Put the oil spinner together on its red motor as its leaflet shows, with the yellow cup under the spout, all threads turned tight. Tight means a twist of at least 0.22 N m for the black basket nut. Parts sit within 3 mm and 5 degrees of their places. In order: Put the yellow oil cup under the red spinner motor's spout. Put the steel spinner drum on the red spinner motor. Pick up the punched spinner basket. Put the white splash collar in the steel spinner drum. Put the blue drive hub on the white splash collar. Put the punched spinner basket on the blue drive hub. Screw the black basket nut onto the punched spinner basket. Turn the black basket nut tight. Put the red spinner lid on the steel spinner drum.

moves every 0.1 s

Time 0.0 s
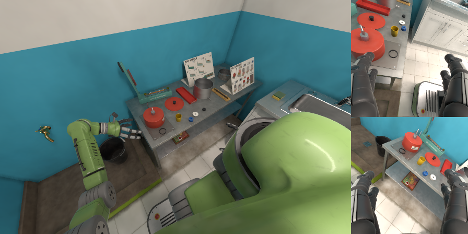C551 R573647333431550551533459585126t518426647i518574647m482574647r482426647e547613269 L439647348573557539560475424126t518574647i518426647m482426647r482574647e430633259

R500499499 L500499499
R502501507499501500500t500506500i500494500m500494500r500506500
R506504519497503500500t500512500i500489500m500489500r500511500
R509508534495506500500t500511500i500489500m500489500r500511500
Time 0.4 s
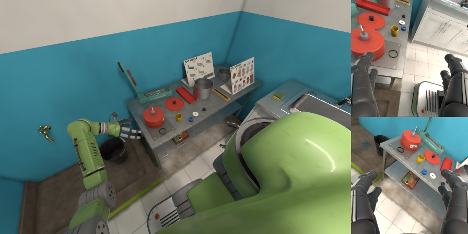C551 R575648339432552551536462585114t518435647i518565647m482565647r482435647e549616270 L440647348573557539560475424126t518574647i518426647m482426647r482574647e430633259

R511511545493509500500t500509499i500490499m500490499r500510499e516524515 Le500499500
R504513551492511499500t500506500i500489500m500489500r500511500
R493514551491512499500t500505500i500489500m500489500r500511500
R480514547492513499500t500505500i500489500m500489500r500511500
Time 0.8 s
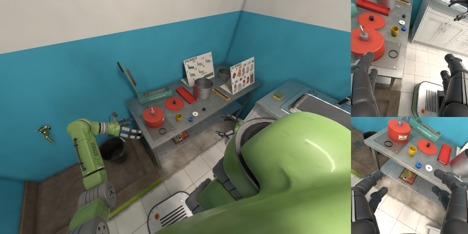C551 R574654360439559553548474584092t518443647i518552647m482552647r482448647e553623276 L439647348573557539560475424126t518574647i518426647m482426647r482574647e429633259

R471514543492513499500t500507500i500496500m500496500r500504500
R465514540492513500500t500508500i500496500m500496500r500504500
R462514538493513500500t500501500
R461515537494514500500t500506501i500483499m500483499r500517499
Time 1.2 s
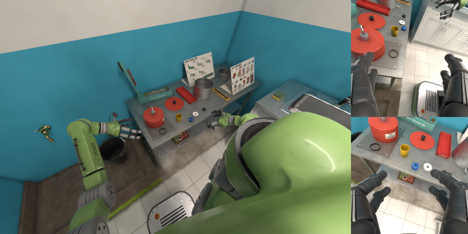C551 R560661377448565555562483577081t518450647i518547647m482547647r482453647e550627279 L440647348573557539560475424126t518574647i518426647m482426647r482574647e430633259

R460515536494514500500t500500499i500498500m500498500r500502500
R458515534494515500500t500503500i500498500m500498500r500502500
R455516530494515500500t500502499i500507500m500507500r500493500
R452517526494516501500t500502500
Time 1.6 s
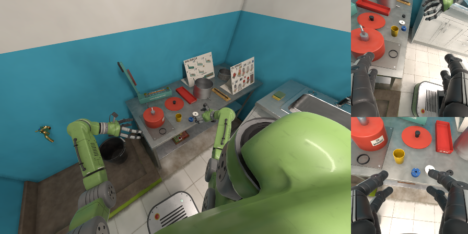C551 R542668391460571558576491564074t518454646i518544647m482544647r482456647e545628281 L440647348573557538560475424126t518574647i518426647m482426647r482574647e430633259

R450518521494517501500
R451519515495518501500
R453519510495519501500
R456520511496520502500
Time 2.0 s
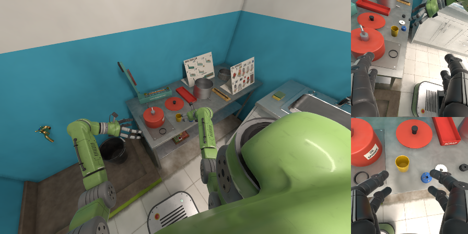C551 R523677398475576560590497543076t518454646i518546647m482546647r482454647e540629283 L440647348573557539560475424126t518574647i518426647m482426647r482574647e430633259

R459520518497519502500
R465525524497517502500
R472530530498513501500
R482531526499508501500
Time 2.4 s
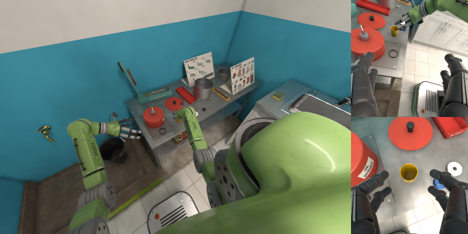C551 R510689409486578561597500522076t518454646i518546647m482546647r482454647e534628294 L440647348573557539560475424126t518574647i518426647m482426647r482574647e430633259

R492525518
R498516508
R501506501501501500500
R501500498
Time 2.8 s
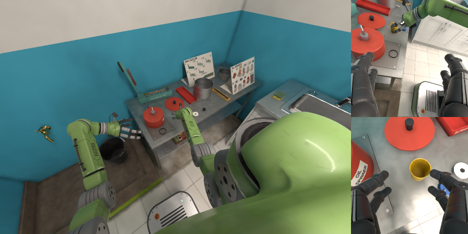C551 R509695413487578561598500520076t518454646i518546647m482546647r482454647e532628300 L440647348573557539560475424126t518574647i518426647m482426647r482574647e430633258

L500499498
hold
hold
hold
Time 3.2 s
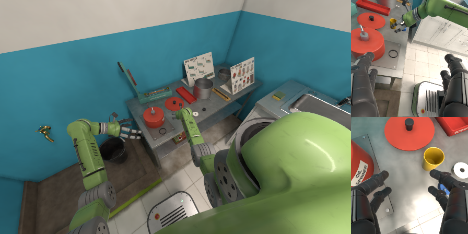C551 R509695413487578562598500520076t518454646i518546647m482546647r482454647e532628300 L440647348573557539560475424126t518574647i518426647m482426647r482574647e430633258

hold
B501499500
B505490500
B511476500
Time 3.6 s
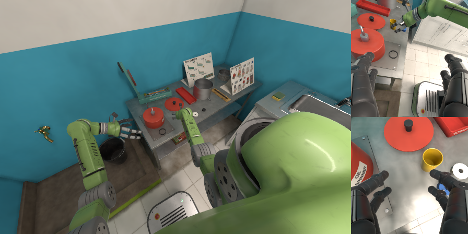C551 R510694414488577562598499520076t518454646i518546647m482546647r482454647e533628301 L440646349573556539560475424126t518574647i518426647m482426647r482574647e431633259

B516464500
B519459500
B518461500
B514471500
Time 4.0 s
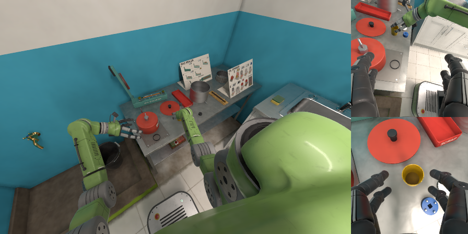C551 R508696412487578561598501520076t518454646i518546647m482546647r482454647e529628297 L439647347573557538560475424126t518574647i518426647m482426647r482574647e427632255

B506486500
hold
hold
hold
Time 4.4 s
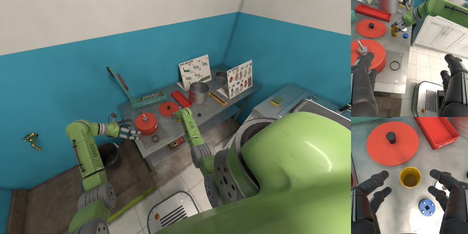C551 R509693413488577562598499520076t518454646i518546647m482546647r482454647e533628301 L439646347573556539560475424126t518574647i518426647m482426647r482574647e431633259

hold
hold
hold
hold
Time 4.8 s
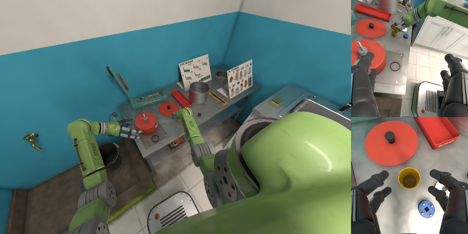C551 R509695412487578561598500520076t518454646i518546647m482546647r482454647e531628299 L439647347573557538560475424126t518574647i518426647m482426647r482574647e429633257

hold
hold
hold
R498509501
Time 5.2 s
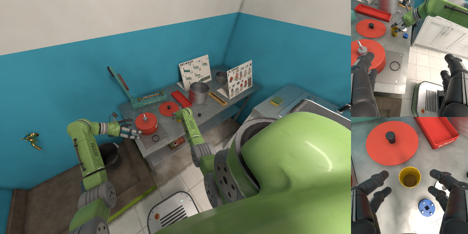C551 R509694413487578562598500520076t518454646i518546647m482546647r482454647e533628301 L440647348573557539560475424126t518574647i518426647m482426647r482574647e430633259

R498520504
R498525506
R498522507
R498519505
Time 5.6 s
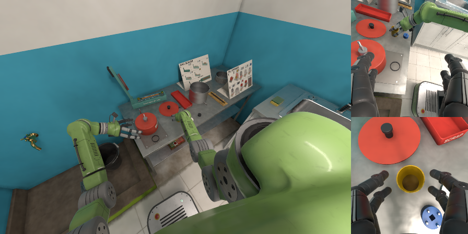C551 R508705415487578561598500520076t518454646i518546647m482546647r482454647e531628305 L440647348573557538560475424126t518574647i518426647m482426647r482574647e430633258

R499515504
R500508502
R500502500
hold
R500500498t500503500i500497500m500497500r500503500
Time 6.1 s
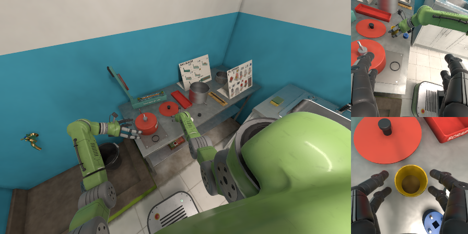C551 R508708417487578562598500520076t518454646i518546647m482546647r482454647e530628309 L440647348573557539560475424126t518574647i518426647m482426647r482574647e430633258

Rt500505500i500495500m500495500r500505500
Rt500505500i500495500m500495500r500505500
Rt500505500i500495500m500495500r500505500
Rt500505500i500495500m500495500r500505500
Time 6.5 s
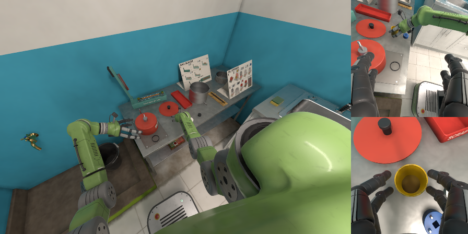C551 R508708417487578562598500520065t518459647i518541647m482541647r482459647e530628309 L440647348573557539560475424126t518574647i518426647m482426647r482574647e430633258

Rt500505500i500495500m500495500r500505500
Rt500505500i500495500m500495500r500505500
Rt500505500i500495500m500495500r500505500
Rt500505500i500495500m500495500r500505500
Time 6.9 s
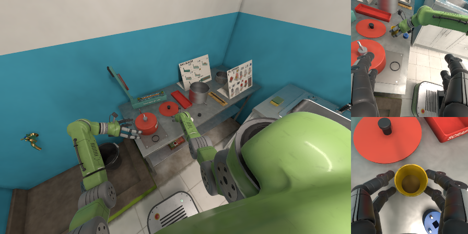C551 R508708417487578562598500520053t518466647i518535647m482535647r482465647e530628309 L440647348573557539560475424126t518574647i518426647m482426647r482574647e430633258

Rt500505500i500495500m500495500r500505500
Rt500505500i500495500m500495500r500505500
Rt500505500i500495500m500495500r500505500
Rt500499500i500500499m500495500r500505500
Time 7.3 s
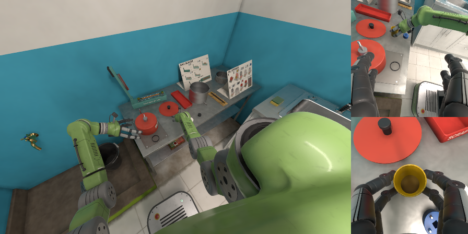C551 R508708417487578562598500520046t518470647i518532647m482530647r482470647e530628309 L440647348573557539560475424126t518574647i518426647m482426647r482574647e430633258

Rt500499500m500499500r500505500
Rt500501500i500499500r500501500
Rt500507499i500492499m500493498r500507498
Rt500511497i500485497m500486496r500513496
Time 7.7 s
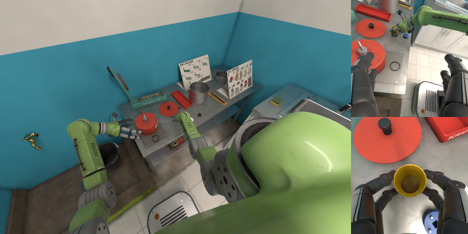C551 R508708417487578562598500520045t518471647i518532646m482529646r482473646e530628309 L440647348573557539560475424126t518574647i518426647m482426647r482574647e430633258

Rt500513497i500481496m500481495r500518495
hold
Ri500482496
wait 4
R501498498
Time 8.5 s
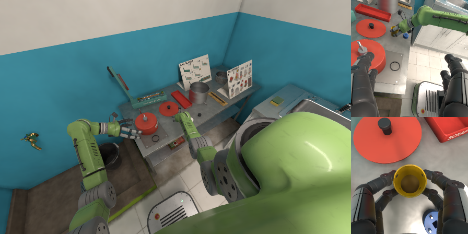C551 R508708417487578562598500520042t519472647i518530646m482528646r482474646e530628309 L440647348573557539560475424126t518574647i518426647m482426647r482574647e430633258

hold
R501498499
hold
hold
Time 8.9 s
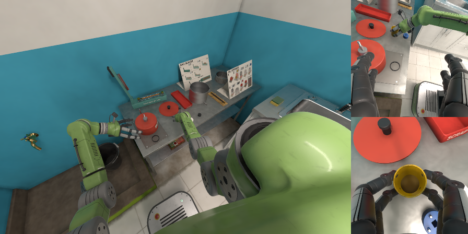C551 R508708416487578562598500520042t519472647i518530646m482528646r482474646e530628308 L440647348573557539560475424126t518574647i518426647m482426647r482574647e430633258

R499487499
R498475498
R491468495500497500500
R482469491500495500500
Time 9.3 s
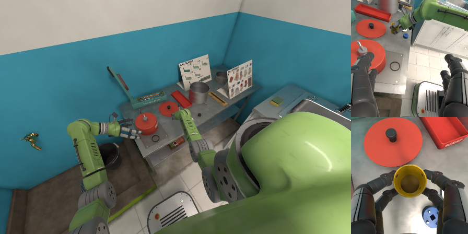C551 R505699415486578561597500523042t519472647i518530646m482528646r482474646e531628305 L440647348573557538560475424126t518574647i518426647m482426647r482574647e430633258

R470471487500492499500
R461474483499490499500
R457475482499488500500
R456475482499488500500
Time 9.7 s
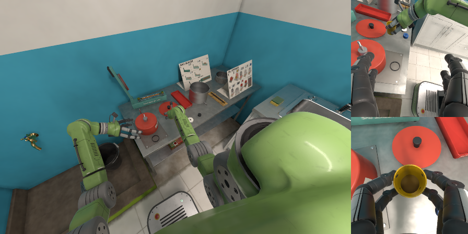C551 R489688409478578558593499536042t519472647i518530646m482528646r482474646e528626300 L440647348573557538560475424126t518574647i518426647m482426647r482574647e430633258

R457475481499488500500
R457474481499488500500
R457475481499488500500
R456474482499488500500
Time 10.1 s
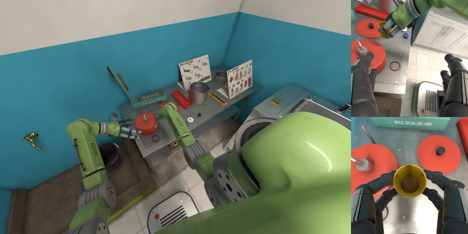C551 R471677401469579553586499551042t519472647i518530646m482528646r482474646e524624298 L440647348573557538560475424126t518574647i518426647m482426647r482574647e430633258

R457475482499488500500
R460477483499488500500
R469482487499491500500
R479487490499494500500
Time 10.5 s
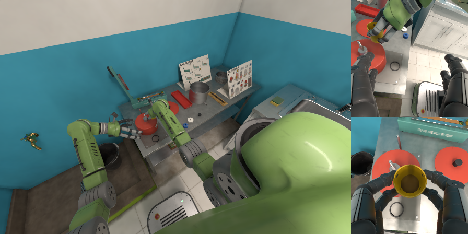C551 R456669395462580547578499563042t519472647i518530646m482528646r482474646e520620299 L440647348573557539560475424126t518574647i518426647m482426647r482574647e430633258

R490493494
hold
hold
R501499500
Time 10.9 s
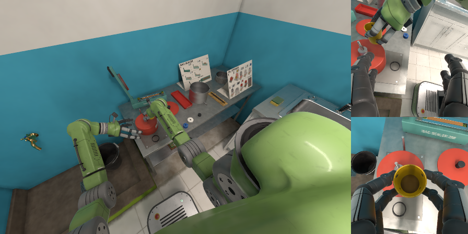C551 R454668394462580546577499564042t519472647i518530646m482528646r482474646e519619299 L440647348573557539560475424126t518574647i518426647m482426647r482574647e430633258

R501500498
R502506490
R505513480
R508521469
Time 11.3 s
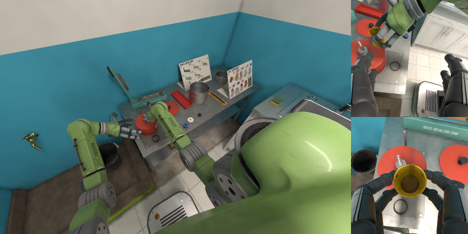C551 R455672389462580546577499564042t519472647i518530646m482528646r482474646e520621295 L440647348573557538560475424126t518574647i518426647m482426647r482574647e430633258

R509526462500499500500
R509531461
R509535464
R507539471
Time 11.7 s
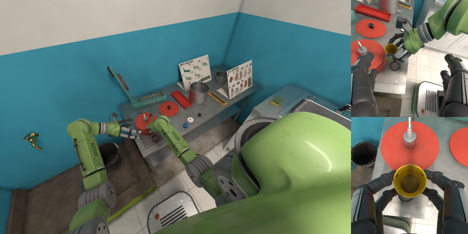C551 R459686374461580546576499565042t519472647i518530646m482528646r482474646e527627283 L440647348573557539560475424126t518574647i518426647m482426647r482574647e430633259

R505541477
R504536484
R503530489
R501522494i500482495m500483496r500516496
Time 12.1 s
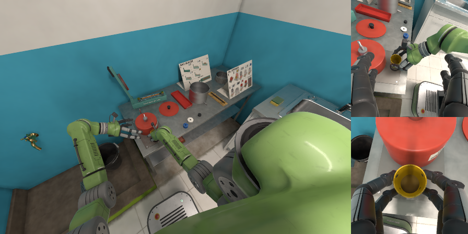C551 R460700368461580546576499565042t519472647i518530646m482528646r482474646e529632279 L440647348573557539560475424126t518574647i518426647m482426647r482574647e430633259

R501517497
R501509499
hold
hold
hold
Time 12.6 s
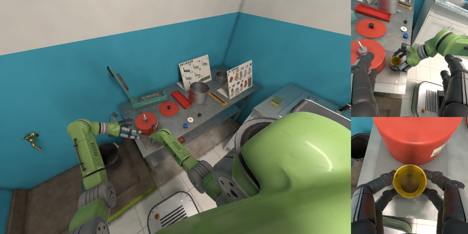C551 R460704368461580546576499565042t519472647i518530646m482528647r482474646e529633279 L440647348573557539560475424126t518574647i518426647m482426647r482574647e430633259

R500500498
R500501498500500499500
R501504498
R501506499
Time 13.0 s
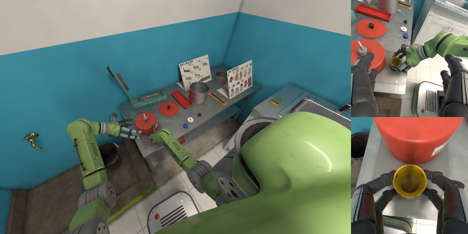C551 R460705367462580546576499565042t519472647i518530646m482528647r482474646e529633279 L440647348573557539560475424126t518574647i518426647m482426647r482574647e430633259

R501507499
R500505500
hold
hold
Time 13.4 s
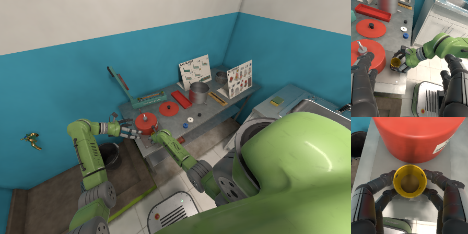C551 R460707367462580546576499565042t519472647i518530646m482528647r482473646e528633280 L440647348573557539560475424126t518574647i518426647m482426647r482574647e430633259

hold
Rt500509498i500486497m500488497r500512497
Rt500503499i500495499m500496499r500504499
Rt500499500i500501500m500501500r500499500
Rt500499500i500501500m500501500r500499500
Rt500498500i500501500m500502500r500498500
Rt500498500i500502500m500502500r500498500
Rt500494500i500505500m500506500r500493500
Rt500490500i500511500m500511500r500488500
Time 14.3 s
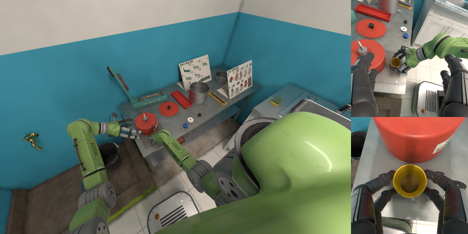C551 R460707367462580546576499565050t519467647i518534646m482532647r482469647e528633280 L440647348573557539560475424126t518574647i518426647m482426647r482574647e430633259

Rt500490500i500510500m500511500r500488500
Ri500506500
hold
Rr500498500
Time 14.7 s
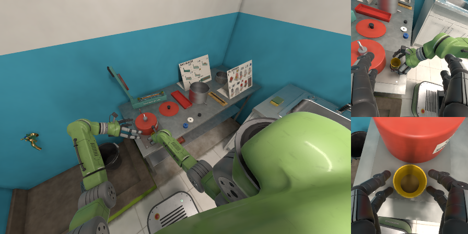C551 R460707367462580546576499565069t519458647i518543646m482542647r482457647e528633280 L440647348573557539560475424126t518574647i518426647m482426647r482574647e430633259

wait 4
R501497499
R503487496
R506476494t500497500i500503500m500503500r500497500
R507467495500501500500t500492500i500508500m500509500r500492500
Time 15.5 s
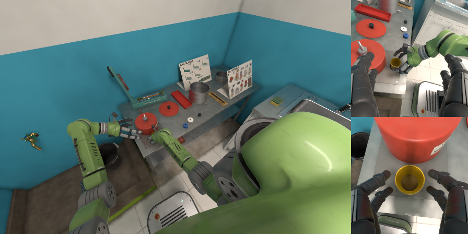C551 R461702366462580546576499565070t519457647i518543647m482543647r482457647e530632277 L440647348573557538560475424126t518574647i518426647m482426647r482574647e430633258

R509464500499502500500t500487500i500513500m500514500r500487500
R515464513497504499500t500484500i500517500m500517500r500483500
R523466524496505498500t500487500i500513500m500513500r500487500 L503500499t500497500i500503500m500503500r500497500
R533467526495507498500 L512501497500497504500t500492500i500509500m500509500r500491500
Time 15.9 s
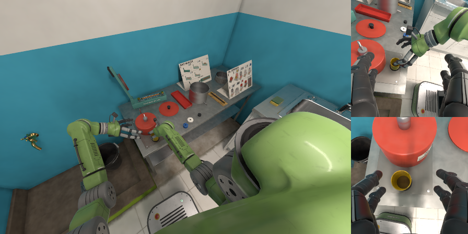C551 R467688371465582545579500561104t519440647i518560647m482560647r482440647e531628278 L440647348573557539560475424126t518573647i518427647m482427647r482573647e430633259

R542470520495508497500 L524501494500493508500t500488500i500512500m500512500r500488500
R547471513495508497500 L537499490500490511500t500490500i500511500m500511500r500489500
R549470508495508497500 L545499487501488513500t500492500i500511500m500511500r500489500
R551471506496508497500 L548500486501487515500t500494500i500511500m500511500r500489500
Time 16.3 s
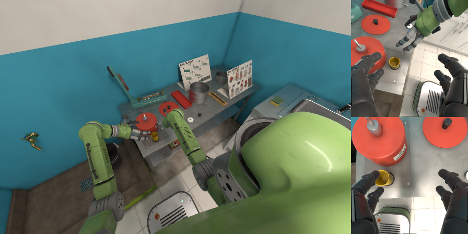C551 R486675377473586542585501552109t519437647i518562647m482563647r482438647e534624279 L453648345558567547572485433103t518560647i518441647m482441647r482559647e441639249

R550473505496508496500 L547501487500487515500t500495500i500511500m500511500r500489500
R549473505496508496500e505491505 L545502489500487514500t500494500i500511500m500511500r500489500
R549473506495508497500e505491507 L542502490501488513500t500493500i500511500m500511500r500489500
R549473505495508497500e505490509 L533501491501490510500t500492500i500504500m500504500r500496500
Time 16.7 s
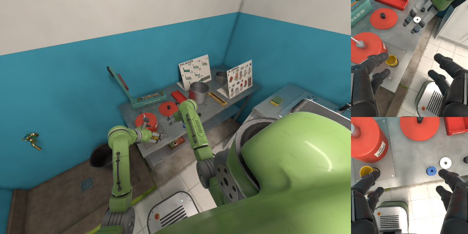C551 R507664380481590540591501542109t519437647i518562647m482563647r482438647e536619281 L471648341533576556585502448082t518552647i518455647m482455647r482545647e451642241

R549472504496508496500e505490509 L523500493501493507500t500491500i500505500m500505500r500495500
R549472501496508496500e506493510 L512500495500496504500t500491500
R549472498496508496500e506495510 Lt500500499i500506500m500506500r500494500
R548472494496508496500e507496508 Lt500488499i500524496m500524496r500476496
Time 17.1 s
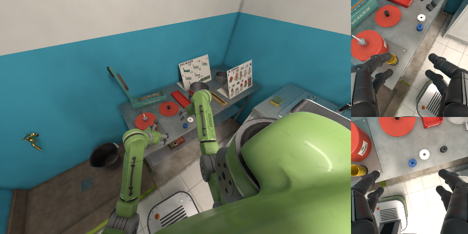C551 R528653381489592537595499532109t519437647i518562647m482563647r482438647e538617284 L477649339523578559588508454068t518543647i518460647m482460647r482540647e454643239

R547471491496509496500e507498509 Lt500497500i500501500m500501500r500499500e500500501
R548471489497509496500e508497508 Li500495500m500495500r500505500
R548471488497509496500e509494508
R548470490497509496500e510491512
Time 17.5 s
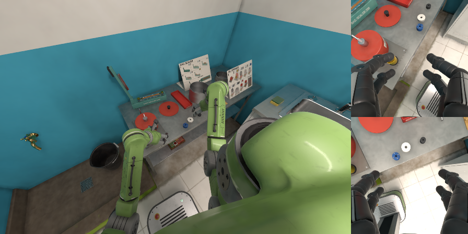C551 R548641377498594534598495520109t519437647i518562647m482563647r482438647e542615286 L477649339524578558588508454061t518539647i518462646m482462646r482538646e454642239

R548470492497509496500e511489515
R547471496497509496500e513487520
R544472499497508496500e514487522
R535478500498507496500
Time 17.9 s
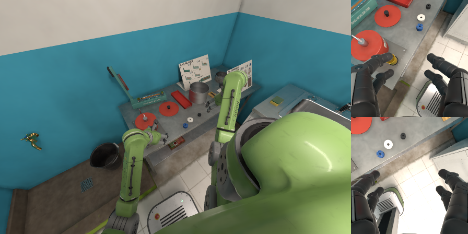C551 R568629375506595530599491508109t519437647i518562647m482563647r482438647e547610294 L477649339524578558588508454063t518540647i518461646m482461646r482539646e454642238

R524484500499505497500
R512491499
R503495498500501499500
hold
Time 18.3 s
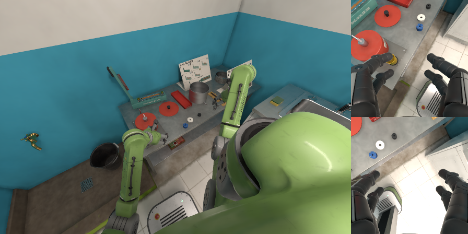C551 R575625375510595528599489504109t519437647i518562647m482563647r482438647e549607296 L477649339524578558588508454063t518540647i518461646m482461646r482539646e454642238

hold
hold
hold
hold
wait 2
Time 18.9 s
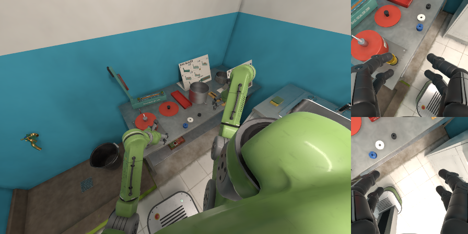C551 R575625376510595528599488504109t519437647i518562647m482563647r482438647e549607296 L477649339524578558588508454063t518540647i518461646m482461646r482539646e454642238

B501499500
B503496500
B506491501
B510486501
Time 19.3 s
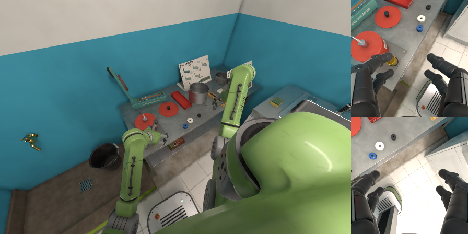C551 R575625376510595528599488504109t519437647i518562647m482563647r482438647e549607297 L477649340524578559588508454063t518540647i518461646m482461646r482539646e454642239

B513482502
B516478502
R500501501 B519473503
R500500500 B523469503
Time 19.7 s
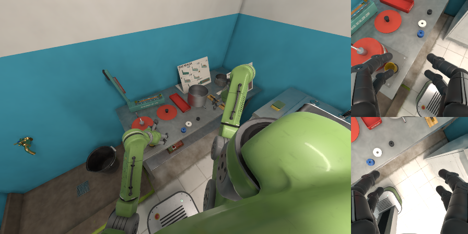C551 R575625376510595528599488504109t519437647i518562647m482563647r482438647e548607295 L477649339524578558588508454063t518540647i518461646m482461646r482539646e453642237

B526465503
B528461503
B530457504
B533454505
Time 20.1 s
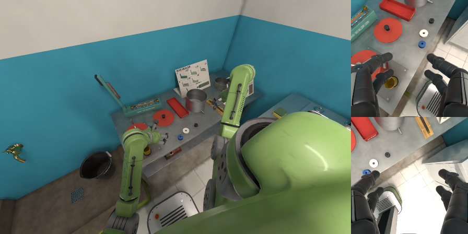C551 R575625376510595528599488504109t519437647i518562647m482563647r482438647e548607294 L477649339524578558588508454063t518540647i518461646m482461646r482539646e453642236

B535452505
B537449505
B539446505
B541444505
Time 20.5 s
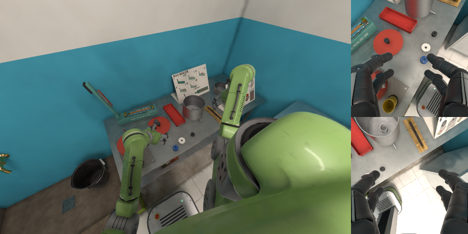C551 R575625376510595528599488504109t519437647i518562647m482563647r482438647e548607294 L477649339524578558588508454063t518540647i518461646m482461646r482539646e453642236

B542442505
B543441506
B544439506
B545438506
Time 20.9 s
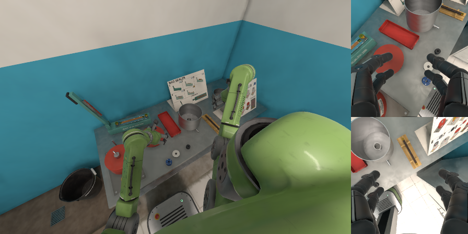C551 R575625376510595528599488504109t519437647i518562647m482563647r482438647e547607293 L477649339524578558588508454063t518540647i518461646m482461646r482539646e452642235

B545438506
B545438506
B545438505
B544439505
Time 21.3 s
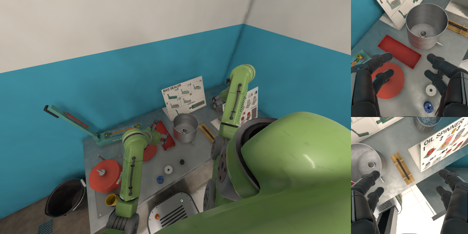C551 R574625376510595528599488504109t519437647i518562647m482563647r482438647e547607292 L477649339524578558588508454063t518540647i518461646m482461646r482539646e452642235

B544440506
B543441506
B542442506
B540444505
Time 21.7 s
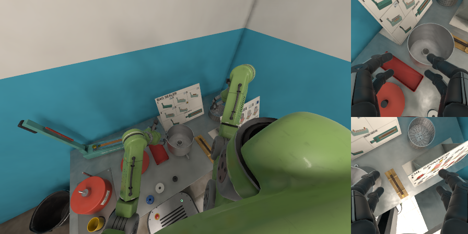C551 R574625376510595528599488504109t519437647i518562647m482563647r482438647e547607293 L477649339524578558588508454063t518540647i518461646m482461646r482539646e452642235

B539447505
B537450505
B535452505
B532455504
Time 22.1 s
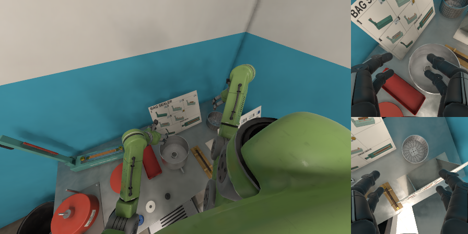C551 R574625375510595528599488504109t519437647i518562647m482563647r482438647e547607293 L477649339524578558588508454063t518540647i518461646m482461646r482539646e452642235

B530458504
B527462504
B525466503
B522470502
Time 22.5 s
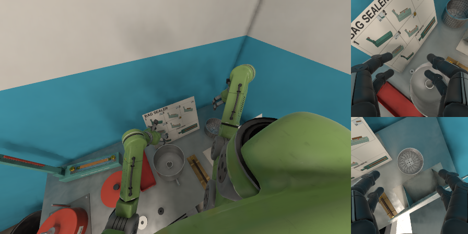C551 R574625375510595528599489504109t519437647i518562647m482563647r482438647e547607294 L477649338524578558588508454063t518540647i518461646m482461646r482539646e452642236

B519474502
B515479502
B512483502
B509488501
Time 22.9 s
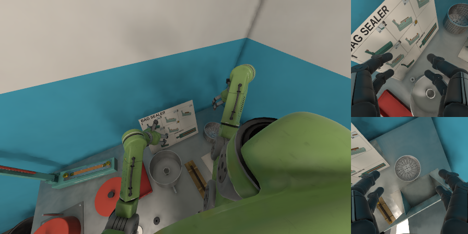C551 R574625375510595528599488504109t519437647i518562647m482563647r482438647e548607294 L477649338524578558588508454063t518540647i518461646m482461646r482539646e453642236

B505492501
hold
hold
hold
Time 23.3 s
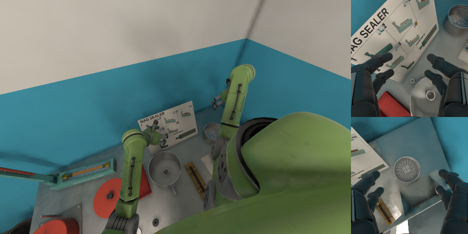C551 R574625375510595528599488504109t519437647i518562647m482563647r482438647e548607296 L477649339524578558588508454063t518540647i518461646m482461646r482539646e454642238

L501505490496500502500t500495500i500505500m500505500r500495500
L504512483491500504500
L506519475487500505500t500495500i500505500m500505500r500495500
L507523470484500506500t500496500i500505500m500505500r500495500
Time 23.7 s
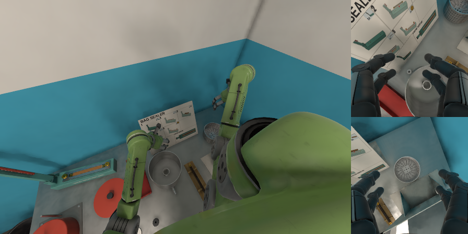C551 R575625376510595528599488504109t519437647i518562647m482563647r482438647e549607296 L479655331519586547588506453053t518534647i518465646m482465646r482535646e455642237

L508524466483500507500t500489497i500515497m500515497r500485497
L507524465482500507500t500497500i500504500m500504500r500496500
L507525465482500507500t500502501i500497501m500497501r500503501
L507524467482500507500t500505501
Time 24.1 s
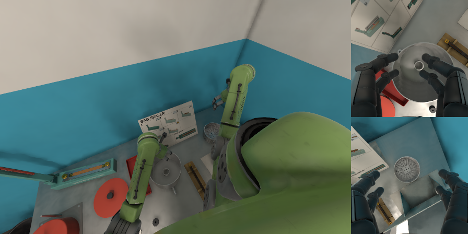C551 R575625376510595528599488504109t519437647i518562647m482563647r482438647e549607296 L482666316509597524587504452046t518531647i518470646m482470646r482530646e456641236

L507525467482500507500
L507523469483500506500
L505519475487500505500
L503512482491500503500
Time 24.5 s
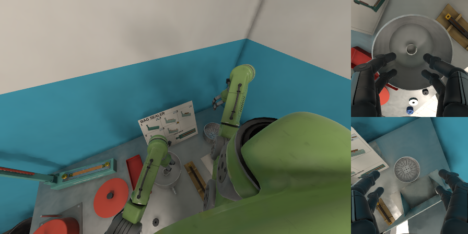C551 R574625376510595528599488504109t519437647i518562647m482563647r482438647e549607296 L484675304501600503587501451050t518533646i518467647m482467647r482533647e457638235

L502506490495500502500
hold
hold
hold
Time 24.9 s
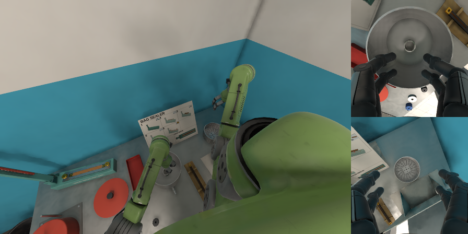C551 R574625376510595528599488504109t519437647i518562647m482563647r482438647e549607296 L485676303500600500587500451050t518533646i518467647m482467647r482533647e458638235

L500513499500499499500
L500528500
L500542500
L500549499
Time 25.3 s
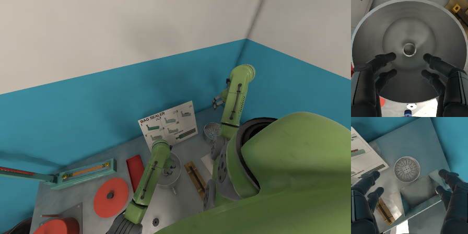C551 R574625376510595528599488504109t519437647i518562647m482563647r482438647e549607296 L485689303500600499588499452050t518533646i518467647m482467647r482533647e457641234

L500549499
L500544499
L500536499
L499530498
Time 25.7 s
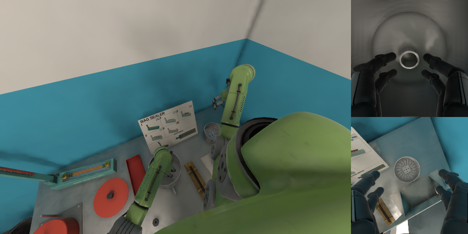C551 R574625376510595528599488504109t519437647i518562647m482563647r482438647e549607296 L485707303500600499588499452050t518533646i518467647m482467647r482533647e456644232

L500524499
L500519499
L500511499
hold
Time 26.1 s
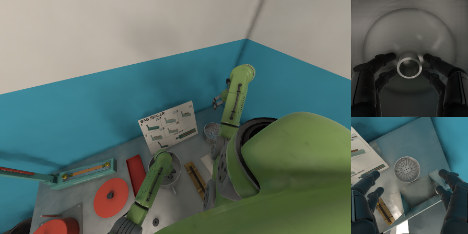C551 R574625376510595528599488504109t519437647i518562647m482563647r482438647e549607296 L485714303500600500588500452050t518533646i518467647m482467647r482533647e456645232

L499500498
Lt500498500i500503500m500503500r500497500
Lt500495500i500505500m500505500r500495500
Li500505500m500505500r500495500
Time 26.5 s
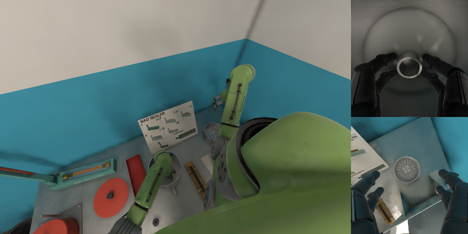C551 R574625376510595528599488504109t519437647i518562647m482563647r482438647e549607296 L485714303500600500588500452044t518530646i518470647m482470647r482530647e456645232

Lt500495500i500506500m500506500r500494500
Lt500495501i500506500m500506500r500494500
Lt500495501i500506500m500506500r500494500
Lt500495500i500506500m500506500r500494500
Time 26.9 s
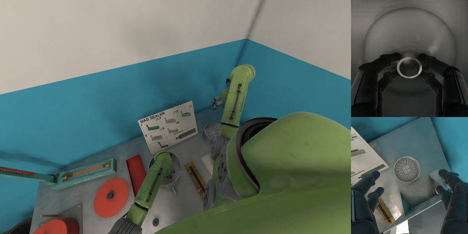C551 R574625376510595528599488504109t519437647i518562647m482563647r482438647e549607296 L485714303500600500588500452031t518523647i518476647m482477647r482523647e456645231

Lt500494500i500502500m500506500r500494500
Lt500495498i500506498m500506498r500494498
Lt500489496i500516494m500515494r500485494
Lt500483493i500525490m500524490r500477490
Lt500482493i500526490m500525490r500476490
Li500525490
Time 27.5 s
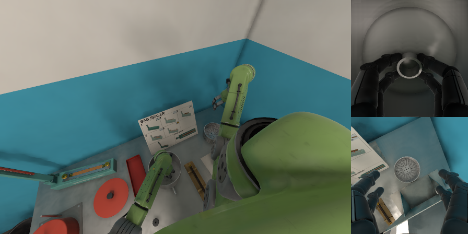C551 R574625376510595528599488504109t519437647i518562647m482563647r482438647e549607296 L485714303500600500588500452025t519520646i518479646m482480646r482520646e456645231

Lm500523490
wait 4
L500497499
hold
hold
L500485499
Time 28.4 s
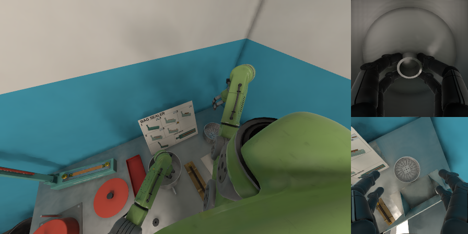C551 R575625376510595528599488504109t519437647i518562647m482563647r482438647e549607296 L485714303500600500588500452025t519520646i518479646m482480646r482520646e456645231

L498473499
L493464498
L485460497
L474458499
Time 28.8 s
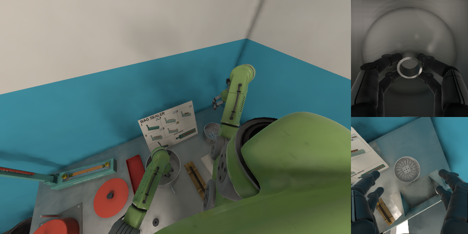C551 R574625376510595528599489504109t519437647i518562647m482563647r482438647e549607296 L482701302500600500588500452025t519520646i518479646m482480646r482520646e455644230

L464459503
L459464509
L456467515
L453472516
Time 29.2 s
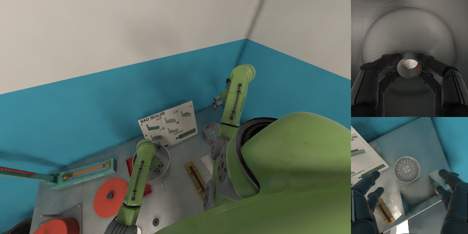C551 R575625376510595528599488504109t519437647i518562647m482563647r482438647e549607296 L466686306501600500588499452025t519520646i518479646m482480646r482520646e454641232

L451476514
L449481509
L446484505
L445487499
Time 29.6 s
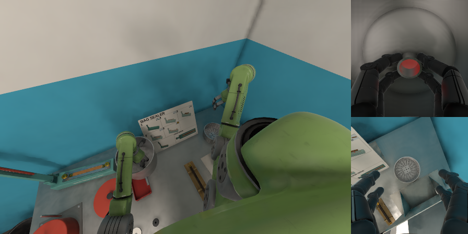C551 R575625376510595528599489504109t519437647i518562647m482563647r482438647e549607296 L445679310501600500588499452025t519520646i518479646m482480646r482520646e450639237

L445489495
L446490490
L447490486t498484493i501524490m501523490r501477490
L448490481i501524490m501523491r501477490
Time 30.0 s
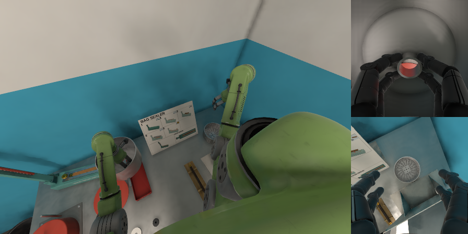C551 R575625376510595528599488504109t519437647i518562647m482563647r482438647e549607296 L422675307501600500588499452025t519520646i518479646m482480646r482520646e445637238

L449490478i501524490m501523490r501477490
L450490475i501524490m501523490r501477490
L452491472t499484494i501524490m501523491r501477491
L454491469i501524490m501523491r501477491
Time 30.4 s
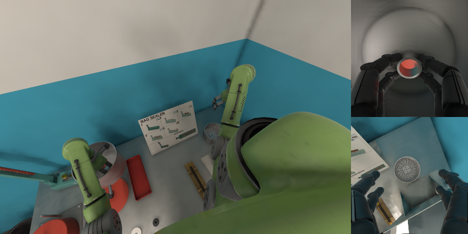C551 R575625376510595528599488504109t519437647i518562647m482563647r482438647e549607296 L401672298501600500588499452026t519521646i518479646m482480646r482520646e440635236

L456491467i501524490m501523491r501477491
L458490465i501524490m501523490r501477490
L460490462i501524490m501523490r501477490
L462489460i501524490m501523490r501477490
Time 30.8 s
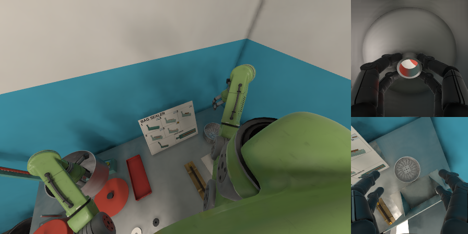C551 R575625376510595528599488504109t519437647i518562647m482563647r482438647e549607296 L383669283501600500588499452026t519520646i518479646m482480646r482520646e436633234

L464489458i501524490m502523490r502477490
L465489458i502524490m502523490r502477490
L466490457i502524490m502523490r502477490
L468490456i502524490m502523490r502477490
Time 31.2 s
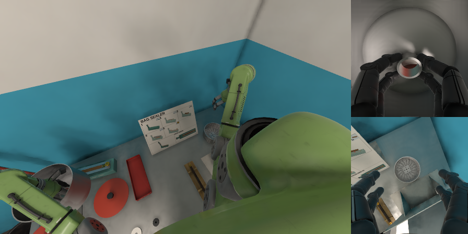C551 R575625376510595528599488504109t519437647i518562647m482563647r482438647e549607296 L368666266501600500588499452026t519520646i518479646m482480646r482520646e431630231

L470489454i502524490m502523490r502477490
L475489451i502524490m502523490r502477490
L480491449i502524490m502523490r502477491
L485494447i502524490m502523490r502477491
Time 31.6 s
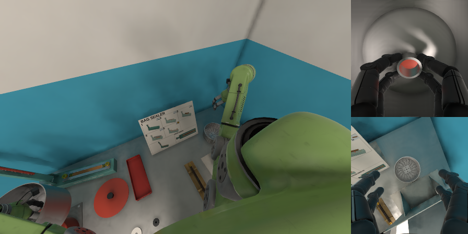C551 R575625376510595528599488504109t519437647i518562647m482563647r482438647e550607296 L357663246501600501588499452026t519520646i518479646m482480646r482520646e426627226

L487497447i502524490m502523490r502477490
L489503449i502524490m502523490r502477490
L491509455i502524490m502523490r502477490
L495520471i502524490m502523490r502477490
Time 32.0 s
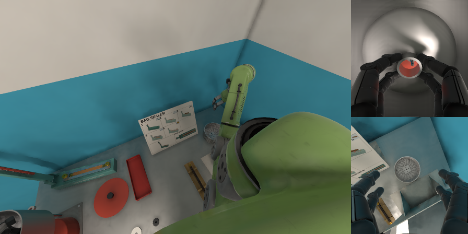C551 R575625376510595528599488504109t519437647i518562647m482563647r482438647e549607297 L352664225501600501588500452026t519520646i518479646m482480646r482520646e423629221

L498529487i502524490m502523490r502477491
L501529497i502524490m502523490r502477490
L501522500i502524490m502523490r502477490
L502511501i502524490m502523490r502477490
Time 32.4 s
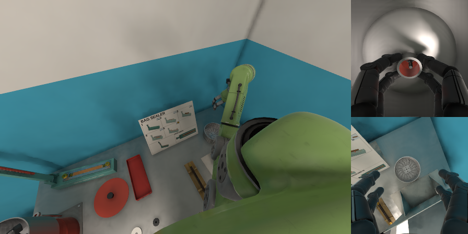C551 R575625376510595528599488504109t519437647i518562647m482563647r482438647e550607297 L351676221501600500588499452026t519521646i518479646m482480646r482520646e425636220

Li502524490m502523490r502477491
Li502524490m502523490r502477491
L501498500i502524490m502523490r502477490
Li502524490m502523490r502477490
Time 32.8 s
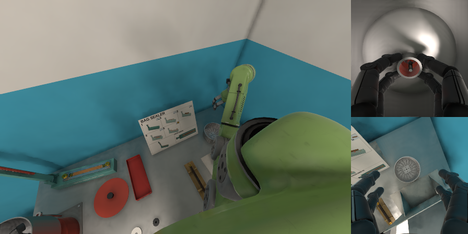C551 R575625376510595528599488504109t519437647i518562647m482563647r482438647e549607297 L351678221501600500588500452026t519521646i518479646m482480646r482520646e425637220

Li502524490m502523490r502477490
L502498498500500501500i502524490m502523490r502477491
L502500497i502524490m502523490r502477491
L502503498i502524490m502523490r502477491
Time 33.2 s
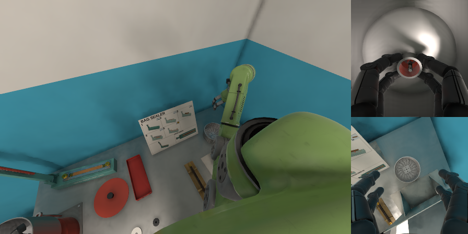C551 R575625376510595528599488504109t519437647i518562647m482563647r482438647e550607297 L352678221500600500588500452026t519521646i518479646m482480646r482520646e426637220

L501505499i502524490m502523490r502477490
L501506499i502524490m502523490r502477490
L501506500i502524490m502523490r502477490
L501502500i502524490m502523490r502477491
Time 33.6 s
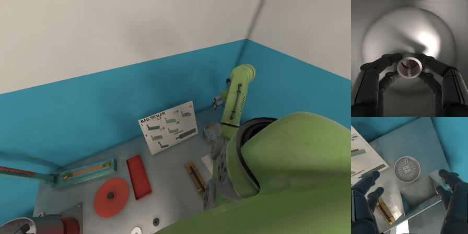C551 R575625376510595528599488504109t519437647i518562647m482563647r482438647e550607297 L352682221500600500588500452026t519521646i518479646m482480646r482520646e426638220

Li502524490m502523490r502477491
Li502524490m502523490r502477490
Li502524490m502523490r502477490
L501498499i502524490m502523490r502477491
Li502524490m502523490r502477491
L501501499i502524490m502523490r502477491
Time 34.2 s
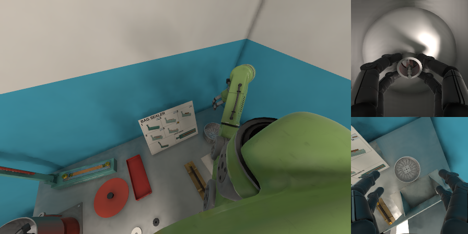C551 R575625376510595528599488504109t519437647i518562647m482563647r482438647e550607297 L352682221500600500588500452026t519521646i518479646m482480646r482520646e426639220

L501506499i502524490m502523490r502477490
L501510499i502524490m502523490r502477491
L501511499i502524490m502523490r502477491
L501511499i502524490m502523490r502477491
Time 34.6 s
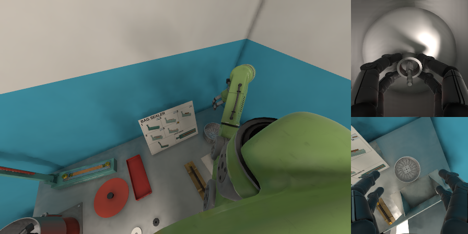C551 R575625376510595528599488504109t519437647i518562647m482563647r482438647e550607297 L352687221500600500588500452026t519521646i518479646m482480646r482520646e427640220

L501510500i502524490m502523490r502477491
L501506500i502524490m502523490r502477490
Li502524490m502523490r502477490
L501499499i502524490m502523490r502477491
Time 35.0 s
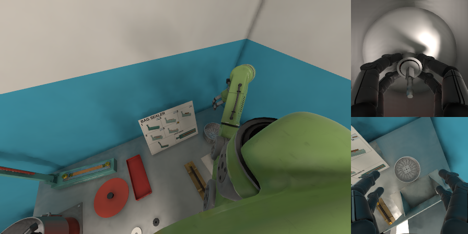C551 R575625376510595528599488504109t519437647i518562647m482563647r482438647e549607297 L351690221500600500588500452026t519520646i518479646m482480646r482520646e428640220

Li502524490m502523490r502477491
Li502524490m502523490r502477491
R501507499 L501500499t499492497i501513496m501512496r501488496
R501520499 Lt500501500i500501500m500501500r500499500
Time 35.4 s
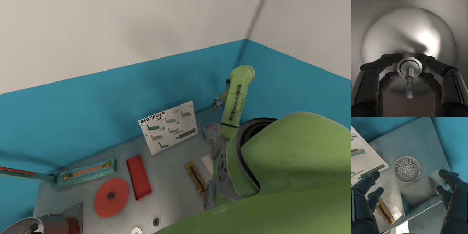C551 R575627376510595528599488504109t519437647i518562647m482563647r482438647e549608296 L351690221500600500588500452027t519521646i518479646m482479646r482521646e427640220

R502535498 Li500499500m500499500r500501500
R502546498 Lt500501500i500499500m500499500r500501500
R501553498 Lt500502500i500499500m500499500r500502500
R501555497 Lt500503500i500498500m500498500r500502500
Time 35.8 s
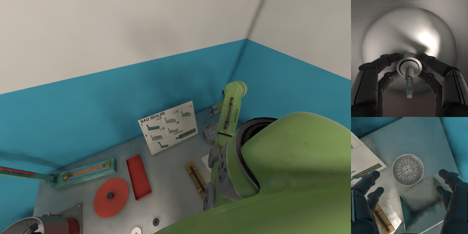C551 R575647375510596528599489504109t519437647i518562647m482563647r482438647e548618292 L351690221500600500588500452032t519524646i518476647m482477647r482523646e427640220

R502556498500500500500e496528488 L501494500t500509500i500492500m500491500r500509500e500499500
R502555498499500500500e498524491 L501482500i500490500m500489500r500510500e497496501
R504555500497500501500e500518497 L500469499i500493500r500507500e494493500
R505555501493500503500e504511507 L500459499i500498500m500497500e495494500
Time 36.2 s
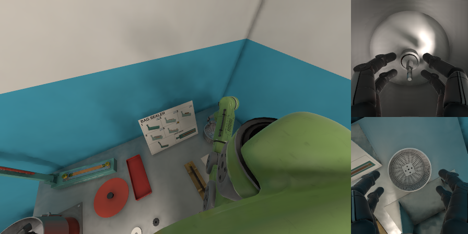C551 R576671375509597524599490504109t519437647i518562647m482563647r482438647e547628289 L351681221499600500588501452049t519532646i518467647m482467647r482532647e427639220

R507552504489500504500 L501453499
R508547506485500505500 L500449500m500501500
R508537505486500505500 L500446502t499506500i500494500m500495500r500506500
R507526503489500504500 L501446504500501500500t499507500i500493500m500494500r500507500
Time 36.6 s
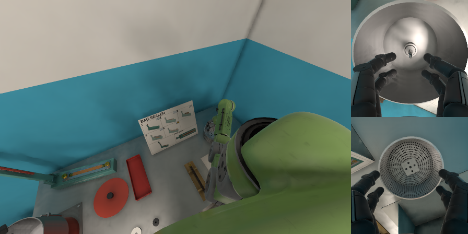C551 R579689377502600504600498505109t519437647i518562647m482563647r482438647e552627300 L351659221499600500588501452054t519535646i518465647m482465647r482535647e423628220

R505514501494500503500e505497513 L501453514501504504500e507454504
R502504500e503498508 L499465530503508509500
R500500499500500500500 L498474542504510512500
L498480547505511513500
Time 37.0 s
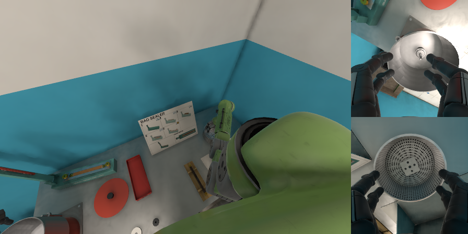C551 R579693377500600500600500505109t519437647i518562647m482563647r482438647e553627304 L350646236486599504580514442062t518539646i518461647m482461647r482539646e427619223

L497482548505512513500
L497483548505512514500
L498482548505512514500
L498481548505512514500
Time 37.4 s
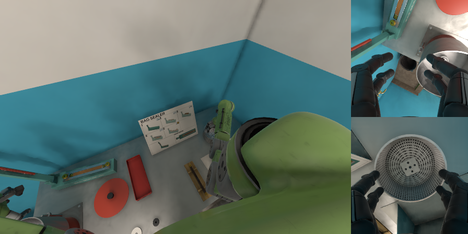C551 R579693377500600500600500505109t519437647i518562647m482563647r482438647e553627304 L349639257468594514565532431062t518539646i518461647m482461647r482539646e429623226

L498482548505511514500
L498483548506511514500
L498483547506512513500
L498483546505512513500
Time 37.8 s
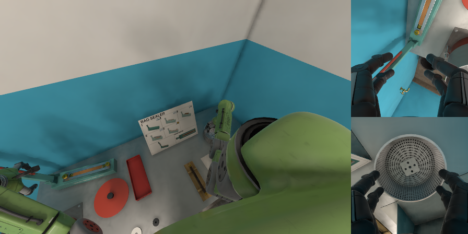C551 R579693377500600500600500505109t519437647i518562647m482563647r482438647e553627304 L347632278454585527545548425062t518539646i518461647m482461647r482539646e429626231

L498485539504510512500
L498489529504507509500
L499493517503504505500
L500497506501502502500
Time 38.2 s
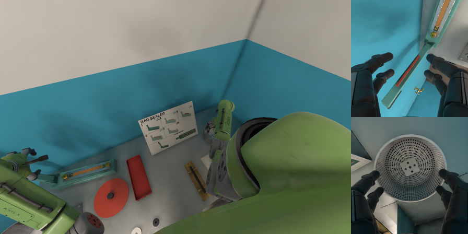C551 R579693377500600500600500505109t519437647i518562647m482563647r482438647e553627304 L347627289448578534532555423062t518539646i518461647m482461647r482539646e429628234

Le507492495
Le508491495
Le506494496
Le504496497
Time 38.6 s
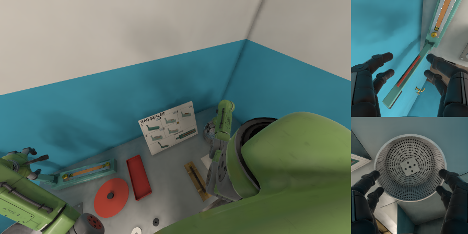C551 R579693377500600500600500505109t519437647i518562647m482563647r482438647e553627304 L347627289448578535532555423062t518539646i518461647m482461647r482539646e430626234

hold
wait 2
L500500498
Le503498497
L500500498
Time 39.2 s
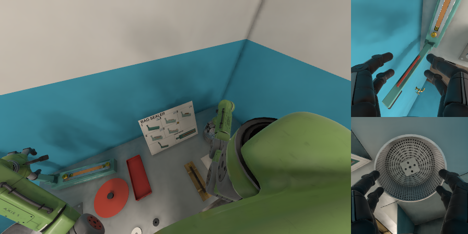C551 R579693377500600500600500505109t519437647i518562647m482563647r482438647e553627304 L347628289448578535532555423062t518539646i518461647m482461647r482539646e430626234

hold
hold
R501508500
R501517501
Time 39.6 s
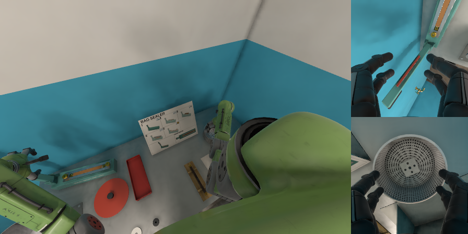C551 R579695377500600500600500505109t519437647i518562647m482563647r482438647e553627304 L347628289448578535532555423062t518539646i518461647m482461647r482539646e430626234

R501522501499500500500
R501521500
R500520499
R500520498501500500500
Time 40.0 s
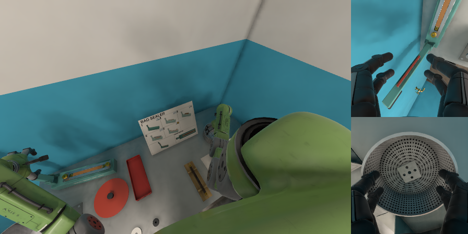C551 R579705377500600499600500505109t519437647i518562647m482563647r482438647e554628306 L347628289448578535532555423062t518539646i518461647m482461647r482539646e430626233

R500518499
R500514499
R500507499
hold
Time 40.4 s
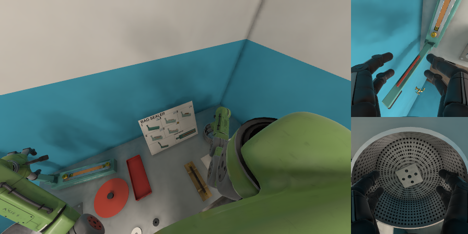C551 R580710377500600499600500505109t519437647i518562647m482563647r482438647e554629307 L347628289448578535532555423062t518539646i518461647m482461647r482539646e430626233

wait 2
Rt500498499i500503499m500502499r500497499
Rt500488497i500513497m500513497r500487497
Rt500474489i500527490m500527490r500473490
Rt500468483i500533484m500533484r500467484
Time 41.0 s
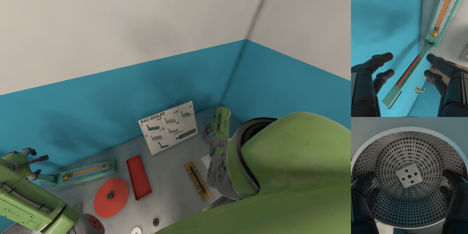C551 R580710377500600500600500505123t519430645i518570646m482570646r482430646e554629307 L347628289448578535532555423062t518539646i518461647m482461647r482539646e430626234

Ri500533483m500532483r500468483
R499500499i500534482r500469483
Rt500466479i500539478m500539478r500468481
Rt500462474i500546471m500546471r500465476
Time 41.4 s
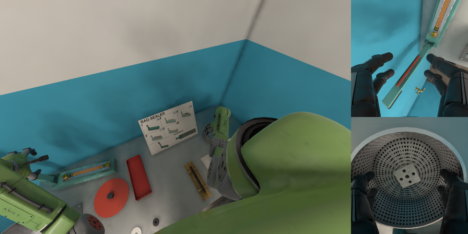C551 R580709378501600500600499505121t518428645i518565648m482566648r482425645e554629307 L347628289448578535532555423062t518539646i518461647m482461647r482539646e430626234

Rt500458469i500552464m500551464r500461471
Rt501455463i500557456m500556456r500457466
Rt501453458i500562447m500561447r500455460
Rt501453457i500565440m500564440r500452454
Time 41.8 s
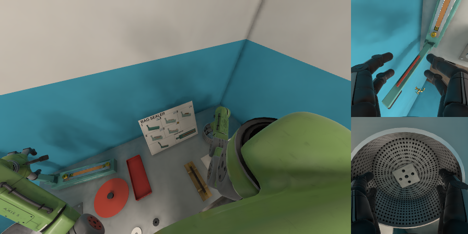C551 R580709378502600500600498505120t517428644i518564650m482565651r482424646e554629307 L347628289448578535532555423062t518539646i518461647m482461647r482539646e430626234

Rt502452457r500449448
Rr500448445
Ri500564441
Rt502450457r500448445
Rr500448445
Rt503450457r500448445
Rr500448445
Rt503451456r500448445
Rt503451456r500448445
Rr500448445
Rr500448445
R499497498t504451456r500448445 L505501503501499499500
R499486498r500448445 L516503510501498496500
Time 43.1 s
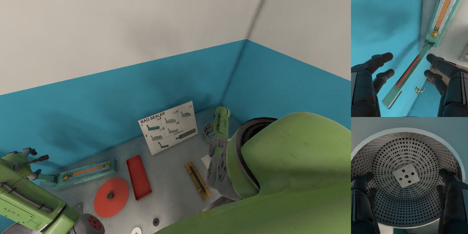C551 R580709377502600499600498505120t518427644i518564650m482565651r482423646e554629307 L347628290448578535532556423062t518539646i518461647m482461647r482539646e430626234

R500474500m500564440r500448445 L529505517502496493500
R501464502t504451456 L540506523503494490500
R500459502 L546507527503493489500
R498452503500499501500t505450456 L547508528503493488500
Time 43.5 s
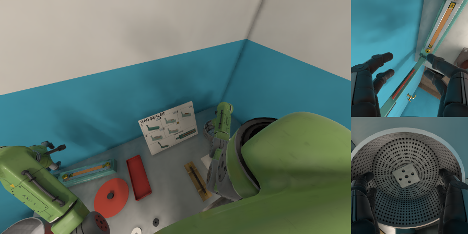C551 R579697378500600500600500505121t518427644i518564650m482565651r482423646e553627305 L363630299455583534545553428062t518539646i518461647m482461647r482539646e435624235

R496448504500498501500 L547509527503493488500
R496446505500498500500 L548509526503493488500
R497446506 L550508524503493488500
R496446505499499500500e502479511 L551508520503493488500e506496501
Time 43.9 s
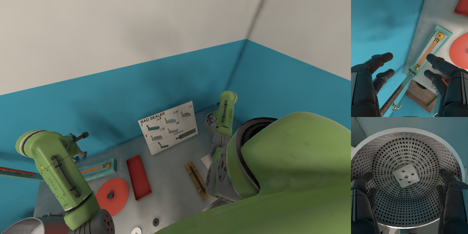C551 R578675380500600500600500508121t518426644i518564650m482565651r482423646e553620307 L384634311466588533561547436062t518539646i518461647m482461647r482539646e440622236

R496446505499498501500t505451456e501489508 L552507517502494489500e511494500
R497445505500498500500e502496510 L553507515502494489500e511493498
R497445505500498500500m500564440 L554507513502494489500
R497445505499498500500t506452455 L555507511501493489500
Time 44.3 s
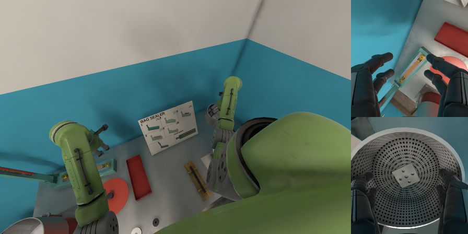C551 R576653382500600501599500510122t518426644i518564650m482565651r482423646e554614311 L406637318476592532573539444062t518539646i518461647m482461647r482539646e445619235

R496445505t506452456m500564440 L555507509501493490500
R496447505500499500500e501474507 L555508505501493489500e509499498
R496453503500499500500m500564440 L555508500501494489500
R497465502499499501500 L554507496500493489500e508501495
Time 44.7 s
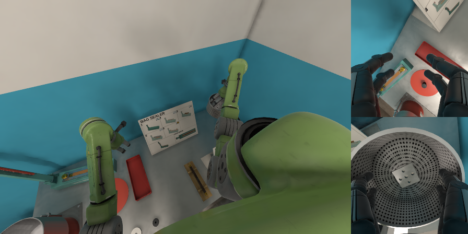C551 R575633384500600500599500512122t518426644i518564650m482565651r482423646e554598315 L430640321486594531583528453062t518539646i518461647m482461647r482539646e449617234

R498477501t506452456m500564440 L555507494500493489500e507503495
R499489500 L555508493500493489500e506504495
Rm500564440 L555509492499493489500e506502495
Rt506452456 L554508492499493489500
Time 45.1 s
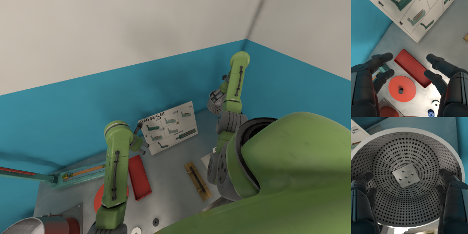C551 R574628385499600499599501513121t518426644i518564650m482565651r482423646e554593316 L454645319496595530591516462062t518539646i518461647m482461647r482539646e452619231

R500498498m500564440 L548506493500494490500
L536505494500495492500
Rt507451456m500564440 L523503495500497494500
L510501497
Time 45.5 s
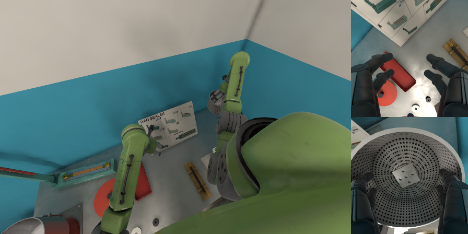C551 R574628385499600500599501513121t518427644i518564650m482565651r482423646e554593316 L470647317504596529595506469062t518539646i518461647m482461647r482539646e453619229

Rm500564440
hold
Ri500565441m500564440
Rt507452456r500448445
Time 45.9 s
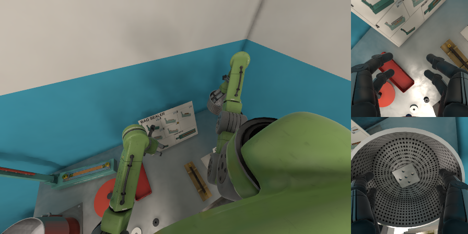C551 R574628385499600500599501513121t518426644i518564650m482565651r482423646e554593316 L471647317505596529595504469062t518539646i518461647m482461647r482539646e453619229

Rm500564440
Rt507451456
Rm500564440 B499501500
Rm500564440 B493506500
Rm500564440 B485512500
Rm500564440 B477519500
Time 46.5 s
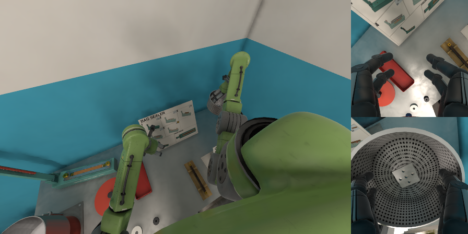C552 R574629384499600499599501513121t518427644i518564650m482565651r482423646e554593313 L470647315505596529595504469062t518539646i518461647m482461647r482539646e453619226

Rt508451456m500564440 B470526500
Rm500564440 B463532500
B457537500
B452540500
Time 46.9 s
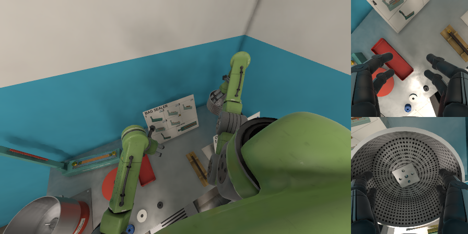C551 R574628384499600500599501513122t520425644i518564650m482564651r482423646e554593315 L470647316505595529595504469062t518539646i518461647m482461647r482539646e453619228

B449543500
Rt505452456 B448544500
B447545500
B446545500
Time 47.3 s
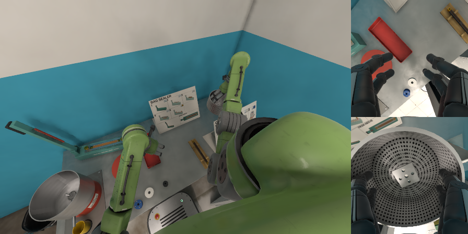C551 R574628385499600500599501513122t520426644i518564650m482564651r482423646e554593316 L471647316505596529595504469062t518539646i518461647m482461647r482539646e453619229

Rt504452456 B448544500
B451542500
B456538500
B461534500
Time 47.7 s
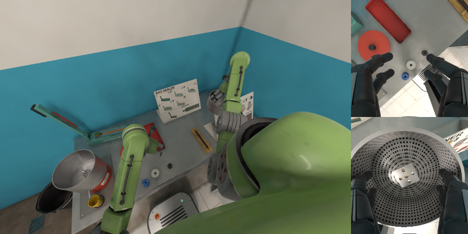C551 R575628386499600500599501513122t520426644i518564650m482564651r482423646e554593318 L471647317505595529595504469062t518539646i518461647m482461647r482539646e454619231

Rt503452456 B467529499
B473523499
B480516500
Rt502452456 B489509501
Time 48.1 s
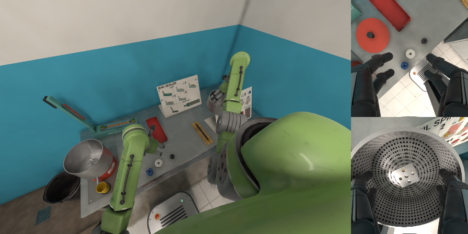C551 R575628386500600500599500513121t520426644i518564650m482564651r482423646e555593318 L471647317505595530595504469062t518539646i518461647m482461647r482539646e454619231

hold
Rt502451456
Rr500448445
Rt501451456
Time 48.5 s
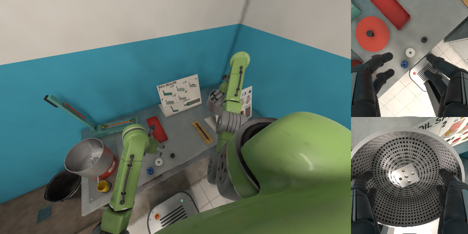C551 R574629385499600499599501513122t520426644i518564650m482564651r482423646e554593316 L471647317505596529595504469062t518539646i518461647m482461647r482539646e453619229

R499496496
hold
Rt501452456
hold
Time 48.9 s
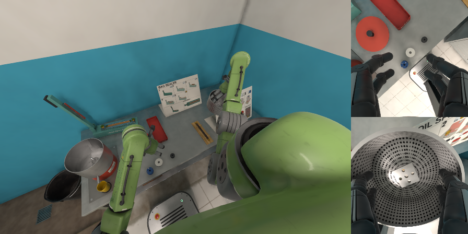C551 R574628385499600500599501513121t520426644i518564650m482564651r482423646e554593316 L471647317505595529595504469062t518539646i518461647m482461647r482539646e453619229

Rt500451456
hold
R499499499
hold
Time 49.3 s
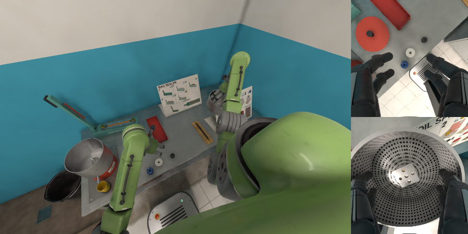C551 R574629385499600499599501513122t519426644i518564650m482564651r482423646e554593316 L471647317505596529595504469062t518539646i518461647m482461647r482539646e453619229

Rt499452456
Rt499451456
R500498498
hold
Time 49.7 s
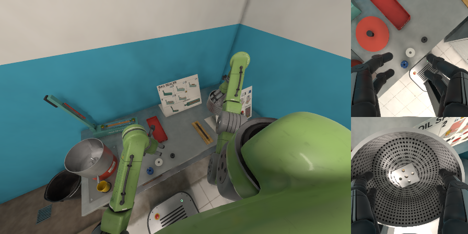C551 R574628385499600500599501513122t519426644i518564650m482564651r482423646e554593316 L471647317505595529595504469062t518539646i518461647m482461647r482539646e453619229

Rt500452456
hold
Rt499451456
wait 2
Rt500452456
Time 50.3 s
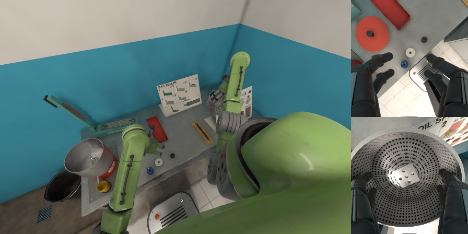C551 R574628385499600500599501513121t518426644i518564650m482564651r482423646e554593316 L471647317505596529595504469062t518539646i518461647m482461647r482539646e453619229

Rm500564440
hold
Rt500452456
hold
Rt500451456
hold
hold
Rt500452456
hold
hold
Rt500452456
Rt500451456
hold
hold
hold
Rt500452456
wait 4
Rt501451456
hold
Rt501450456
hold
hold
Rt501452455
Rt501452455
Rt501452455
Rt501452455
Rt501451455m500564440r500448445 L499503498
Rt501451455 L499516499498500500500
Rt501451455 L499531501495500501500
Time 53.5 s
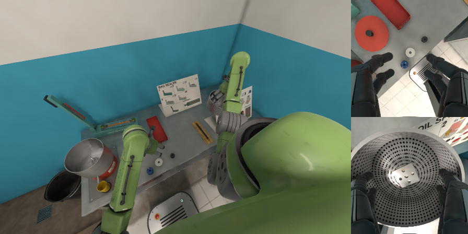C551 R574628385499600500599501513122t518426644i518564650m482564651r482423646e554593316 L471650317505596528595504469062t518539646i518461647m482461647r482539646e453620229

L500544502494500501500
Rt501451455 L499552502493500501500
Rt501451455 L499556502493500501500
Rt501452455 L499556502493500502500
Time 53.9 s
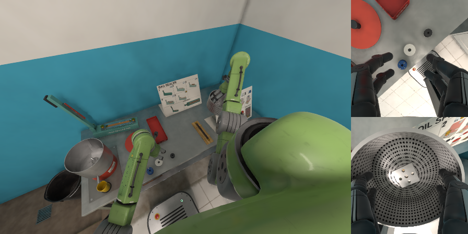C551 R574628385499600500599501513123t518425644i518564650m482564651r482423646e554593316 L471671318503598517595502469062t518539646i518461647m482461647r482539646e454624232

Rt501452455 L499556502493500502500
Rt501452455 L499556502493500501500
Rt501452456i500565441 L499555502493500501500
L499550502494500501500
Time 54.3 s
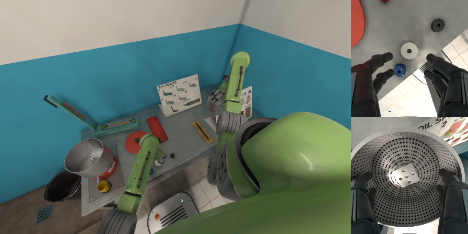C551 R574628385499600500599501513122t518425644i518564650m482564651r482423646e554593316 L470695319501600505595501469062t518539646i518461647m482461647r482539646e455629239

L500539501495500501500
Rt501452456e500498501 L499525500e502508511
L499511499499500500500
L499503498
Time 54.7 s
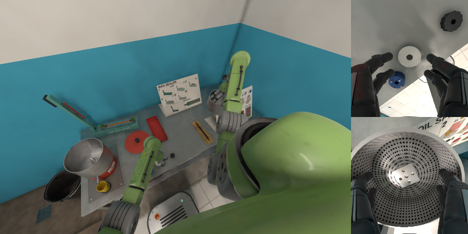C551 R574628385499600499599501513122t518425644i518564650m482564651r482423646e554592315 L470706319500600499595500468062t518539646i518461647m482461647r482539646e456631244

hold
Rt501452456
hold
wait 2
Rt501452456
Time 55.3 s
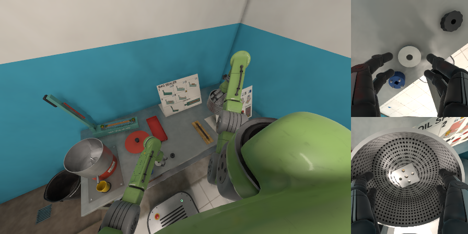C551 R574627385499600500599501513122t518426644i518564650m482564651r482423646e554592316 L470706319500600500595500469062t518539646i518461647m482461647r482539646e456631244

hold
hold
Rt501452456
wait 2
Rt501452456 L500501499
L500510501
L500518501501500500500
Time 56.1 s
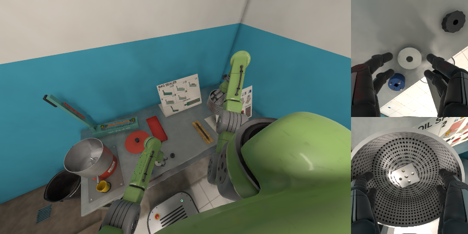C551 R574627385499600500599501513122t518426644i518564650m482564651r482423646e554592316 L470709320500600500595500468062t518539646i518461647m482461647r482539646e456631245

Rt501452456 L500521500
Rm500564440 L500517500
Rt501451456 L500510499
hold
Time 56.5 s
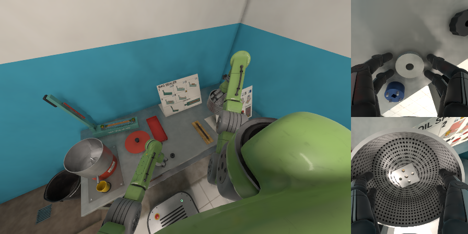C551 R574628385499600500599501513122t518425644i518564650m482564651r482423646e554592316 L470715320500600500595500469062t518539646i518461647m482461647r482539646e457632246

hold
Lt500497500i500503500m500503500r500497500
Rt501452456 Lt500495500i500505500m500505500r500495500
Li500505500m500505500
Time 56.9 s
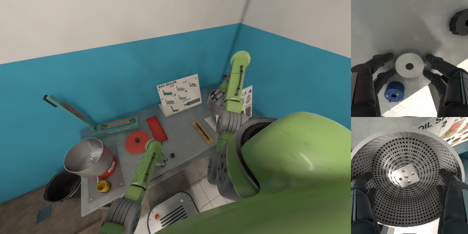C551 R574628385499600500599501513122t518425644i518564650m482564651r482423646e554592316 L470715320500600500595500469055t518535646i518464647m482464647r482536647e456632246

Lt500495500i500505500m500505500r500495500
Lt500495500i500505500m500505500r500495500
Rt502453456 Lt500495500i500505500m500505500r500495500
Rt502452456 Lt500495500i500505500m500505500r500495500
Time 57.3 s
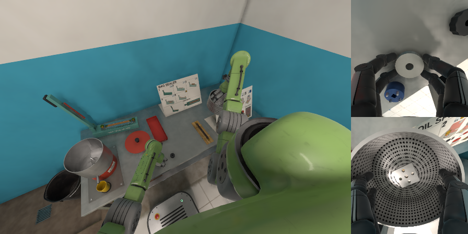C551 R574628385499600500599501513121t518426644i518564650m482564651r482423646e554592316 L470715320500600500595500469044t518530646i518470647m482470647r482530647e456632246

Lt500495500i500505500m500505500r500495500
Lt500498500i500506500m500501500r500495500
Rt502452456 Lt500497499i500505499m500505499r500496499
Rt502451456 Lt500492498i500512497m500513497r500488497
Lt500486496i500519494m500521494r500481494
Lt500486496i500520493m500521493r500479494
Lr500480494
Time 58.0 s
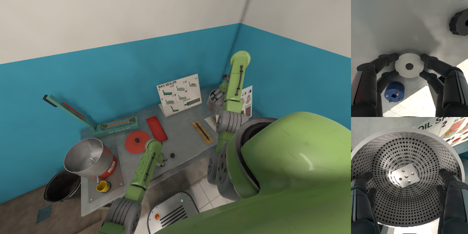C551 R574628385499600500599501513122t518425644i518564650m482564651r482423646e554592316 L470715320500600500595500469037t518527646i518473646m482473646r482528646e456632246

Rt502452456 Li500519494
Lm500519494
hold
Rt502452456
hold
hold
hold
Rt502452456
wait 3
Rt502452456r500448445
Rm500564440
hold
hold
Rt502452456
hold
Rt502451456
Ri500565441
L500497499
L499487499
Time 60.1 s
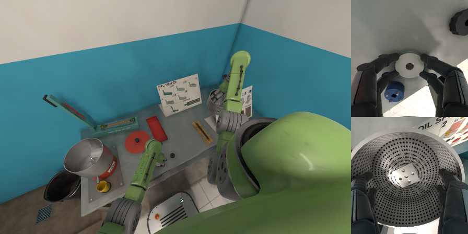C551 R574628385499600500599501513122t518425644i518564650m482564651r482423646e554592316 L470715320500600500595500469037t518527646i518474646m482473646r482528646e456632246

Rt502452456 L497475498500499500500
L490467498
L481464497500498500500
L470462496500497500500
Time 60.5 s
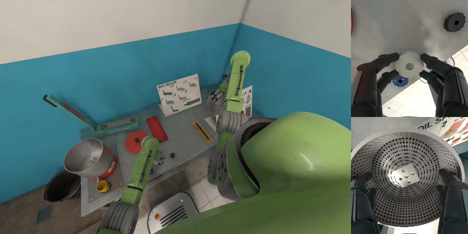C551 R574628385499600500599501513122t518426644i518564650m482564651r482423646e554592316 L466703320500600501595500470037t518527646i518474646m482473646r482528646e455630243

Rt502452456 L462462495499496500500
L458462495499495500500
L457462495499495500500
Rt502452456 L456461495499495500500
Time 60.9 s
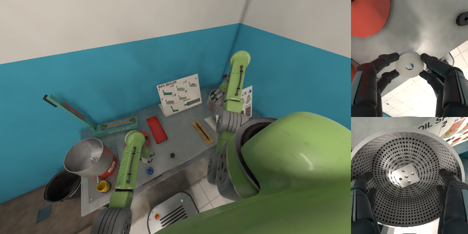C551 R574628385499600500599501513122t518426644i518564650m482564651r482423646e554592316 L450687318501600501597499476037t518527646i518474646m482473646r482528646e451625240

L456461495499495500500
L457462495499496500500
Rt502452456 L457462494499496500500
L457462494500495501500
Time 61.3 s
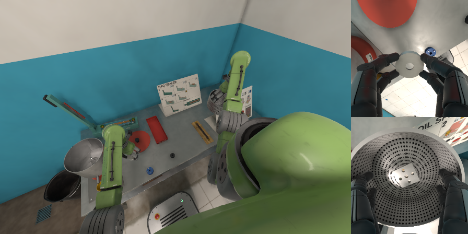C551 R575628385499600500599501513122t518426644i518564650m482564651r482423646e554592316 L432671317501600501598499482037t518527646i518474646m482473646r482528646e447619241

L457462495500495501500
Rt502452456 L456463495499495500500
L454466494499495500500
L451472494500495500500
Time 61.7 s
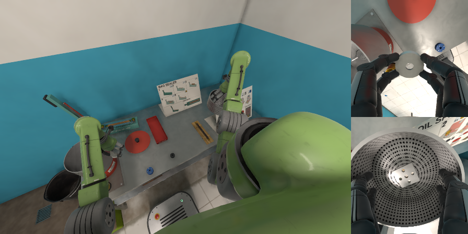C551 R575628385499600500599501513122t518425644i518564650m482564651r482423646e554592316 L414656315501600501599499490037t518527646i518474646m482473646r482528646e441611245

L448479494500494500500
Rt502452456 L445487493500494500500
L444493493500494501500
L445498493500494501500
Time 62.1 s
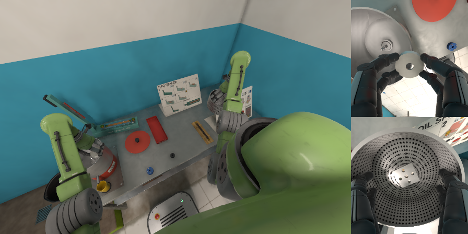C551 R575627385499600500599501513122t518425644i518564650m482564651r482423646e554592316 L391649313502600501600498498037t518527646i518474646m482473646r482528646e431606249

L447499493500495501500
Rt502452456 L458500494500496501500t500486496i501518495m501519495r501480494
Rm500564440 L471499496501497501500
L485500497
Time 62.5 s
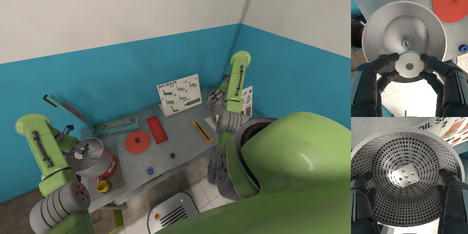C551 R575627385499600500599501513122t518426644i518564650m482564651r482423646e555592316 L374649311502600500600498505037t519526646i518474646m482473646r482528646e422603253

Rt502452456
hold
hold
Rt502452456
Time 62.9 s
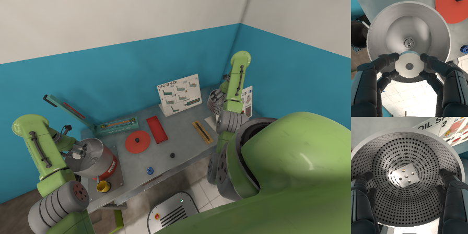C551 R575628385499600500599501513122t518426644i518564650m482564651r482423646e554592316 L372649311501600501600499505037t519526646i518473646m482473646r482527646e421604253

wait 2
Rt502452456
Li501518494m501519494r501480493
Rt502451456 Li501518494m501519494r501480493
Li501518494m501519494r501480493
L500501499i501519494m501519494r501480494
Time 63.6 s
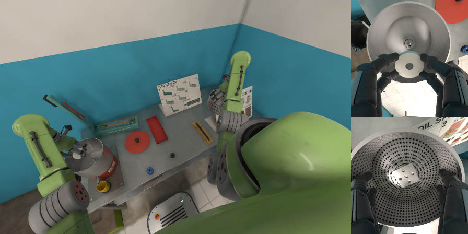C551 R575627385499600500599501513122t518425644i518564650m482564651r482423646e555592316 L373649311501600501600499505037t519526646i518473646m482473646r482527646e421604253

L500510502i501519494m501519494r501480494
Rt502452456 L499522506i501519494m501519494r501480494
L499535506i501519494m501519494r501480494
L500542505i501519494m501519494r501480494
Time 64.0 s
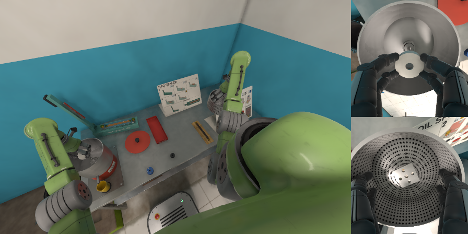C551 R575628385499600500599501513122t518425644i518564650m482564651r482423646e555592316 L372660313502600500600498505037t519526646i518473646m482473646r482527646e421607254

L500539502i501518494m501519494r501480494
Rt502452456 L500530499i502518494m502519494r502480494
L500522498i502519494m502519494r502480494
L500520498i502519494m502519494r502480494
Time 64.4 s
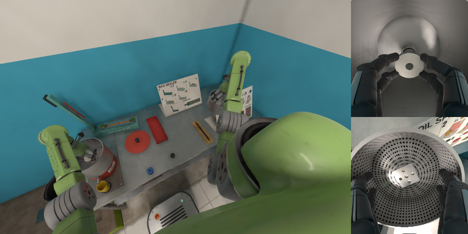C551 R575627385499600500599501513122t518425644i518564650m482564651r482423646e555592316 L372673314502600501600498505037t519526646i518473646m482473646r482527646e422614254

Rt502453456 L500519499i502518494m502519494r502480494
L500519499i502518494m502519494r502480494
Rt502452456 L500519499i502518494m502519494r502480494
L500519498i502519494m502519494r502480494
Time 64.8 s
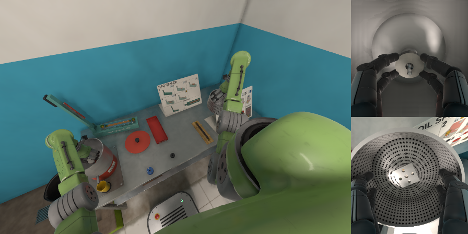C551 R575628385499600500599501513122t518426644i518564650m482564651r482423646e555592316 L372681314502600501600498505037t519526646i518473646m482473646r482527646e422617254

L500518498i502519494m502519494r502480494
Rt502452456 L500515498i502518494m502519494r502480494
Rr500448445 L500509498i502518494m502519494r502480494
Rt502451456 Li502518494m502519494r502480494
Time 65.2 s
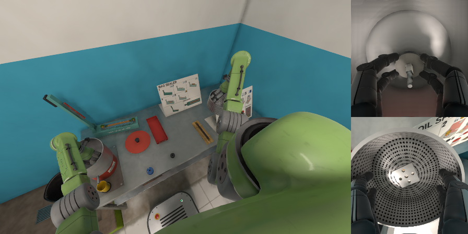C551 R575627385499600500599501513122t518426644i518564650m482564651r482423646e555592316 L372687314501600501600499505037t519526646i518473646m482473646r482527646e422619254

Li502518495m502519494r502480494
Li502518495m502519495r502480494
Li502518495m502519495r502480494
Rt502452456 Li502519494m502519494r502480494
Ri500565441m500564440 Li502519494m502520494r502481494
L500501498t499487495i502519494m502520494r502481494
Li502519494m502520494r502480494
Rt502452456 Li502519495m502520494r502480494
Li502519495m502520494r502480494
Li502519494m502520494r502481494
Li502519494m502520494r502481494
Rt502452456 Li502519494m502520494r502481494
Li502519494m502520494r502480494
Li502519494m502520494r502480494
Rt502452456 Li502519494m502520494r502480494
Li502519494m502520494r502481494
Rt502452456 Li502519494m502520494r502481494
Lt500492498i501511497m501512497r501488497
L500500498t500499500i500502500m500502500r500498500
Rt502452456 Lt500501500i500499500m500499500r500501500
Lt500501500i500499500m500499500r500501500
Lt500502500i500499500m500499500r500502500
Rt502452456 Lt500502500i500498500m500498500r500502500
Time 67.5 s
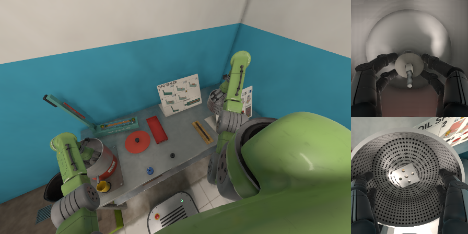C551 R575628385499600500599501513122t518426644i518564650m482564651r482423646e555592316 L373687313501600501600499505042t519529646i518471647m482470647r482530646e422619254

Lt500507500i500493500m500493500r500507500
Rt502452456 Lt500507500i500492500r500506500
Li500494500
Rt502452456 Li500498500m500499500
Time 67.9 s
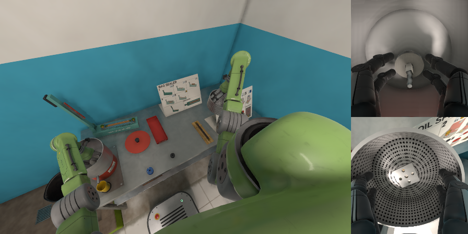C551 R575627385499600500599501513122t518426644i518564650m482564651r482423646e555592316 L373687313501600501600499505057t519536646i518464647m482464647r482536646e422619254

Lt500500501
Rt502452456
Rt502452456
hold
Rt502452456 L499494498
L499483498
Rt502452456 L500469499
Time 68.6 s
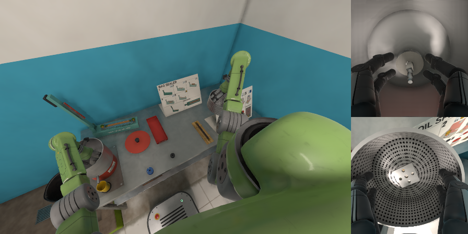C551 R575627385499600500599501513122t518426644i518564650m482564651r482423646e555592316 L372684313501600501600499505056t519536647i518464647m482464647r482536646e422618254

L500457499
Rt502452456m500564440 L500449499
Rt502452456 L500445499
L506446499t500499500m500501500
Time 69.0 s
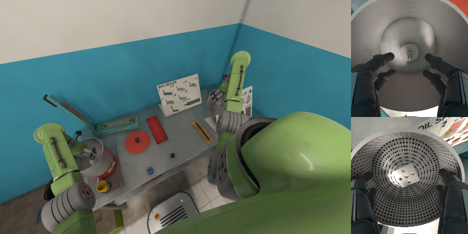C551 R575627385499600500599501513122t518426644i518564650m482564651r482423646e555592316 L372664314501600502600499505056t519536647i518464647m482464647r482536646e422610254

Rt502452456 L521456498499501499500t500495499i500506499m500506499r500494499
Rt502452456 L538471496499503499500t500499500i500501500m500501500r500499500
L550484495499504500500t500497500i500504500m500504500r500496500
Rt502452456 L557494495499505500500t500501500i500501500m500499500r500500501
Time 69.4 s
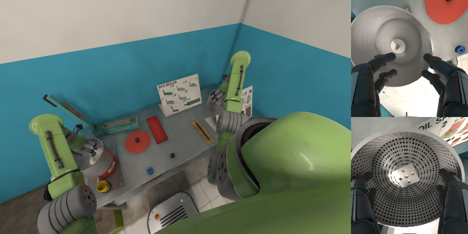C551 R575627385500600500599501513122t518426644i518564650m482564651r482423646e555592316 L386650313500600501600500502051t519533647i518466646m482467647r482533646e430604250

L559500496499505499500i500501500
Rt502451456 L558506496499505499500t500501500m500499500
L555514496499505499500
L553522495500504499500
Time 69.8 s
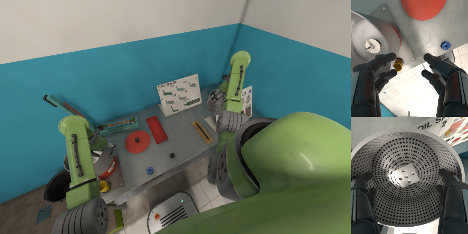C551 R575628385499600500599501513123t518425644i518564650m482564651r482423646e554592316 L410653312499600500600501494050t519533647i518467646m482467646r482533647e441606242

L550529495500504499500
L548533495499504499500
Rt502452456 L546535496499504499500
Rt502451456 L545536496500504499500
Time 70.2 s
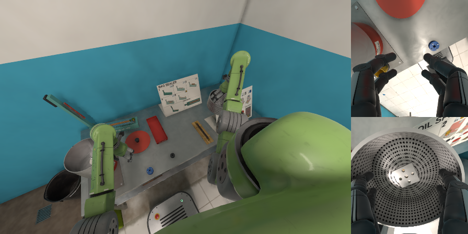C551 R575627385499600500599501513121t518426644i518564650m482564651r482423646e554592316 L431666311499600499599501489050t519533647i518467646m482467646r482533647e448612236

L545536496501504499500
L544536495501503499500
L543537494500503499500
Rt502452456 L537541493500503499500
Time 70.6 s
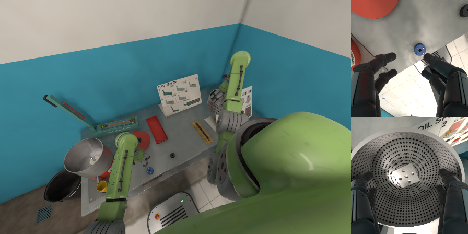C551 R574628385499600500599501513121t518426644i518564650m482564651r482423646e554592316 L449681309499600499599500484050t519533647i518467646m482467646r482533647e451618232

L526546491501503499500
L515546489
Rt502452456 L505536490
L500524492
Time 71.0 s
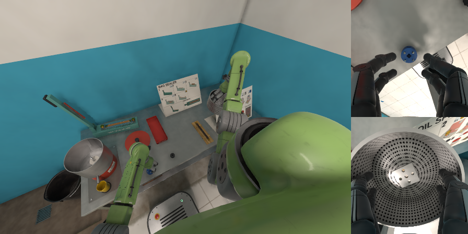C551 R574628385499600500599501513122t518426644i518564650m482564651r482423646e554592316 L457699306500600499598500481050t519533647i518467646m482467646r482533647e452624230

L498511495
hold
Rt502452456
Ri500565441r500448445 L500499499500500500500
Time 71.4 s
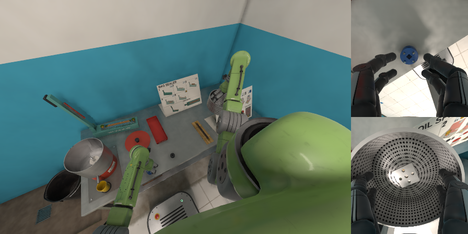C551 R574628385499600500599501513121t518426644i518564650m482564651r482423646e554592316 L457702305500600500598500481050t519533647i518467646m482467646r482533647e452625229

hold
Rt502452456
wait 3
Rt502452456
hold
L499502499
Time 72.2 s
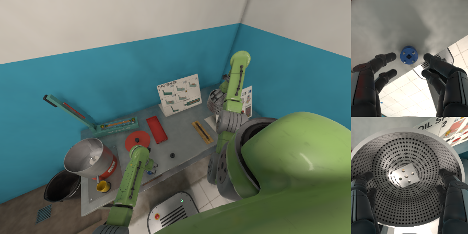C551 R574628385499600500599501513122t518425644i518564650m482564651r482423646e554592316 L457702305500600500598500481050t519533647i518467646m482467646r482533647e452624229

L499509500
Rt502452456 L499517500
Rm500564440 L499521499
L499520499501501500500
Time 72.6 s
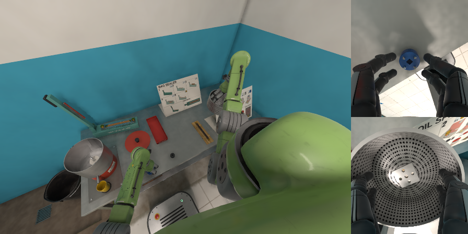C551 R574628385499600500599501513122t518426644i518564650m482564651r482423646e554592316 L457710305500600499598500481050t519533647i518467646m482467646r482533647e452626231

Rt502452456 L500517499
L500513498
L500506498
Rt502452456
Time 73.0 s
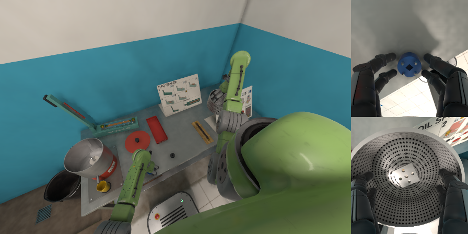C551 R574628385499600500599501513121t518426644i518564650m482564651r482423646e554592316 L457714305500600500598500480050t519533647i518467646m482467646r482533647e452628232

hold
Rt502451456 L499500499t500496500i500504500m500504500r500496500
Lt500495500i500505500m500505500r500495500
Lt500495500m500505500r500494500
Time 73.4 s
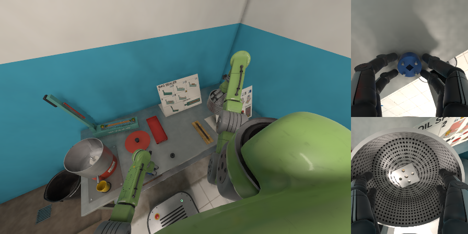C551 R574628385499600500599501513122t518425644i518564650m482564651r482423646e554592316 L457714305500600500598500480043t519529647i518471646m482470647r482530647e452628231

Lt500495500i500505500m500505500r500494500
Lt500495500i500505500m500505500r500494500
Rt502452456 Lt500495500m500505500r500494500
Lt500495500i500504500m500505500r500494500
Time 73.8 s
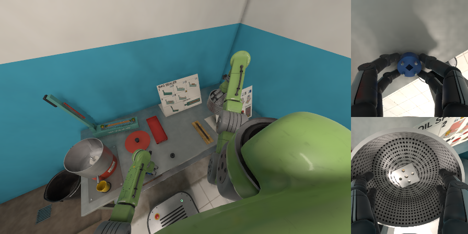C551 R574628385499600500599501513121t518426644i518564650m482564651r482423646e554592316 L457714305500600500598500480032t519523647i518475646m482476646r482523647e452628231

Rt502451456 Lt500495500i500504500m500505500r500494500
Lt500499500i500501500m500501500r500498499
Rt502451455 Lt500494498i500510497m500510497r500489496
Rt502452455 Lt500488495i500519493m500519493r500481492
Rt502452455 Lt500484494i500524491m500524491r500476490
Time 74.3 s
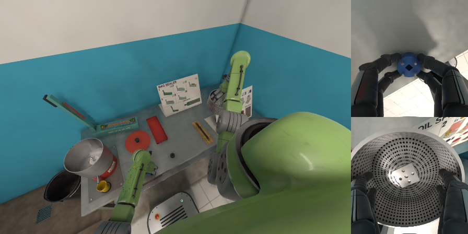C551 R574628385499600500599501513122t518426644i518564650m482564651r482423646e554592316 L457714305500600500598500480027t519521646i518477646m482478646r482520646e452628231

Rt502452455
Rt502452455 Lm500521492
Rt502452455
Rt502451455
Rt502451455
hold
Rt502451455
hold
hold
Rt502452455
hold
Rt503451455
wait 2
Rt502452455 L499486499
L498473499
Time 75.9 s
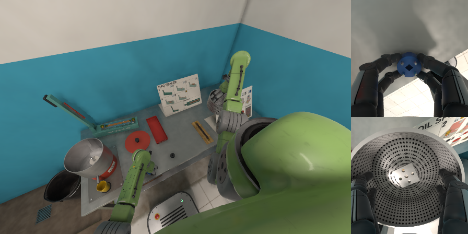C551 R574628385499600500599501513122t518425644i518564650m482564651r482423646e554592316 L456713305500600500598500480027t519520646i518478646m482479646r482520646e452628231

Rt502452455 L491465501
Rt502452455 L482462503
Rt502452455m500564440 L473459506500501500500
Rt502452455 L465458507
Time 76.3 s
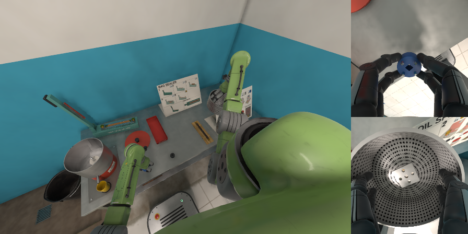C551 R574628385499600500599501513122t518425644i518564650m482564651r482423646e554592316 L450697307500600501598500480027t519520646i518478646m482479646r482520646e451623230

Rt502452455 L461457507499502500500
Rt502452456 L460457506
L460457505499502501500e492490513
L460457502e491494513
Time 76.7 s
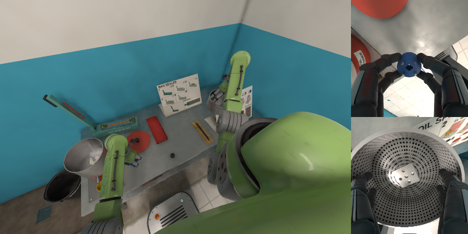C551 R575627385499600500599501513123t518425644i518564650m482564651r482423646e554592316 L434679310500600500597500477027t519520646i518478646m482479646r482520646e449617233

L460457500500502500500
L460457498
Rt502452456 L460457497499502501500
Ri500565441 L459459496
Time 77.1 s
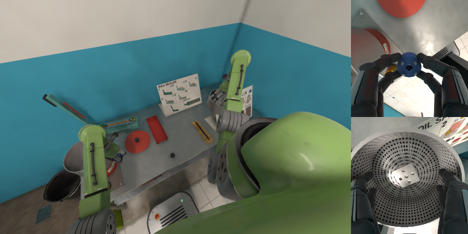C551 R575627385499600500599501513121t518427644i518564650m482564651r482423646e554591316 L417661310500600500597500475027t519520646i518478646m482479646r482520646e444611238

Rt502451456 L455465497500502501500
L450471499500502500500
L446480500500502500500
Rt502452455 L444488501500502501500
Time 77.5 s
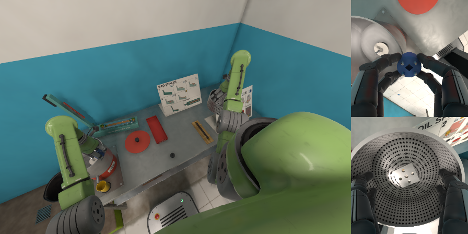C551 R575627385499600500599501513122t518426644i518564650m482564651r482423646e554591316 L397649310501600500596499472027t519520646i518478646m482479646r482520646e435604245

Rt502452455 L443494502500503501500i501522491m501521491r501478491
Rt502451455r500448445 L446497502
L457498501500502501500
Rt502451455 L471499500
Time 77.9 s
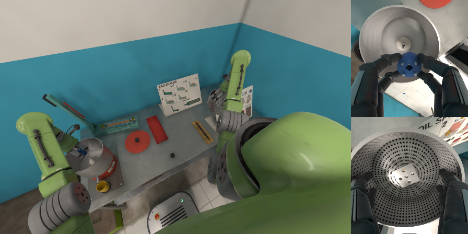C551 R575627385499600500599501513122t518426644i518564650m482564651r482423646e555591316 L376647310501600499595499469027t519520646i518478646m482479646r482520646e424601253

L485499500
Rt502451455 Lt499485494i501522492m501520492r501478492
hold
Rt502452455
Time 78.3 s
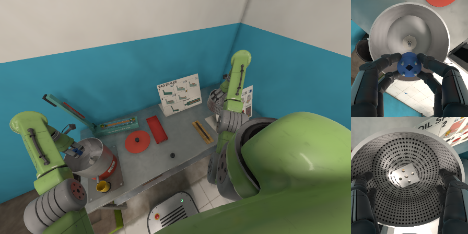C551 R575627385499600500599501513123t518425644i518564650m482564651r482423646e555591316 L372647311500600499595500469027t519520646i518478646m482479646r482520646e421601254

hold
Rt502452455
hold
Rt502450455
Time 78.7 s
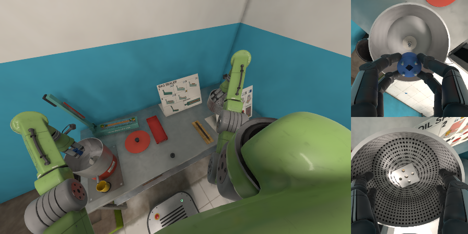C551 R575627385499600500599501513122t518425644i518564650m482564651r482423646e555591316 L372647311500600499595500469026t519520646i518478646m482479646r482520646e421601254

Li501522491m501520492r501478491
Li501522491m501520492r501478491
Rt503452455 Li501522491m501520492r501478491
Rm500564440 Li501522491m501520492r501478491
Rt502451455 Li501522492m501520492r501478492
L500505500i501522492m501520492r501478492
L502516503i501522491m501520492r501478491
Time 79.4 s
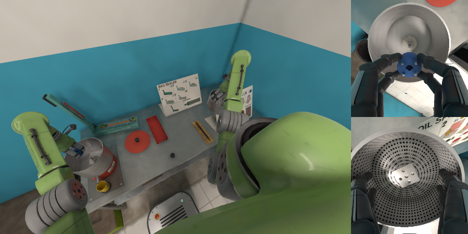C551 R575627385499600500599501513122t518425644i518564650m482564651r482423646e555591316 L372649311500600499595500469026t519520646i518478646m482479646r482520646e421601254

Rt502452455 L502529505i501522491m501520492r501478491
L502540504500501500500i501522492m501520492r501478491
Rt502452455 L501541503i501522492m501520492r501478491
L501534500i501522492m501520492r501478492
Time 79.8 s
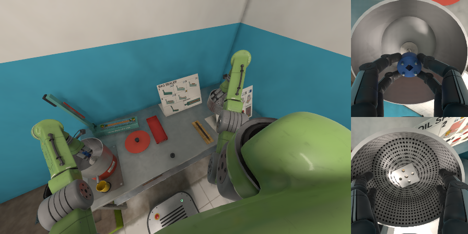C551 R575627385499600500599501513122t518426644i518564650m482564651r482423646e555591316 L373664314500600499595499468026t519520646i518478646m482479646r482520646e422608255

Rt502452455 L500524499501500500500i501522491m501520492r501478491
L500519498i502522491m502520492r502478491
Rt502451455 L500516498i502522491m502520492r502478491
L500516498i502522492m502520492r502478492
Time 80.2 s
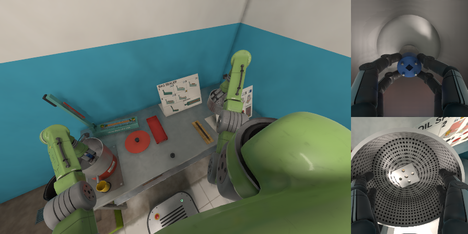C551 R575627385499600500599501513121t518426644i518564650m482564651r482423646e555591316 L373673314500600499595499468026t519520646i518478646m482479646r482520646e422612255

Rt502450455 L500515499i502522492m502520492r502478492
L500515498i502522492m502520492r502478491
L500515498i502522492m502520492r502478491
Rt502452455 L499514498i502522491m502520492r502478491
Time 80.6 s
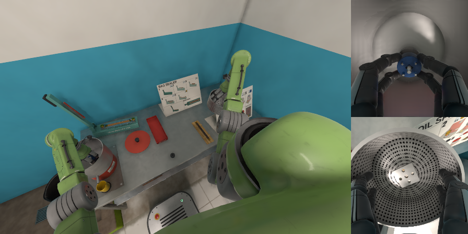C551 R575627385499600500599501513122t518426644i518564650m482564651r482423646e555591316 L373679313500600499595499468026t519520646i518478646m482479646r482520646e422615254

Rt502451455 L500511499i502522492m502521492r502478492
L500504499i502522492m502520492r502478492
Li502522492m502520492r502478492
Rt502452455 Li502522491m502521492r502478491
Li502522491m502521492r502478491
Li502522491m502521492r502478491
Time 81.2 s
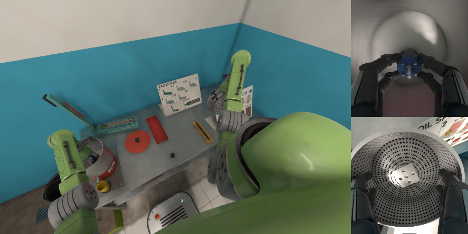C551 R575627385499600500599501513120t518427644i518564650m482564651r482423646e555591316 L373681314500600499595500468026t519520646i518478646m482479646r482520646e422616254

Rt502453455 Li502522492m502520492r502478492
Li502522492m502520492r502478492
Rt502452455 L501499499t499485494i502522491m502520492r502478491
Rt503451455 Li502522491m502521492r502478491
Rt503450455 Li502522491m502521492r502478491
Li502522492m502521492r502478492
Rt502451455 Li502522492m502521492r502478492
Li502522492m502521492r502478492
Rt502451455 Li502522491m502521492r502478491
Li502522491m502521492r502478491
Li502522491m502521492r502478491
Rt502452455 Li502522492m502521492r502478492
Rm500564440 Li502522492m502521492r502478492
Lt499487495i502519493m502518493r502481493
Rt502452455 Lt500495498i501508498m501508498r501492498
Lt500501500i500499500m500499500r500501500
Rt502452455 L500499499t500501500
Lt500502500i500499500m500499500r500502500
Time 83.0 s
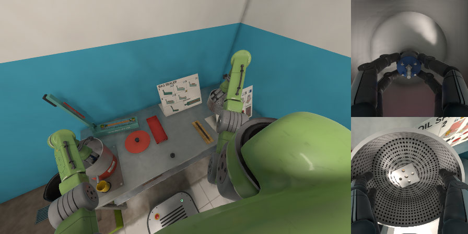C551 R575627385499600500599501513122t518426644i518564650m482564651r482423646e555591316 L373681314500600500595500468031t519522646i518476646m482476646r482522647e422616254

Rt502452455 L500499499t500502500i500499500m500499500r500502500
Lt500504500i500496500m500496500r500505500
Rt502451455r500448445 Lt500506500i500493500m500494500r500507500
Li500495500m500494500
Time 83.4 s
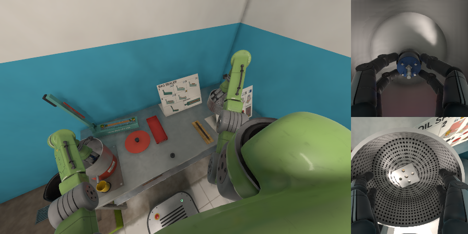C551 R575627385499600500599501513122t518426644i518564650m482564651r482423646e555591316 L373681314500600500595500468041t519527646i518471646m482472646r482527647e422616254

Ri500565441 Li500498500m500497500
Rt502451455
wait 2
Rt503451455
L500498499
L500489499
Rt502453455 L500478498
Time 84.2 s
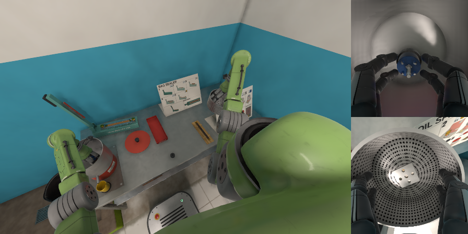C551 R575627385499600500599501513123t518424644i518564650m482564651r482423646e555591316 L373680314500600500595500468043t519529646i518470646m482470646r482530647e422615254

L500465498e499489502
Rt502452455 L500456498e498485503
Rt502452455 L500448499
Rt502452455 L502447499t500499500i500501500m500501500r500498499
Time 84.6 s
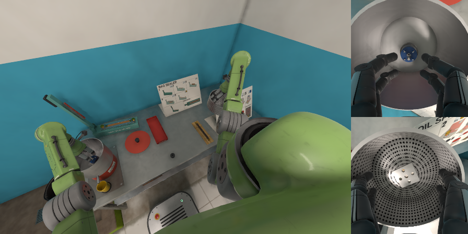C551 R575628385499600500599501513122t518425644i518564650m482564651r482423646e555592316 L373663314500600500595500468043t519529646i518470646m482470646r482530647e422610254

Rt502452455 L518458500502501498500t499500500
Rt502452455 L536473502504501498500t500495499i500508498m500509498r500491498
Rt502452455 L550487502505502497500t500497500i500503500m500503500r500498500
Rt502452455 L555494502506502497500t500496499i500506499m500506499r500495499e526509484
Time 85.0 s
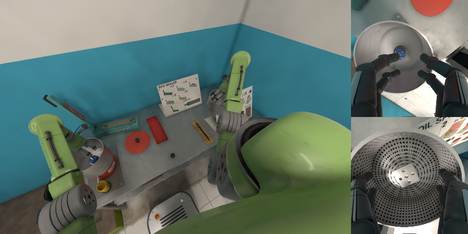C551 R575628385500600500599501513122t518426644i518564650m482564651r482423646e555592315 L386651315501600505594501466035t519526646i518475645m482475646r482524645e429605250

Rt502452455 L556499503506502497500t500501501i500498501m500499501r500502501
Rt502451455 L555502505506503497500t500501501i500499501
Rt502451455 L554506507506503497500
Rt502451455 L553513508506502496500
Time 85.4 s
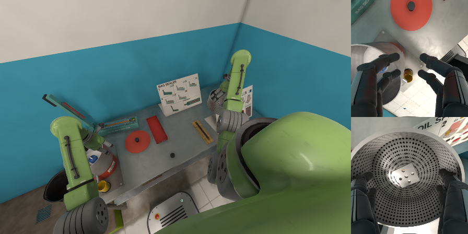C551 R575627385499600500599501513122t518425644i518564650m482564651r482423646e554591316 L409650318504599514593502463037t519526647i518474646m482475646r482526646e439609242

Rt502452455 L551519511505502496500
Rt502452455 L548523512505502497500
Rt502453455 L548525513506502497500
Rt502453456 L547526512507502498500
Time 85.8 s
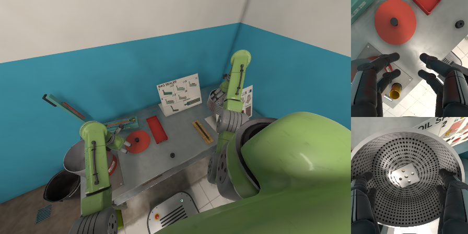C551 R575627385499600500599501513122t518425644i518564650m482564651r482423646e554591316 L430659324508597521592501461037t519526647i518474647m482474646r482526646e446614238

L547526509507502498500
Rt502452456 L548527506506502498500
L549527502506502498500
Rt502451456 L549527498506503498500
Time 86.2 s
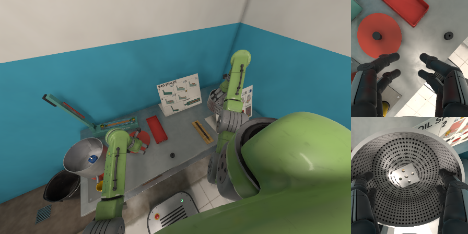C551 R575627385499600500599501513121t518426644i518564650m482564651r482423646e554591316 L450670328510595529591503458037t519526647i518474647m482474646r482526646e450620233

L549526496507503498500
L549526495507502498500
L548526494506502497500
L548527494506502497500
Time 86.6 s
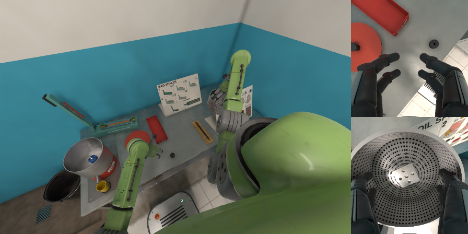C551 R574627385499600500599501513122t518425644i518564650m482564651r482423646e554591316 L470681327514592536590504456037t519526647i518474647m482474646r482526646e452625227

Rt503452456 L549527496506502498500
Rm500564440 L548527497504502499500
L541526500497502501500
L531525505490501504500
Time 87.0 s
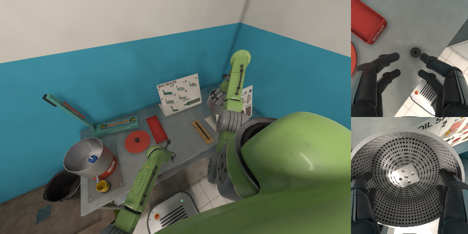C551 R574626385499600500599501513122t518425644i518564650m482564651r482423646e554591316 L489692326515591538588505454037t519526647i518474647m482474646r482526646e455628230

L519520509485501506500
Rt502452456 L509515510483500506500
L504511510483500506500
Rt502451456 L502510509483500506500
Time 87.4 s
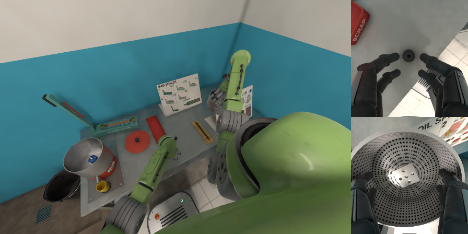C551 R574627385500600500599501513122t518426644i518564650m482564651r482423646e554591316 L495700330506599516588502452037t519526647i518474647m482474646r482526646e463624249

L501507507486500505500
L501504505490500504500
L500502502495500502500
Rt502452456
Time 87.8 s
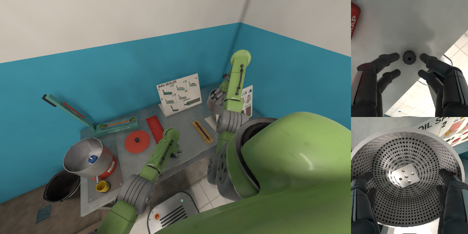C551 R574627385499600500599501513122t518426644i518564650m482564651r482423646e554591315 L495703332500600500588500452037t519526647i518474647m482474646r482526646e468619262

Le500512500
hold
Le501511500
Rt502452456 Le500509501
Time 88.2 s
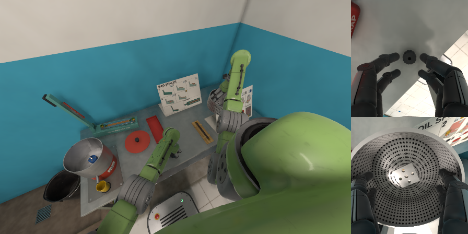C551 R574626385499600500599501513122t518426644i518564650m482564651r482423646e554591316 L495703332500600500588500452037t519526647i518474647m482474646r482526646e468620262

hold
Le501510500
L500499498
Rt502452456 Le501510500
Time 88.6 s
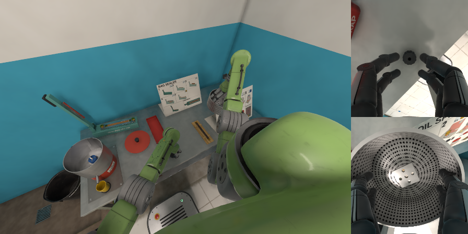C551 R574627385499600500599501513122t518426644i518564650m482564651r482423646e554591315 L495703332500600500588500452037t519526647i518474647m482474646r482526646e468620262

Le500509501
L499499499500500500500
hold
hold
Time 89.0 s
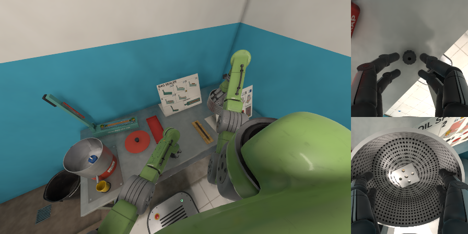C551 R574627385499600500599501513122t518426644i518564650m482564651r482423646e554591316 L495703332500600500588500452037t519526647i518474647m482474646r482526646e468621262

Rt502452456 L500506498
Ri500565441 L499513497
Rt502451455 L499518497
Rt503452455 L499518498500501500500
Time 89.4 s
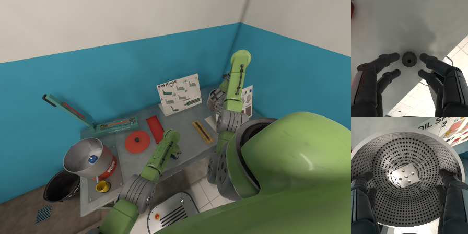C551 R574627385499600500599501513122t518426644i518564650m482564651r482423646e554591316 L495708332500600500588500452037t519526647i518474647m482474646r482526646e468622263

Rt503451455 L499515499
Rt502451455 L499511499500500500500
L500506498
Rt502452455
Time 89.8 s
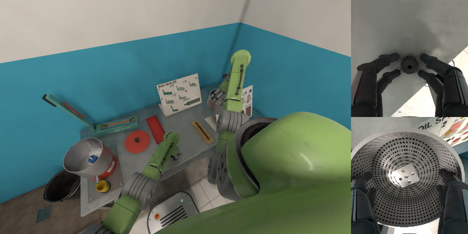C551 R574627385499600500599501513122t518425644i518564650m482564651r482423646e554591315 L495713332500600499588500452037t519526647i518474647m482474646r482526646e469622265

Rt502452455
Rt502452455 Lt500497500i500503500m500502500r500498500
Rt502452455e501499502 Lt500495500i500505500m500505500r500495500e500504500
Rt502452456 Lt500495500i500505500
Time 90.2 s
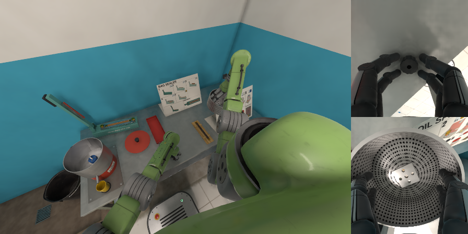C551 R574626385499600500599501513122t518425644i518564650m482564651r482423646e554591315 L495713332500600500588500452032t519524647i518476647m482476646r482524646e469623264

Rr500448445 Lt500495500i500505500m500505500r500496500
Lt500495500i500505500m500505500r500496500
Lt500495500i500505500m500505500r500496500
Rt502453456 Lt500495500i500505500m500505500r500496500
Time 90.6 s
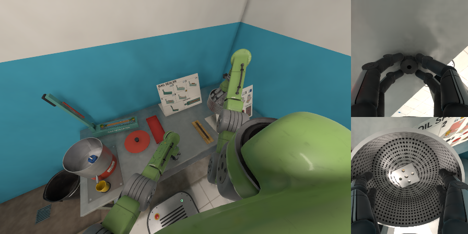C551 R574626385499600500599501513122t518425644i518564650m482564651r482423646e554590315 L495713332500600499588500452019t519517647i518482647m482482646r482519646e469623264

Lt500495500i500505500m500505500r500496500
Lt500495500i500505500m500505500r500496500
Rt502453456m500564440 Lt500500499i500501500m500499500r500496500
Lt500501499r500495500
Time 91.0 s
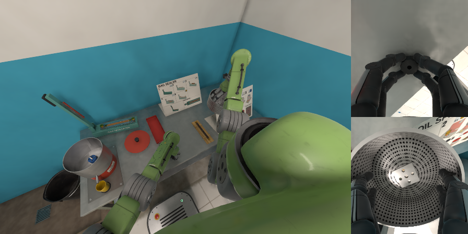C551 R574626385499600500599501513121t518426644i518564650m482564651r482423646e554590315 L495713332500600499588500452013t519514647i518485647m482485647r482515646e469623264

Rt502452456 Lr500495500
Lt500496499i500505498m500505498r500498499
Rt503451456 Lt500492498i500512496m500512496r500492496
Lt500488496i500517493m500518493r500486493
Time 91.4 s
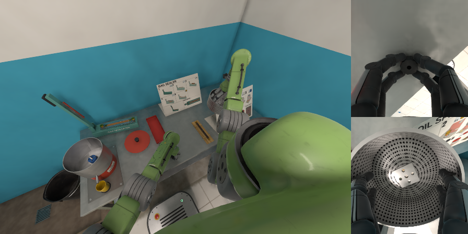C551 R574626385499600500599501513121t518426644i518564650m482564651r482423646e554590315 L495713332500600499588500452011t519513646i518486646m482486646r482513646e469623264

Rt502451455 Li500517493r500484493
Rt502451455 Lm500514494r500486494
Lt499491496
Rt502451455
hold
Rt502452455
hold
Rt502452455
Rt502452455
hold
Rt502451455
hold
hold
Rt503451455
hold
hold
Rt502452455
hold
hold
Rt502452455
hold
Rt502452455
hold
Rt502451455
hold
hold
Rt503452455
hold
Rt502451455
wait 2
Rt502453455
hold
Rt502452455m500564440
hold
Rt502451455
hold
Rt502450455i500565441
hold
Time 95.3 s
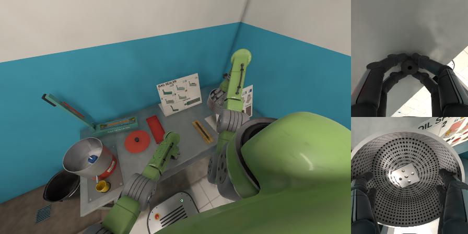C551 R574626385499600500599501513122t518425644i518564650m482564651r482423646e554590315 L495713332500600499588500452006t519511646i518489646m482489645r482512646e469623264

R498498498 L499498499e501492504
R488499498500497500500t503452455 L499489499e500492501
R474501499500494500500e488497496 L498477499e500497500
R459503499500490500500t502451455 L491470497500498500500
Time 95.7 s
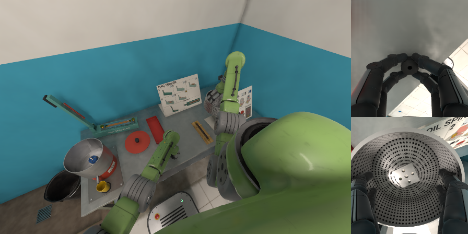C551 R567629385500600499598501518122t518425644i518564650m482564651r482423646e551592314 L494709332500600499588500452006t519511646i518489646m482489645r482512646e468623263

R449502499501487500500 L482465498500496500500
R443503498501486500500 L470465497500493500500
R442503498501486500500t502452455 L461465497500491500500
R443504496500487500500 L456466497499489500500
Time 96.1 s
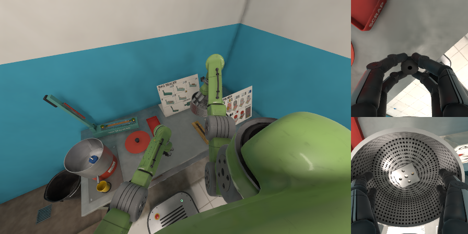C551 R544631385500600501592499538123t518425644i518564650m482564651r482423646e542593312 L482694331501600501592500462006t519511646i518489646m482489645r482512646e463622257

R444503494500487500500t502452455 L455466498499489501500
R445503492500487500500 L455466498499489501500
R445503490501487500500t502452455 L455465497499489501500
R444503488501487501500t502452455 L454465497499489500500
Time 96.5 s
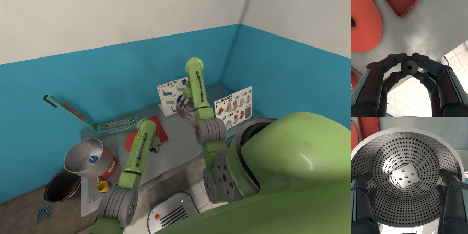C551 R521633382501600501584498555122t518425644i518564650m482564651r482423646e533595309 L463680331500600500597500477006t519511646i518489646m482489645r482512646e456618254

R444503486500487501500t502452455 L454466497500489500500
R445503484500487500500t502452455 L454466497500489501500
R446504481500487500500t502452455 L455466497499489501500
R448504478500486500500t502451455e481507493 L455465497499489501500
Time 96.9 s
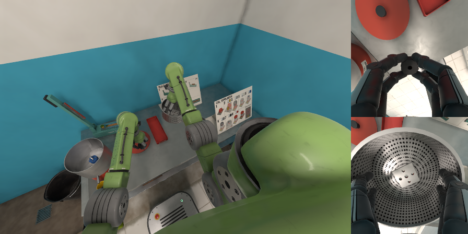C551 R498635376501600502572498570121t518426644i518564650m482564651r482423646e525596306 L445666330500600500600500493006t519511646i518489646m482489645r482512646e450612253

R449503476500486500500t502451455 L455465498499489500500
R449504476500487500500 L455465497499489500500
R448504478500487501500t502452455 L455465497500490500500
R446504481500486500500 L455466497500490501500e483483509
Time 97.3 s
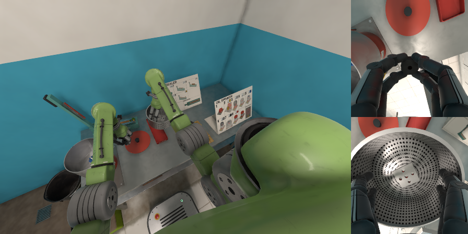C551 R476637367501600502556497583122t518426644i518564650m482564651r482423646e516597303 L426651330501600500600499508006t519511646i518489646m482489645r482512646e444604255

R446503484500486500500t502452455 L456466498499489501500e482483511
R445503486500486500500t502451455 L456466498499489501500e481480513
R445503488500487501500 L456465498500489500500e480478513
R446504488501487501500t502451455 L457466497500490500500e479477513
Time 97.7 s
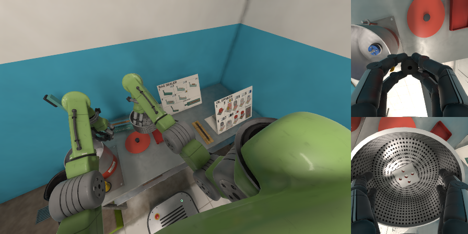C551 R453640361502600502538497592122t518425644i518564650m482564651r482423646e504597304 L407637329501600500597499524006t519511646i518489646m482489645r482512646e436596259

R448503488501487500500 L458466497500490501500e479475513
R458502490501489500500t502452455r500448445 L467472497500492501500e482478511
R471500493500492501500 L477480498500494501500e487486509
R486500496t502452455 L489489498
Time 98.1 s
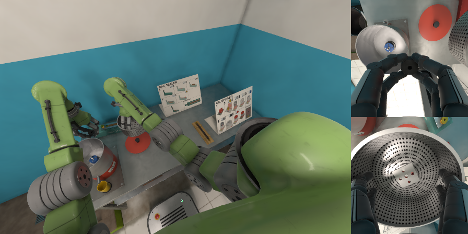C551 R437641358503600503525497597122t518426644i518564650m482564651r482423646e494595306 L394627329500600500594500534006t519511646i518489646m482489645r482512646e430588263

Rt502452455
Rt502452455m500564440
R503498500t502452455
L502499499500499500500
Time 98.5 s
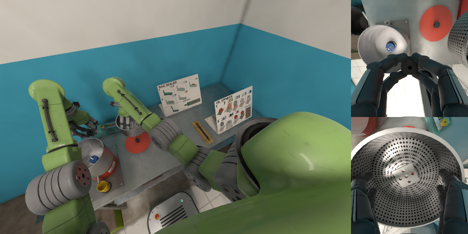C551 R436641358502600503525497597121t518426644i518564650m482564651r482423646e492595306 L394627328500600500594500534006t519511646i518489646m482489645r482512646e429587263

Rt502451455
hold
hold
R501498499500499500500t502451455 L501499499
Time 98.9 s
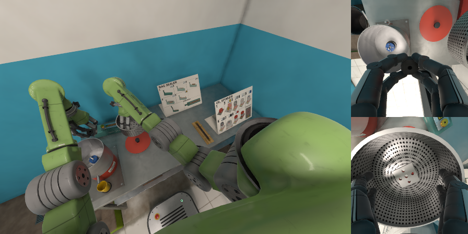C551 R436641358502600503525497597122t518426644i518564650m482564651r482423646e493595306 L394627328500600499594500535006t519511646i518489646m482489645r482512646e429587263

R502496499e499494501 L502497499
R502491498e500489501 L502491499
R502484499t502452455e500484501 L502485499
R501484498e499484501 L501485499
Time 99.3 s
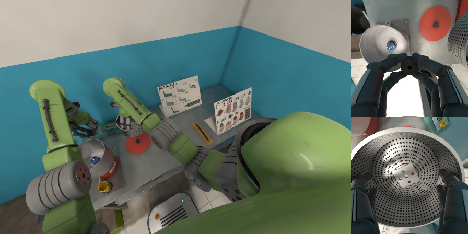C551 R436642358502600503524497597123t518425644i518564650m482564651r482423646e493596306 L394627328500600499594500535006t519511646i518489646m482489645r482512646e429588263

R501488499e499488501 L501489499
Rt502452455e498496502 Le498498502
hold
Rt502452455
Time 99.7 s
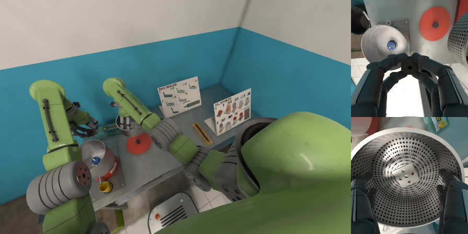C551 R436642358502600503524497597122t518425644i518564650m482564651r482423646e493594306 L394627329500600499594500535006t519511646i518489646m482489645r482512646e429587263

hold
Rt502452455
hold
Rt502451455
hold
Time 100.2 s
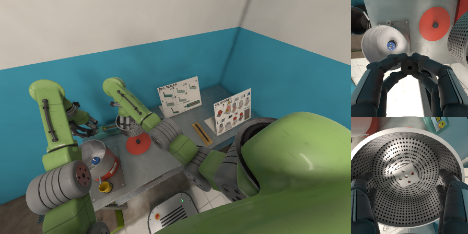C551 R436642358502600503524497597122t518426644i518564650m482564651r482423646e493594306 L394627329500600500594500535006t519511646i518489646m482489645r482512646e429587263

Rt502451455 B500503505
B501509518
Rt502452455 B503518535
L497500496 B504526551
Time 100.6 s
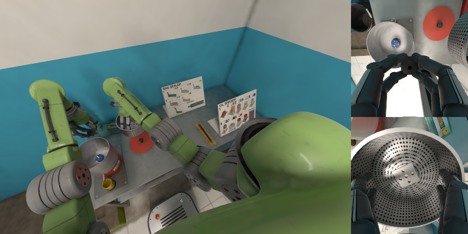C551 R435641357501600502524497597122t518425644i518564650m482564651r482423646e490594305 L393627328499600499594501535006t519511646i518489646m482489645r482512646e426587262

Rt502452455 B504532562
Rm500564440 B504535568
Rt502451455 B504535567
B503532561
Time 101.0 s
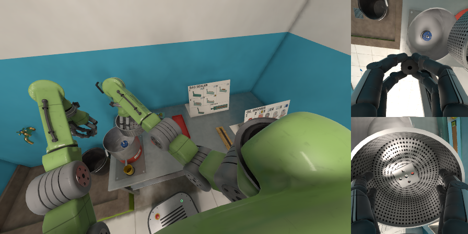C551 R437642357502600503524497597122t518426644i518564650m482564651r482423646e494594305 L394628328501600499594500535006t519511646i518489646m482489645r482512646e430587263

Rt502451455 B503526550
B502518535
Rt502452455 B501508517
Rt502453455
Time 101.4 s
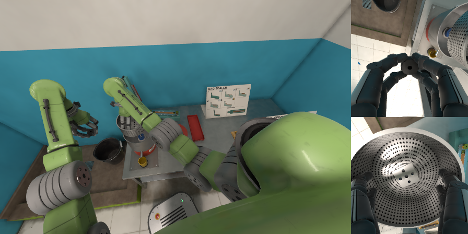C551 R438642358502600503524496597123t518425644i518564650m482564651r482423646e495595307 L395627329501600500594499535006t519511646i518489646m482489645r482512646e431587265

Rt502453456i500565441
hold
Rt502452456
hold
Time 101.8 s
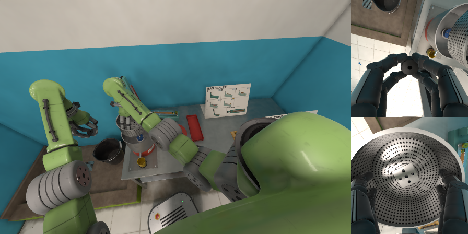C551 R436642357502600503524497597122t518426644i518564650m482564651r482423646e491594305 L393627328500600499594500535006t519511646i518489646m482489645r482512646e428587262

Rt502452456
hold
Rt502452456
hold
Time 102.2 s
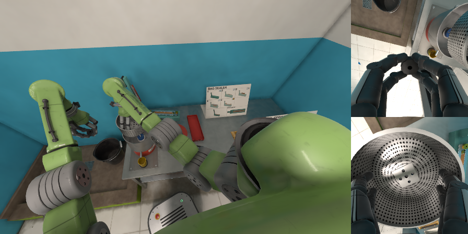C551 R436642358502600503524497597122t518426644i518564650m482564651r482423646e493594306 L394627329500600500594500535006t519511646i518489646m482489645r482512646e429587264

hold
R502499499t502452455
Rt502452455
Rt502451455
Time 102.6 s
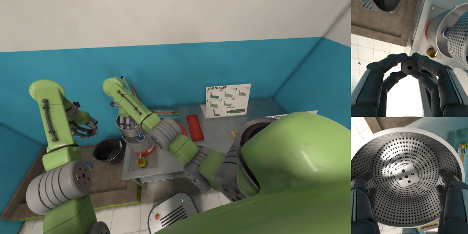C551 R436642358502600503524497597122t518426644i518564650m482564651r482423646e492594306 L394627328500600499594500535006t519511646i518489646m482489645r482512646e429587263

Rt502451455
hold
Rt502452455
Rt502452455
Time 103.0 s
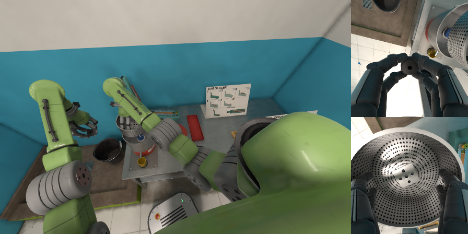C551 R436642358502600503524497597122t518425644i518564650m482564651r482423646e493594306 L394627328500600499594500535006t519511646i518489646m482489645r482512646e429587263

Rt502452455
Rt502452455
Rt502452455m500564440
Rt502452455
Rt502452455
R502501499t502452455
R503511500t502452455
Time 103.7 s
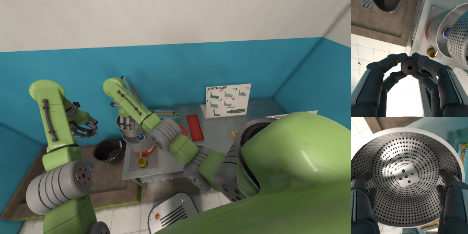C551 R436643358502600503524497597122t518426644i518564650m482564651r482423646e493595306 L394627328500600499594500535006t519511646i518489646m482489645r482512646e429587263

R504523501t502451455r500448445
R504531501t502451455
R503534501
R503535500501501501500t502452455
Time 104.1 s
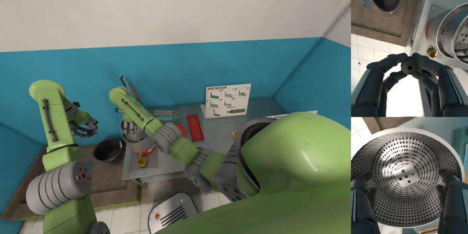C551 R437656358502600503524497597122t518425644i518564650m482564651r482423646e494601306 L394627328500600499594500535006t519511646i518489646m482489645r482512646e429587263

R502535499t502452455
R502529499t502452455
R501521499t502452455
R501511499t502452455
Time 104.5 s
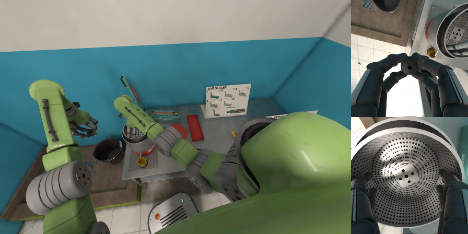C551 R437668359501600503525497597122t518426644i518564650m482564651r482423646e495607305 L394627328500600499594500535006t519511646i518489646m482489645r482512646e429587263

Rt502452455
Rt502452455
R501498499500500500500t502451455
hold
Rt502451455
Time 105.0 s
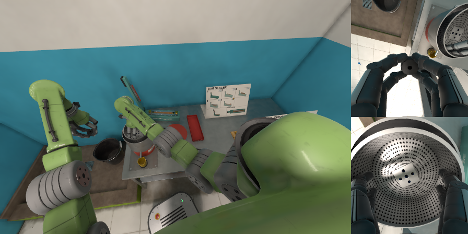C551 R437669359502600503525497597122t518426644i518564650m482564651r482423646e495608305 L394627328500600499594500535006t519511646i518489646m482489645r482512646e429587263

hold
Rt502452455
hold
Rt502452455
R502498499m500564440
Rt502451455
hold
Rt502451455
R501499498
R501501498t502452455
R501504498
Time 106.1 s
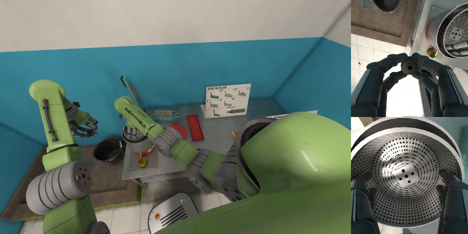C551 R437669358501600503525497597123t518425644i518564650m482564651r482423646e495608305 L394627328500600499594500535006t519511646i518489646m482489645r482512646e429587263

R501507499t502452455
R501508499t502452455
R502509499t502452455
R502508499t502452456i500565441
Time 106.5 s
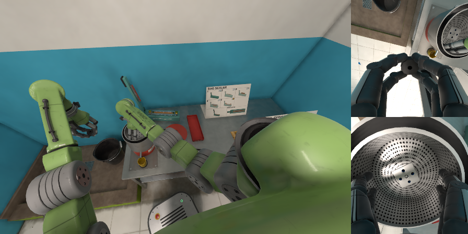C551 R437674358502600503525497597122t518425644i518564650m482564651r482423646e495609305 L394627328500600499594500535006t519511646i518489646m482489645r482512646e429587263

R501508499
R501508499
R501507499
Rt502453456
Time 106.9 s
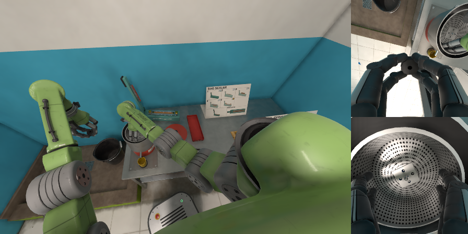C551 R437677358502600503525497597122t518426644i518564650m482564651r482423646e495610305 L394627328500600499594500535006t519511646i518489646m482489645r482512646e429587263

R501500499
hold
hold
Rt502452456m500564440
hold
hold
Rt502452456
hold
Rt502451456
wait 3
Rt502453456
hold
Rt502452456
hold
Rt502452456
Rt501469481i500540477m500540476r500472481
R502498499t500491498i500512494m500509494r500504499
Rt500502502i500506495m500502495r500511500
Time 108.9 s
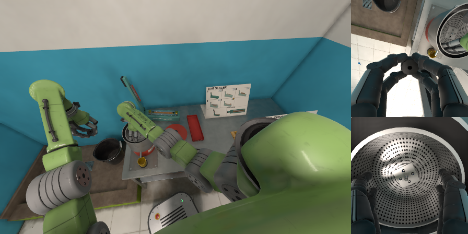C551 R437677358502600503525497597124t518425645i518565651m482565651r482424647e495611305 L394627328500600499594500535006t519511646i518489646m482489645r482512646e429587263

Rt500507502i500500496m500500496r500511500
Rt500511501i500502497m500501498r500506501
Rt500506500i500499499m500500499r500503500
R501497500t500504500r500502500
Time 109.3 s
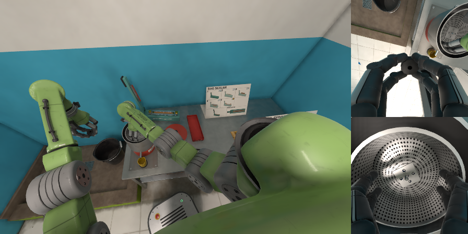C551 R437677358501600503525497597113t518434647i518563647m482564647r482434647e495611305 L394627329500600499594500535006t519511646i518489646m482489645r482512646e429587264

R501488500t500501501i500498500m500498500r500505501e499498502
R501477499t500507501i500490501m500490501r500512502e499495501
R502467499t500512502i500483502m500483502r500519503e498491502
R503462498t500500499i500501499m500501499r500499499
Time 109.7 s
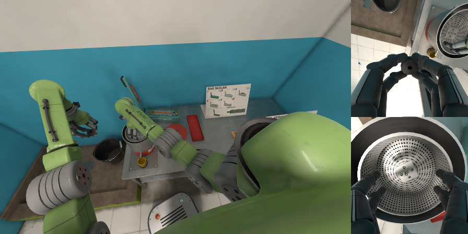C551 R437669358501600503525496597097t518441648i518554648m482554648r482446648e495609305 L394627329500600499594500535006t519511646i518489646m482489645r482512646e429587263

R513464495501501501500t500502498i500501498m500501498r500499498
R526468491502503503500t500505498i500498498m500498498r500501498 L502500499
R540478488503505505500t500511500i500491499m500490499r500509499 L511505505500501500500
R551488486503507507500t500513500i500489500m500488500r500511500 L523511512500503500500
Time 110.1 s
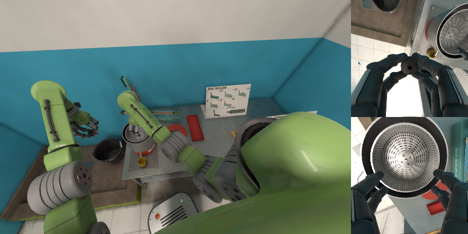C551 R447656356496600507529494596087t518447646i518551647m482551646r482448647e504610299 L395629329501600499594500535006t519511646i518489646m482489645r482512646e430588264

R557496489503508508500t500511500i500488500m500488500r500512500 L534518519500504501500
R557499496504508509500i500488500m500488500r500512500 L541523524501505501500
R555504507504509509500t500504500i500488500m500488500r500512500e524509486 L544525527501505500500e516519515
R552509517504509509500t500505500i500490500m500494500r500511500 L544526528501505500500
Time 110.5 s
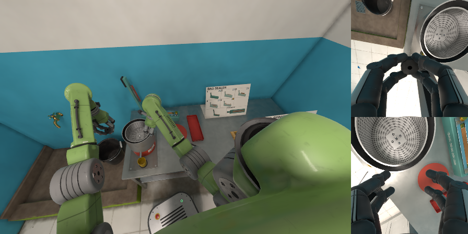C551 R468655355484598514541493591062t518458646i518537647m482536646r482463647e522618288 L410637339500600499596500528006t519511646i518489646m482489645r482512646e434594269

R545518523504508509500t500508500i500495500m500495500r500505500 L543526528501505500500
R539526524503507508500t500504500i500499500m500499500r500501500 L542526527501505500500
R536534523502506507500t500504500i500493499m500492499r500507499 L542526526501505500500
R535537521503506507500t500501500i500498500m500498500r500502500 L540527524501505500500
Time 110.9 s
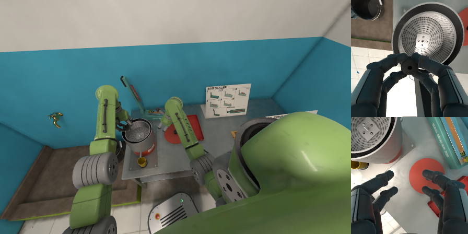C551 R485665365474594520551496586051t518464646i518531647m482532646r482469647e531624284 L428649351500600499598501521006t519511646i518489646m482489645r482512646e442597276

R534538520503506507500t500505500m500498500 L530530517502504500500
R534537520503505507500t500505500 L517534509
R533537519503505507500t500501500i500499500m500498500r500502500e505507500 L506537503e502521502
R531536518503505506500t500505499i500492498m500491498r500509498 L500537500
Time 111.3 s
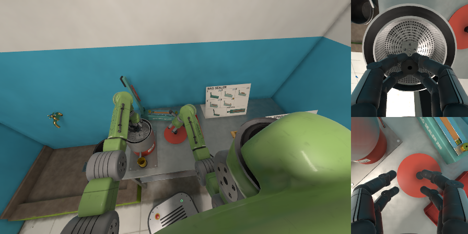C551 R499680374465590525557499582044t518469646i518529647m482529646r482470647e535629283 L436663356499600499598501518006t519511646i518489646m482489645r482512646e445603280

R525529514503505505500t500501500i500501500m500501500r500499500 L498533498
R518519510503503503500r500497500 L499526498
R510510504502502501500 L500515498
R503503501
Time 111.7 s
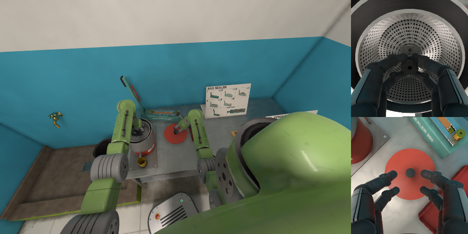C551 R507689379462588529561500579043t518470646i518529646m482529646r482471646e538631284 L436674356500600500598500518006t519511646i518489646m482489645r482512646e445608279

hold
R499499498500500500500
L499499499
hold
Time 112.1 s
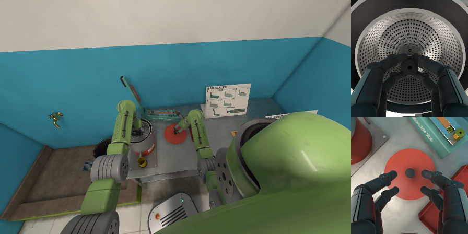C551 R507690380462588529561500579044t518470646i518530647m482530646r482470646e538632284 L436674357500600500598500518006t519511646i518489646m482489645r482512646e445608279

hold
hold
hold
R499499498
hold
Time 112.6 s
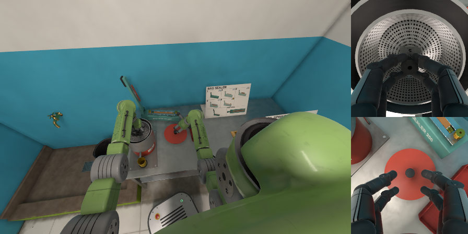C551 R507690379462588529561500579044t518470646i518530647m482530646r482470646e538632284 L436674357500600500598500518006t519511646i518489646m482489645r482512646e445608279

hold
hold
L500502499
L500505499500501499500
L500506498
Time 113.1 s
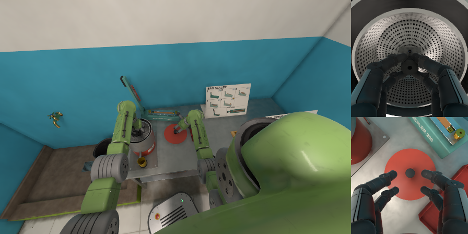C551 R507690379462588529561500579044t518470646i518530647m482530646r482470646e538632284 L436676357500600500599500517006t519511646i518489646m482489645r482512646e445608279

L499505498
L499505498
L500506498
hold
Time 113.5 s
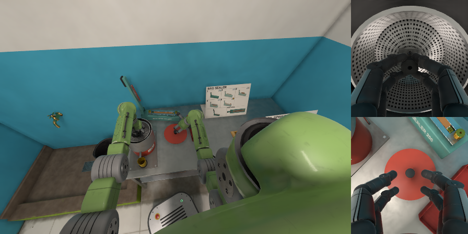C551 R507690379462588529561500579044t518470646i518530647m482530646r482470646e538632284 L436678357500600500599499517006t519511646i518489646m482489645r482512646e445609279

hold
hold
L500503499t499486493i500522489m500520490r500479489
L500507499500504500500t499483491i500526486m500524487r500475486
L500505499500522500500m500525487r500474486
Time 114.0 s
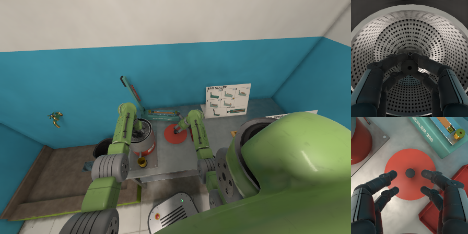C551 R507690379462588529561500579044t518470646i518530647m482530646r482470646e538632284 L436680357500600500599500515005t520510645i518489646m482490645r482511645e445610280

L500502498500542500500r500475487
L500501498500553500500i500526486
L500501498500555500500
L500501498500555500500
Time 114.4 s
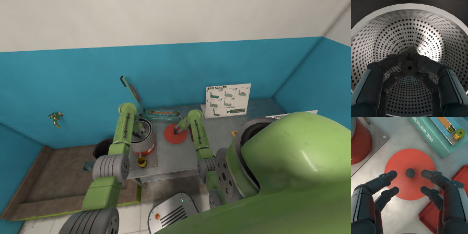C551 R507690379462588529561500579044t518470646i518530647m482530646r482470646e538632284 L436680357500600500586500449004t520509645i518489645m482490645r482511645e445611280

L501501498500555500500
Re500499501 L501501498500555499500e500508501
L500501498500555499500
L500501498500555499500
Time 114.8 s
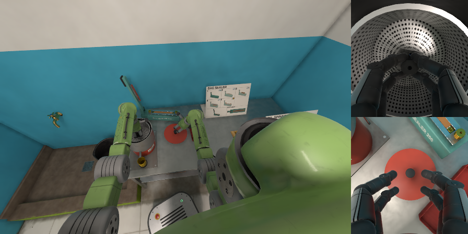C551 R507689379462588529561500579044t518470646i518530647m482530646r482470646e538631284 L436679357500600500525500403004t520509645i518489645m482490645r482511645e445613280

L500502498500555500500
L500502498500555500500
L500501497500555500500
L500501497500555500500
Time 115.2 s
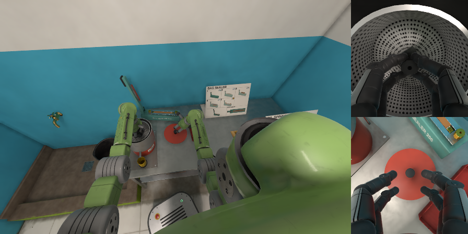C551 R507689379462588529561500579044t518470646i518530647m482530646r482470646e537631284 L436679357500600500448500414004t520509645i518489645m482490645r482511645e445615280

L500502498500555500500
L500502498499555500500
L500501498499555500500
L500502498500555500500
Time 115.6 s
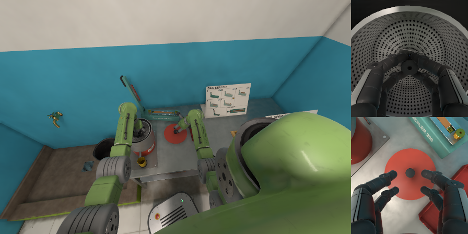C551 R507689380462588529561500579044t518470646i518530647m482530646r482470646e537631284 L436679357500600500403500476004t520509645i518489645m482490645r482511645e445616280

L500502498500555499500
L499501498500555500500
L499501498500555500500
L499502498500555500500
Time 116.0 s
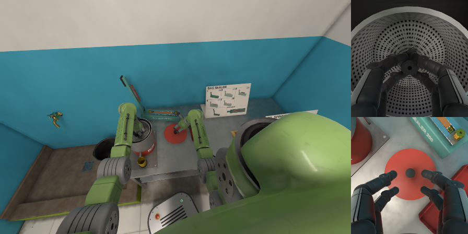C551 R507689380462588529561500579044t518470646i518530647m482530646r482470646e537631284 L436679357500600500415500552004t520509645i518489645m482490645r482511645e445617280

L499502498500555500500
L499502498500555500500
L500502498500555500500i500525486m500524487
L500502498500555500500t499491495i500517491m500516492r500483492
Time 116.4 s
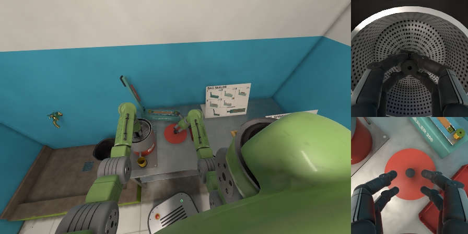C551 R507689380462588529561500579044t518470646i518530647m482530646r482470646e537631284 L436679357501600500478500597004t520509645i518489645m482490645r482511645e445618280

L500502498500552500500t499503500i500502498m500500499r500498499
L500502498500533500500t499512502i500490501m500489502r500510502
L500501498500513500500t499512502i500489502m500488502r500511502
Lt498512502i500488502m500487502r500512502
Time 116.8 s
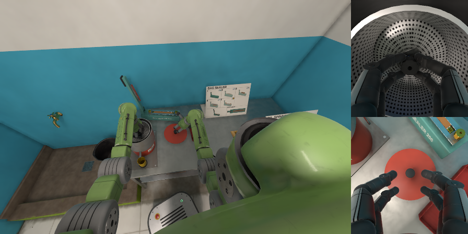C551 R507689380462588529561500579044t518470646i518530647m482530646r482470646e538631284 L436680357501600499526501596020t519519646i518483646m482483646r482518646e445619280

Lt499505501i500493501m500494501r500506501
Lt500501500i500498500m500498500r500501500
Lt500498500i500501500m500501500
L499499498
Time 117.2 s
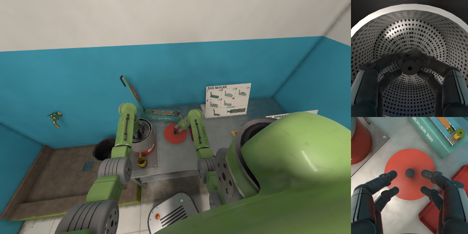C551 R507689379462588529561500579044t518470646i518530647m482530646r482470646e538631284 L436680357500600499527500596031t518523647i518477647m482477647r482523647e445619280

hold
hold
hold
L499499498500478500500
L499499498500455500500
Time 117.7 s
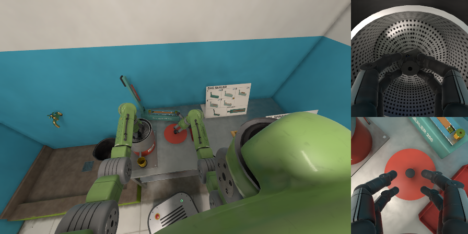C551 R507689379462588529561500579044t518470646i518530647m482530646r482470646e538631284 L436680356501600499515500599028t518522647i518478647m482478647r482523647e445619280

L500499498500445500500
L500499499500445500500
L500499499500445500500
L500499499500444500500
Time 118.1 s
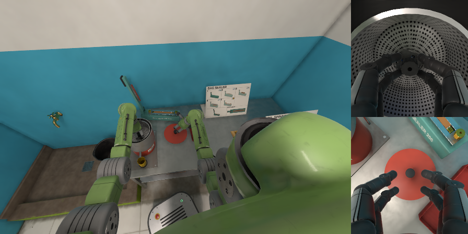C551 R507689379462588529561500579044t518470646i518530647m482530646r482470646e538631284 L436680357501600500440500580028t518522647i518478647m482478647r482523647e445618280

L500499498500444500500
L500499498500445500500
L500500498499445500500
L500499499499444500500
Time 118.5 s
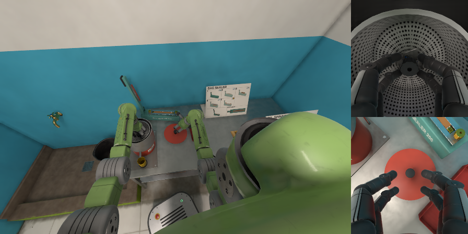C551 R507689379462588529561500579044t518470646i518530647m482530646r482470646e538631284 L436680356500600500401500511028t518522647i518478647m482478647r482523647e445616280

L499499499500444500500
L499499499500444500500
L500499498500445500500
L500499498500445500500
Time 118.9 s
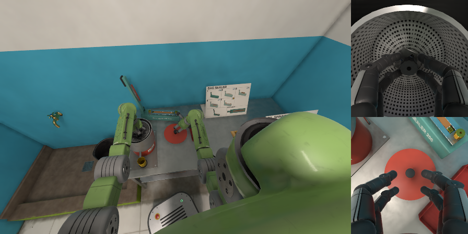C551 R507689379462588529561500579044t518470646i518530647m482530646r482470646e538631284 L436680357500600500423500436028t518522647i518478647m482478647r482523647e445613280

L500500498500444500500
L500499499500444500500
L500499499500445500500
L499499499500445500500
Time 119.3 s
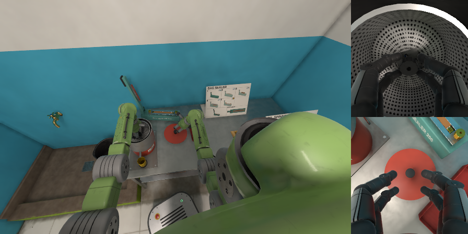C551 R507689379462588529561500579044t518470646i518530647m482530646r482470646e538631284 L436680357500600500494500400028t518522647i518478647m482478647r482523647e445610280

L499499498500445500500
L500499498500444500500
L500499498500444500500
L500499499500445500500
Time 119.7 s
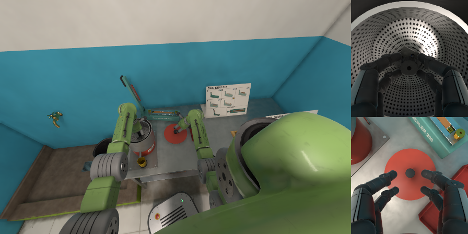C551 R507689379462588529561500579044t518470646i518530647m482530646r482470646e538631284 L436680357500600500568500427028t518522647i518478647m482478647r482523647e445607280

L500499498500445500500
L500499498500444500500
L500499498500444500500
L499499499500445500500t500497500i500503500m500503500r500496500
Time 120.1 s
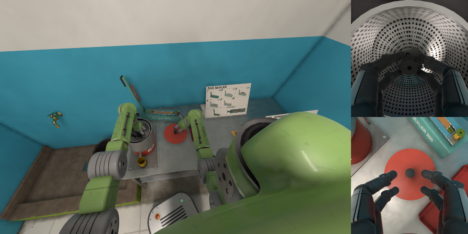C551 R507689379462588529561500579044t518470646i518530647m482530646r482470646e538631284 L436680357501600500600499499028t518522647i518478647m482478647r482523647e445603281

L499499499500445500500t500494500i500506500m500505500r500494500
L500499499500448500500m500505500r500494500
L500499499500467500500t500494500i500506500m500505500r500494500
L500499498500488501500t500494500i500506500m500505500r500494500
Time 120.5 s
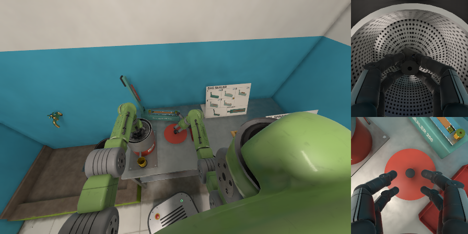C551 R507689379462588529561500579044t518470646i518530647m482530646r482470646e538631284 L436680357501600500579499562017t518516647i518484647m482483647r482516647e444600282

Lt500499500i500506500m500505500r500494500
L499499498500500500500i500503500m500505500r500499499
Lt500494497i500506497m500505498r500494497
L500500498t500486495i500516493m500514494r500483493
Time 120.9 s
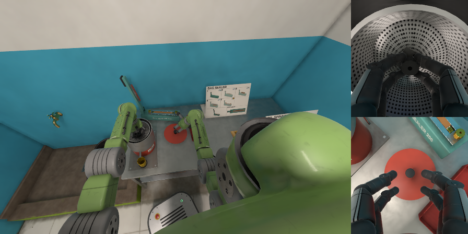C551 R507689379462588529561500579044t518470646i518530647m482530646r482470646e538631284 L436680357500600500577500563013t518516647i518487647m482487647r482515647e444599282

Lt500481492i500521489m500520490r500476489
Lt500483493r500478490
Re500499502 L499499498500512500500i500522489m500520490r500479489e499508500
L499498498500534500500i500520490m500519491r500480490
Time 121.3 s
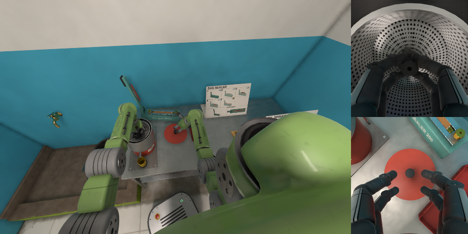C551 R507689379462588529561500579044t518470646i518530647m482530646r482470646e538630284 L436680357500600500581500558006t520511646i518488646m482489646r482511646e445601281

L499498498500550500500i500520491
L499498498500556500500t499485493i500523489m500521490r500477489
L499498498500557500500t499483491i500525487m500523488r500475487
L500498498501557500500t499481490i500528485m500526486r500472485
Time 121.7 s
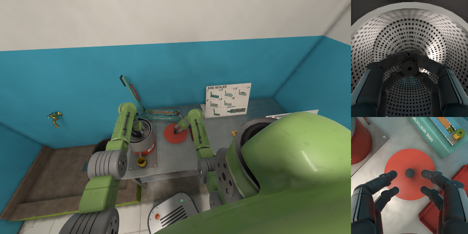C551 R507688379462588529561500579044t518470646i518530647m482530646r482470646e538630283 L436680357500600499599500486006t520510646i518489646m482489645r482511646e445604281

L500498498501556499500m500525486
L500498497500556499500t498483491i500527485r500473485
L500498498500556500500i500527486m500524487
L500498498500556500500
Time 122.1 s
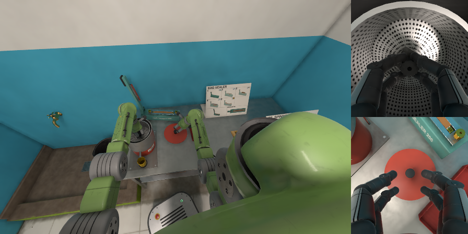C551 R507689379462588529561500579044t518470646i518530647m482530646r482470646e538630283 L436680356500600500557500418004t520509645i518489646m482490645r482511646e445606280

L500498497501556500500
L500498497501556500500t498485492i500526486m500523487r500475486
L500498497500557500500
L500498497500557500500
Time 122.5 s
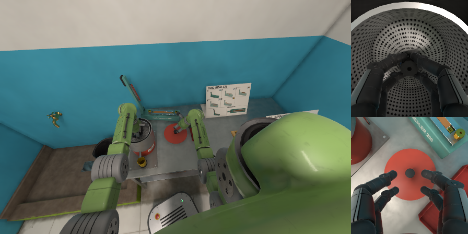C551 R507689379462588529561500579044t518470646i518530647m482530646r482470646e538630283 L436680356500600500479500402004t520509645i518488646m482489645r482510646e445609279

L500498497500556500500
L500498497500556500500
L500498497500557500500
L500498497500556500500
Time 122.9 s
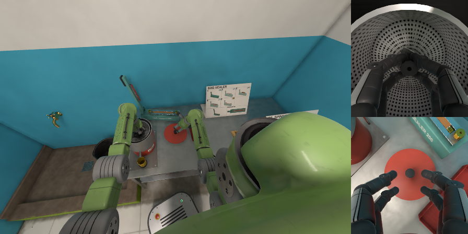C551 R507689379462588529561500579044t518470646i518530647m482530646r482470646e538630283 L436680356500600500414500448004t520509645i518489646m482489645r482510646e445612279

L500498497500556500500
L499498497500556500500
L499498497500557500500
L499498497500557500500
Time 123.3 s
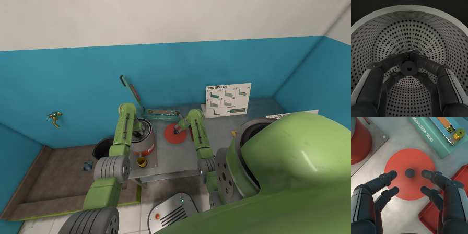C551 R507689379462588529561500579044t518470646i518530647m482530646r482470646e538630283 L436680356501600500404501527004t520509645i518489646m482490645r482510646e445613279

L499498497500556500500
L499498497500556500500
L499498497501556500500
L499498497501556500500
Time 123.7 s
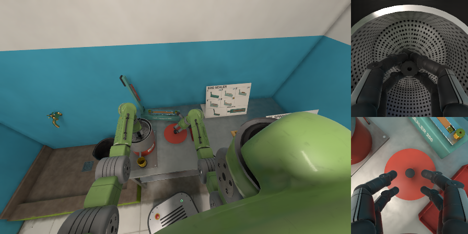C551 R507689379462588529561500579044t518470646i518530647m482530646r482470646e538630283 L436680356501600500454500589004t520509645i518489646m482490645r482511646e445615279

L499498497500556500500t499487493i500523488m500520489r500477488
L499498497500557500500t499497497i500510495m500508496r500490495
L499498498500545500500t499508501i500495500m500493501r500505500
L499498498501522500500t499512501i500489501m500488502r500510501
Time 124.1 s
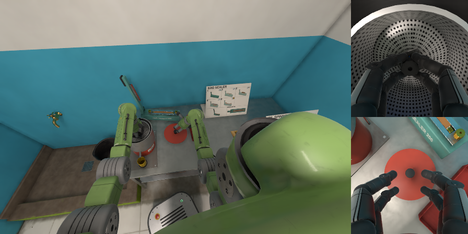C551 R507688379462588529561500579044t518470646i518530647m482530646r482470646e538630283 L436680356501600499528500596008t520512645i518488645m482489645r482513646e445617279

Lt499512501i500488501m500487501r500511500e499506502
L499499498500500500500t499509501i500490501m500490501r500510501
L500500499t499502500i500497500m500497500r500504500
Lr500500501
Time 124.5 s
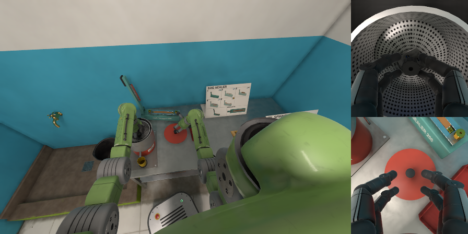C551 R507688379462588529561500579044t518470646i518530647m482530646r482470646e538630284 L436680357500600500533500594031t519524647i518477647m482476647r482524647e445617280

L500499499500488500500t500498500m500502500r500498500
Re500499501 L500499498500467500500e500501501
L500499498500452500500m500501500
L500499498500447500500
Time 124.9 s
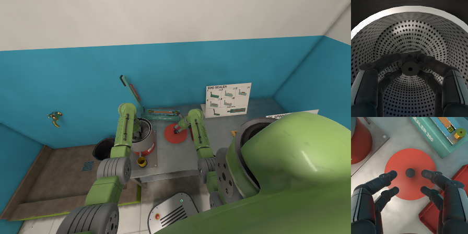C551 R507688379462588529561500579044t518470646i518530647m482530646r482470646e538629284 L436679356500600500493500600029t519522647i518477646m482478646r482522647e445617279

L500499499500446500500
L500499499500446500500
L499499498500446500500
L499499498500446500500
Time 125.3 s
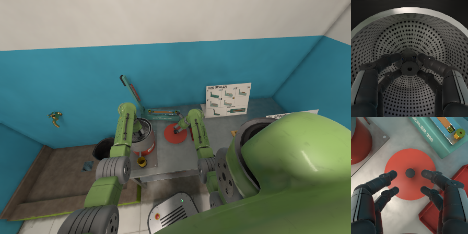C551 R507688379462588529561500579044t518470646i518530647m482530646r482470646e538629284 L436679357500600500424500565029t519522647i518477646m482478646r482522647e445616279

L500499499500446500500
L500499498499446500500
L500500498500446500500
L500500499500446500500
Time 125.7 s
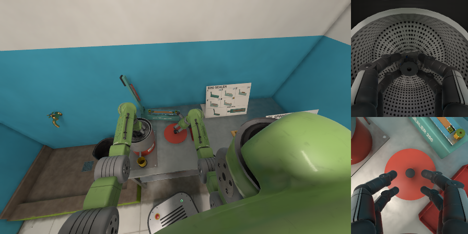C551 R507688379462588529561500579044t518470646i518530647m482530646r482470646e538629284 L436679357500600500400500493029t519522647i518477646m482478646r482522647e445613280

L500499499500446500500
L500498499500446500500
L499499498500446500500
L499499498500446500500
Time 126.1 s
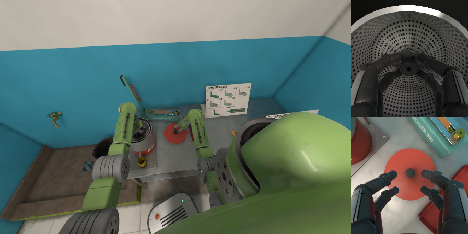C551 R507688379462588529561500579044t518470646i518530647m482530646r482470646e538629284 L436679357500600500435500424029t519522647i518477646m482478646r482522647e445610280

L499499498500446500500
L500499498500446500500
L500499499500446500500
L500499499500446500500
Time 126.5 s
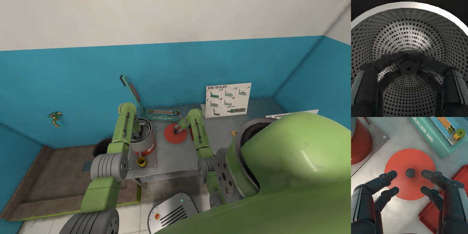C551 R507688379462588529561500579044t518470646i518530647m482530646r482470646e538629284 L436679357500600500508500400029t519522647i518477646m482478646r482522647e445607280

L500499499500445500500
L500500498500446500500
L500499498500446500500
L500499498500446500500
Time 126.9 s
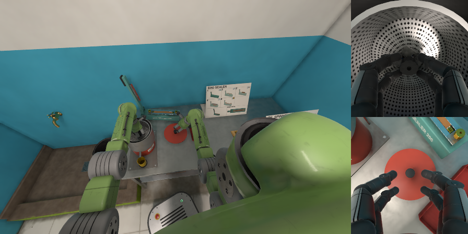C551 R507688379462588529561500579044t518470646i518530647m482530646r482470646e538629284 L436679356500600499577499436029t519522647i518477646m482478646r482522647e445603281

L499499499500446500500
L499499499500446500500
L500499498500446500500
L500499498500446501500
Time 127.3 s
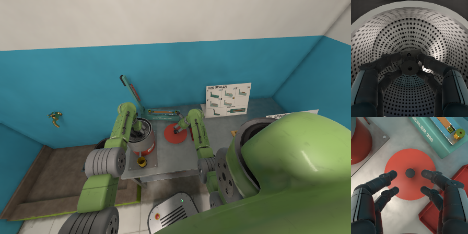C551 R507688379462588529561500579044t518470646i518530647m482530646r482470646e538629284 L436679357501600500600499509029t519522647i518477646m482478646r482522647e444599282

L500499498500446501500t500495500i500505500m500505500r500495500
L500498499500446500500
L500499498500458500500t500495500m500505500r500495500
L500499498500479500500t500495500i500505500m500505500r500494500
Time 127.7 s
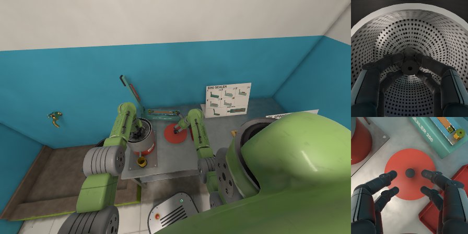C551 R507688379462588529561500579044t518470646i518530647m482530646r482470646e538629284 L436679357500600500568500573020t519517647i518482646m482482646r482518647e444597282

L500500498t500499500i500505500m500505500r500495500
Lt500501500m500505500r500494500
L499499498500500500500i500501500m500505500r500499500
Lt500493498i500506498m500506498r500493497
Lt500485495i500516493m500514493r500483492
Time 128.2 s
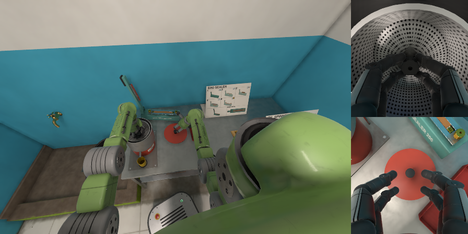C551 R507688379462588529561500579044t518470646i518530647m482530646r482470646e538629284 L436679357500600500564500577015t519517647i518485647m482488647r482514647e444597282

Re500499501 L500500499500512500500t500483493i500520491m500518491r500478489e500512499
L500499499500533500500i500520490m500518490r500478489
L499498498501548500500t499486493i500521490m500520490r500478489
L499498498501553500500t499485492i500523488m500522488r500476487
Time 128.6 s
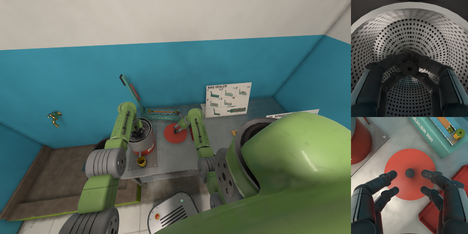C551 R507687379462588529561500579044t518470646i518530647m482530646r482470646e538628284 L436679356500600500589500545008t519512645i518488645m482490645r482511645e445601281

L499498498500554500500t499483492i500525487m500524487r500474486
L500498498500554500500
L500498498500554500500
L500498498500554499500
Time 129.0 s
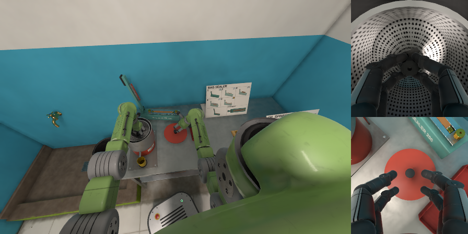C551 R507687379462588529561500579044t518470646i518530647m482530646r482470646e538628283 L436679356500600500595500469006t520511645i518488645m482491645r482510645e445604280

L500498498500554499500
L500498498501554500500
L500498498501555500500
L500498497500555500500
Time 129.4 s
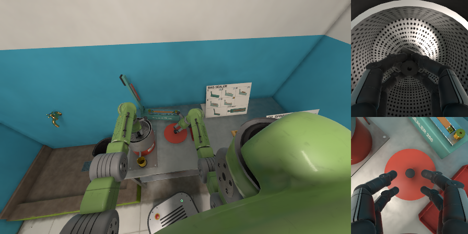C551 R507687379462588529561500579044t518470646i518530647m482530646r482470646e538628283 L436679357500600500545500411006t520510645i518488645m482491645r482510645e445607280

L500498497500554500500
L500498497500554500500
L500498497500554500500
L500498497500554500500
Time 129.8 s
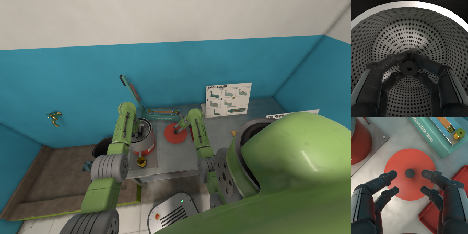C551 R507687379462588529561500579044t518470646i518530647m482530646r482470646e538628283 L436679356500600500469500405006t520510645i518488645m482491645r482510645e445609279

L500498497500554500500
L500498497500554500500
L500498497500554500500
L500498497500554500500
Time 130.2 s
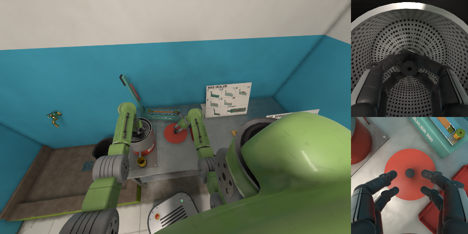C551 R507687379462588529561500579044t518470646i518530647m482530646r482470646e538628283 L436679356500600500411500455006t520510645i518488645m482491645r482510645e445611279

L500498497500554500500
L499498497500554500500
L499498496500554500500
L499498496500554500500
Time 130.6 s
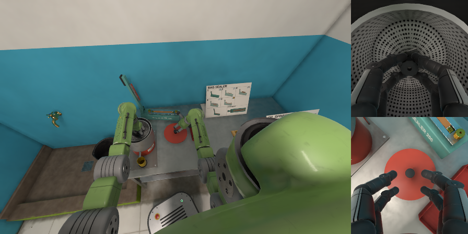C551 R507687379462588529561500579044t518470646i518530647m482530646r482470646e538628283 L436679357501600500405501531006t520510645i518488645m482491645r482510645e445613279

L499499497500554500500
L499498497501554500500
L499498497501554500500
L499499497500554500500
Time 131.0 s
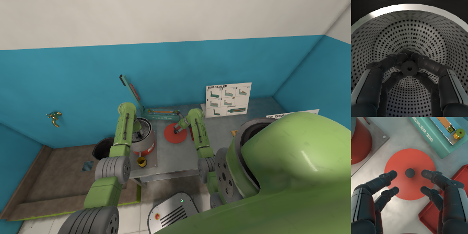C551 R507687379462588529561500579044t518470646i518530647m482530646r482470646e538628283 L436679357501600500455500589006t520510645i518488645m482491645r482510645e445615279

L499499497500554500500t499486493i500522489m500520489r500478488
L499498497500554500500t499496497i500510495m500508496r500491495
L499498497500542500500t499507500i500495500m500493500r500506500
L499499498500521500500t499511501i500490501m500487502r500511501
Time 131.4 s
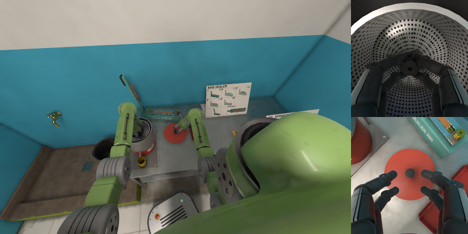C551 R507687379462588529561500579044t518470646i518530647m482530646r482470646e538628283 L436679356500600499526501597010t520513645i518488645m482490645r482513646e445616279

L499499499501506500500t499510501i500488502m500486502r500511501
Lt499508501m500487502r500510501
L499499498t499502501i500497501m500496501r500504501
Lt500499500r500500501
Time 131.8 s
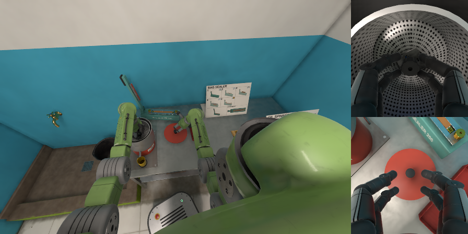C551 R507687379462588529561500579044t518470646i518530647m482530646r482470646e538628284 L436679357500600500531500595031t518523647i518477647m482476647r482524647e445617280

Lm500502500r500498500
L500499499500488500500
L500499499500467500500
L500499498500452500500
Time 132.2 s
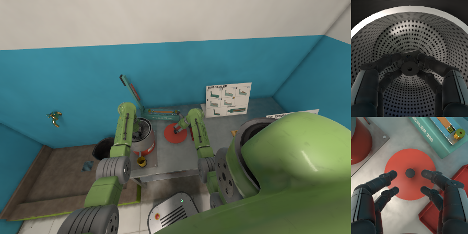C551 R507687379462588529561500579044t518470646i518530647m482530646r482470646e538628284 L436679357500600500501500600029t519522646i518477647m482477647r482522647e445616280

L500500498500447500500
L500499499500446500500
L500499499500446500500
L500499498500446500500
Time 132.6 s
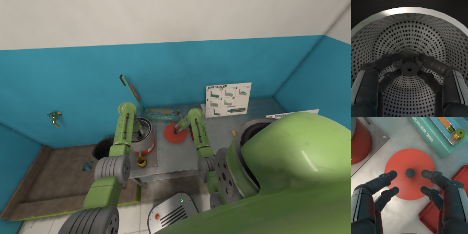C551 R507687379462588529561500579044t518470646i518530647m482530646r482470646e538628284 L436679357500600500430500571029t519522646i518477647m482477647r482522647e445614280

L500499498500446500500
L500499498500446500500
L500499499500447500500
L500499499500447500500
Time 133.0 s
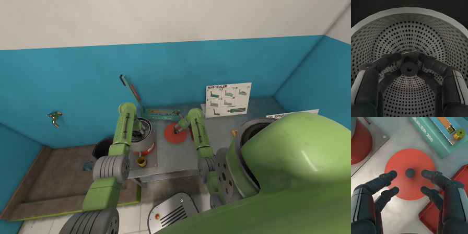C551 R507687379462588529561500579044t518470646i518530647m482530646r482470646e538628284 L436679357500600500400500501029t519522646i518477647m482477647r482522647e445611280

L499499499500446500500
L499499498500446500500
L500499498500446500500e499496501
L500499498500446500500
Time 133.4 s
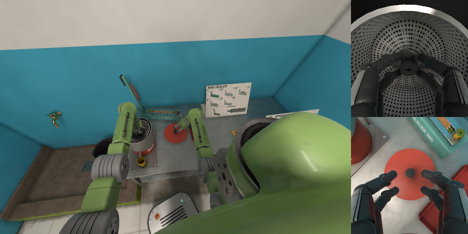C551 R507687379462588529561500579044t518470646i518530647m482530646r482470646e538628284 L436679357500600500429500430029t519522646i518477647m482477647r482522647e445609280

L500499498500446500500
L500499499500446500500
L500500499500447500500
L499499499501446500500
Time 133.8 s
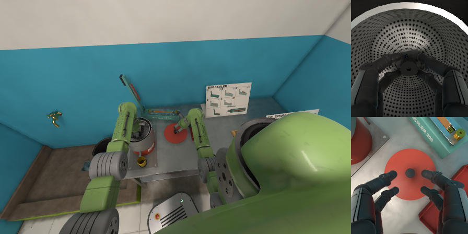C551 R507687379462588529561500579044t518470646i518530647m482530646r482470646e538628284 L436679357500600499499499400029t519522646i518477647m482477647r482522647e445606281

L499499498501446500500e499496500
L500499498500446500500e499501501
L500499498500446500500
Re500500501 L500499499500446500500e499500501
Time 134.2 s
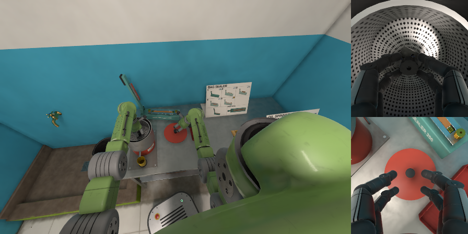C551 R507686379462588529561500579044t518470646i518530647m482530646r482470646e538628284 L436678357500600500570500429029t519522646i518477647m482477647r482522647e445604280

Re500497502 L500499499500446500500e499501501
L500499499500447500500
Re500498502 L500499498500446500500e500500501
L500499498500446500500
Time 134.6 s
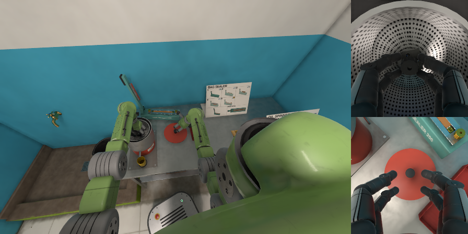C551 R507686379462588529561500579044t518470646i518530647m482530646r482470646e538627284 L436678357500600500600500499029t519522646i518477647m482477647r482522647e445604280

L499500498500446500500e499498501
L499499499500446500500t500496501i500506500m500506500r500495500
L500499498500446500500
L500499499500458500500t500495500i500506500m500506500r500495500
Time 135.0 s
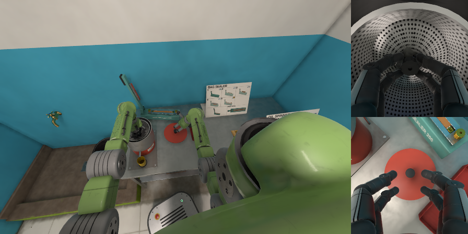C551 R507686379462588529561500579044t518470646i518530647m482530646r482470646e538627284 L436678357501600500572500569021t519519647i518482647m482482647r482518647e445602281

L500499498500479500500t500494500i500506500m500506500r500495500
Lt500494500i500506500m500506500r500495500
Lt500497500i500506500m500506500r500495500
Lt500495498i500507497m500506498r500493498
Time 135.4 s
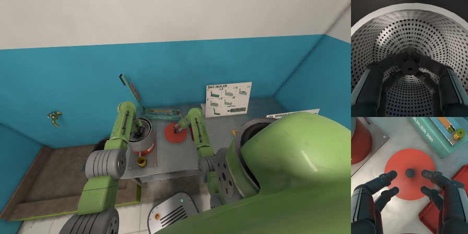C551 R507686379462588529561500579044t518470646i518530647m482530646r482470646e538627284 L436678357501600500565500576014t519515648i518486648m482487647r482515647e445601281

Re500499501 L500500498500512500500t500488494i500518491m500515492r500484492e500507501
L500500498500533500500t500485493i500521489m500519490r500480490
L500499498500548500500
L500498498501553500500t499485494i500522490m500519491r500480491
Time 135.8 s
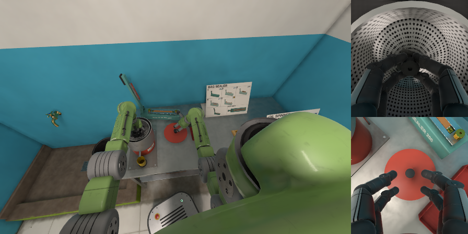C551 R507686379462588529561500579044t518470646i518530647m482530646r482470646e538626284 L436677356500600499593500536008t520512646i518488646m482491645r482512645e445603280

L500498498501554500500t499483492i500524488m500521489r500477489
L500498498500554500500t499482491i500527486m500524487r500475487
L500498498500554500500t499481491i500528485m500525486r500475486
L500498498500554500500
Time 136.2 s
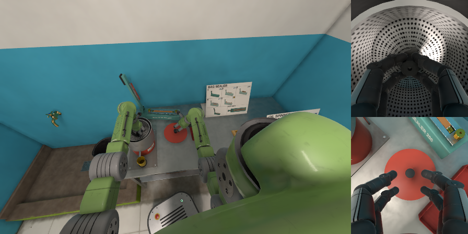C551 R507686379462588529561500579044t518470646i518530647m482530646r482470646e538626283 L436677356500600500591500460006t520510646i518488646m482492645r482510645e445606280

L500498498500554500500
L500498498500554500500
L500498498500554499500
L500498497500554499500
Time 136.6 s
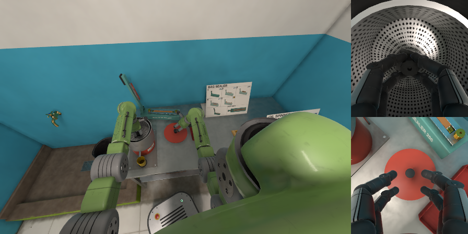C551 R507686379462588529561500579044t518470646i518530647m482530646r482470646e538626283 L436678357501600500536500407006t520510646i518488646m482492645r482510645e445608280

L500498497500554500500
L500498497500554500500
L500498497500554500500
L500498497500554500500
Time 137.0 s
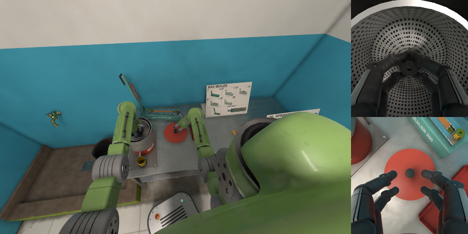C551 R507686379462588529561500579044t518470646i518530647m482530646r482470646e538626283 L436678356500600500459500409006t520510646i518488646m482492645r482510645e445610279

L500498497500554500500
L500498497500554500500
L500498496500554500500
L500498496501554500500
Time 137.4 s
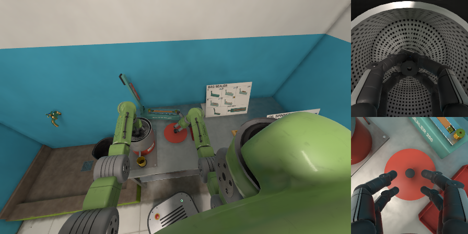C551 R507686379462588529561500579044t518470646i518530647m482530646r482470646e538626283 L436678356500600500407500464006t520510646i518488646m482492645r482510645e445612279

L500498496501554500500
L499498496500555500500
L499498496500555500500
L499498496500554500500
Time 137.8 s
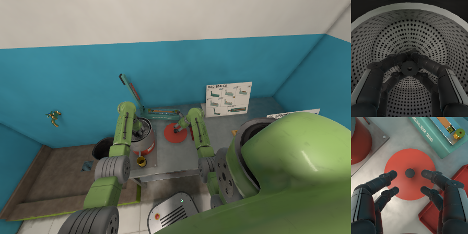C551 R507686379462588529561500579044t518470646i518530647m482530646r482470646e538626283 L436678356501600500409501541005t520510646i518488646m482492645r482510645e445614279

L499498497500554501500
L499498497501554501500
L498498497501554500500
L498498497500554500500
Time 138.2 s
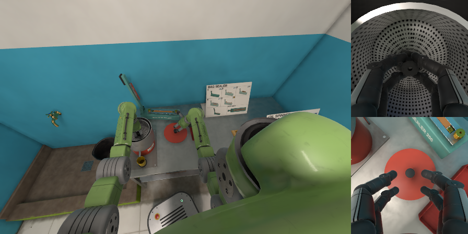C551 R507686379462588529561500579044t518470646i518530647m482530646r482470646e537626283 L436678356500600500465500594005t520510646i518489646m482492645r482510645e445616279

L498498498500554500500t498486492i500524487m500520489r500478489
L498498498500554500500t499496497i500511495m500507496r500491496
L498498498501542499500t499508500i500495500m500492501r500506501
L498498498501521500500t499511501i500490501m500486502r500511502
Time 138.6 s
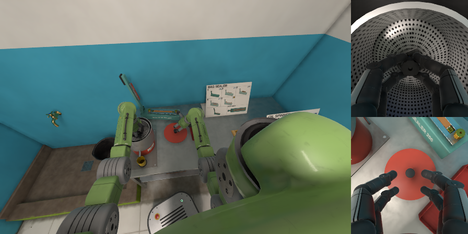C551 R507686379462588529561500579044t518470646i518530647m482530646r482470646e537626284 L436678356501600500530500595012t520514645i518487646m482489645r482513646e445617280

Lt499511501i500489501m500485502r500512501
L499499499500500500500t498508501i500491501m500488501r500510501
L500500499t499502500i500496500m500496500r500505500
Li500499500m500501500r500501500
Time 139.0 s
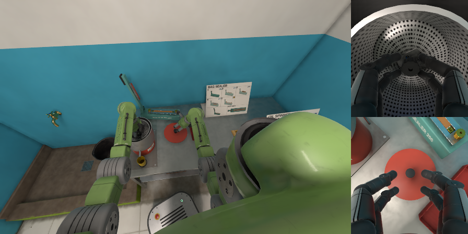C551 R507686379462588529561500579044t518470646i518530647m482530646r482470646e538626284 L436678357500600500531500595031t518524646i518477647m482476647r482524647e445617280

Lt500498500i500501500m500502500r500498500
L500499499500496500500
L500499498500479500500
L500499498500459500500
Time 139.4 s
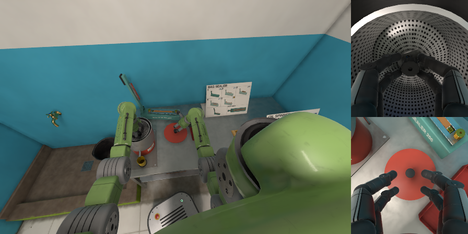C551 R507686379462588529561500579044t518470646i518530647m482530646r482470646e538626284 L436678357500600500511500599028t518522647i518478647m482478647r482522647e445617280

L500499498500449500500
L500499499500447500500
L500499499500447500500
L500499499500447500500
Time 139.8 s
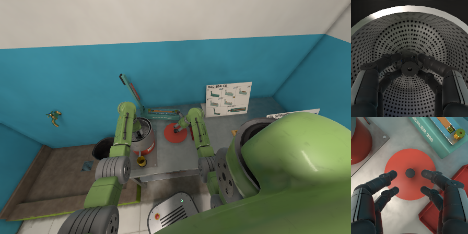C551 R507686379462588529561500579044t518470646i518530647m482530646r482470646e538626284 L436678357500600500439500579028t518522647i518478647m482478647r482522647e445615280

L499499498500447500500
L499499498500447500500
L500499498500447500500
L500499499500447500500
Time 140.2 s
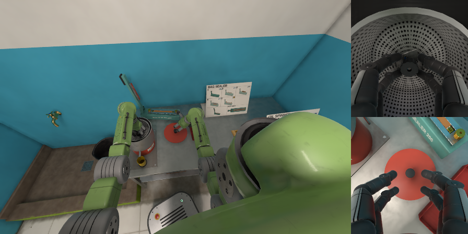C551 R507686379462588529561500579044t518470646i518530647m482530646r482470646e538626284 L436678356500600500401500514028t518522647i518478647m482478647r482522647e445613279

L500499499500447500500
L500499499500447500500
L500499498500447500500
L500500498500446499500
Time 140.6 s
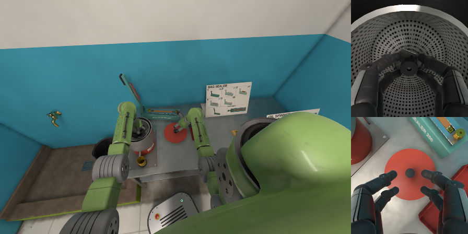C551 R507686379462588529561500579044t518470646i518530647m482530646r482470646e538626284 L436677357500600500420500440028t518522647i518478647m482478647r482522647e445610280

L499500498500447499500
L499499499500447500500
L499498499500447500500
L500499498500447500500
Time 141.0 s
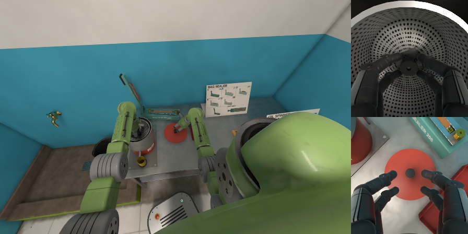C551 R507686379462588529561500579044t518470646i518530647m482530646r482470646e538626284 L436677357500600500485500401028t518522647i518478647m482478647r482522647e445607280

L500499498500447500500
L500499499500447500500
L500499499500447500500
L500499498500447500500
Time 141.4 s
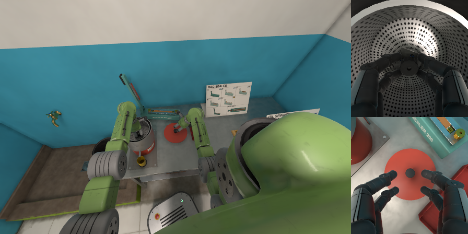C551 R507686379462588529561500579044t518470646i518530647m482530646r482470646e538626284 L436678357500600500558500419028t518522647i518478647m482478647r482522647e445604280

L500499498500447500500
L500499498500446500500t500497500i500503500m500503500r500497500
L499499499500446500500t500495500i500505500m500505500r500495500
L499499499500451500500t500495500i500505500r500495500
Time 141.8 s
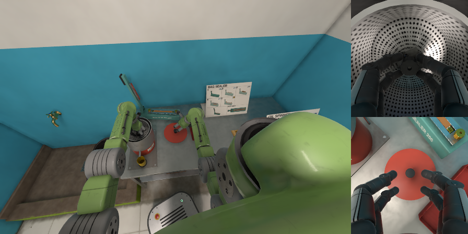C551 R507686379462588529561500579044t518470646i518530647m482530646r482470646e538626284 L436678357500600500598499483021t518518647i518481647m482481647r482519647e445600281

L500499499500469500500t500495500i500505500m500505500r500495500
L500499498500488500500t500495500i500505500m500505500r500495500
Lt500497500i500505500m500505500r500495500
Lt500501500i500501500m500505500r500495500
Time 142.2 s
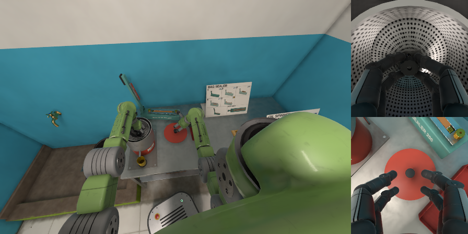C551 R507686379462588529561500579044t518470646i518530647m482530646r482470646e538626284 L436677357501600500600499502015t518516647i518485647m482486647r482514647e444598281

Lt500498499i500503499m500501499r500499499
Lt500490496i500513494m500511495r500489495
Lt500483493i500522490m500519491r500480490
L499500498i500522490r500480491
Lr500482492
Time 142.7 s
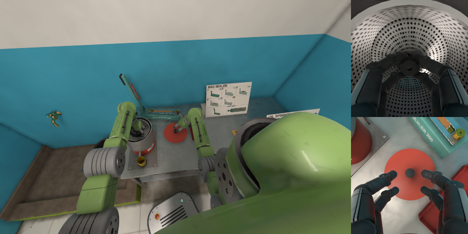C551 R507686379462588529561500579044t518470646i518530647m482530646r482470646e538626284 L436678356501600500600499501011t519513646i518487646m482490645r482510645e444598281

Lm500514493
Lr500485493
Lt499485493m500513494
Re500499501 L499499499500511500500e500508500
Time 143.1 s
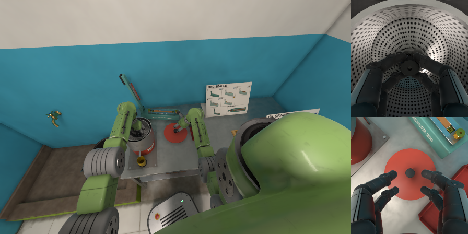C551 R507686379462588529561500579044t518470646i518530647m482530646r482470646e537626284 L436678356501600500600499500011t519513646i518487646m482491645r482509645e444598281

L499499499500531500500
L500499499500546500500t499483492i500524488m500515492r500483491
L500499499500551500500t499481491i500527486m500518491r500480490
L500499498500552500500t499479490i500529484m500520489r500478488
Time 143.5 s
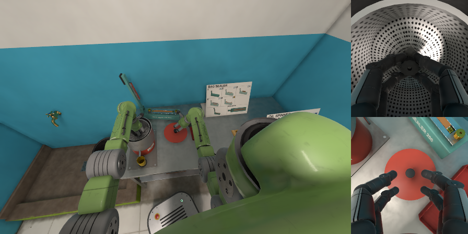C551 R507685379462588529561500579044t518470646i518530647m482530646r482470646e538625284 L436677357500600500580500439010t519513646i518487646m482492644r482508645e445602281

L500499498500552500500t499480490
L500499498500552500500i500529485
L500498498500552500500
L500498498500552500500
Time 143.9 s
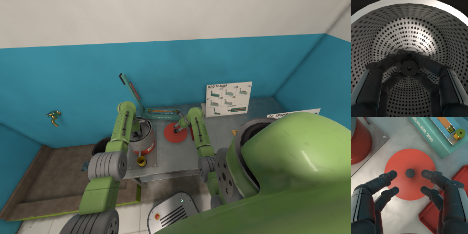C551 R507685379462588529561500579044t518470646i518530647m482530646r482470646e538625284 L436677357500600500516500401010t520512646i518486646m482492644r482507644e445604280

L501498497500552500500r501481489
L501498497500552500500
L501498497500552500500
L501498497500551500500
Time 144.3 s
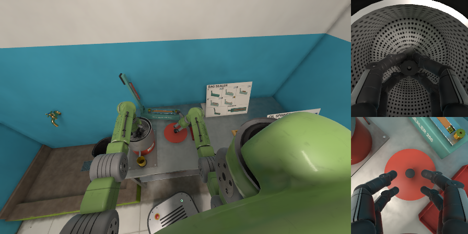C551 R507685379462588529561500579044t518470646i518530647m482530646r482470646e538625283 L436677356501600500444500417010t520512646i518486646m482492644r482507644e445607279

L501498496500551500500
L500498496500552500500
L500498496500552501500i501530484m501519490r501481490
L500498496500552501500
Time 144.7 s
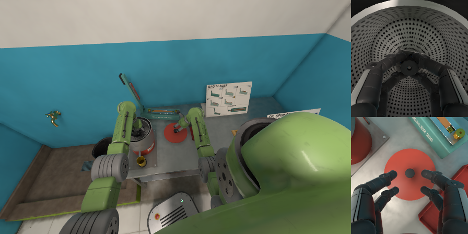C551 R507685379462588529561500579044t518470646i518530647m482530646r482470646e538625283 L436677356500600500403500477010t520512646i518486646m482492644r482507644e445609279

L500498495500552500500
L499498495500552500500
L499498495500552500500
L499498495501541500500t498481490i501530484m501519490r501481490
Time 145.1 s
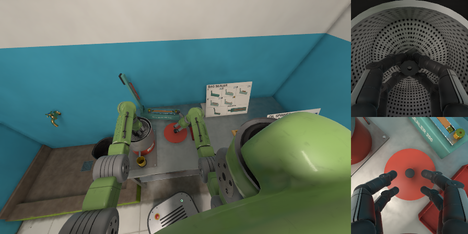C551 R507685379462588529561500579044t518470646i518530647m482530646r482470646e538625283 L436677356501600499413501549010t520512646i518487646m482493644r482508645e445611279

L498498496501521500500i501530483m501518490r501480489
L498498496i501530484m501518491r501480489
Li502530484m502517491r502480489
Li502530484m502517491r502480489
L498498496500511500500i502530483m502517490r502480489
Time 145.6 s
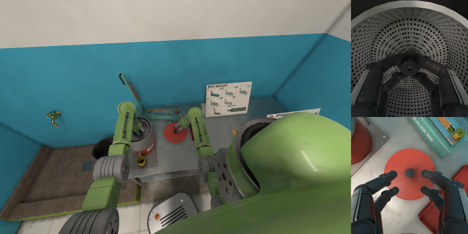C551 R507685379462588529561500579044t518470646i518530647m482530646r482470646e537625283 L436677357501600500418501557010t520512646i518487646m482493644r482508645e445612279

L498498496500531500500i502530483m502517490r502480489
L498498496500546500500i502530484m502517491r502480490
L498498496501551500500i502530483m502517491r502480489
L497498496501540500500i502530483m502516491r502480489
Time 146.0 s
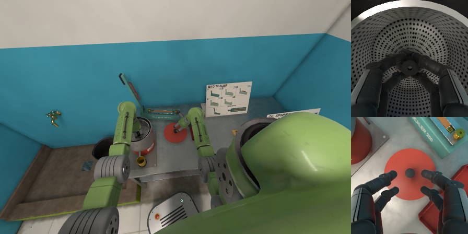C551 R507685379462588529561500579044t518470646i518530647m482530646r482470646e537625283 L436677356501600500461501592009t520511646i518486646m482495644r482508645e445613279

L497498497500521500500t497481490i502530483m502514492r502480489
Lt497484491i500528485m500519488r500476486e499506501
hold
hold
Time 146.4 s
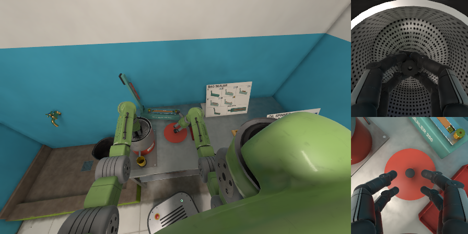C551 R507685379462588529561500579044t518470646i518530647m482530646r482470646e537625283 L436677356501600499478501598006t522509645i518487645m482496643r482509645e445615279

hold
L497498497501517500500
L497498497501531500500
L497497498501524500500
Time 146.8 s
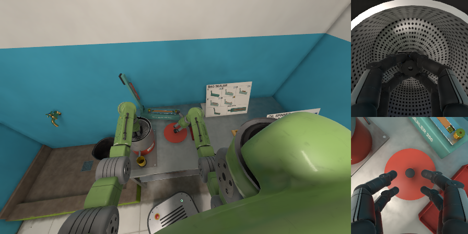C551 R507685379462588529561500579044t518470646i518530647m482530646r482470646e537625284 L436678356500600500499500600004t522507644i518488645m482499642r482509645e445616279

L497497499500510500500t496486493i500527486m500515490
hold
hold
R497506500502500502500e500497501 L497498499t496487493i500526487m500512491r500478488e499493501
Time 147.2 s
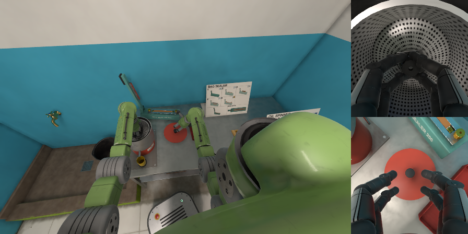C551 R507685379462588529561500579044t518470646i518530647m482530646r482470646e537625284 L436678356500600499508501600003t523506644i518488645m482500642r482507644e445615280

R494514503504500505500e501502500 L497500499t496493496i500519492m500505496r500486493e499492501
R493521505506500507500e501503501 Lt497505500i500503499m500490502r500502500e498497501
R492525506507500508500 Lt497514502i500492501m500479504r500513502
R493520506507500507500 Lt497515503i500489502m500477505r500515503
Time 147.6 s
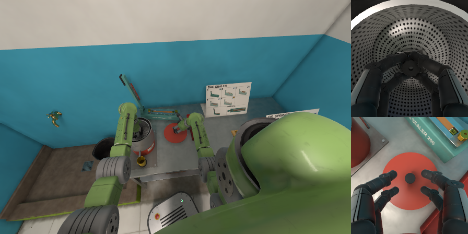C551 R504694382454582535561500579044t518470646i518530647m482530646r482470646e537627285 L436679357500600499508501600007t522509644i518487645m482497642r482511644e444615280

R495513503505500505500 L497498500t496516503i500488502m500475505r500515502
R497506501 L498487500t497514503i500490502m500486503r500515503
L499474499t497509501i500496501m500497501r500508501
Re500504499 L500460499t499500500i500501500m500503500r500500501
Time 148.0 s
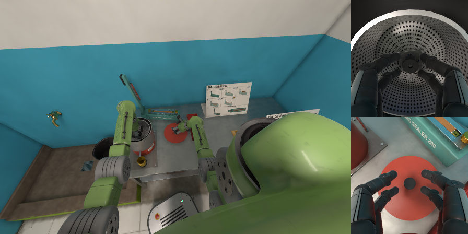C551 R503698383451578538561500579044t518470646i518530647m482530646r482470646e538629284 L436674356500600500508500600036t518527647i518475647m482474647r482526647e445614279

L499454497501500500500t500496500r500496500
L494451494503498501500t501495500
L486453490505496501500
L475463484509494502500i500501500
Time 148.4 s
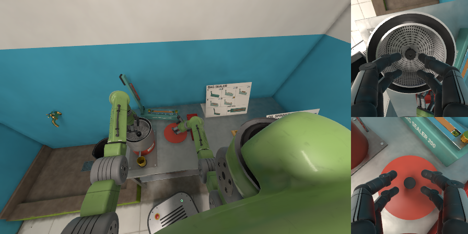C551 R503698383451578538561500579044t518470646i518530647m482530646r482470646e538630284 L433654355499600505506495600030t518523647i518477647m482478647r482523647e444610277

L467474479513492504500
L464480475514491505500
L463479475515491505500
L463480476515491504500
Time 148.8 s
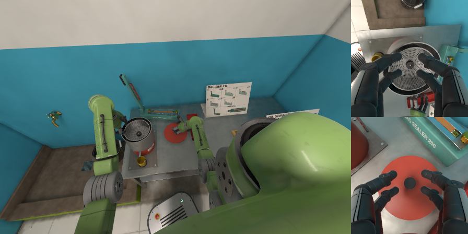C551 R503698383451578538561500579044t518470646i518530647m482530646r482470646e538630284 L419644347491596525496475597029t519523647i518478647m482478647r482522647e441617263

L464481476515491504500
L465481477515491505500
L465480477515491505500
L465481477514492505500
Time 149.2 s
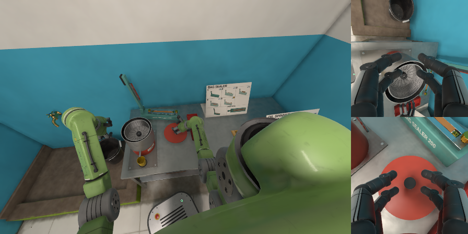C551 R503698383451578538561500579044t518470646i518530647m482530646r482470646e538630284 L404636338481588544486453587029t519523647i518478647m482478647r482522647e439624251

L467482478513492505500
L474486483511493504500
L482490488508495502500
L491495494504498501500
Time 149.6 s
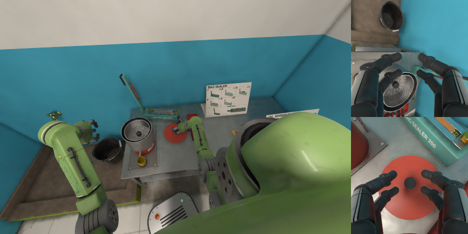C551 R503698384451578538561500579044t518470646i518530647m482530646r482470646e538630285 L392630331472579555481439577029t519523647i518478647m482478647r482522647e439628244

hold
L501500499
hold
R500501499e500494503 Le502495496
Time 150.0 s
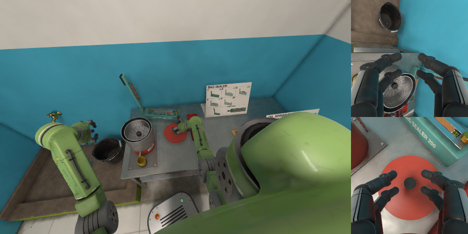C551 R503698383451578538561500579044t518470646i518530647m482530646r482470646e538630284 L392629331471578556481438576029t519523647i518478647m482478647r482522647e439628243

R497509501500501501500
R495519503
R494525504
R493523505
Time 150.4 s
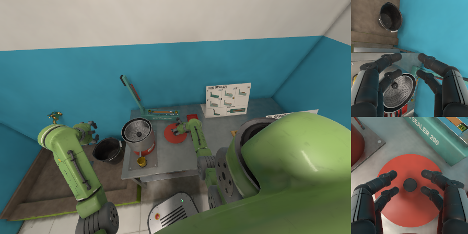C551 R501707385450578539562501579044t518470646i518530647m482530646r482470646e538632288 L392631331471578556481438576029t519523647i518478647m482478647r482522647e439629242

R494521504
R495517503
R498509501501500500500
L500499498
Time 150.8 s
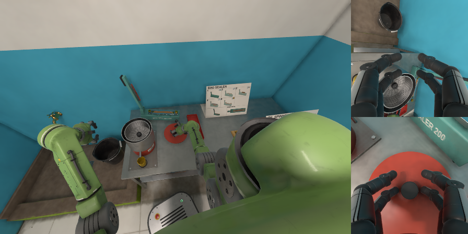C551 R499714387450578539562500579044t518470646i518530647m482530646r482470646e537633292 L392631331471578556481439577029t519523647i518478647m482478647r482522647e440628241

R500500498
Rt500502500i500497500m500498500r500502500
Rt500505500i500495500m500496500r500504500
Rm500496500r500504500
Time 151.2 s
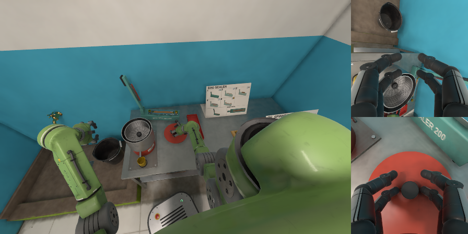C551 R499714387450577539562500579039t518472646i518528647m482528646r482472646e537633292 L392631331471578556481438576029t519523647i518478647m482478647r482522647e439628242

Rt500505500i500495500m500496500r500504500
Rt500505500i500495500m500496500r500504500
Rt500505500i500495500m500496500r500504500
Rt500505500i500495500m500496500r500504500
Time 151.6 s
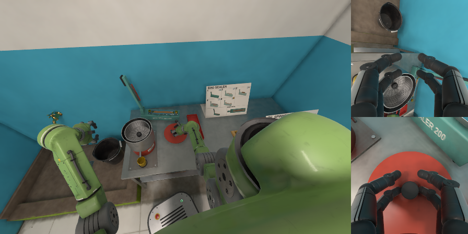C551 R499714387450577539562500579027t518478646i518522647m482524646r482476646e537633292 L392631331471578556481438576029t519523647i518478647m482478647r482522647e439628242

Rt500505500i500495500m500496500r500504500
Rt500504500i500495500m500496500r500504500
Rt500504500i500495500m500496500r500504500
Rt500504500i500495500m500501500r500504500
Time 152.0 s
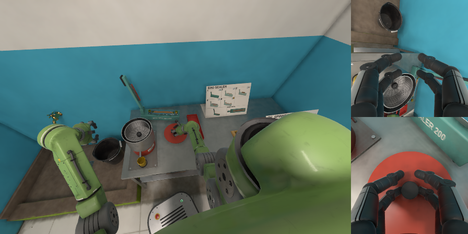C551 R499714387450577539562500579016t518484646i518516647m482520646r482480646e537633292 L392631331471578556481438576029t519523647i518478647m482478647r482522647e439628242

Rt500504500i500495500m500501500r500499500
Rt500504500i500495500r500499500
Rt500504500i500495500
Rt500504500i500495500
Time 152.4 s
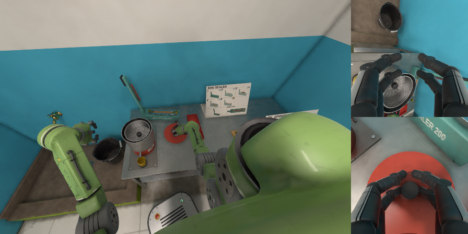C551 R499714387450577539562500579005t518489646i518511647m482521647r482480647e537633292 L392631331471578556481438576029t519523647i518478647m482478647r482522647e439628242

Rt500504500i500495500
Rt500504500i500495500
Rt500504500
Rt500503498i500494497m500494498r500507498
Rt500502500i500497499m500498500r500502500
Rt500501500i500498499m500501500r500500501
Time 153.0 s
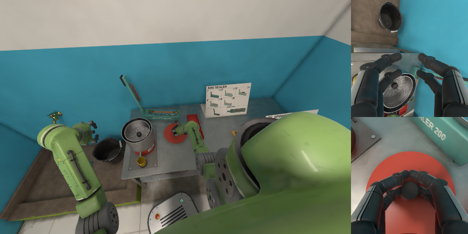C551 R499714387450577539562500579000t518493647i518506647m482521646r482480647e537633292 L392631331471578556481438576029t519523647i518478647m482478647r482522647e439628242

Rt500504499i500494498m500496499r500504499
hold
Rt500505498i500493497m500495499r500505498
hold
hold
hold
Rt500504498
Ri500494497
Rt500503498
hold
hold
Ri500495498
hold
hold
hold
hold
Rt500503499
hold
Ri500496498
Rt500503498
hold
hold
Rt500502499
hold
hold
hold
hold
hold
hold
hold
hold
hold
hold
hold
hold
hold
hold
hold
Ri500497498
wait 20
Ri500496499
hold
hold
R501487499e500493499 Le501497498
R500475499i500496498
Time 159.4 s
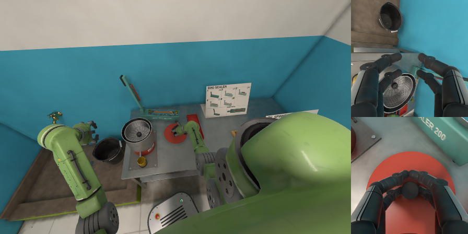C551 R499713386450578539562500579000t518493646i518506646m482520646r482481646e537633291 L392632331471578556481439577029t519523647i518478647m482478647r482522647e440629241

R498464499
R494461496
R490453497
R486449496
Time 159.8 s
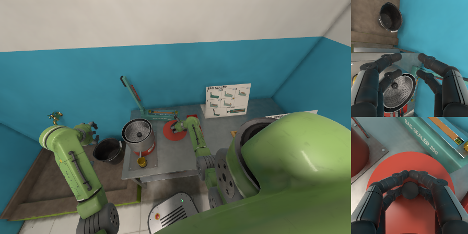C551 R497698386450577539562500578000t518493646i518506646m482520647r482481646e537630287 L392633331471578556481439577029t519523647i518478647m482478647r482522647e440629241

R485447496
R484447495
R484446495
R484446495
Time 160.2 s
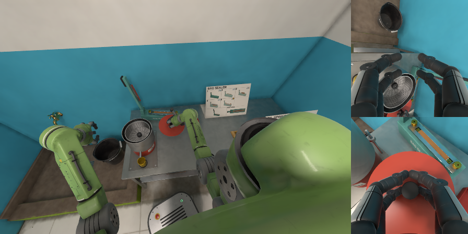C551 R490677384451578539562500578000t518493646i518506646m482520647r482481646e536624283 L392633331471578556481439577029t519523647i518478647m482478647r482522647e440629241

R485446495
R484447494
R478452491
R471460487499501500500t500502499
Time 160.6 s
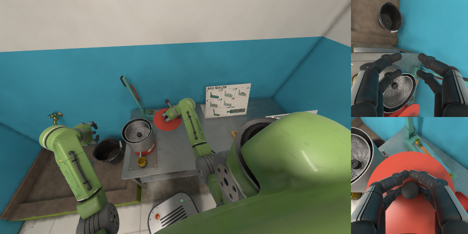C551 R483656381451577540562500578000t518493646i518506646m482520647r482481646e534618283 L392633331471578556481438576029t519523647i518478647m482478647r482522647e440629241

R461475482e492497499 Le500499501
R455488478e491505497 Le500498500
R452496475500500501500
R452496474i500497499
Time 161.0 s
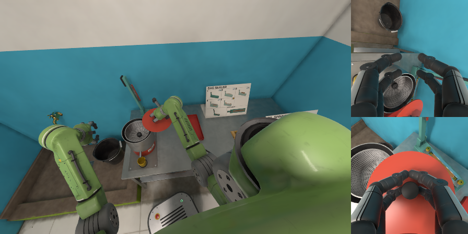C551 R465649373451578540563500578000t518493646i518506646m482520647r482481646e531618282 L392632331471578556481439577029t519523647i518478647m482478647r482522647e440628241

R455497472
R460498472
R472499474
R484499479
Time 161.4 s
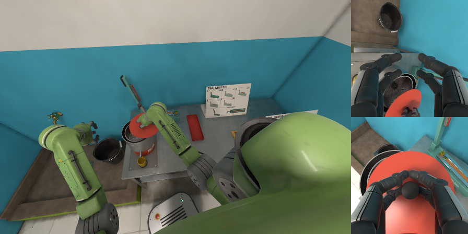C551 R449648362451578540563500577000t518493646i518506646m482520647r482481646e528617279 L392632331471578556481439577029t519523647i518478647m482478647r482522647e440628241

R494499488
R499499495500500500500
hold
hold
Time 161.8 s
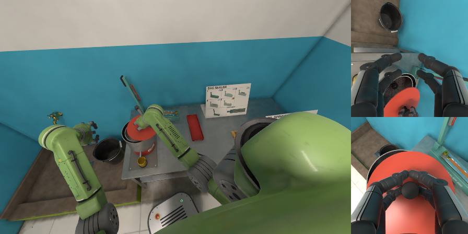C551 R447648359451578540563500577000t518493646i518506646m482520647r482481646e528617278 L392632331471578556481438576029t519523647i518478647m482478647r482522647e440628241

hold
hold
R501499499
hold
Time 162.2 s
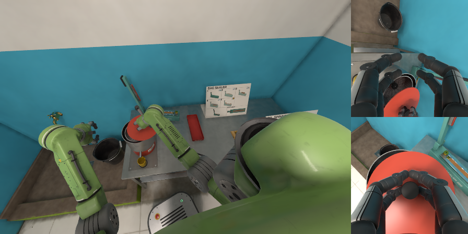C551 R447649359451578540563500577000t518493646i518506646m482520647r482481646e528617278 L392632331472578556481438576029t519523647i518478647m482478647r482522647e440628241

hold
hold
hold
R489500499
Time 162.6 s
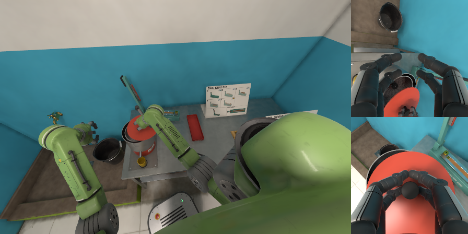C551 R447649359451578540563500577000t518493646i518506646m482520647r482481646e528617278 L392632331472578556481438576029t519523647i518478647m482478647r482522647e440628241

R478501498500501500500
R472504498
R473507498
R482511499
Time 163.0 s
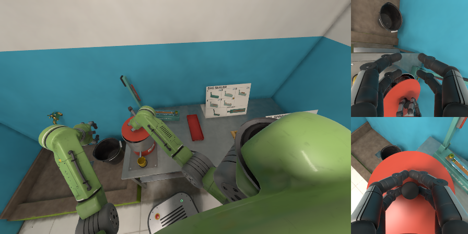C551 R436651359452578540564500577000t518493646i518506646m482520647r482481646e522617282 L392632331471578556481439576029t519523647i518478647m482478647r482522647e440628241

R493512499501500500500i500496499
R500507498
Ri500496498
R502498499
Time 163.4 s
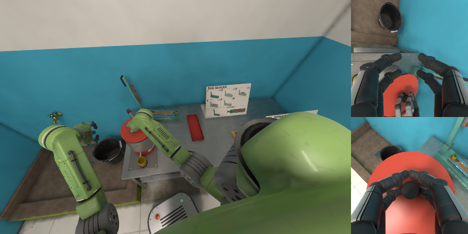C551 R434655359452578541564499577000t518493646i518505647m482520647r482481646e521618282 L392632331471578556481438576029t519523647i518478647m482478647r482522647e440628241

hold
hold
hold
hold
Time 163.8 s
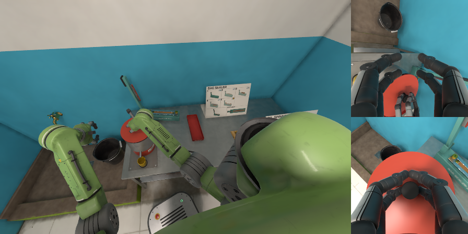C551 R434655359452578541564499577000t518492646i518505646m482520647r482481646e521618282 L392632331472578556481439576029t519523647i518478647m482478647r482522647e440628241

hold
hold
hold
hold
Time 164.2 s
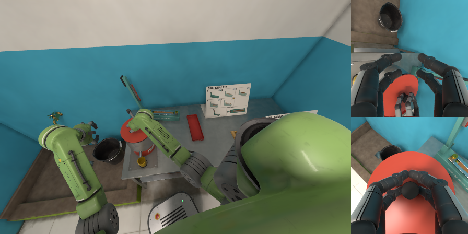C551 R434655359452578541564499577000t518492646i518505646m482520647r482481646e521618282 L392632331471578556481438576029t519523647i518478647m482478647r482522647e440628241

R500502499
R500506499
R501507499
R501506499
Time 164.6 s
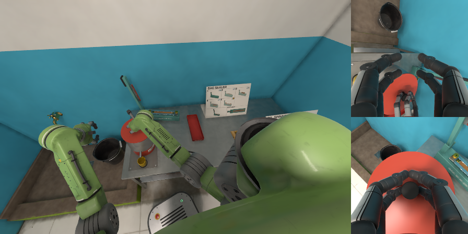C551 R434657359452578541564499577000t518492646i518505646m482520647r482482646e521619282 L392632331472578556481439576029t519523647i518478647m482478647r482522647e440628241

R501503499
Rr500504499
hold
hold
hold
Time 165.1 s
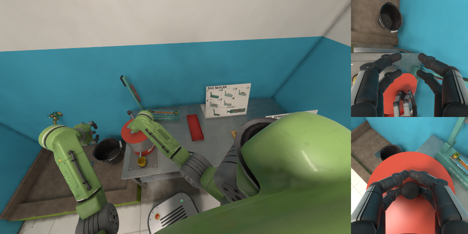C551 R434658359452578541564499577000t518492646i518505646m482520647r482482646e521619282 L392632331472578556481438576029t519523647i518478647m482478647r482522647e440628241

hold
R502499499
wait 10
R501499500t500500499i500499499m500496499r500503499
Rt500491501i500509501m500501500r500498500
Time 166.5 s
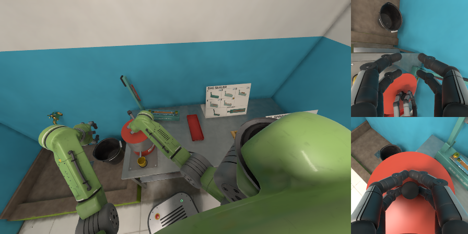C551 R434658359452578541564499577000t518492646i518506646m482520647r482481646e521619282 L392632331472578556481438576029t519523647i518478647m482478647r482522647e440628241

Rt500480501i500521501m500506500r500492500
R501498499t500478500i500525501m500509500r500490500
Ri500518500
R501497499t500495500i500509500
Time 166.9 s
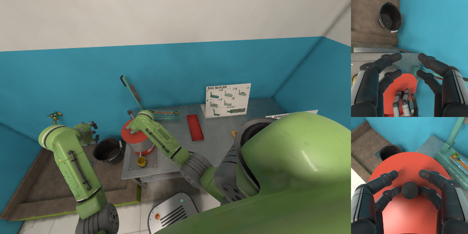C551 R434657359452578541564499577041t518470646i518528647m482527647r482473646e521619282 L392632331472578556481438576029t519523647i518478647m482478647r482522647e440628241

R504489497i500502500
R507478494
R510470491
R512465489
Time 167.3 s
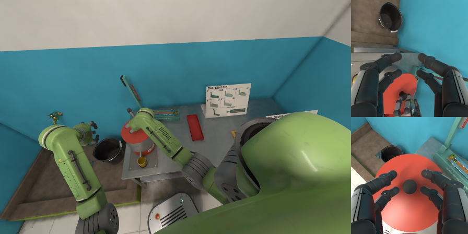C551 R437650357452577541564499577044t518470647i518530647m482529647r482471646e523617280 L392632331472578556481438576029t519523647i518478647m482478647r482522647e440628241

R516461486t500501500e506494495 Le500499501
R519457483i500499500
R521456481
R521458481499499499500
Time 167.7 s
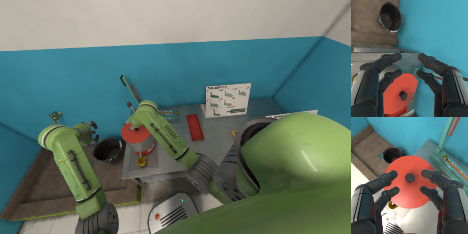C551 R444632351451577541564499577043t518471647i518530647m482529647r482471646e527613277 L392632331472578556481438576029t519523647i518478647m482478647r482522647e440628241

R517466485
R512477490
R506488494
hold
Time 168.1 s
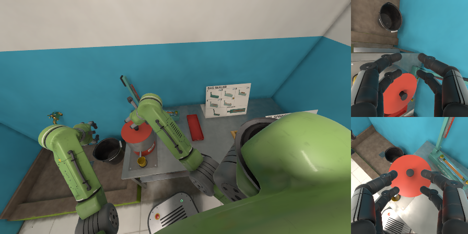C551 R449622346451578540563499577042t518471647i518529647m482529647r482471646e529611276 L392632331472578556481438576029t519523647i518478647m482478647r482522647e440628241

hold
hold
hold
hold
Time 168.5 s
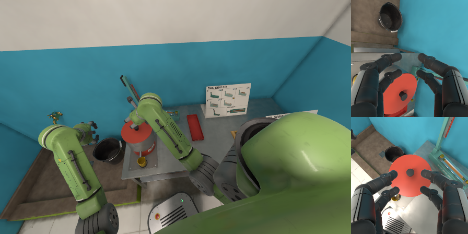C551 R449622346452578540563499577042t518471647i518529647m482529647r482471646e529611275 L392632331472578556481438576029t519523647i518478647m482478647r482522647e440628241

hold
hold
hold
hold
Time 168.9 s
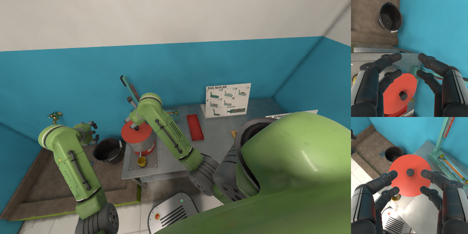C551 R449622346452578540563499577042t518471647i518529647m482529647r482471646e528611276 L392632331471578556481438576029t519523647i518478647m482478647r482522647e440628241

hold
hold
hold
hold
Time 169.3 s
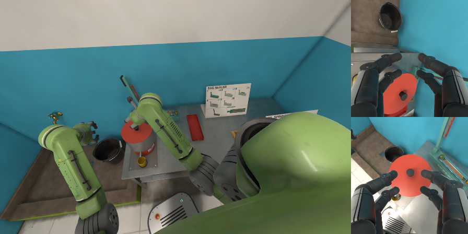C551 R449622346452578540563499577042t518471647i518529647m482529647r482471646e529611275 L392632331472578556481438576029t519523647i518478647m482478647r482522647e440628241

done
